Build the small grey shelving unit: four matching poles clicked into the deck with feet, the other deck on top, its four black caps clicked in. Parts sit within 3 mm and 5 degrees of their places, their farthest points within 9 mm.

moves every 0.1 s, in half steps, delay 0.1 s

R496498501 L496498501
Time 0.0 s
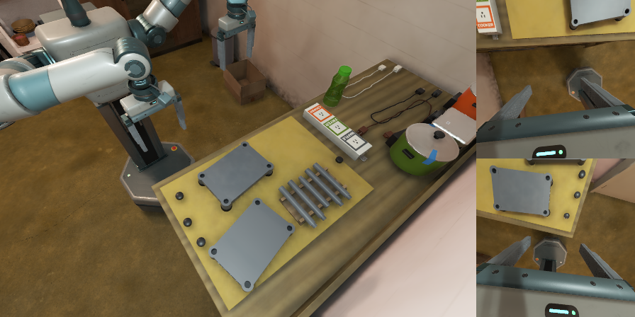C556 R443638363500600500424500435128e362585341 L500633458500600500424500435128e483563541

B503502497
B511507490
B522514481
B533520472
L508504495 B542525464
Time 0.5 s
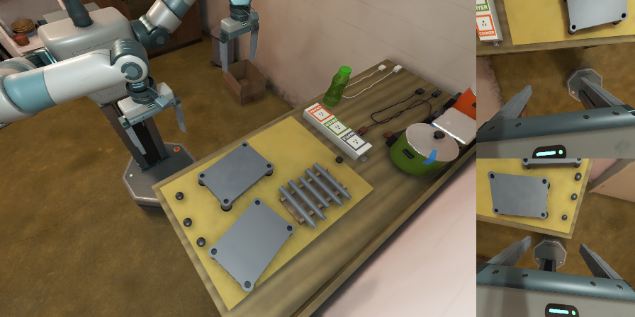C556 R444637358500600500421500438128e363585339 L504632450500600500422500438128e489563536

B548529458
B552532454
B554532452
B552531454
B548529457
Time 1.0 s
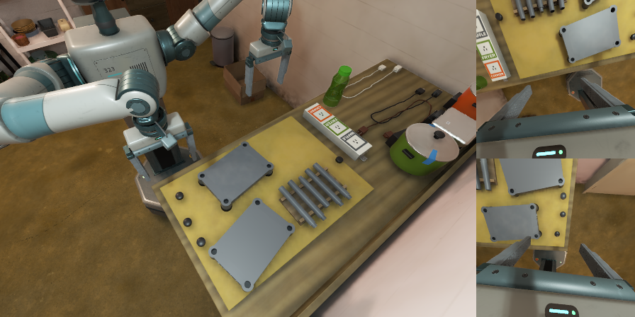C556 R454638332500600500413500451128e369585328 L528633414500600500413500451128e523563503

B542525463
B534520470
B523514479
B512508488
hold
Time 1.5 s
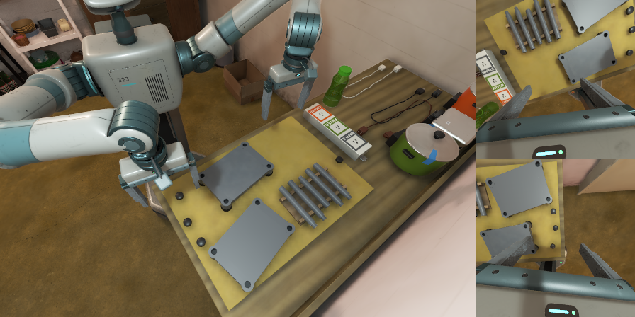C556 R457639314500600500408500461128e371584318 L540634387500600501408500461128e547562474

hold
hold
hold
hold
hold
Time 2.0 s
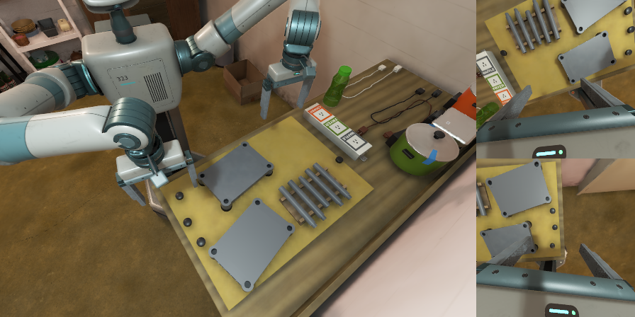C556 R456638315500600500408500462128e372585318 L539633388500600500408500461128e548563472

hold
hold
hold
hold
hold
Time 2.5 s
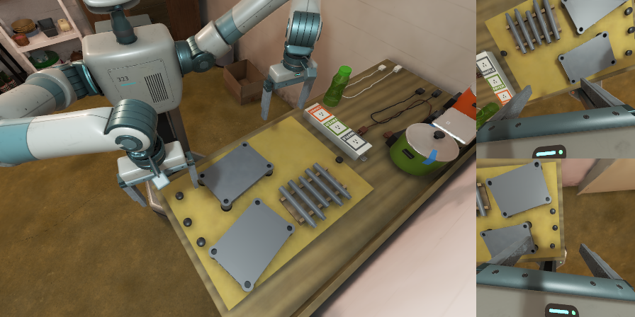C556 R456638314500600500408500462128e372585318 L539633387500600500408500461128e548563472

R496498499 L498500499500500500460
R486496497 L501508498496500501460
R471494492500502500500 L506518496492500499460
R447490483500506500500 L515534493478498501460
R421488472500512500500 L525546490466496500460
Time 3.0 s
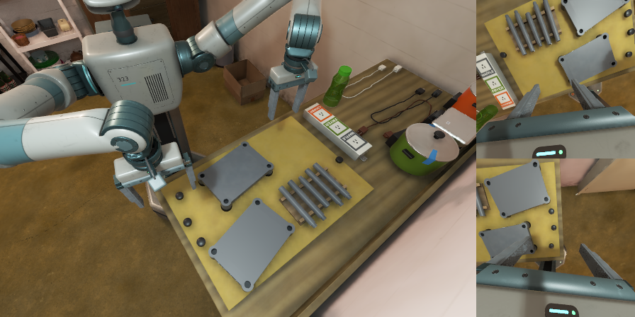C556 R454638313500600500407500462128e370585318 L540635387500600497408499461068e549564473

R393484460498520499500 L529556485449494501486
R375480453498528499500e389498494 L531558479440492502500
R373480452500532500500e390498499 L525554473440492502500
R378480454502530501500e401498505 L522546470446492502500
R394484458502526501500 L517540466453492500500
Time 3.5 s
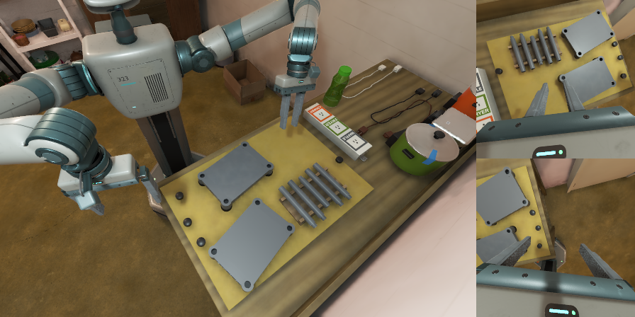C556 R431634304500600500402500479128e350584316 L547647382500592460410482460038e559592491

R409488463500518500500 L515536463461492501500
R424488470500514500500 L512532460466492500500e514704484
R436488477 L514538450466490500500e501692473
R449490484499506502500 L514548431460488498500e489678466
R464494489499502502500 L517554417463484497500e485628471
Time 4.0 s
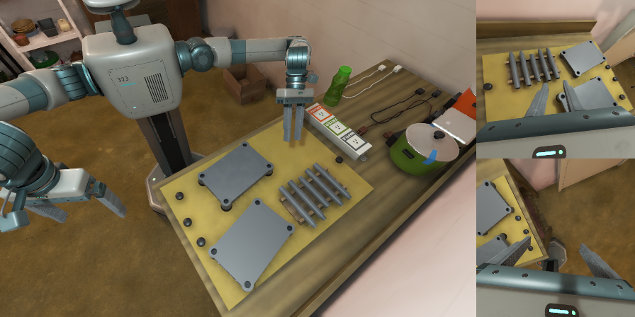C556 R413632296501600500400501491128e334585317 L551656373502576435413470462038e564637493

L515550412470484495500e490592458
L512540413480484491500e497566437
L508538414490484488500
L508538412497484486500e494574385
L509540403509484482500e487582348
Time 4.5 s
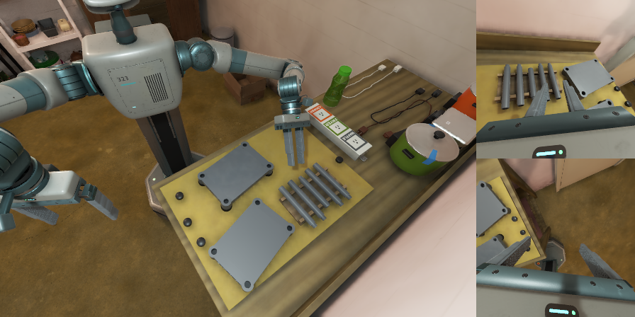C556 R410631295500600500400500491128e331585318 L554667354514563424416467457038e562659482

L509544399517484476500e479572327
L508546401527484472500e476550319
L508550412532486469500
L509554435530490475500
L506556460522492480500
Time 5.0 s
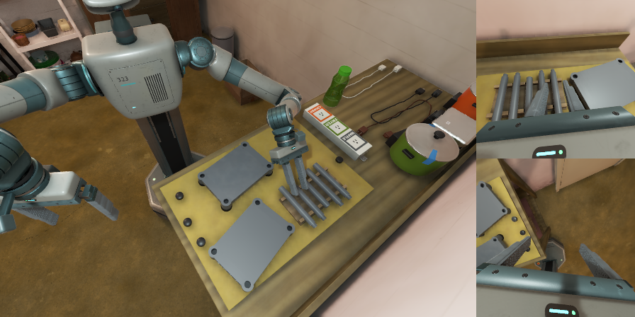C556 R410632295500600500400500491128e331585318 L557677333534570437417490445038e559672448

L505552485512496490500
L503544499
L501526503
hold
hold
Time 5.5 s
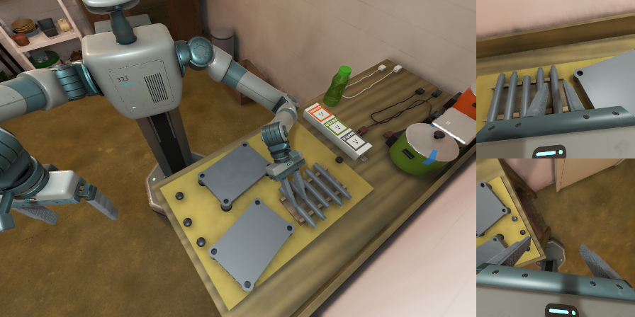C556 R410631295500600500400500491128e330585318 L558687329540572443418500443038e555675440

hold
R497498501 L497498501
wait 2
R497496503 L497496503
R497496503
L497496503
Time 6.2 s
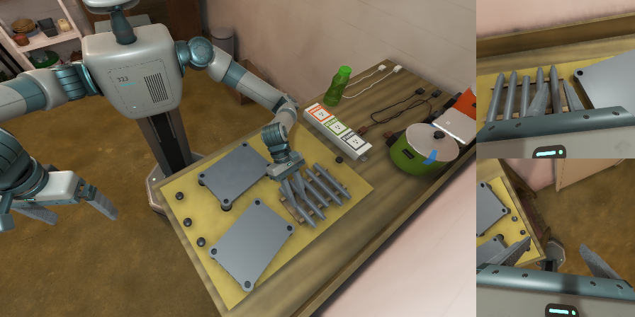C556 R410631295500600500400500491128e331585318 L558687329540572443418500443038e555676440

hold
hold
L501512504
L502530505501500498500
L502548505
L502554505
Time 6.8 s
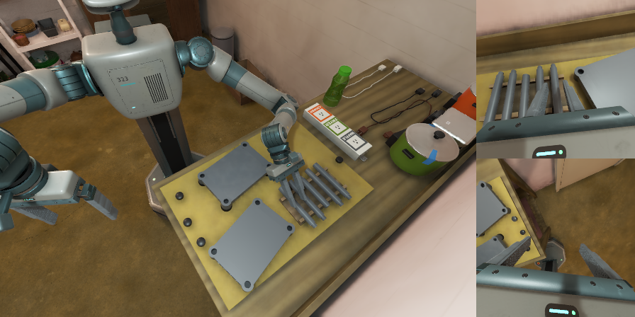C556 R410631295500600500400500491128e330585318 L558690329540572443418500443038e555676441

L501548504
L499538504
L497520501
hold
hold
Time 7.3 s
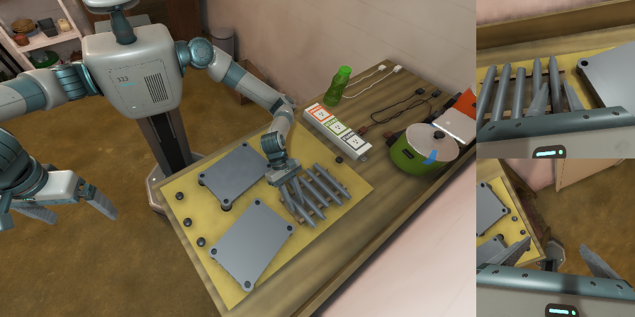C556 R410631295500600500400500491128e330585318 L559699330540572443418501443038e554680444

hold
L497498501500500500462
hold
hold
hold
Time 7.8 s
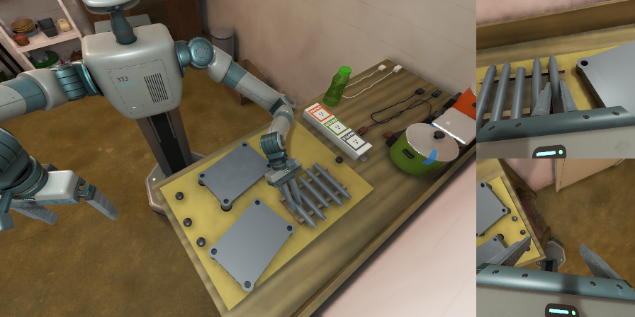C556 R410631295500600500400500491128e330585318 L559699330540572443418501443023e554681444

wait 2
L499484502
L499470502
L497444501
R497498503 L495428502501500503500
L482418502509500510500
L467422503520500520500
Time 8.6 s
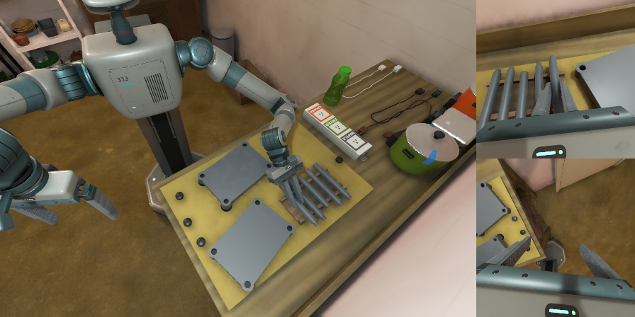C556 R410631295500600500400500491128e330585318 L558692330540572443418500443023e555678442

L447432504535500534500e504430400
L434440506546498542500e509400393
L427446508553496547500e508380395
L424448511555492547500e501378403
L418450511553490547500e491382407
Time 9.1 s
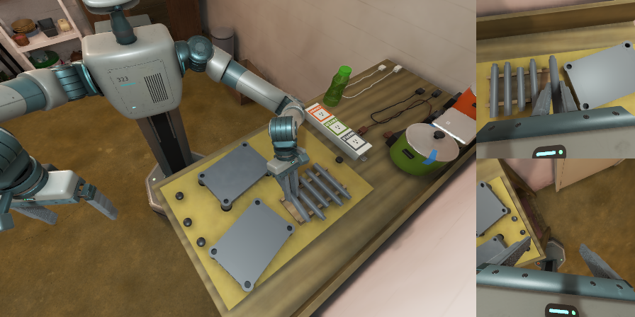C556 R410631295500600500400500492128e330585318 L548678330521591465419495441023e557661423

L413452511553486547500e484384415
L405452510553482547500e477384422
L399450510555478547500e471388428
L389450507553474547500e463406431
L383452507549470547500e462428435
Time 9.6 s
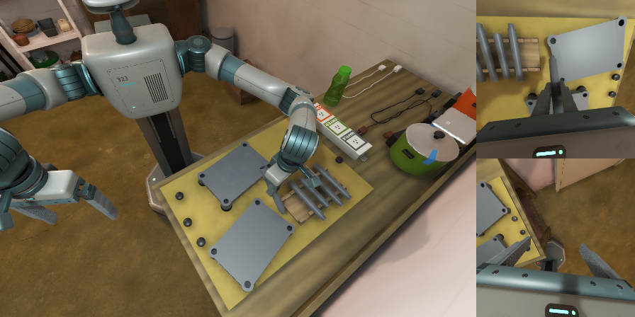C556 R410631295500600500400500491128e330585318 L529668332487599505429494430023e554635405

Re507500498 L375456504544468548500e463448449
Re509502499 L373462505542466549500e473462463
Re507504498 L377472505536468547500e481484476
L388484504529470542500e490514488
L411504504520478533500e495532492
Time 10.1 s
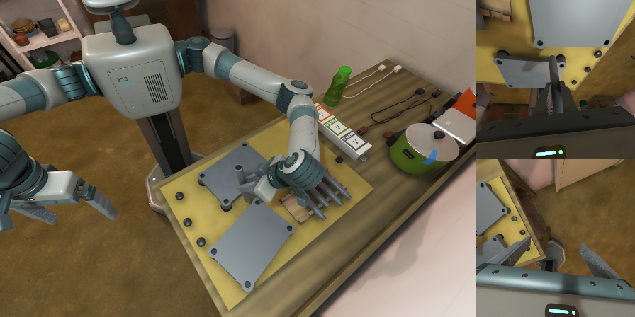C556 R410631295500600500400500491128e330585318 L503660332450582529448499414023e547623395

L439518505511486523500e499538497
L466528505504494512500e498536499
L486530503e498528499
L494522504
hold
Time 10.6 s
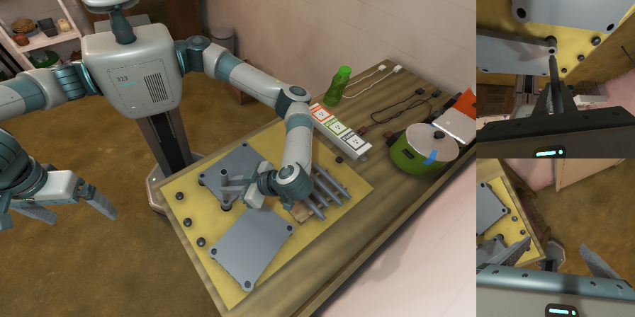C556 R410631295500600500400500491128e330584318 L490663332435570530458500409023e547629396

hold
L499498502
hold
L499500502
L500506500
L500512500
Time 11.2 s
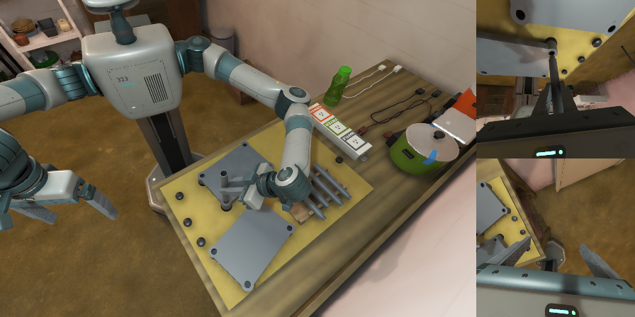C556 R410631295500600500400500491128e330585318 L490665332435570530458500409023e548630396

L500520500
L499524502
L499528502
L499528502
L499530502
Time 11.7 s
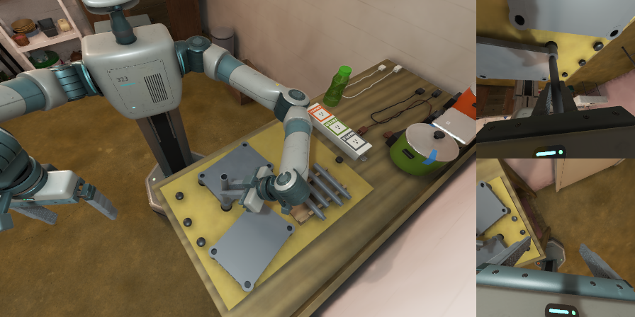C556 R410631295500600500400500491128e330585318 L491670332435570530458500409023e547633396

L499528502
L499532502500500500500
L499542502
L497542501
L497538501
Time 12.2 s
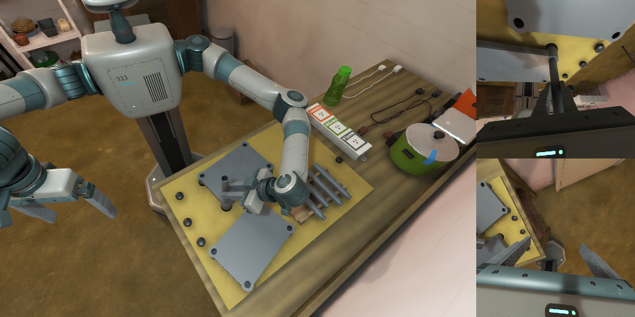C556 R409631296500600500400500491128e330585318 L491672332434569531457499410023e547635395

L497524501
L497508501
L497504501
hold
hold
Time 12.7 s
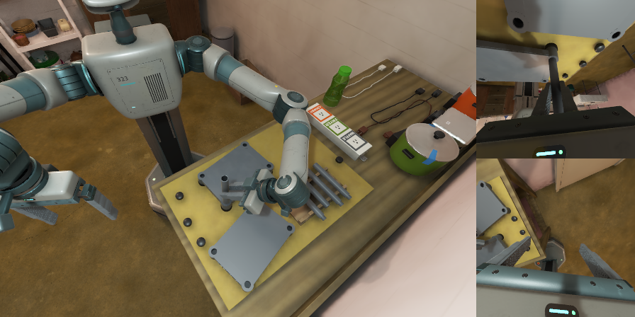C556 R410631295500600500400500491128e331585318 L491672332434568531457500410023e547635395

hold
L499504502
L497498501500500500500
hold
hold
hold
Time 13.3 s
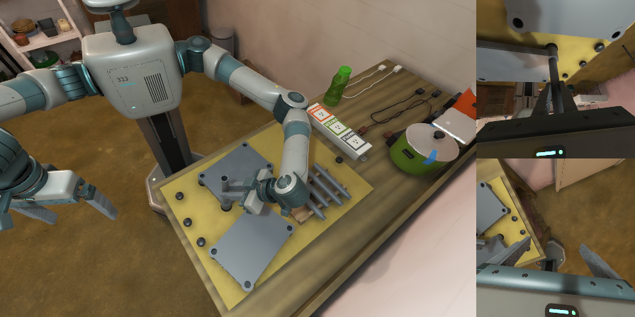C556 R410631295500600500400500491128e330585318 L491672332434569531457499410023e547635395

hold
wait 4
L499498504500500500516
L499500504
L499504502501498498500
hold
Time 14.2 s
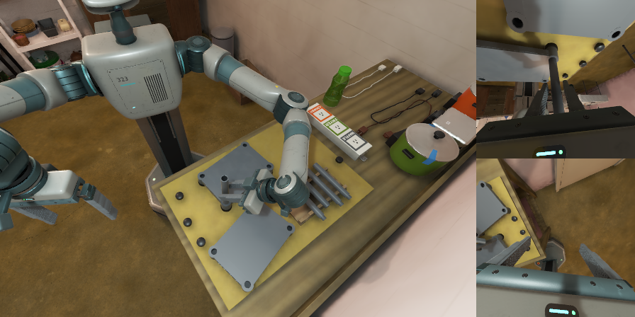C556 R410631295500600500400500491128e330585318 L490672332434569531457499410039e547635395

hold
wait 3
L501498503
L509492499
L520486492
L538476484
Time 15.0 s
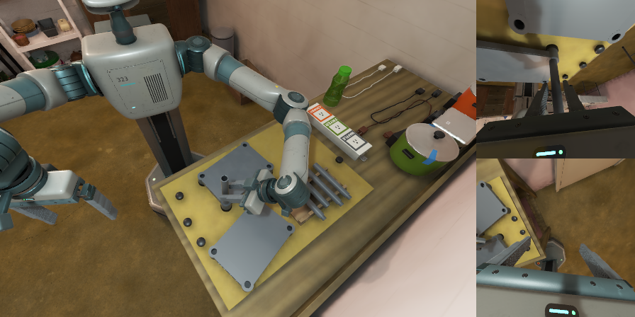C556 R410631295500600500400500491128e330585318 L492672332434569531458500409039e547635396

L555470477499500497500
L569472478493502491500
L578482485485504484500
L591498496473506469500
L604508506464510457500
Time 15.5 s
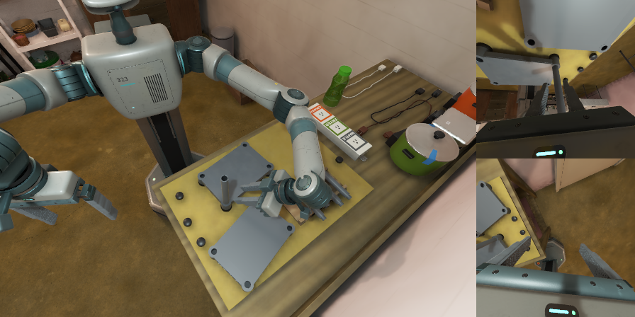C556 R410631295500600500400500491128e330585318 L505667327439574528456498410039e546630393

L615514512457514448500e545460563
L620516515454518445500
L621518518452520444500
L620520520455522443500
L620522522455524443500
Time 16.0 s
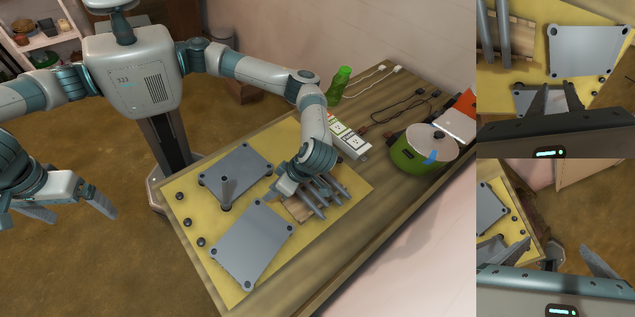C556 R410631295500600500400500491128e330585318 L530671330474597504444489418039e556623408

L619522524456524444500
L615524522454526445500e543512611
L611526521456524446500e537514615
L601528519458524446500e531522613
L589534517461520450500
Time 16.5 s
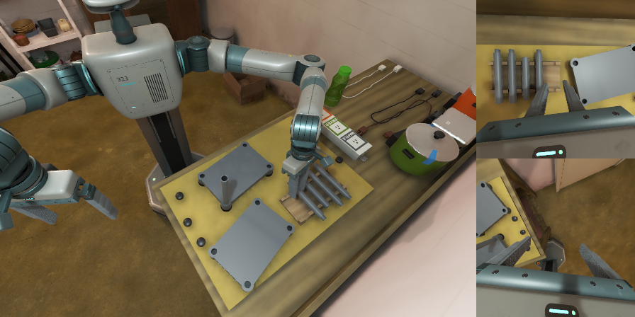C556 R410631295500600500400500491128e330585318 L556677334514595472425492434039e566624432

L567538514470516459500
L548544509479510471500
L526542505
L509538503
L501522503499500497500
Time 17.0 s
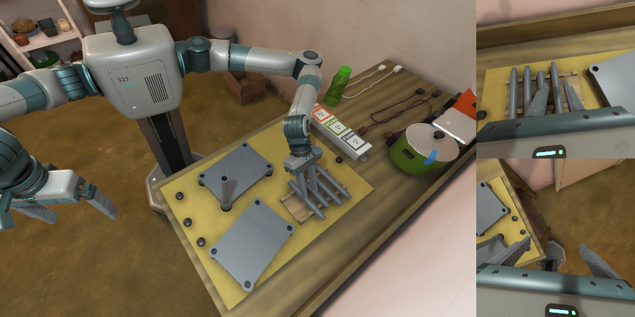C556 R410631296500600500400500491128e330585318 L569686336532583454418499442039e569630450

L497510501
L497500501
hold
hold
L497512501
L497528501
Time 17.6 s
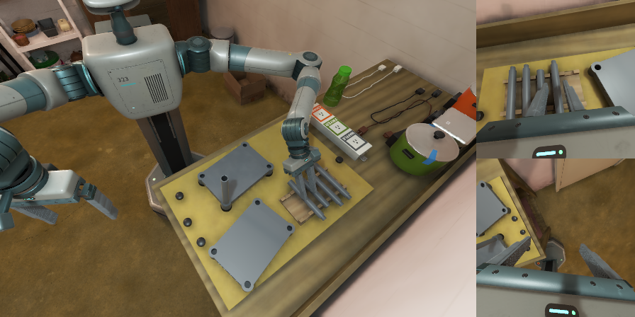C556 R410631295500600500400500491128e330585318 L569689337533583454418500442039e569632450

L497546501
L497552501
L496546501
L497534501
L497518501
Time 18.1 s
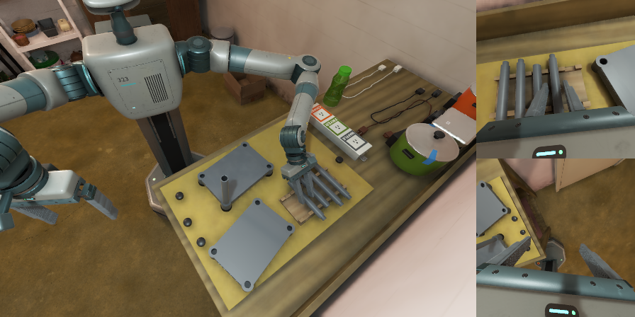C556 R410631295500600500400500491128e330585318 L569698336533583454418500442039e569635450

hold
hold
hold
L497498501500500500461
hold
hold
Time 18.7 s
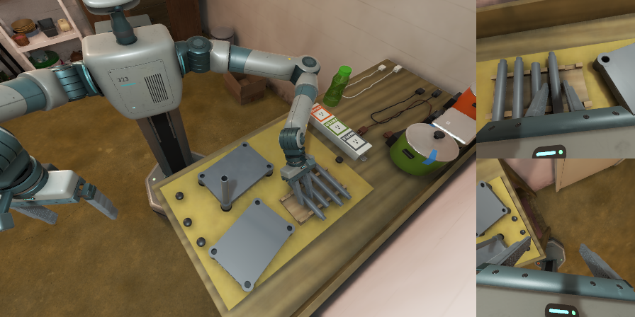C556 R410631295500600500400500491128e330585318 L569700336533583454418500442030e569636450

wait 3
L497486501
L497472501e500484494
L497448501
L495432502501500503500
L480424508502498507500
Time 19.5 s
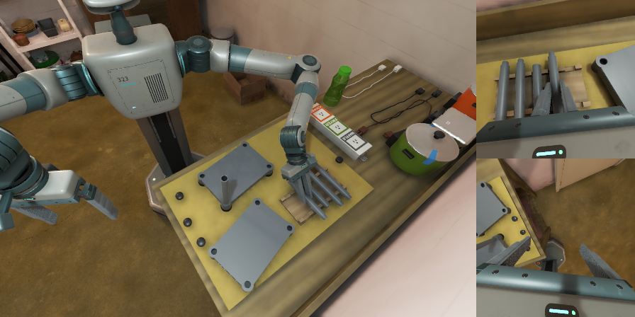C556 R410631295500600500400500491128e330585318 L569697336532583454418500442023e569634450

L464426512505494515500
L434430519509490527500
L408436524515484541500
L390442528520480550500
Re505504498 L380450531523476555500e493472455
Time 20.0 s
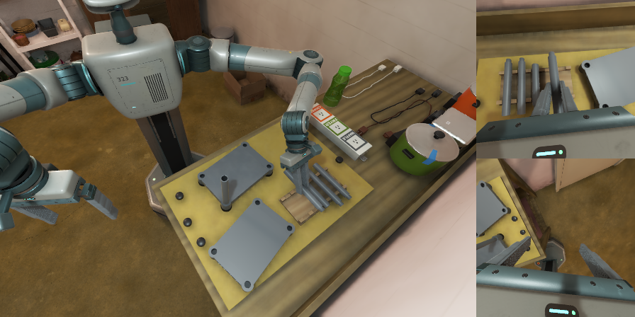C556 R410631295500600500400500491128e330585318 L559682339522589459422491438023e569628448

L373456533525472556500
L369458534525470556500
L365460532525468554500
L363464532526468552500
L362466529526468552500
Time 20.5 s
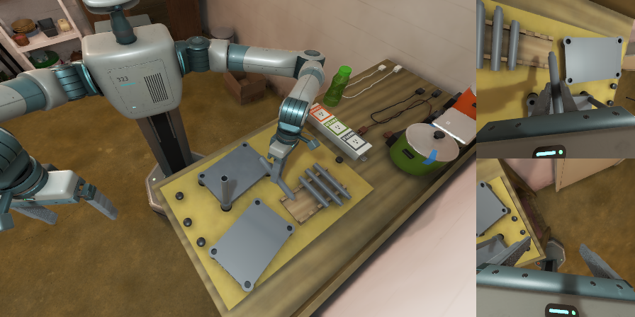C556 R410631295500600500400500491128e330585318 L533672345491597476444476421023e568624440

Re505502498 L362468529526468552500e492500469
L362468529525466554500
L363468527525466554500
L363470527525468556500
L365472526526470556500
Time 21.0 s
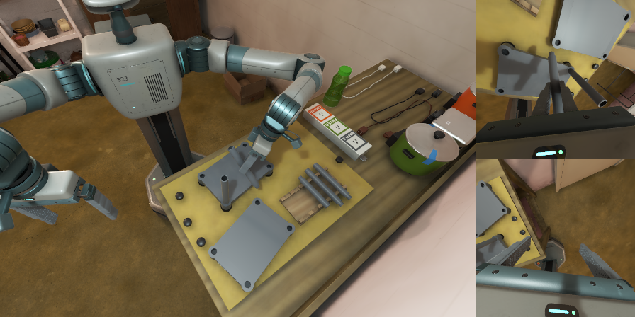C556 R410631295500600500400500491128e330585318 L504665351459590488475476406023e566624434

L368474525528472559500
L374478525528474559500
L385484524525478554500e501538504
L401492522522482546500
L424506517517488536500
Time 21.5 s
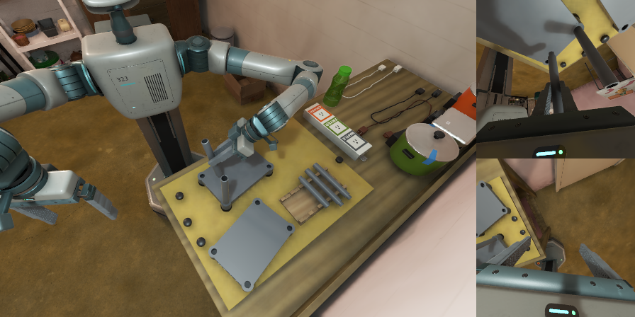C556 R410631295500600500400500492128e330585318 L476660356428569492502491400023e566631434

L447518511511492523500
L470526506506496513500
L488528504
L497520503
hold
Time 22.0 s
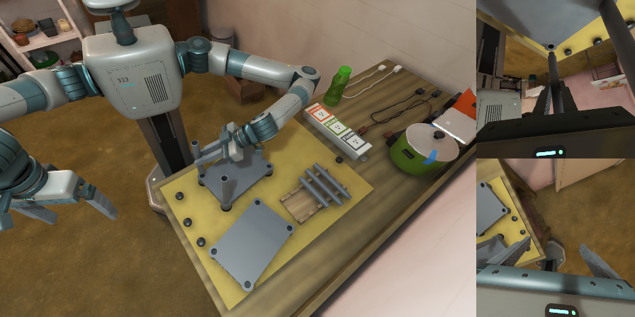C556 R410631295500600500400500491128e330585318 L465664358417556493508500400023e566637435

hold
hold
L497506501
L497512501499500497500
L497520501
L497522501
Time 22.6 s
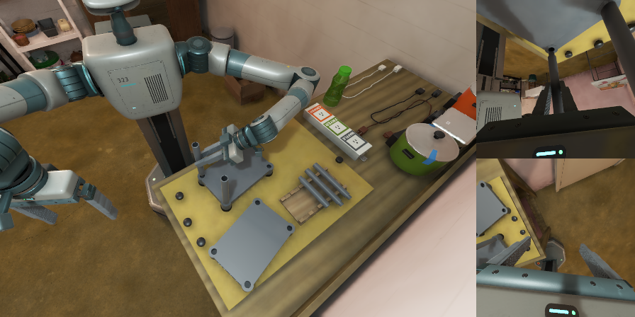C556 R410631295500600500400500491128e330585318 L465666359418556493509500400023e566638435

L497526503
L497526503
L499526502
L499526502
L499526502
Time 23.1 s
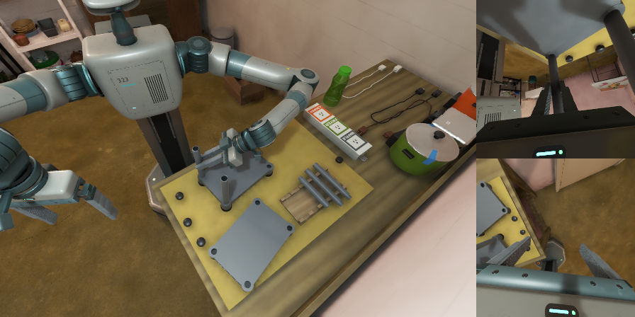C556 R410631295500600500400500491128e330585318 L465672359418557493509500400023e566641435

L497534501
L497536501
L496532501
L497518503
L497506503
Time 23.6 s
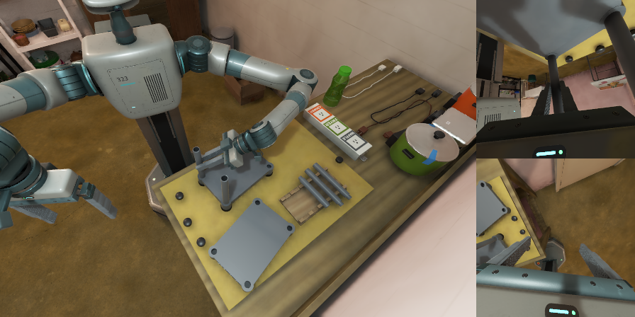C556 R409631296500600500400500491128e331586318 L465672358417555492509499400023e566642436

L497504503
hold
hold
hold
hold
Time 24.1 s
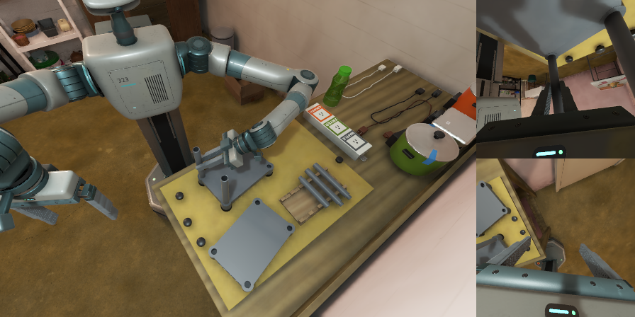C556 R410631295500600500400500491128e331586318 L465672358417555492509499400023e566642436

L497498501500500500500
hold
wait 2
L497498501500500500517
L497500501501500498500
L497502503501500496500
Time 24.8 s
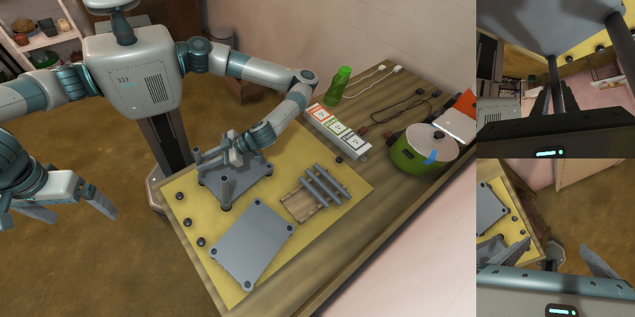C556 R410631295500600500400500491128e330585318 L465672358417555492509499400039e566642436

L499504504
hold
L499500502
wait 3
L506494502
L516490504
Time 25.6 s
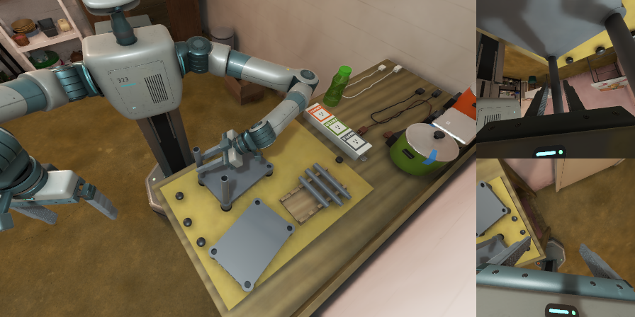C556 R410631295500600500400500491128e330585318 L465673358418557493509500400040e566641435

L538478505
L557470508
L580468508498502495500
L595474507495504485500
L611484504487510472500
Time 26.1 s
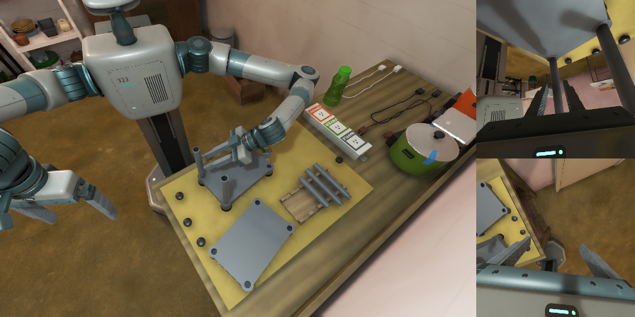C556 R410631295500600500400500491128e330585318 L475668359418557492509499400040e567639440

L623494500481514459500
L628504497476520449500
L631510496475524444500e503460503
L632514494475528444500
L632516492475530444500
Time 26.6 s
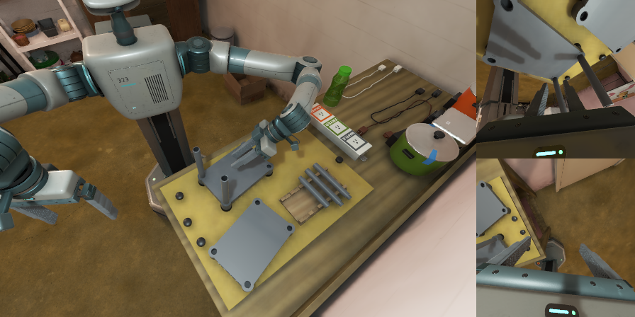C556 R410631295500600500400500492128e330586318 L501667359437577491496485401040e568632445

L633516491475530444500
L632516488475532444500
L632516488477532447500
L633518486477534447500
L635518485474532448500
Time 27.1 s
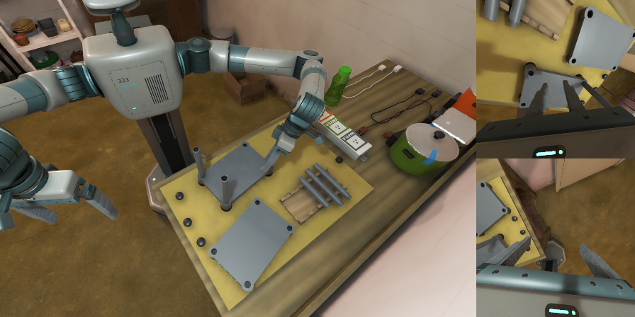C556 R410631295500600500400500491128e331586318 L530671357468594486465475410040e569628447

L633518484475532446500e504496531
L633520484475532446500
L629520483475532444500
L627522484474530444500
L625522483474528442500
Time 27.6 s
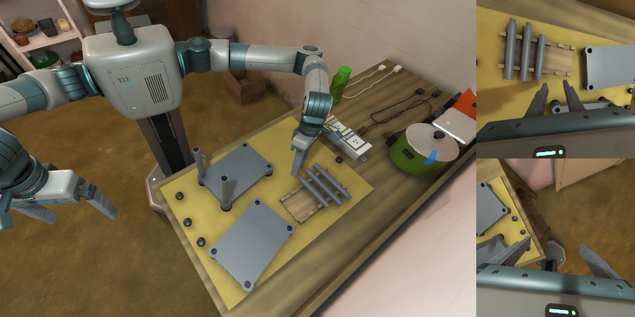C556 R410631296500600500400500491128e330585318 L559676354500596473436479426040e570628455

L618524485477524445500
L607528487482520449500
L582534491486514461500
L558538493491508473500
L531538496493504485500
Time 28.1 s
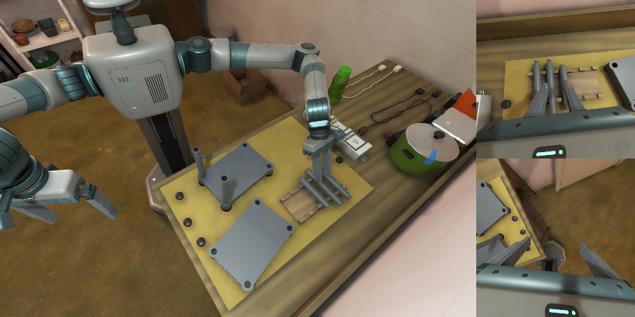C556 R410631296500600500400500491128e330585318 L584682351529585457420497440040e570631465

L511534498
L500522500
hold
hold
hold
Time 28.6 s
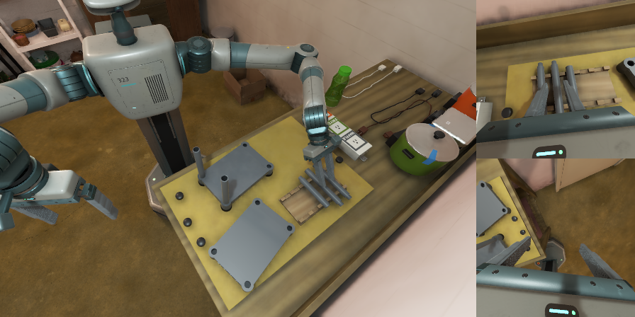C556 R410631295500600500400500491128e330585318 L589688350534582454419500442040e569633467

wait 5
L496512501502500501500
L496528499504502501500
L496546499e500506487
L496550499
L496544501
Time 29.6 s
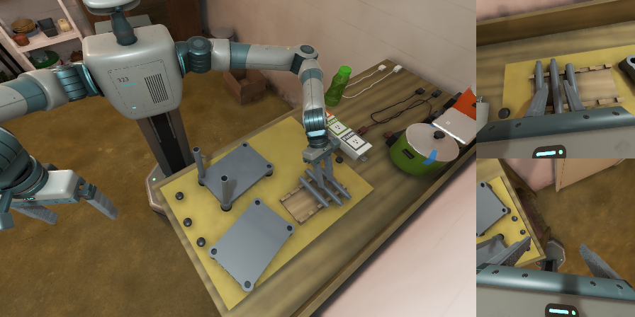C556 R410631295500600500400500491128e330585318 L588693350533583455418501442040e569634466

L495532502499500502500
L497518503
hold
L497500501
hold
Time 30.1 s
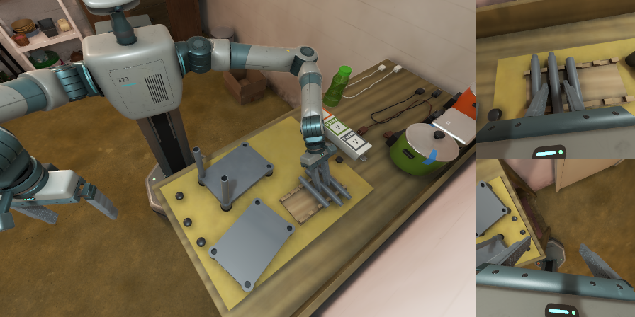C556 R410631296500600500400500491128e330585318 L588700350532583455418500442040e569636466

L497498501500500500460
L497496501
hold
hold
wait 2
L497486501
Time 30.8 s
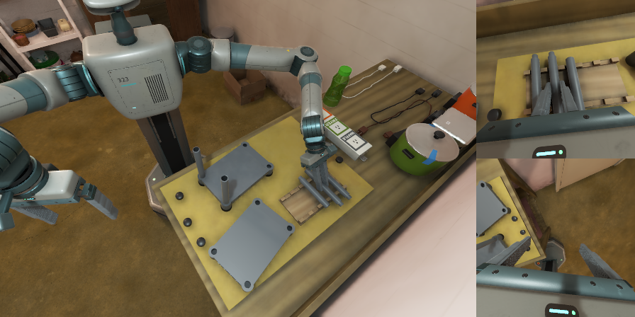C556 R410631295500600500400500491128e330585318 L588700350532583455418500442023e569636466

L497472501
L497448501
L493432502
L482424508504498506500
L466426518509496516500
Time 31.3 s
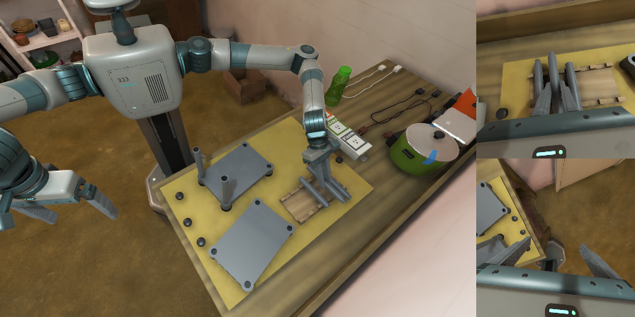C556 R410631295500600500400500491128e330585318 L588692350532583455418500442023e569634466

L444434531517492530500
L421440542523486542500
L404446553531482549500
L394450559536478553500
Re507502498 L388454564537478556500e499478461
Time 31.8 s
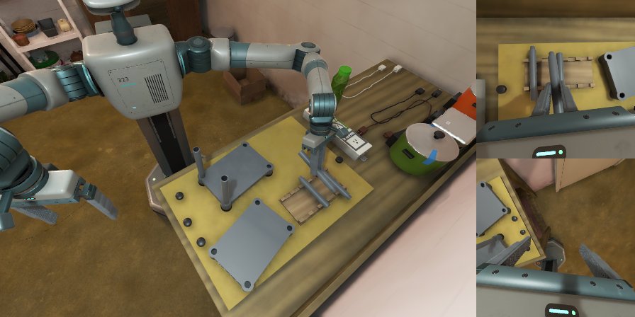C556 R410631295500600500400500491128e330585318 L574679358512595470425488434023e570629463

L383456566537476556500e499480468
L379460569536474553500e499484474
L379460571537474551500
L376462572537476551500
L378462573538476554500
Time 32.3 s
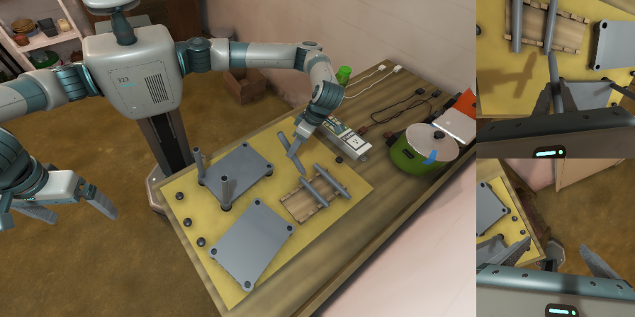C556 R410631295500600500400500491128e331585318 L549670372477597494445482418023e570625459

L378464573537476556500
L381466572539478557500
L385468571539480557500
L390470569540484555500
L400476564537486551500
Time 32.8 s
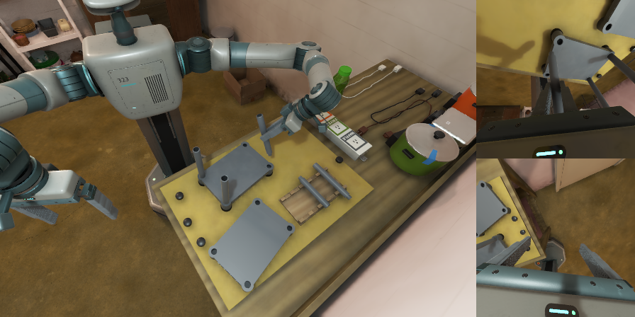C556 R410631295500600500400500491128e330585318 L524663387440579512466488407023e570627461

L413484558533490544500
L435498545526494533500
L454512532518496521500
L475522516509498512500e500508506
L488526509e499506502
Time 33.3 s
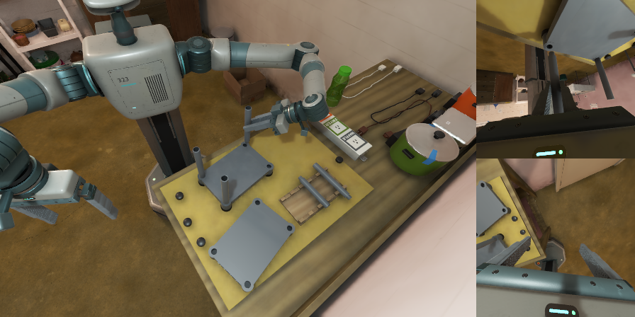C556 R410631296500600500400500491128e330585318 L509662397421557522473500404023e569631467

L495520502e500504500
Le501500498
hold
hold
L497496501
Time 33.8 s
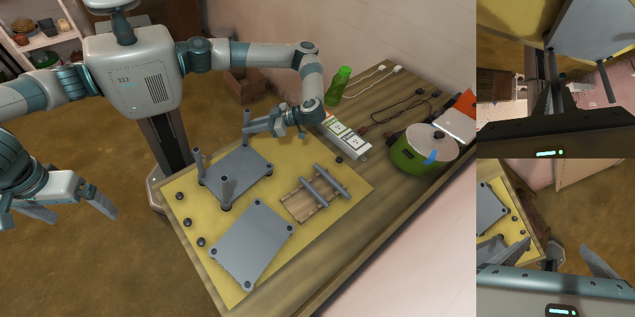C556 R410631295500600500400500491128e331586318 L508665398420556522473500404023e569631468

hold
L497504501
L497510501502500501500
L497518501
L497522501
L497524501
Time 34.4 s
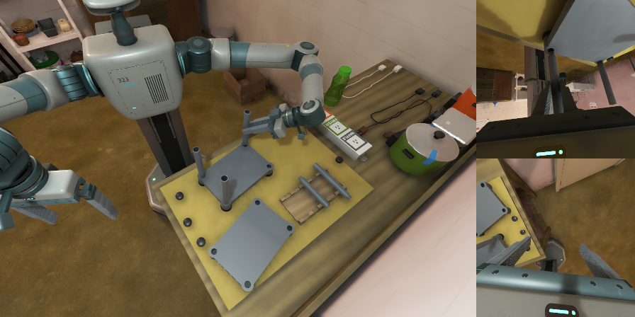C556 R410631295500600500400500491128e331585318 L509667398420555522473500404023e569632468

L497526503
L497526503
L497526501
L497524501
L497532501
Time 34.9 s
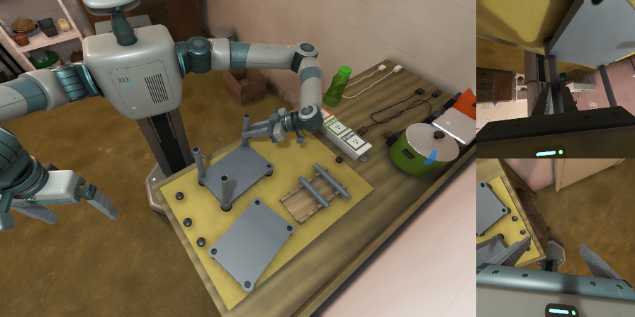C556 R410631296500600500400500491128e331585318 L509672398419555522473500404023e569633468

L497532501
L497530501
L497516501
L497504501
L497500501
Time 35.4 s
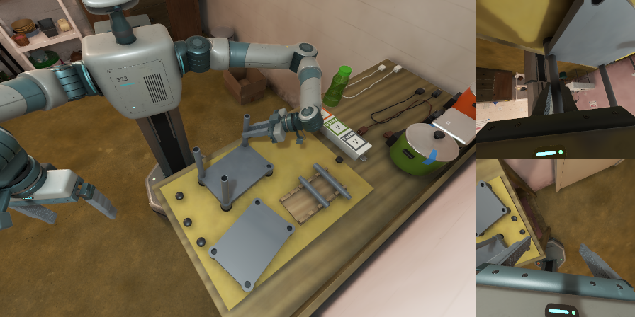C556 R409631296500600500400500491128e331586318 L509672398419554523473500404023e569634467

hold
hold
hold
hold
L497500501501500496517
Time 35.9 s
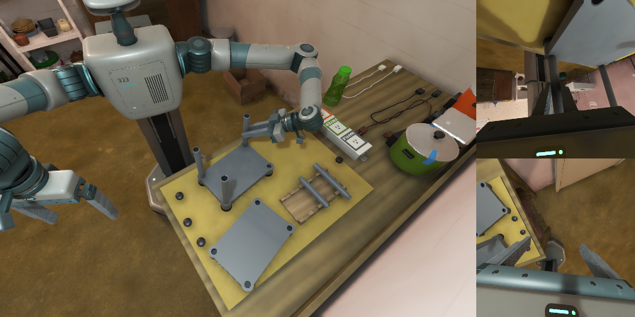C556 R410631295500600500400500491128e331586318 L509672398419554522473500404023e569634468

hold
L496500501499500497500
hold
L497498501
hold
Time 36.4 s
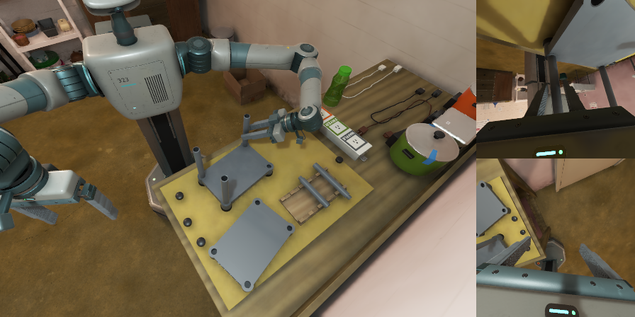C556 R410631295500600500400500491128e331585318 L508672398420555522473500404040e569633468

hold
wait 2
L507492498
L521486495
L543474488
L564468483499500497500
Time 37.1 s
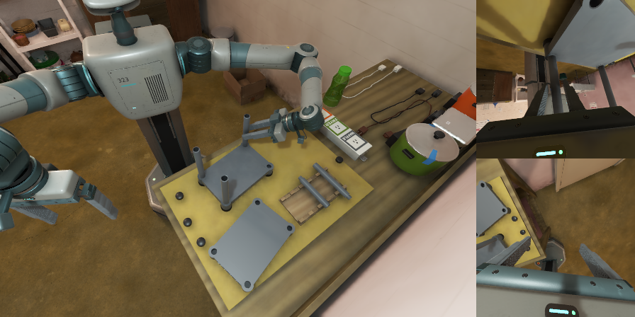C556 R410631295500600500400500491128e331585318 L510671397420555522473500404040e569633467

L582470474493502491500
L595478466484502479500
L604492459472506465500
L610502455462510452500
L611512451458514445500e503472486
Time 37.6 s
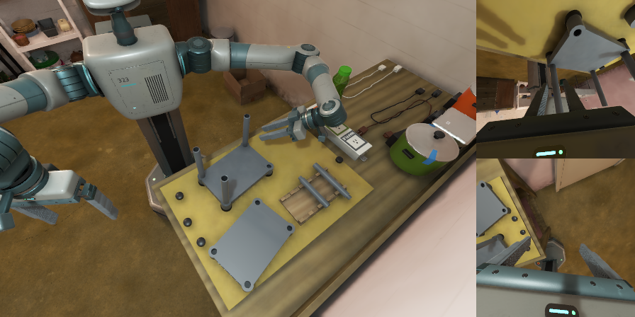C556 R410631295500600500400500491128e331585318 L528667391426564518472495404040e570631463

L614516448455518441500e502474490
L615518446456522439500
L616520444458524440500
L616522444458524440500
L617522442458526440500
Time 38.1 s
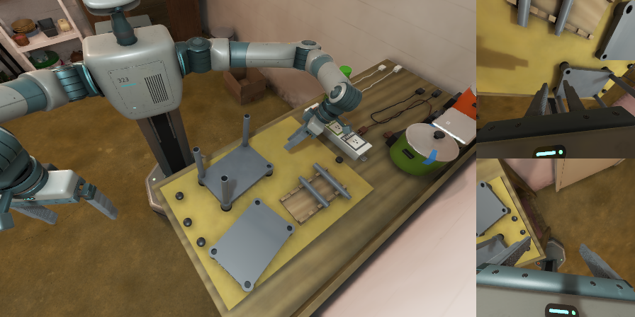C556 R410631295500600500400500491128e330586318 L553670380460592501454481413040e570627462

L615522441458526438500
L613520441458526438500
L610522442461526437500
L608522443461524437500
L600526447465522438500
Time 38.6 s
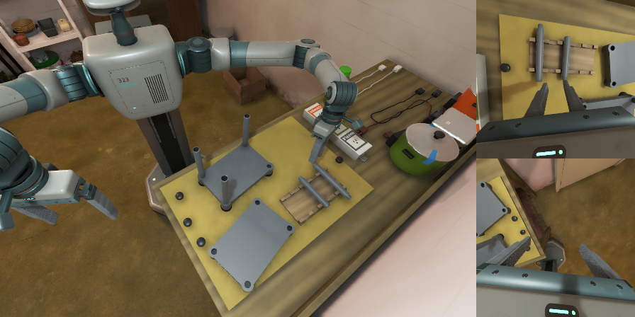C556 R410631296500600500400500491128e331585318 L578676367500597476431483430040e570628467

L590530452467518444500
L567536462476514455500
L547540475482508468500
L523540485490506481500
L508536495
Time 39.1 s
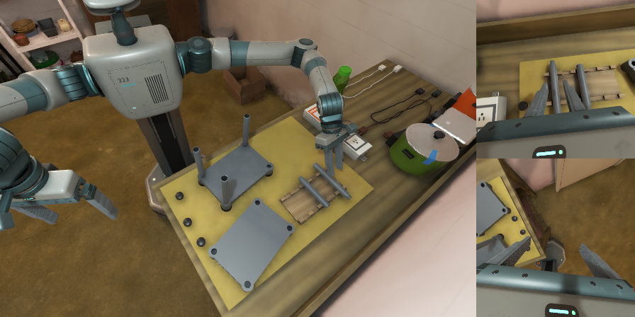C556 R410631296500600500400500491128e331586318 L597683358530584455419498441040e569631473

L500522500
hold
hold
hold
L497514501502500501500
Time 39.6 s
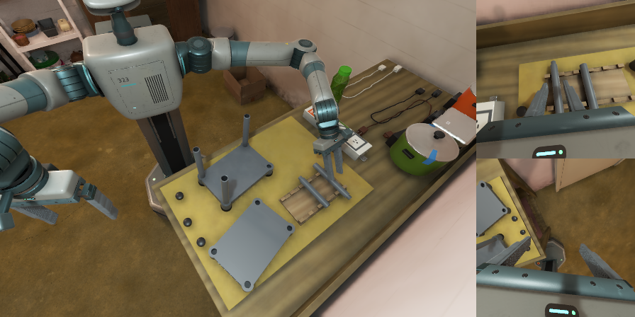C556 R410631295500600500400500491128e331586318 L598688357532582453418499443040e569632474

L497530501
L497548501
L495552502503500499500e501510485
L495546502e501506485
L495536502
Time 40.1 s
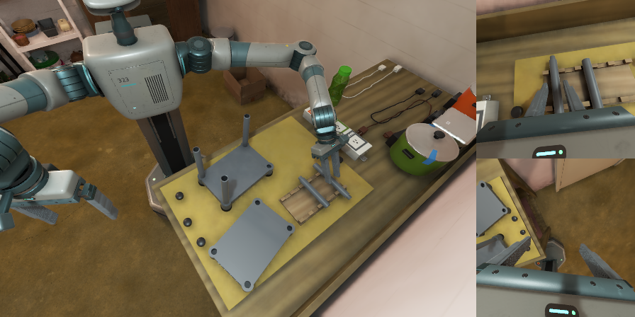C556 R410631295500600500400500491128e331586318 L598697357532583455418500443040e569634473

hold
L497508501
hold
L497498501
hold
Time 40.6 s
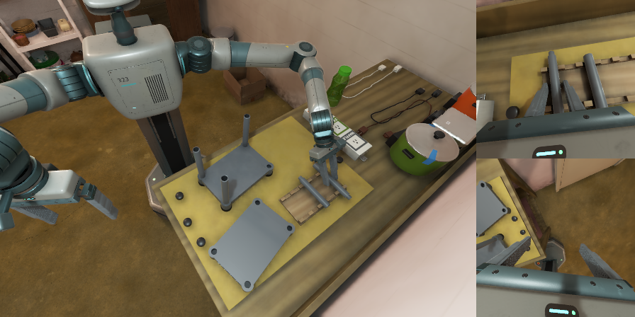C556 R410631295500600500400500491128e330585318 L598700357532583455418501443040e569635473

L497496501500500500460
L497496501
hold
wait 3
L497486501
L497472501
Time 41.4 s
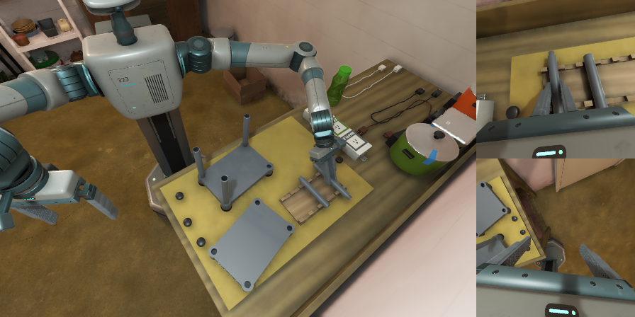C556 R410631295500600500400500491128e330585318 L598700357532583455418501443023e569634472

L497450501
L495434502499498502500
L486428503502496507500
L472432507507494517500
L453438513514490531500
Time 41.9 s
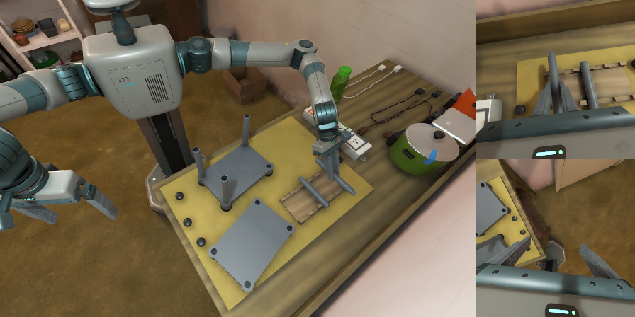C556 R410631296500600500400500491128e330585318 L597689358531584456419499441023e569632473

L434442517520486545500
L418444521525482554500
L408448524528476557500
L402452524532474558500
Re505504498 L398456525532472558500e500482434
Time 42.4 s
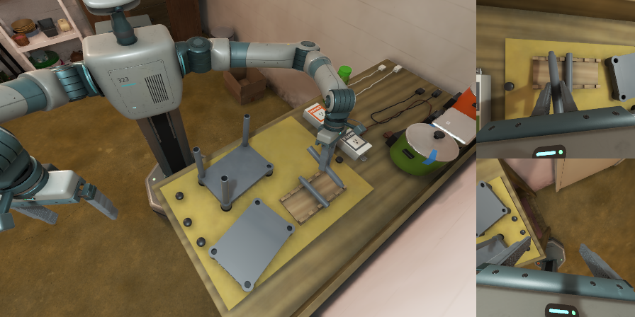C556 R410631295500600500400500491128e330585318 L582678361504596472431482430023e570629465

L394456523532470558500
L394458523533468556500
L394460522535468557500
L396462522535468557500
L397464520535470557500
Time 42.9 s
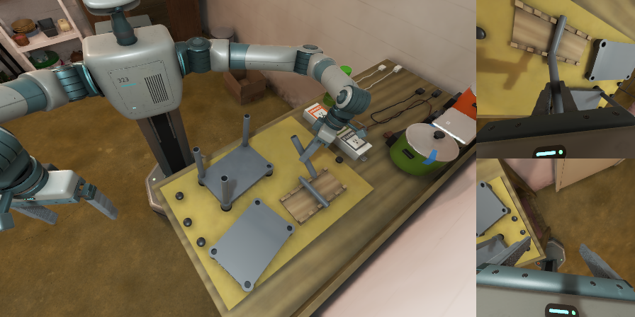C556 R410631295500600500400500491128e331586318 L560669366466594492458477412023e569626454

L400464517535472557500
L407466516537474558500
L415468516537478558500
L427476514532482552500
L438482512527486544500e498520487
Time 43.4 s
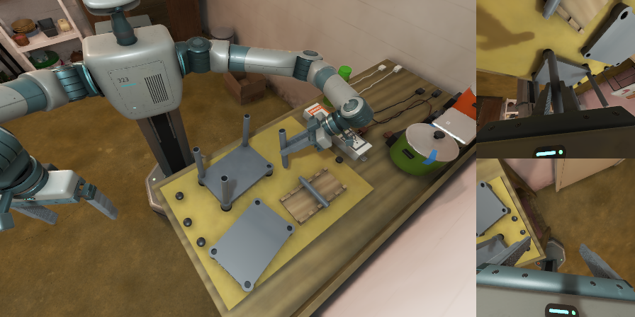C556 R410631295500600500400500491128e331586318 L540662369430572504485490402023e569629449

L454496511520490533500e499518491
L468508507513494522500e499516491
L481520506e499514497
L490526503e499514491
Le499506496
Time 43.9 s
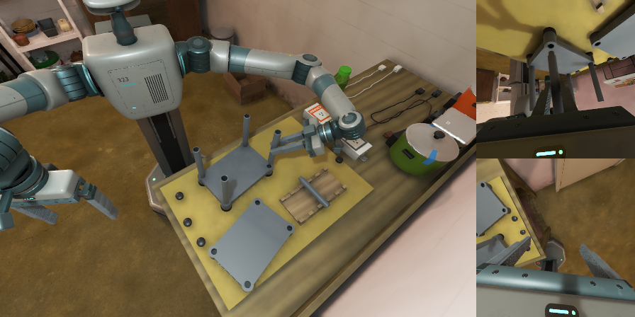C556 R410631296500600500400500491128e330586318 L533663371417556507491500400023e569633449

L497508501
hold
hold
hold
L497504501
L497510501
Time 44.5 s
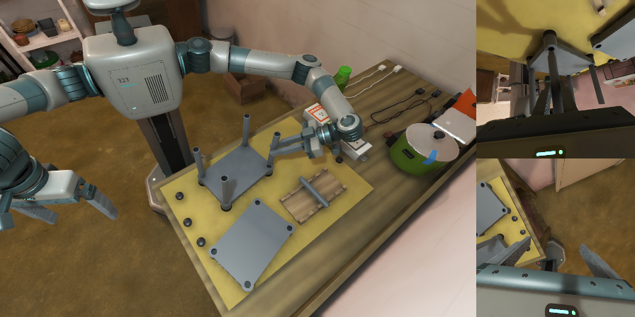C556 R410631295500600500400500491128e331586318 L533665371417556507491500400023e569634449

L497518501
L497522501
L497526501
L496528501
L497530501
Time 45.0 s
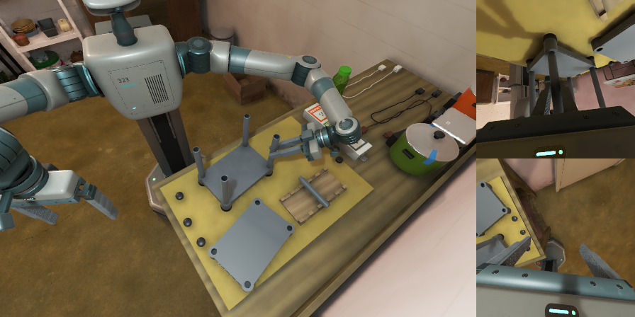C556 R410631295500600500400500491128e331586318 L533669371417555507491500400023e569635449

L497526501
L497532501
L497540501
L497540501
L497538501
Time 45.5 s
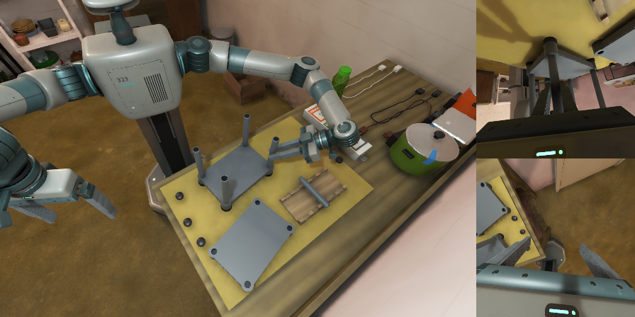C556 R409631296500600500400500491128e331586318 L532672371417555507491499400023e569637448

L497522501
L497506501
L499504502
hold
hold
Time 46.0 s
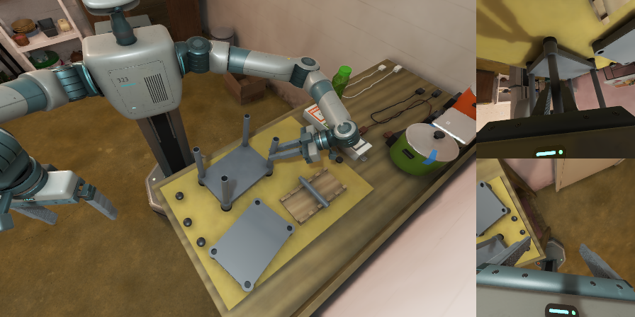C556 R410631295500600500400500491128e331586318 L532672371417555507491500400023e569637448

hold
hold
L497498501500500500500
hold
hold
hold
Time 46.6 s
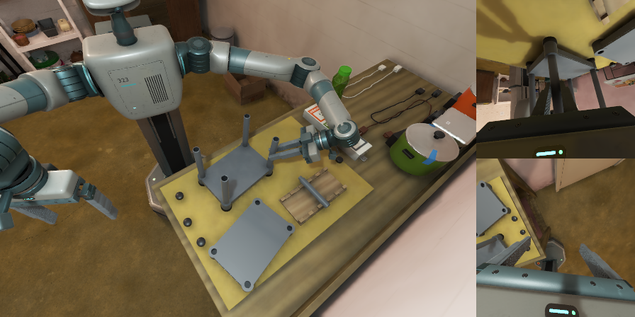C556 R410631295500600500400500491128e331586318 L532672371417555507491499400023e569637449

hold
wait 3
L497498501500500500517
hold
L497502501501500498500
L497502501
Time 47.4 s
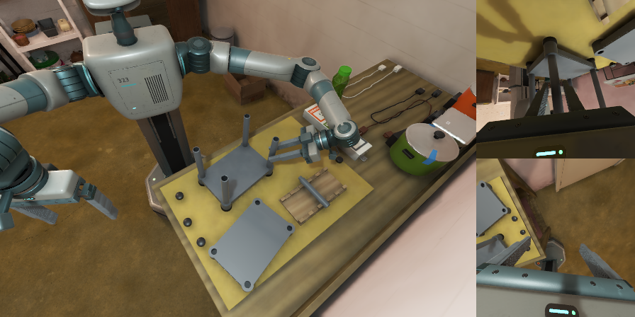C556 R410631295500600500400500491128e331586318 L533672371417555507491499400040e569637449

hold
hold
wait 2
R497498501500500500460
R502504501500502500460 L504496501
R511510500500502500460 L515490501
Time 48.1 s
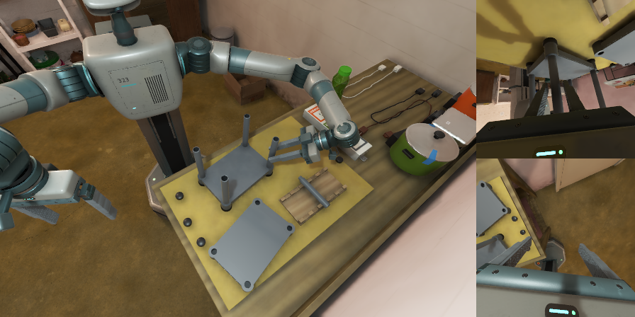C556 R410631295500600500400500491107e331586318 L533672371417555508491500400040e569637449

R528524499500510500460 L532482499
R547538498500522500500 L546472495
R565550496500540500500 L551474489501498496500
R577556494500554500500 L546480478501498492508
R585560494498564499500 L535494455500496481500
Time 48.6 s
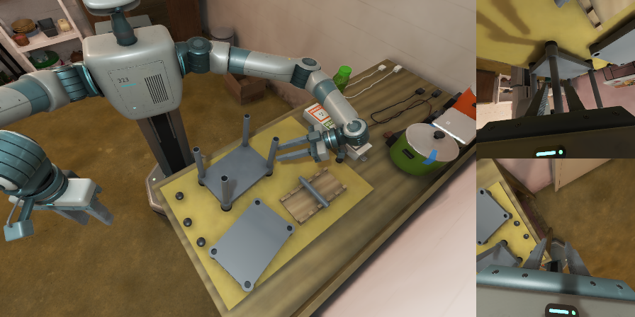C556 R417637295499600500400499503048e337587316 L540669370417556507491500400040e568636446

R590562492499568497500 L526508428497494467500
R594564491499568497500e593516491 L519518400498492453500
R597566490499568497500e598518495 L515526380498490442500
R601568492498566499500 L513528369497488437500
R601568490498566499500 L511532364498488435500e461458390
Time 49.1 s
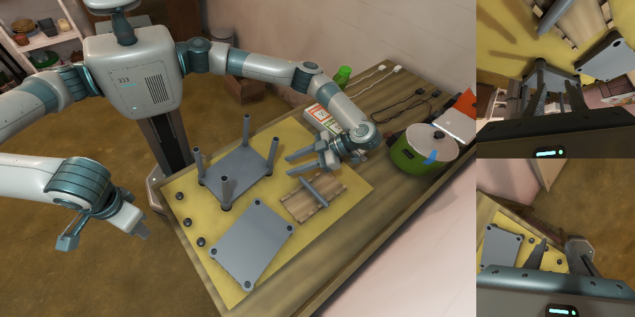C556 R438651293499600500414499551048e355590314 L547671353433574504496501400048e566631432

R603570490499566497500 L510532361498488435500
R601570490499566497500 L508534360500490434500
R597574490499566497500 L508536367500492436500
R593576489499566497500 L508540377499494438500
R588578491498566499500 L508546401499496449500
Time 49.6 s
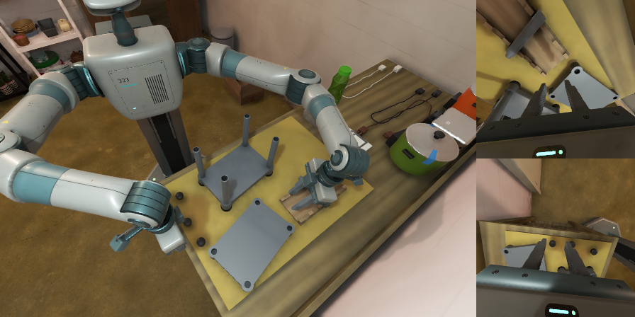C556 R461667290499600501449499586048e379598315 L550679324474597501504502400048e555623408

R584580492498562499500 L506550430499496461500
R570578495496552499500 L504548459500498477500
R550574497497538497500 L502544484e479516475
R528562499499522497500 L499530496
R511546500 L496514501498500499500
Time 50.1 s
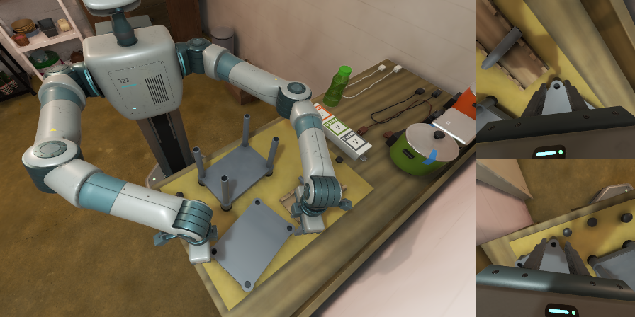C556 R478684289499600500489500599048e398609320 L552689308500600501507501400048e546624394

R500528500
R497514501498500499500 L495498502
hold
hold
hold
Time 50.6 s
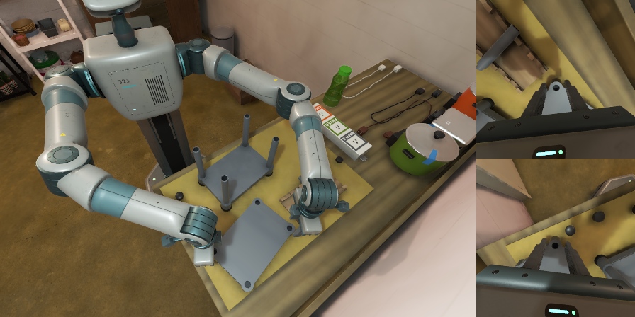C556 R480691288500600500494500600048e400614320 L552691308500600500507500400048e546624394

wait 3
R495498502 L495498502
hold
hold
R496498501
hold
hold
R497510503 L497510503e493502489
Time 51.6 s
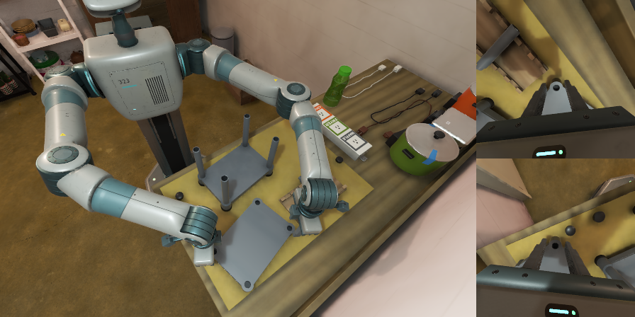C556 R480691288500600500494500600048e400614320 L551691308500600500507500400048e546625394

R497524503 L497524503
R497540503 L497538503
R497546503 L497544501
R497540503 L497538501
R497530501 L496528501
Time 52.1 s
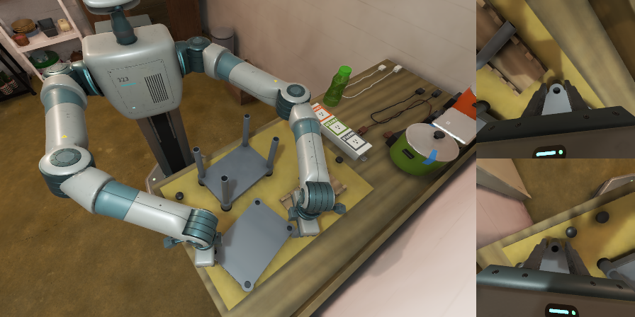C556 R479697288500600500494500600048e400616319 L551697309500600500507500400048e546627394

R497516501 L493514502
R499506502
L493498502
L495498502
hold
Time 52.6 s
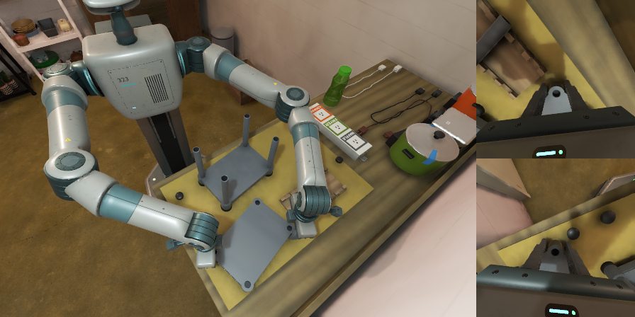C556 R480701288500600500494500600048e401619319 L551701308500600500507500400048e546629394

R497498503501500498492 L497498503500500500492
hold
R497498503500500500492 L497496501500500500492
hold
L497496501500500500492
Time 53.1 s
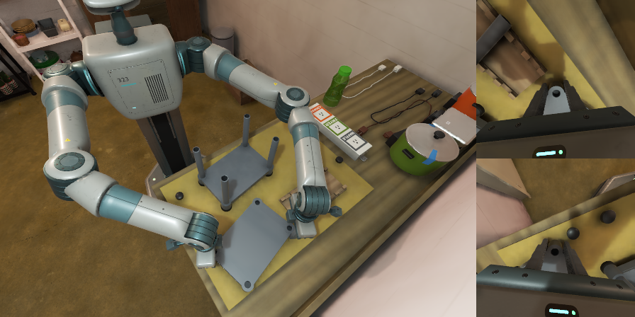C556 R480701288501600500494500600042e400619319 L551701308500600500507500400043e546629394

hold
hold
R500484500 L493482502
R504468499 L489466500
R506448500 L490446498
R506432500 L492432497
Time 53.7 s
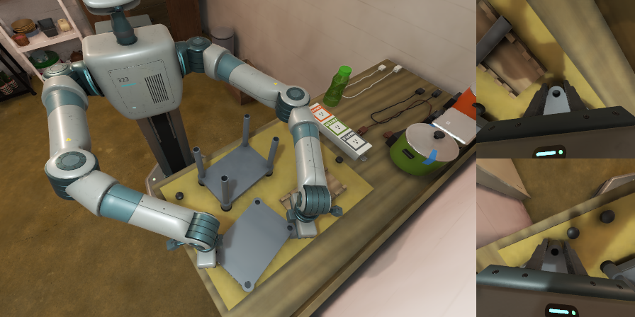C556 R480700288500600500493500600042e401618320 L551700308500600501507500400043e546628394

R508410501 L493410495
R509390499 L494392494e481448482
R510378497 L494380494e476436479
R509376499 L494376494
R509382505 L494382500
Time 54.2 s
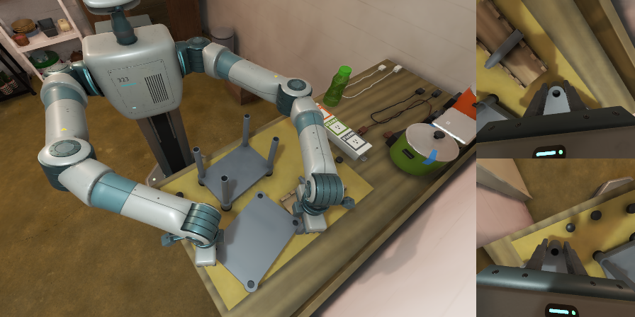C556 R481681287499600500493500600042e403609322 L552681307500600500507500400043e545619393

R507388517 L493388508500504500500
R505392538501504498500 L492392529
R502392560 L489392547499506502500
R498398582501506496500 L486398567499506502500
R495404598501506496500 L482406581499508502500e533458556
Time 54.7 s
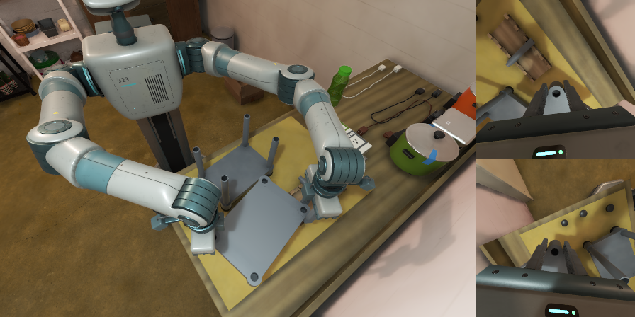C556 R482658291499600500494500600041e404596326 L553658311501600500506500400043e545607395

R488420610501506496500 L476420591499508502500e539462569
R483430617501506496500 L473432599499508502500e539456580
R479446624501506496500e462444510 L467446605501508503500e540462584
R474456627503506499500 L461458607501508503500e533460591
R468468629503506499500 L456468612501508503500e533472591
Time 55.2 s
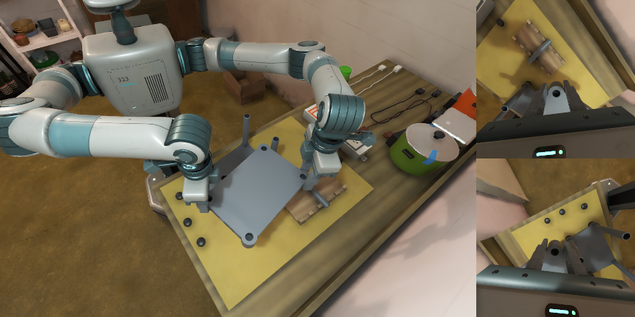C556 R479642313500600499499501600041e394582327 L550642330501600499502499400043e554598413

R466476630 L453476613501508503500e532486588
R463484631503504499500 L451484612501508503500e531500586
R464488629503504497500 L451490612501508503500
R464494623503504497500 L451494606501508504500
R468498614 L453498600
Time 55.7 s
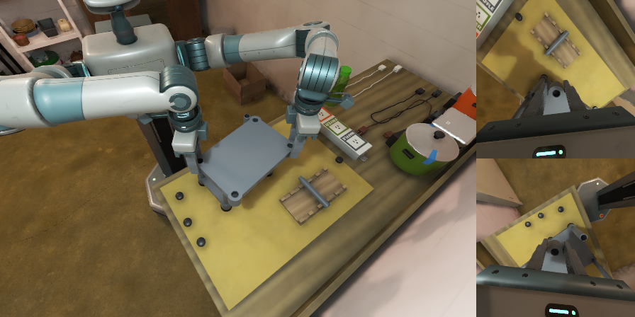C556 R470638340499600499504501600041e386571329 L543638354502600499498499400043e561595433

R473504592503502499500 L459506579501506503500
R482510568 L466512558
R492514540 L475516534501504503500
R500518519 L484516515
L488510504
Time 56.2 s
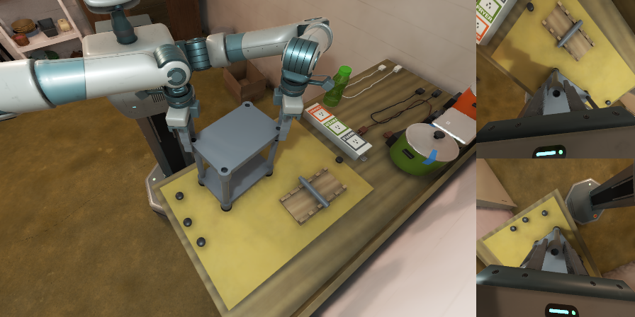C556 R464639358499600500506500600041e384567331 L537640370501600500496500400043e565598446

hold
L487498500
hold
hold
R504502506 L490502498
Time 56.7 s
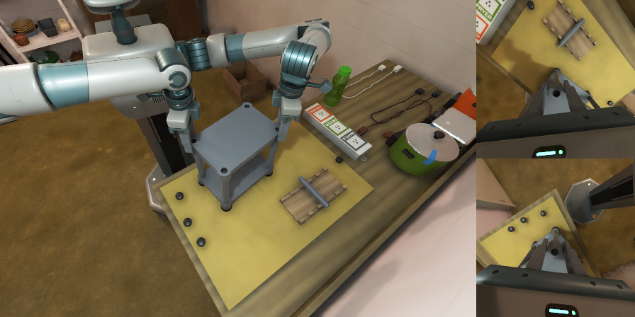C556 R464641358499600500506500600041e384568331 L537642371501600500496501400043e565599446

R504510506501502496500 L491508497499504502500
R504516508 L491514497
R504518506 L488518498
R505518504 L487518500
R505518504 L489518500499502504500
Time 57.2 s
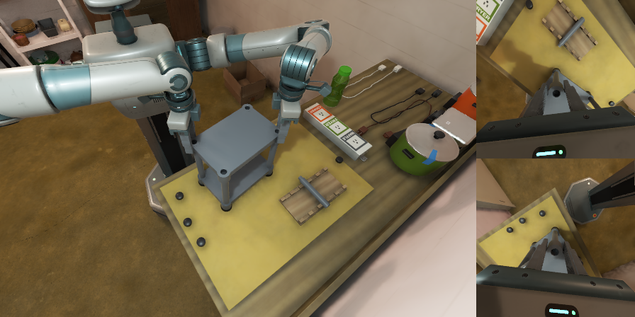C556 R464644359499600500507500600041e385569330 L537644370501600501495501400043e565600446

R505518504e509508499 L489518500
R505520504 L487522500
R503522503 L487520500e501504498
R503518503 L487518500
R505512504 L487512500
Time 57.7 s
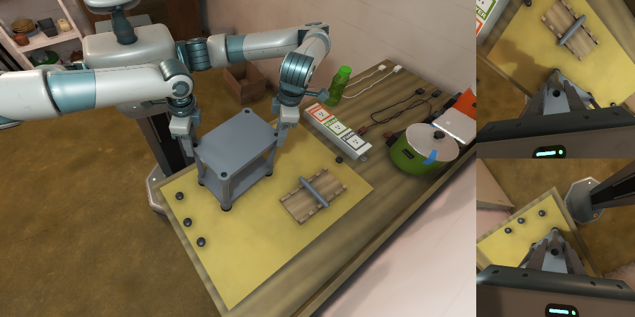C556 R464648359499600500507500600041e385570330 L537649370501600500495500400043e566602447

R503510503 L489510500
R499504504 L494504500
R497498503 L498498499
R494496504 L498496499
hold
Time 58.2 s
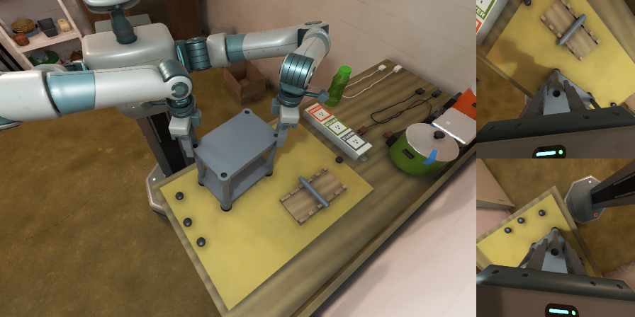C556 R464649359500600500507500600041e385570329 L537649370500600500494500400043e566602447

hold
R495496502500500500492
hold
hold
R497496503500500500492 L497496503500500500492
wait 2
R497496501500500500510 L497496501500500500510
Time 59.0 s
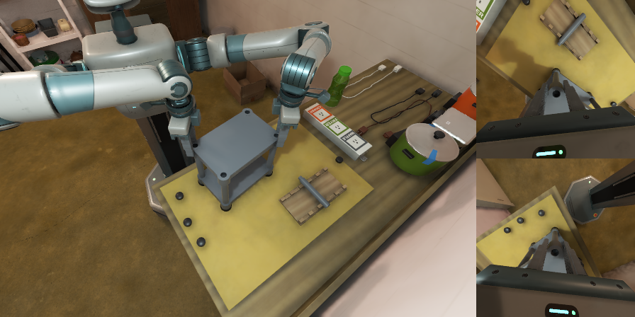C556 R464649359500600501506499600038e385570329 L537649370499600500494500400041e566602447

L497496501500500500507
hold
hold
hold
hold
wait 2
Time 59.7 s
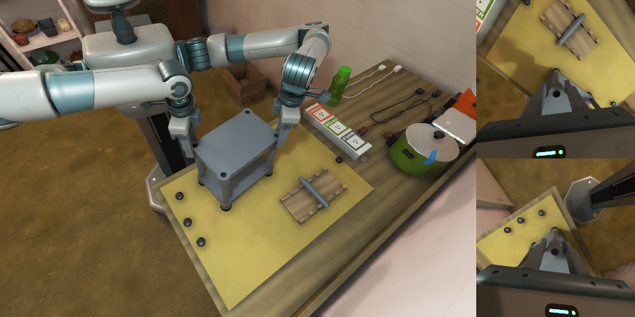C556 R464648359500600501506499600048e385570329 L537649370499600500494500400048e566602447

R495494502 L495492502
R495484502 L496482501
R496466501 L496466501
R497446501 L497450501
R489436500 L501448503
R475438499500502500500 L511460504501498498500
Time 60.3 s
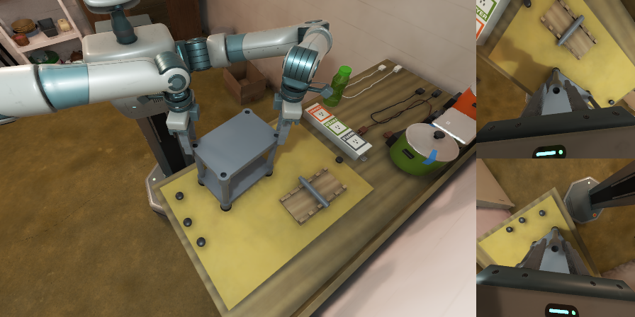C556 R464642359500600501506499600048e384568330 L537643370499600500494500400048e565600446

R449448494500504500500 L531484507498492499500
R419460490500510500500 L554508509498486499500
R388470485498514499500 L581530512497480501500
R366478482498516499500e372486488 L601550515497474501500
R354486479500518500500e359494490 L617562519497468501500e512540549
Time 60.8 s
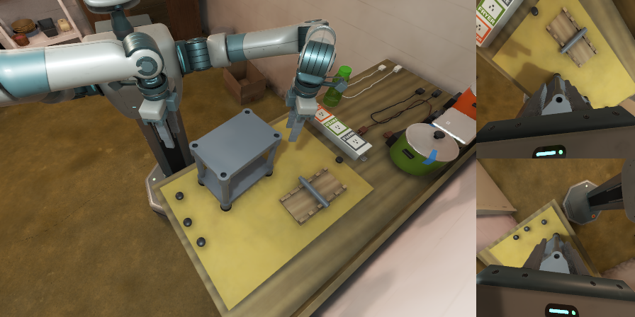C556 R449633357501600500513500599048e371563330 L548643371499600499502499400048e566601450

R351494478500520500500e354502492 L623570523497466501500e510538548
R349498477501520503500e353512496 L625574524498466499500
R349502476501520503500e353520502 L625576526498466499500
R349504476501522503500 L625578526499466497500
R349502476499522502500 L624578528501468498500
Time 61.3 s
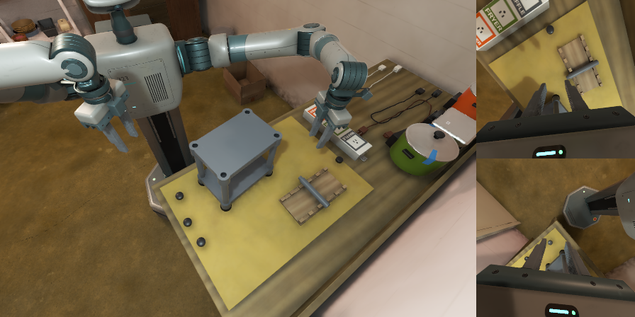C556 R418632352501600500527500596048e338563329 L575659376497600498527499404048e568610460

R349500477499522502500 L624580528501468496500
R351498478501520503500e355548531 L623582529503468497500
R363496480501516503500e368550535 L618584527504470495500
R379496482501512503500e389546537 L609586527503472497500
R405496487 L592584522501478496500
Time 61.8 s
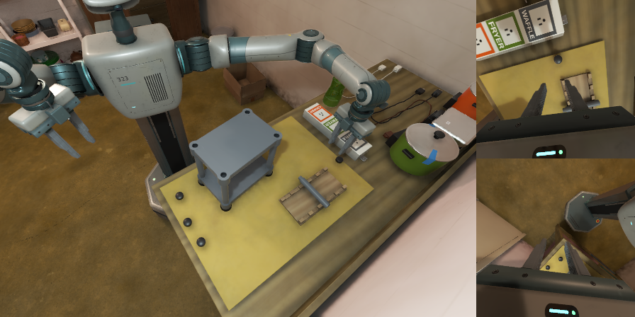C556 R387632346501600500541500591048e305573334 L602677382498600500549501413048e569616461

R433496491 L569576516501484496500
R461496497 L542564509
L518548502
R491498501 L504530501
L497514501
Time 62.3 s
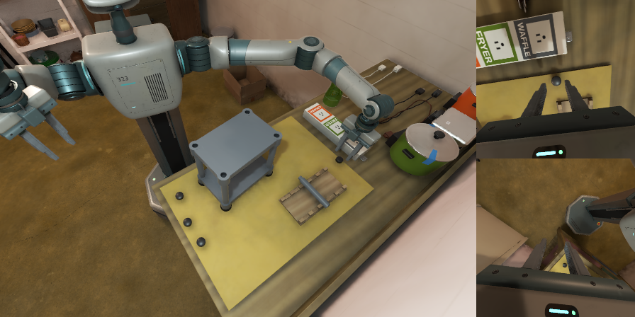C556 R376631345500600500542500591048e292579339 L614692385499600501557501418048e570621457

L497502501
hold
hold
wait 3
R498500499
hold
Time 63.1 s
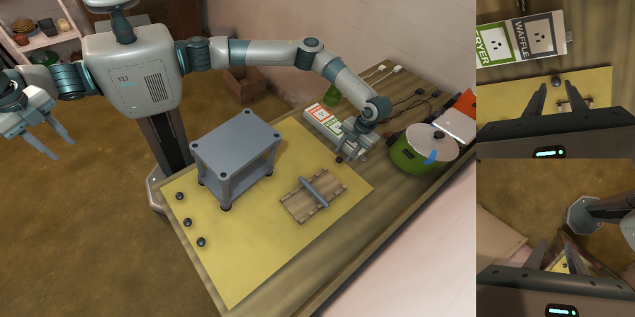C556 R376631345500600500542500591048e292579339 L614693385500600500557500418048e570622458

hold
hold
hold
L497508501
L497520501e498498493
L498532499e498504493
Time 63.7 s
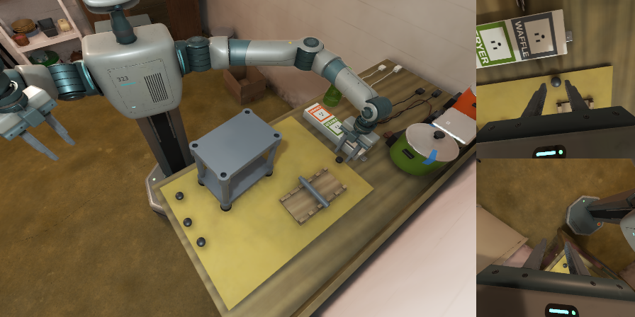C556 R376631344500600500542500591048e292579339 L614694385500600500557500418048e570622458

L498536499498498499500
L498532499
L497526501
L497512501
hold
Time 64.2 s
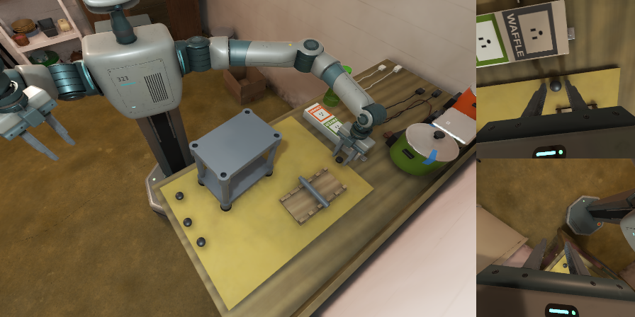C556 R376631344500600500542500591048e292579339 L614701385500600500558500418048e570624457

hold
hold
L497496501500500500460
L497496501500500500460
L497496501500500500470
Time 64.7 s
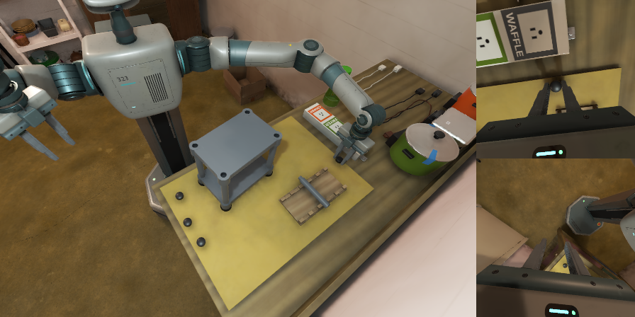C556 R376631344500600500542500591048e292579339 L614702385500600500558500418029e570624457

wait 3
L497486501
L497470501
L496444501
L489424502500502500500
L467408503500506500500
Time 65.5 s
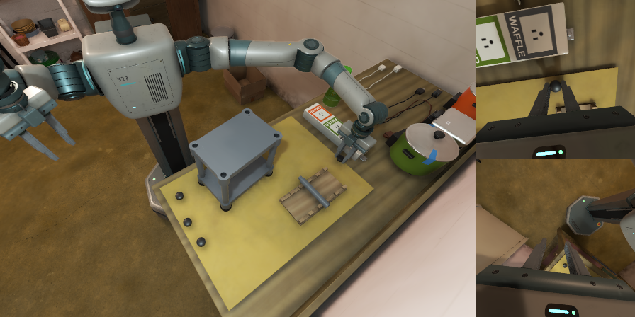C556 R376631344500600500542500591048e292579339 L614698385500600500558500418029e570623457

L440402506500512500500
L409400510497518501500
L387400513495526502500e497474550
L373402516494530504500
L366406518494534504500
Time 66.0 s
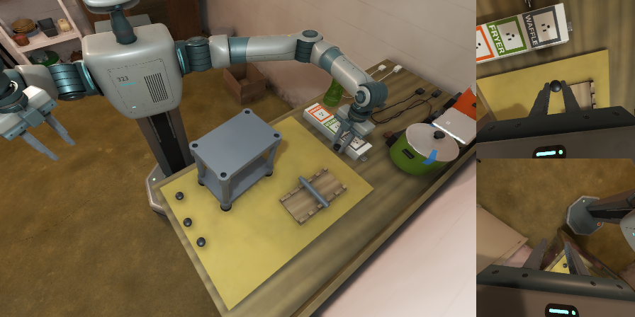C556 R376631344500600500542500591048e292579339 L601678386500600498549498413029e569618466

R497498501 L364410519497534503500
L361414520497534503500
L360416522499532502500
L358418521499532502500
L356418523502530501500
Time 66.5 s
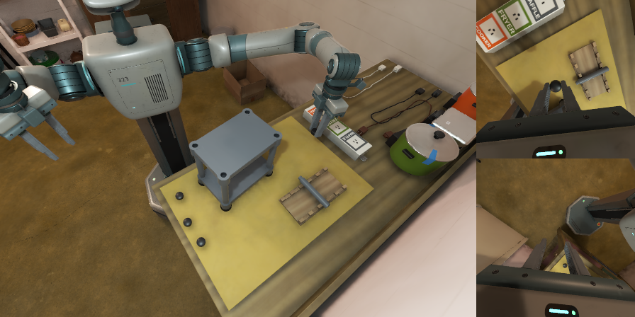C556 R376631344500600500542500591048e293580339 L573659389499600494526495404029e568615475

L356420523502530501500e498462482
L354424522502530501500
L354428522504530501500
L350434522504532499500
L350438520507532498500
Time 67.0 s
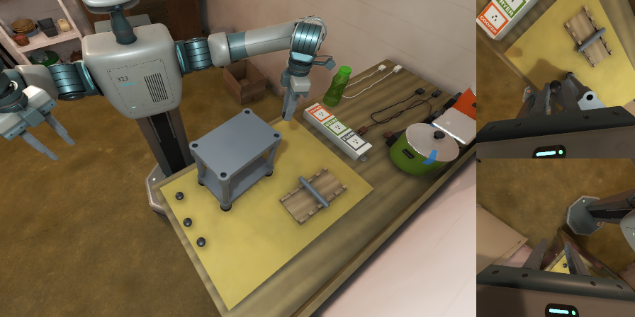C556 R376631344500600500542500591048e293579339 L542642394499600495504495400029e568608471

L359452519507528498500
L376466515506524500500e484438437
L404488512506518502500
L433506508
L464522506
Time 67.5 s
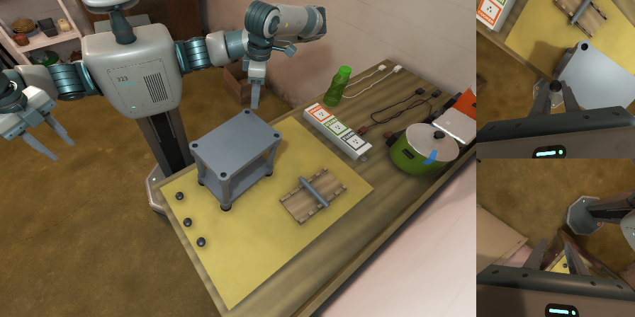C556 R376631344500600500542500591048e293579339 L514633397501600499484499401029e565595458

L483528505501502503500
L495520502
hold
hold
hold
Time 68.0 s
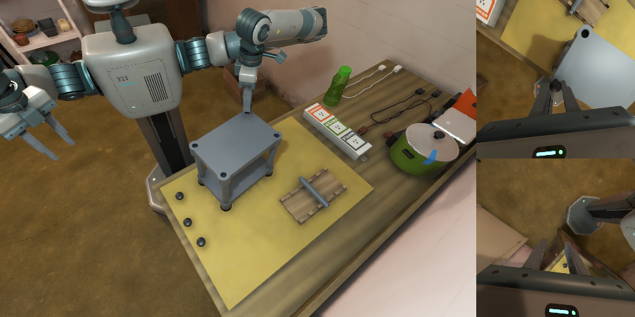C556 R376631344500600500542500591048e293579339 L510637397500600500482500402029e565595457

L497504501
L499510502
L499518502
L499522502
L499524502
L499524504
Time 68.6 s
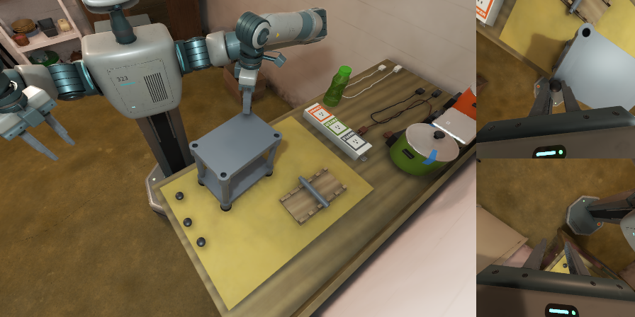C556 R376631344500600500542500591048e292579339 L510640397500600500482500402029e565597457

L499526504
L499526504
L497530503
L497538501
L499540502
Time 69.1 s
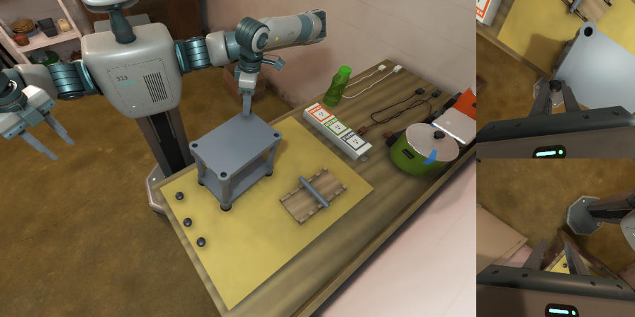C556 R375631345500600500542500591048e293579339 L510643398500600499482499402029e566598457

L499538502
L499522502
L499506502
L499504502
L497502503
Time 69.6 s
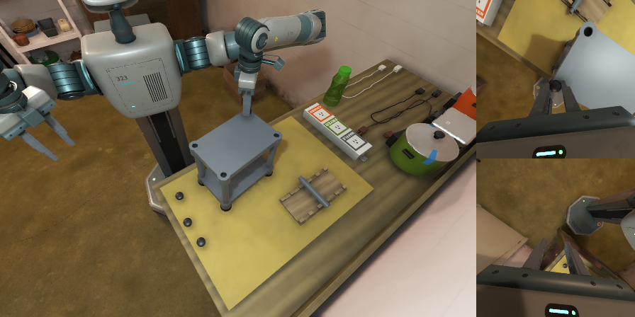C556 R376632344500600500542500591048e293579338 L510643397500600500482500402029e566598457

hold
hold
hold
L499498502500500500500
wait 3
L497500503500500500517
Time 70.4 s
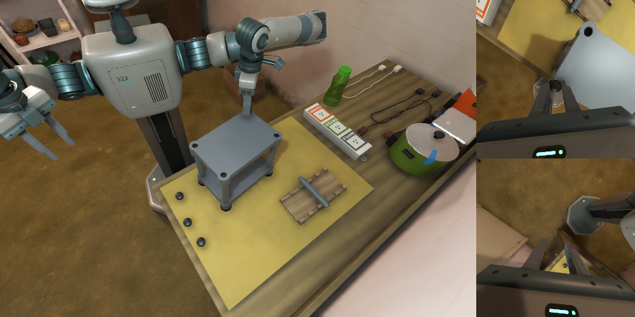C556 R376631344500600500542500591048e292579339 L510643397500600499482500402029e566598457

hold
L497502503
hold
hold
L499500502
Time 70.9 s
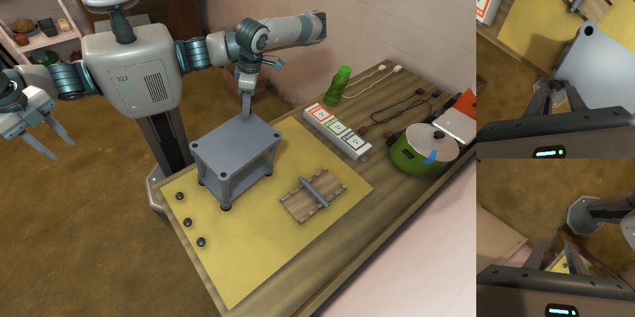C556 R376631344500600500542500591048e292579339 L510643397500600500482500402046e566598457

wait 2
L497494501
L497484501
L497470501
L496456501
L485450499
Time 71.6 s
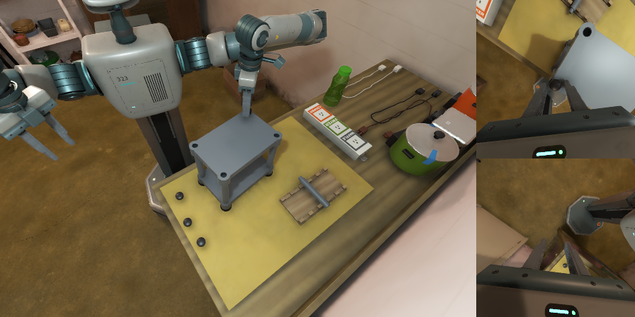C556 R376631344500600500542500591048e293579339 L510640397500600499482499402046e566597457

L464454493
L437466486
L407482475503500499500
L383496466503502497500
L369512461503502497500e441430375
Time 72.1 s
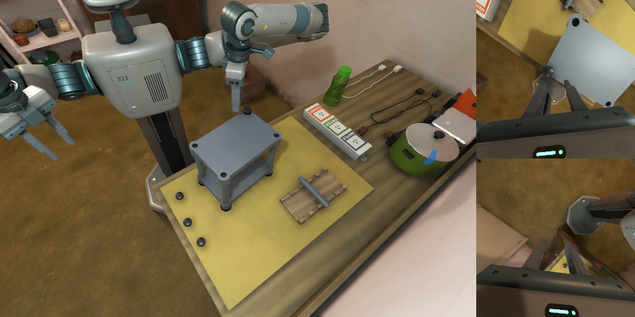C556 R376631345500600500542500591048e293579339 L499633394501600500482500402046e562589448

L364528458503502497500e431436367
L367542456503502497500e422448362
L373556450503504497500e414464356
L382566445502502494500
L393576436500502494500
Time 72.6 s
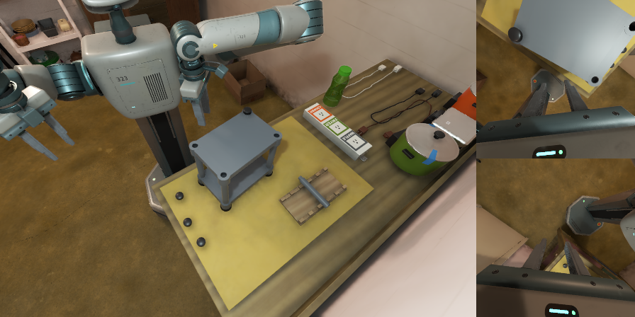C556 R376631344500600500542500591048e293579339 L471640384505600503480504402046e547575419

L405584428497500490500
L418590420495500490500
L433596410494500487500
L447598404492500487500
L460602398491500484500
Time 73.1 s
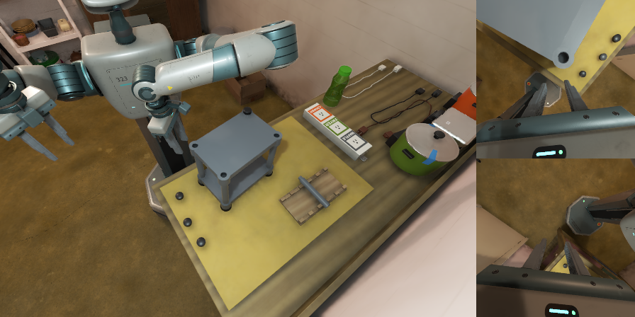C556 R375631344500600500542500591048e293579339 L452659366514599503480505402046e525576390

L473604399489498483500
L483606398488498485500
L490606409490498486500
L497600431493500491500
L501586456494500494500
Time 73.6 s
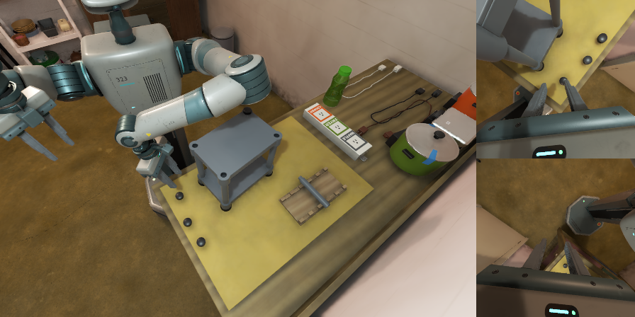C556 R375631344500600500542500591048e293579339 L446682345525597498482502402046e507588371

L504562478
L503540492
hold
hold
L502500501
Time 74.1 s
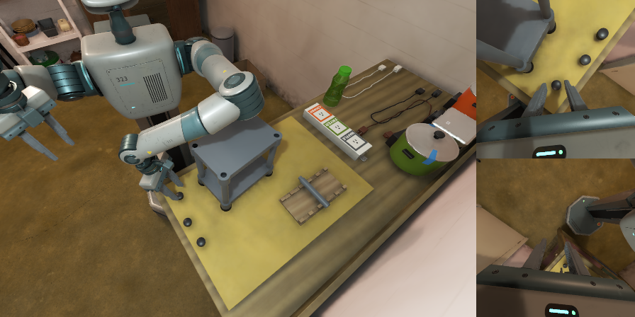C556 R376631344500600500542500591048e293579339 L446693341527596496482501402046e503597366

hold
hold
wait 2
L505498504
hold
L505500504
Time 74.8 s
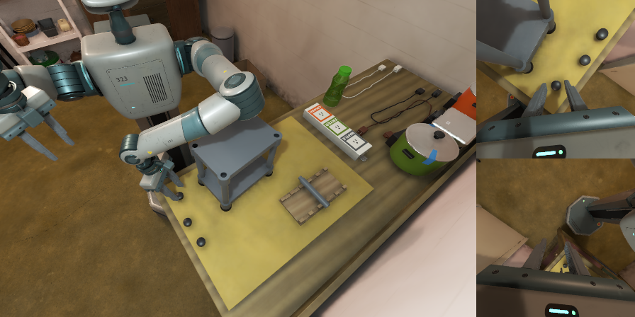C556 R375631344500600500542500591048e293579339 L446693341527596496482500402046e504597366

L503500503
hold
hold
L501508503
L499518502
L499530502e492514493
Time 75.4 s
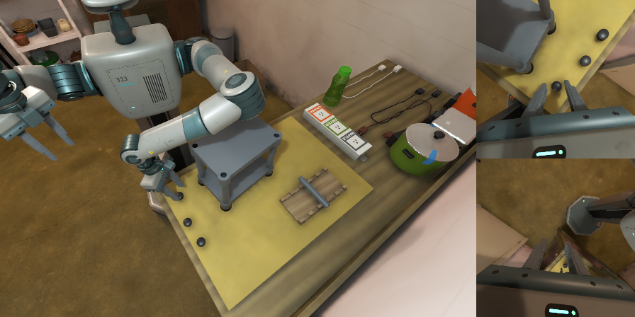C556 R375631344500600500542500591048e293579339 L447694341527596495482500402046e504597366

L499534502e493520491
L501530503
L501522503
L501512503
hold
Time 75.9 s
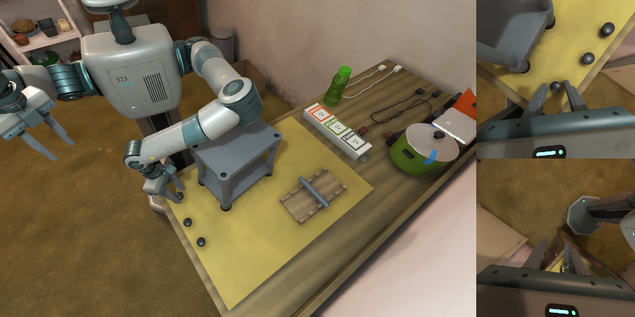C556 R375631344500600500542500591048e293579339 L447700341527596496482501402046e503601365

hold
L501500503500500500460
L501500503500500500460
L501498503500500500469
hold
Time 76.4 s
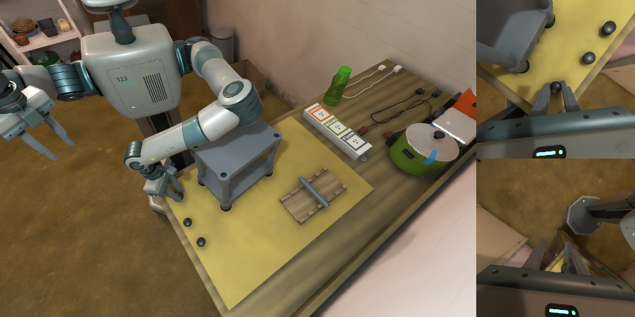C556 R375631344500600500542500591048e293579339 L447701341527596496482501402029e503602365

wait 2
L501486504
L501470504
L503438503
L503410503
L508376507
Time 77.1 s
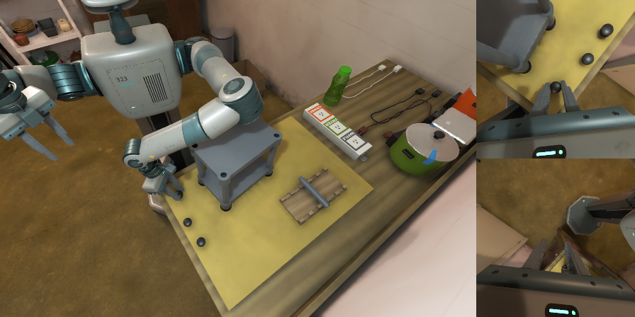C556 R375631344500600500542500591048e293579339 L447697341527596496482501402029e504599366

L510356512498498499500e517410542
L515342516e518402551
L519338518e518404557
L526340522
L535344527
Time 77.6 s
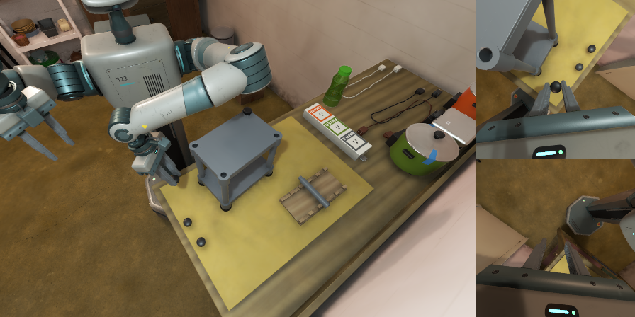C556 R375631344500600500542500591048e293579339 L449667343527596494483499401029e507580375

L548354538
L560370551
L571400564
L574430567
L562468558
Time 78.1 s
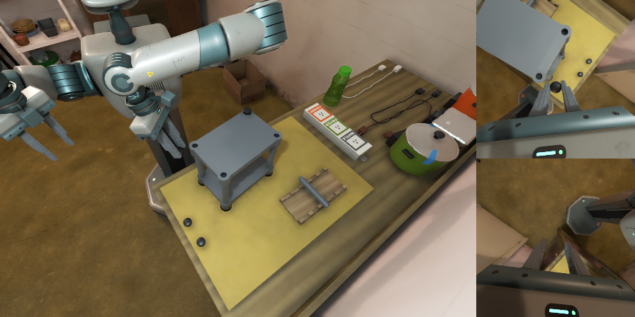C556 R375631344500600500542500591048e293579339 L459636351527596494483499402029e517565392

L545498542502500501500
L523520525
L509528512
L502520505
hold
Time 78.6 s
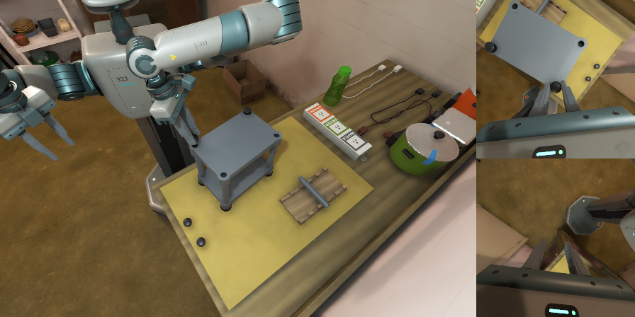C556 R376631344500600500542500591048e292579339 L468635359527596495483500402029e526565400

hold
hold
hold
L500504500
L498510499
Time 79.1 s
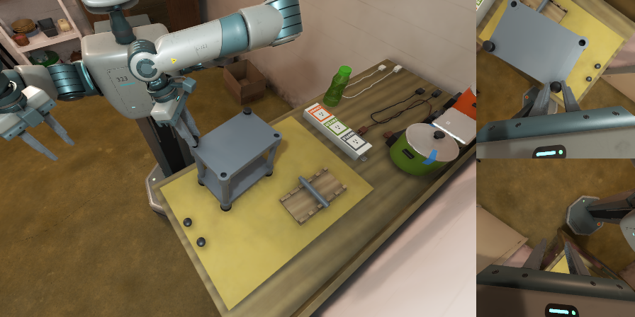C556 R375631344500600500542500591048e292579339 L468636359527596495483500402029e526566399

L498516499
L499520502
L501524503
L502524505
L501526503
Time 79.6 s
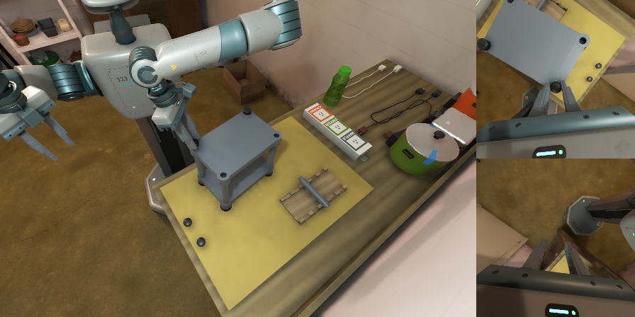C556 R375631344500600500542500591048e292579339 L468640359527596495483500402029e526567398

L501524503
L499530502
L501538503
L502540501
L502536501
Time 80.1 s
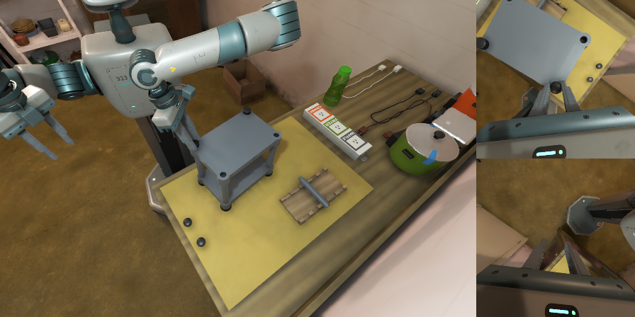C556 R375631345500600500542500591048e293579339 L468642359528596494483499402029e526568397

L502522501
L502508501
L501504503
hold
hold
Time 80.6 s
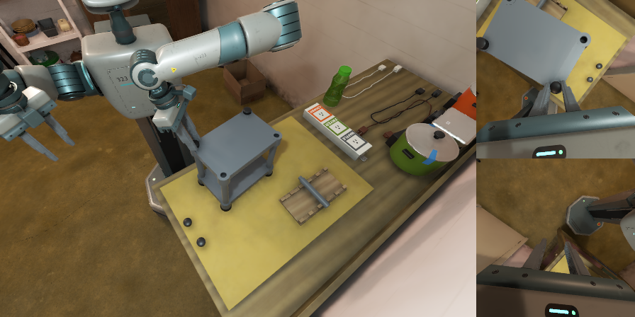C556 R376631344500600500542500591048e293579339 L468642359527596495483500401029e526568397

hold
hold
L501498503500500500500
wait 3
L501498503500500500518
L499500502
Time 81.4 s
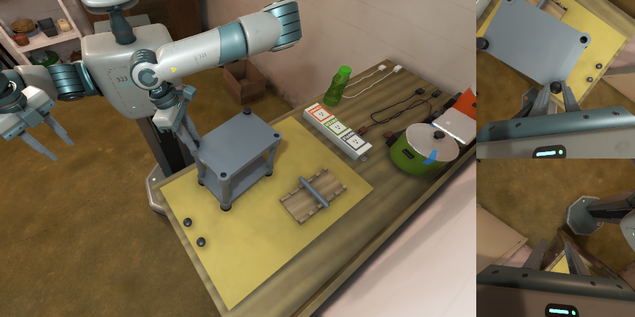C556 R375631344500600500542500591048e292579339 L468642359528596495483500401029e526568397

L499504502
L501504504499500502500
L501502504
hold
hold
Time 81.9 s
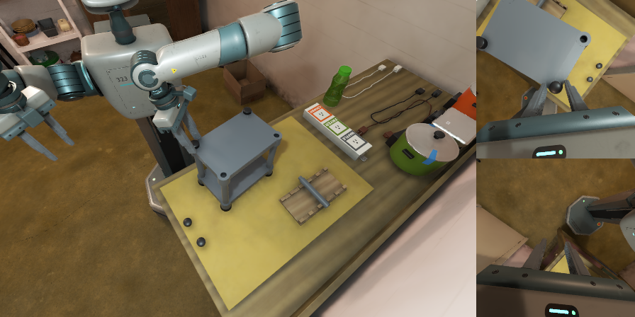C556 R375631344500600500542500591048e292579339 L468642359527596495483499401047e526569397

L501500503
L501498503
L501490503
L501478503
L501462503
L499450497
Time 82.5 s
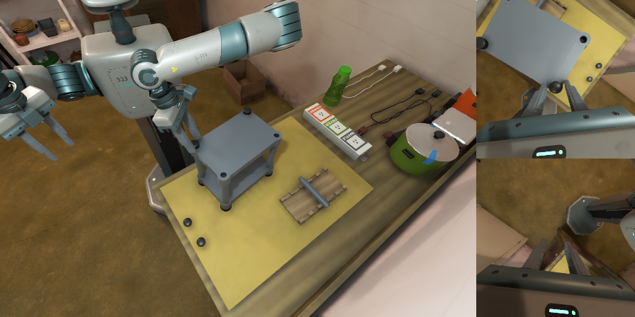C556 R375631344500600500542500591048e292579339 L468641359527596495483500401047e526568398

L493454485
L487468466
L478496437
L472524413
L468558401
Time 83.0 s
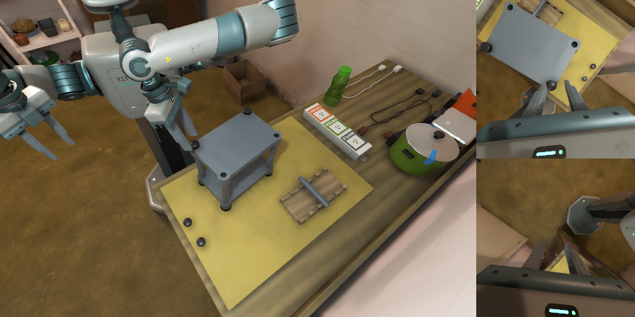C556 R375631344500600500542500591048e292579339 L466633353527596495483499401047e523565396

L468584399500502500500
L474608406
L480622414
L487632425e470582436
L491636431e472584441
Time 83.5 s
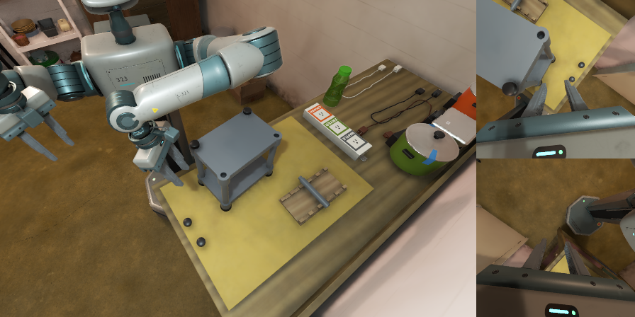C556 R375631344500600500542500591048e293579339 L459651332527596496483501402047e513578380

L495636437e474584448
L496636441
L495626454
L497612467
L498584482
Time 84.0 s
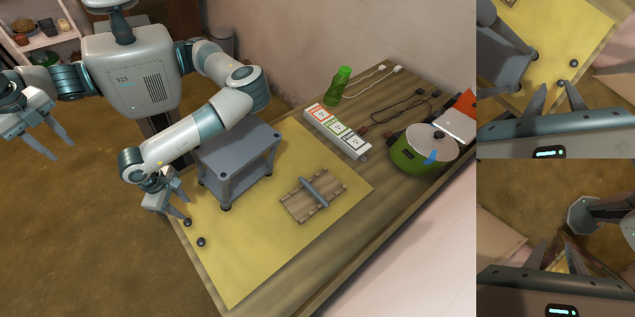C556 R375631344500600500542500591048e293579339 L458681317527596496483501402047e507596368

L502558494
L502530501
hold
hold
hold
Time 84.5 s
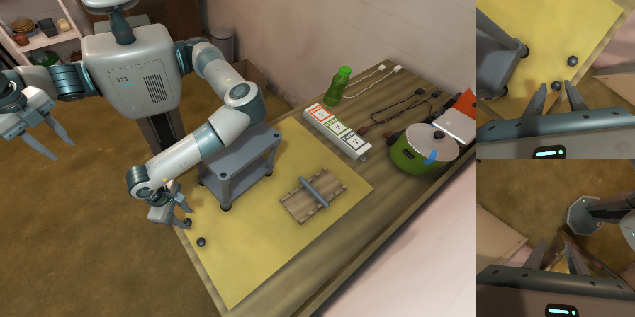C556 R375631344500600500542500591048e293579339 L458693315527596495482500402047e506604366

L499510504
L499520504
L499532504
L499534502e494518494
L499530502500500500500
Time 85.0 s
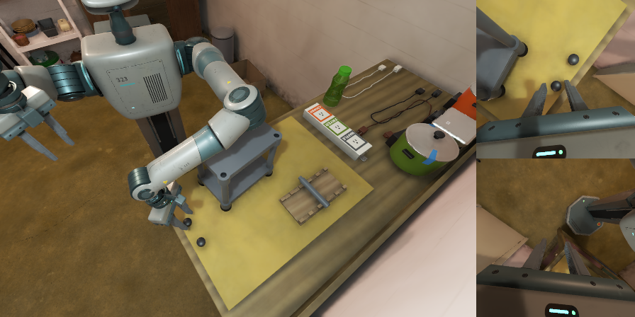C556 R375631344500600500542500591048e293579339 L457697315527596495482500402047e506606365

L501522503
hold
L501504503
L501500503
L501500503500500500460
L501498503500500500460
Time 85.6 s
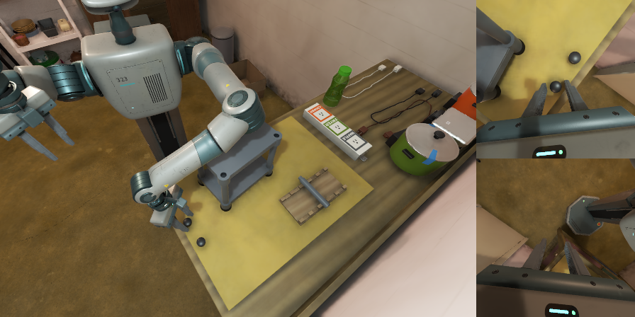C556 R375631344500600500542500591048e293579339 L457701315527596495482500402047e505608364

L501498504500500500460
L501498504500500500490
L501498503500500500490
L501498503500500500490
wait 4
L501488503
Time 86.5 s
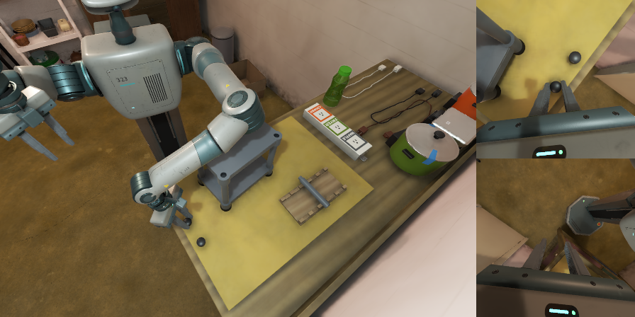C556 R375631344500600500542500591048e293579339 L457701315527596496482500402029e505608364

L501474503
L501446503
L505422504
L514394507500496500500
L526376511499492502500e519426530
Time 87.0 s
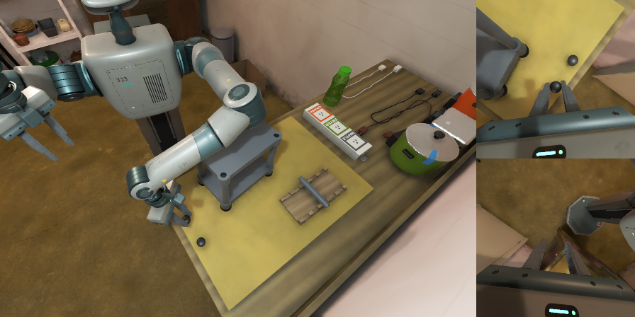C556 R375631344500600500542500591048e293579339 L458692315527596495482500402029e506604365

L539362516499486502500
L544358518499484502500
L549358522500482500500
L553360525500482500500
L559364532500482500500
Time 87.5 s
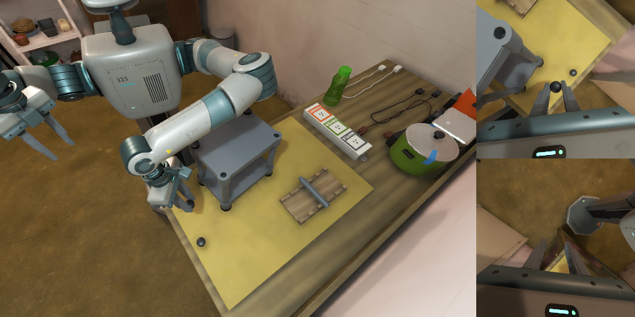C556 R375631344500600500542500591048e293579339 L466662318526597497493499400029e512588374

L565368538500482500500e531434556
L575380544501484498500
L584394549501486498500
L585424552501488496500e538450567
L579452547503490499500e533456563
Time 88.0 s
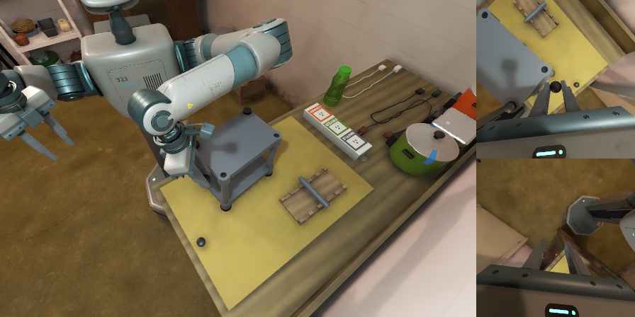C556 R375631344500600500542500591048e292579339 L481636326526597500504499400029e520574387

L561484537
L541506523501496498500
L521522514
L509524505
L501518503500500500500
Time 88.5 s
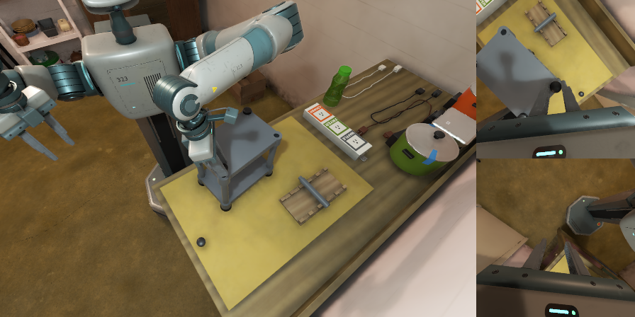C556 R376631344500600500542500591048e292579339 L492635332528596502509500400029e527569397

hold
L501502504
hold
hold
L501502503
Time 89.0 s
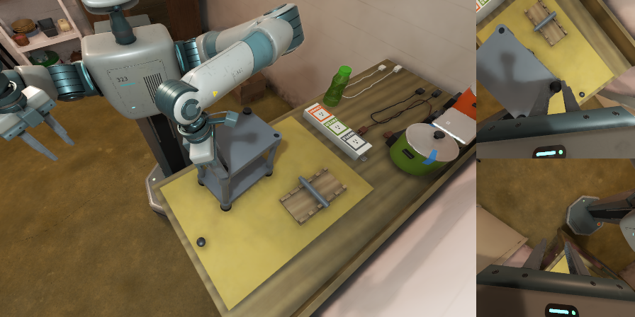C556 R375631344500600500542500591048e292579339 L492637332527596502509500400029e527570396

L501508503
L501516504
L501522504
L501524504
L501526504
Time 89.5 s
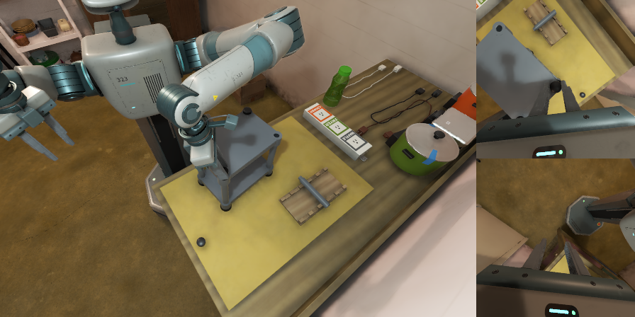C556 R375631344500600500542500591048e292579339 L492640332528596502509500400029e528571396

L499526504
L499526502
L499534504
L501542504
L501544504
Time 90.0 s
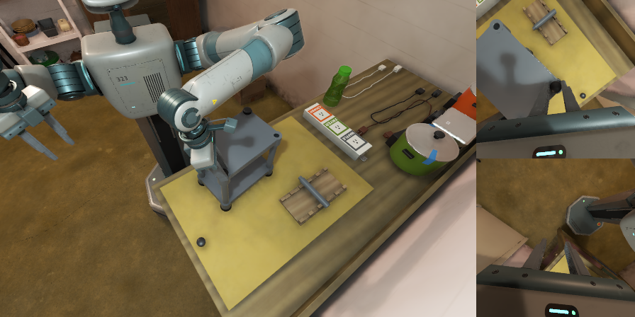C556 R375631345500600500542500591048e292579339 L492642332529596502509499400029e528573395

L501540504
L501524503
L501506504
L501502504
hold
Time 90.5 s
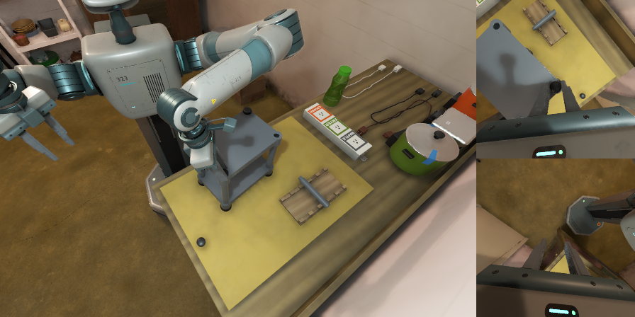C556 R375632344500600500542500591048e293579339 L492642332529596501509499400029e528573395

hold
hold
hold
L501498503500500500500
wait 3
L501498504500500500517
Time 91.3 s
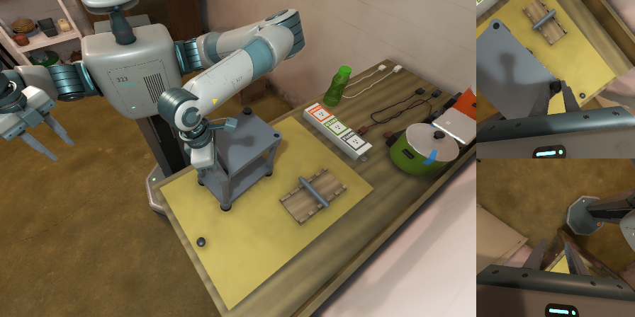C556 R375631344500600500542500591048e292579339 L492642332528596501509499400029e529573396

L501500504502500501500
L499502504
L499502502501500503500
hold
hold
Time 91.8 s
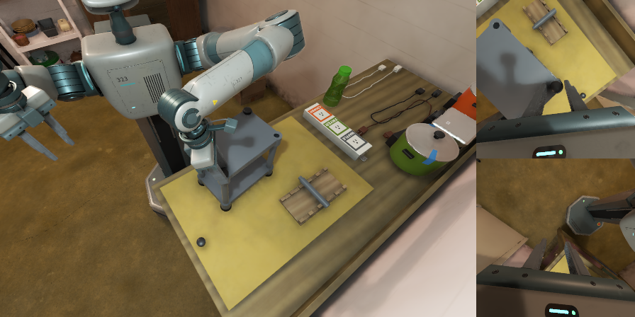C556 R375631344500600500542500591048e292579339 L491642332528596502509500400046e528573395

hold
L501490504
L501480504
L501464503
L497452501
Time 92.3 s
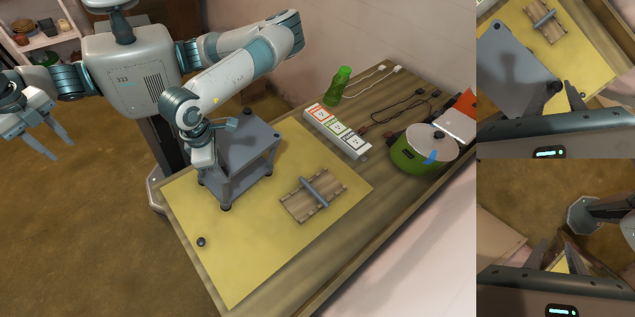C556 R376631344500600500542500591048e292579339 L492640332527596502509500400046e529573396

L488456491500498500500
L475470480502496501500
L458500464502492501500
L444528448501488503500
L438562435501484503500
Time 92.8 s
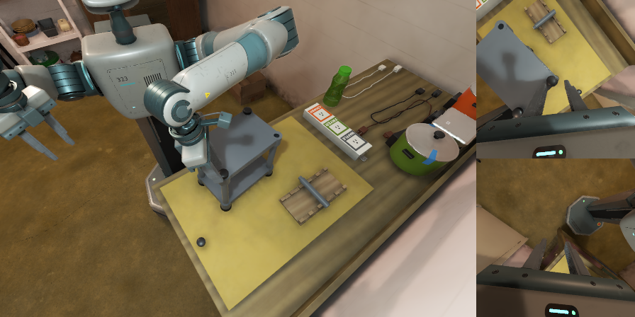C556 R376631344500600500542500591048e292579339 L487635328527596504512501401046e523570393

L440588432501482503500e434550419
L450610431502482501500e439562423
L462622435500482500500e445572427
L474628437498484499500e452582432
L482632438498486499500e454588439
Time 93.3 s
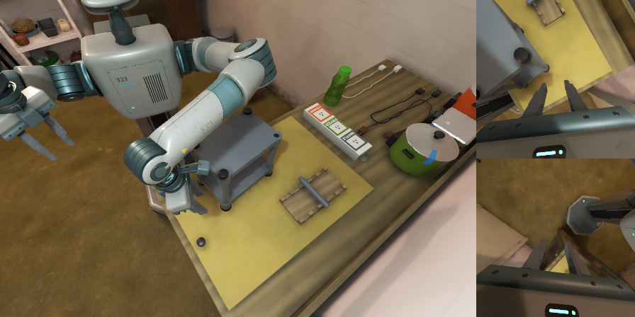C556 R375631344500600500542500591048e293579339 L475656312525596509525503403046e510581376

L486632440496488499500e455590443
L487630442496490499500e451592446
L489618454496492499500e460584458
L493604468e469574468
L497578484
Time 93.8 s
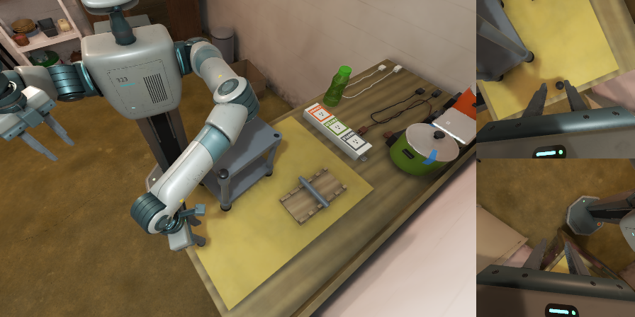C556 R375631344500600500542500591048e293579339 L472684300525596511533502406046e500599364

L499552496
L502528501
hold
hold
hold
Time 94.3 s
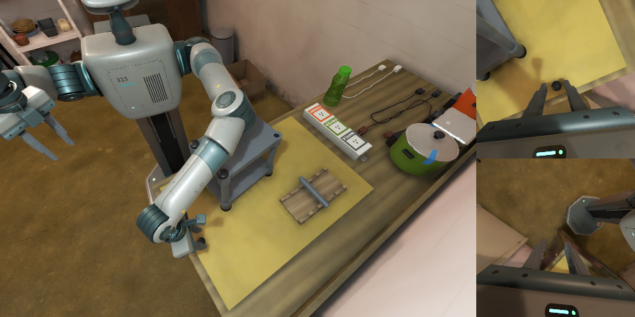C556 R375631344500600500542500591048e293579339 L471693298525596510533501406046e498607362

L501508503
L499518502498498499500
L499530502
L499534502
L501532503
L501524503
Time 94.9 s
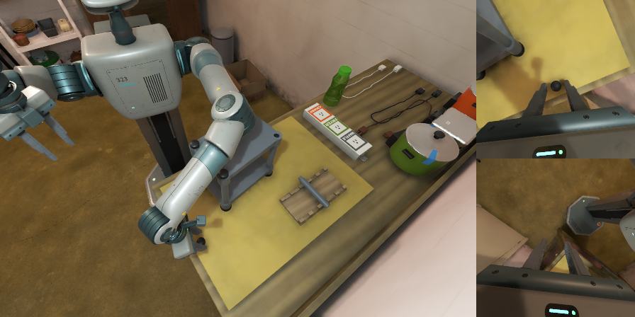C556 R375631344500600500542500591048e293579339 L471698298525596510534500406046e498610361

L501512503
hold
hold
L501500504500500500460
L501500504500500500460
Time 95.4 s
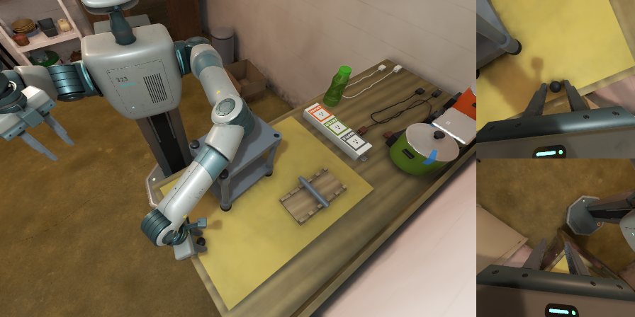C556 R375631344500600500542500591048e293579339 L471701298525596510534500406046e498612361

L501498503500500500460
L501498503500500500490
L501498503500500500490
L501498504500500500490
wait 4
L501486503
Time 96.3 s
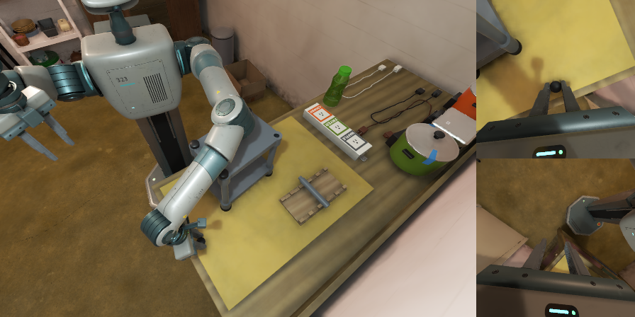C556 R375631344500600500542500591048e293579339 L471701298525596510534501406029e498612361

L501472503
L503446503e496468505
L509424505500502500500
L528406512500504500500
L549396522500508500500
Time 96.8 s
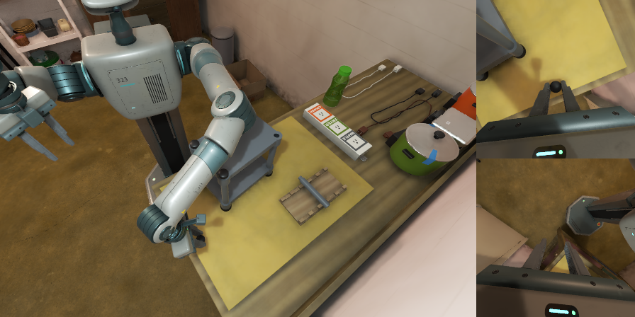C556 R375631344500600500542500591048e293579339 L472692298526596509534500406029e498607362

L577392534500514500500
L597392543500520500500e581432559
L606394553502524501500e588434570
L608398560502524501500e589438579
L607402568502524501500e590446586
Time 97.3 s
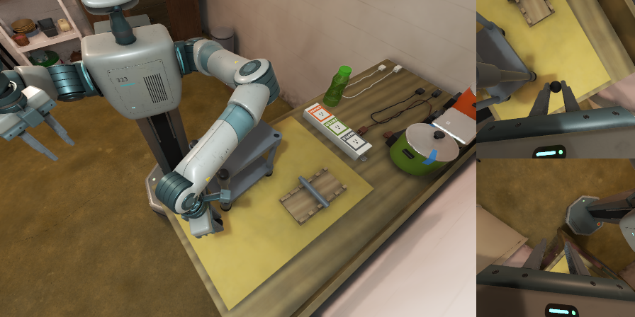C556 R376631344500600500542500591048e293579339 L490669306526596506521500402029e513592373

L604406576502524501500e588450593
L599408585502522501500
L594412593500522500500
L588416604500520500500
L583420613500520500500
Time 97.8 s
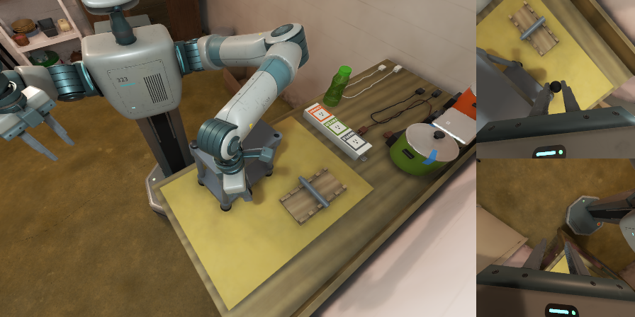C556 R375631344500600500542500591048e292579339 L511649323526596501503500400029e533581394

L576426621503518499500e569476621
L570432625503518499500e563482625
L565440632503516499500e560492630
L560450634501516498500e557506631
L553464630501514498500e551516623
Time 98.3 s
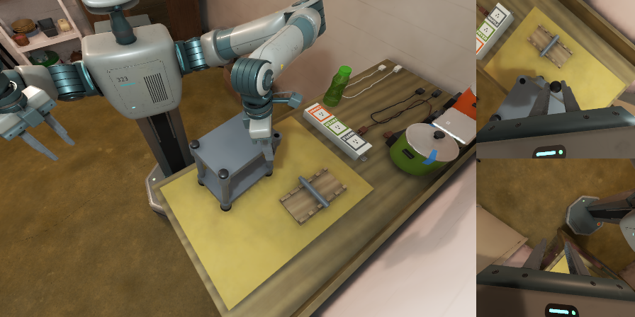C556 R376631344500600500542500591048e292579339 L527634349527596496489499401029e549576423

L543480616501510498500e542524607
L531502590502506501500e532526577
L521518561
L510528531502502501500
L502530513
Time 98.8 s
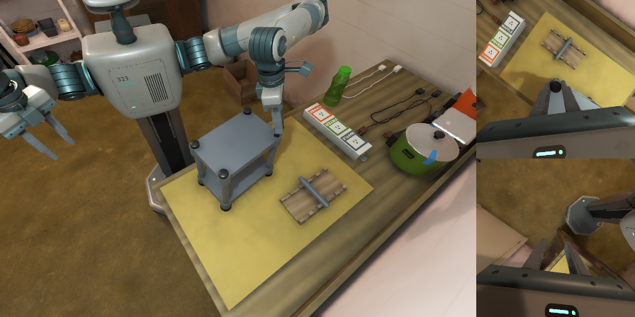C556 R376631345500600500542500591048e292579339 L535633370527596494482499402029e558581446

L499522504
L497510503
hold
hold
hold
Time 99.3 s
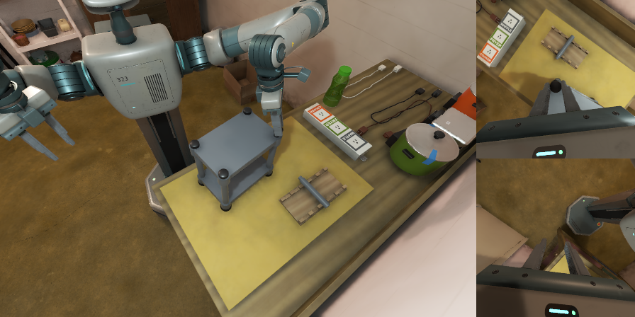C556 R376631344500600500542500591048e293579339 L535637370527596495482500402029e560583447

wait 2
L497498501
L496498501
hold
L497498501
hold
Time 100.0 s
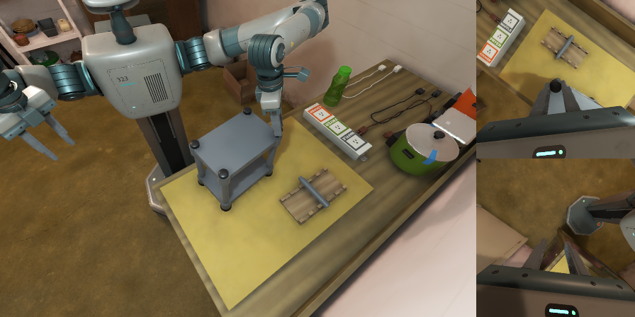C556 R376631344500600500542500591048e292579339 L535637370527596495482499402029e559583447

hold
L499502502
L497508501
L497516503
L497522503
L497526503
L497528501
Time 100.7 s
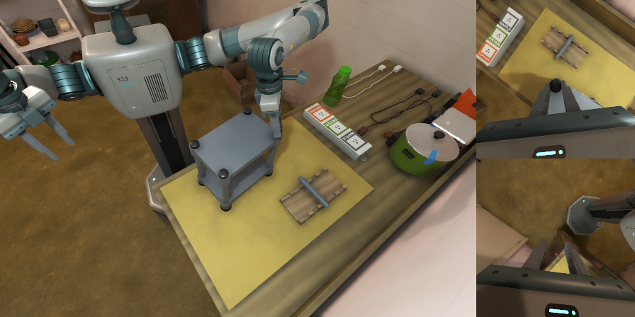C556 R376631344500600500542500591048e292579339 L535639370527596495482499402029e560584446

L497528501
L497526501
L497536501
L497544501
L497546501
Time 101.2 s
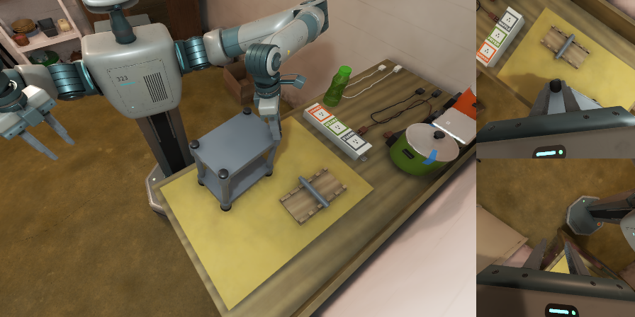C556 R375631345500600500542500591048e293579339 L535642370529596494482500402029e560585445

L499542502
L499524502
L499506502
L499502502
Le497496501
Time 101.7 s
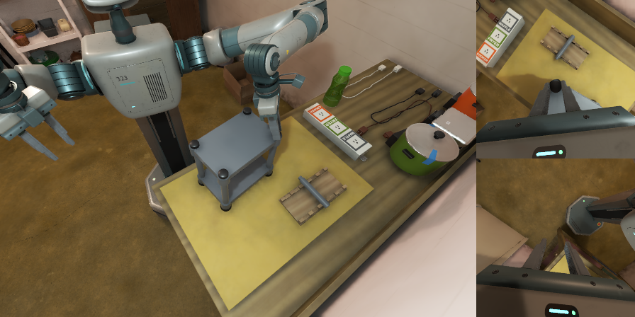C556 R376631344500600500542500591048e293579338 L535642370529596494482499402029e560586446

hold
hold
hold
L499498502500500500500
hold
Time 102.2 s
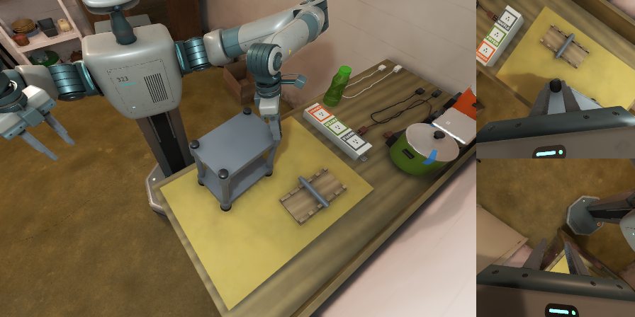C556 R376631344500600500542500591048e293579339 L535642370527596494482499402029e560585446

hold
hold
L497498501500500500518
L497500501
L497502501502500501500
hold
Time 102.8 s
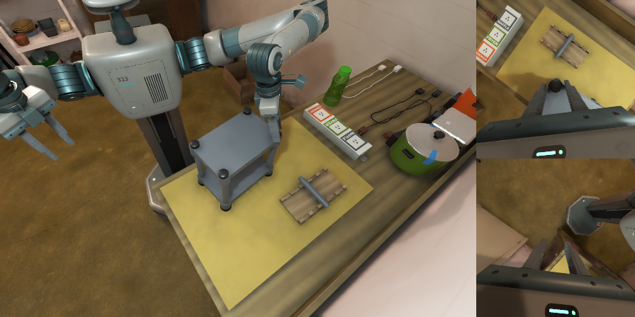C556 R376631344500600500542500591048e292579339 L535642370527596494482499402047e560585446

hold
hold
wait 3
L499490502
L499480504
L499462504
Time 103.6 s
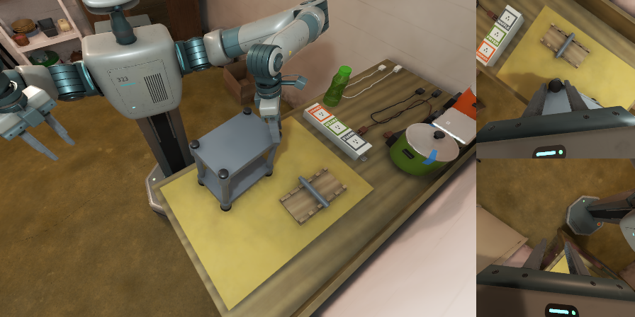C556 R376631344500600500542500591048e293579339 L535642370527596495482500402047e560585446

L500446506
L507434522
L516430544500500500540
L529436574500500500540e500486572
L539442597500500500540e504496595
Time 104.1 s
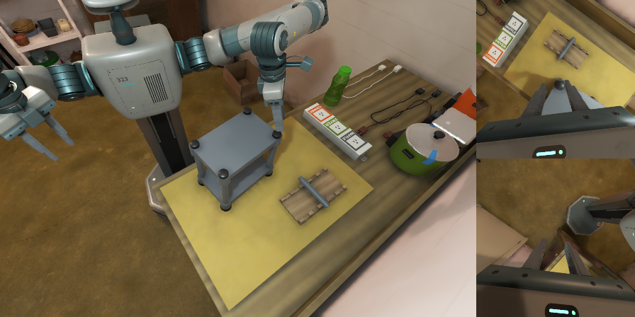C556 R376631344500600500542500591048e293579339 L536630374527596495482500402064e559582449

L541452604500500500540e507510594
L538460595500500500540e510524578
L527472567
L517480542
L507488522
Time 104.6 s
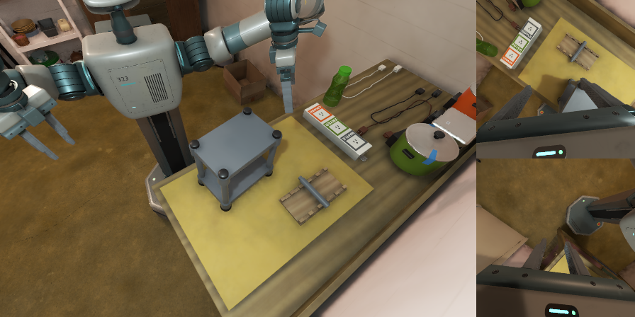C556 R376631345500600500542500591048e292579339 L544621393526596494482499402128e561584468

hold
hold
hold
hold
hold
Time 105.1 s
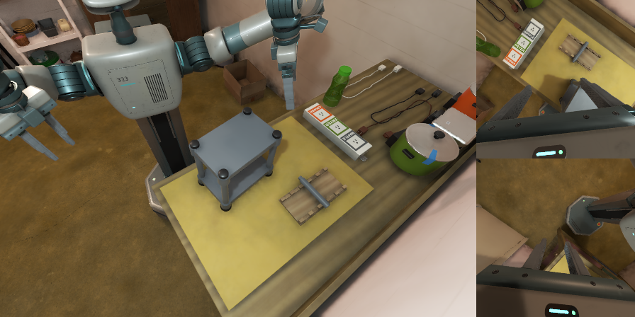C556 R376631344500600500542500591048e293579339 L545620395527596495482500402128e561585470

hold
hold
hold
hold
hold
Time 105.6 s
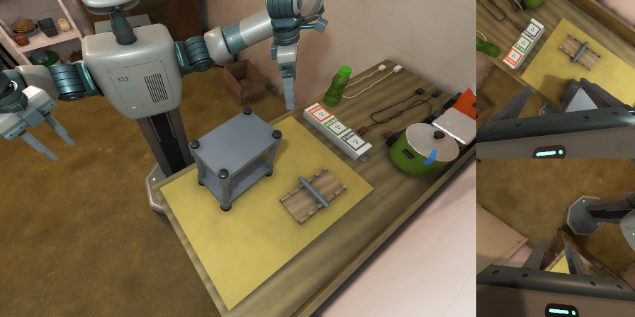C556 R376631344500600500542500591048e293579339 L545620395527596495482500402128e561585470

hold
hold
hold
hold
hold
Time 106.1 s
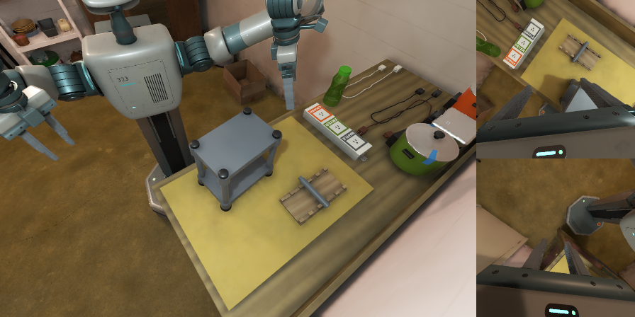C556 R376631344500600500542500591048e293579339 L545620395527596495482500402128e561585470

done
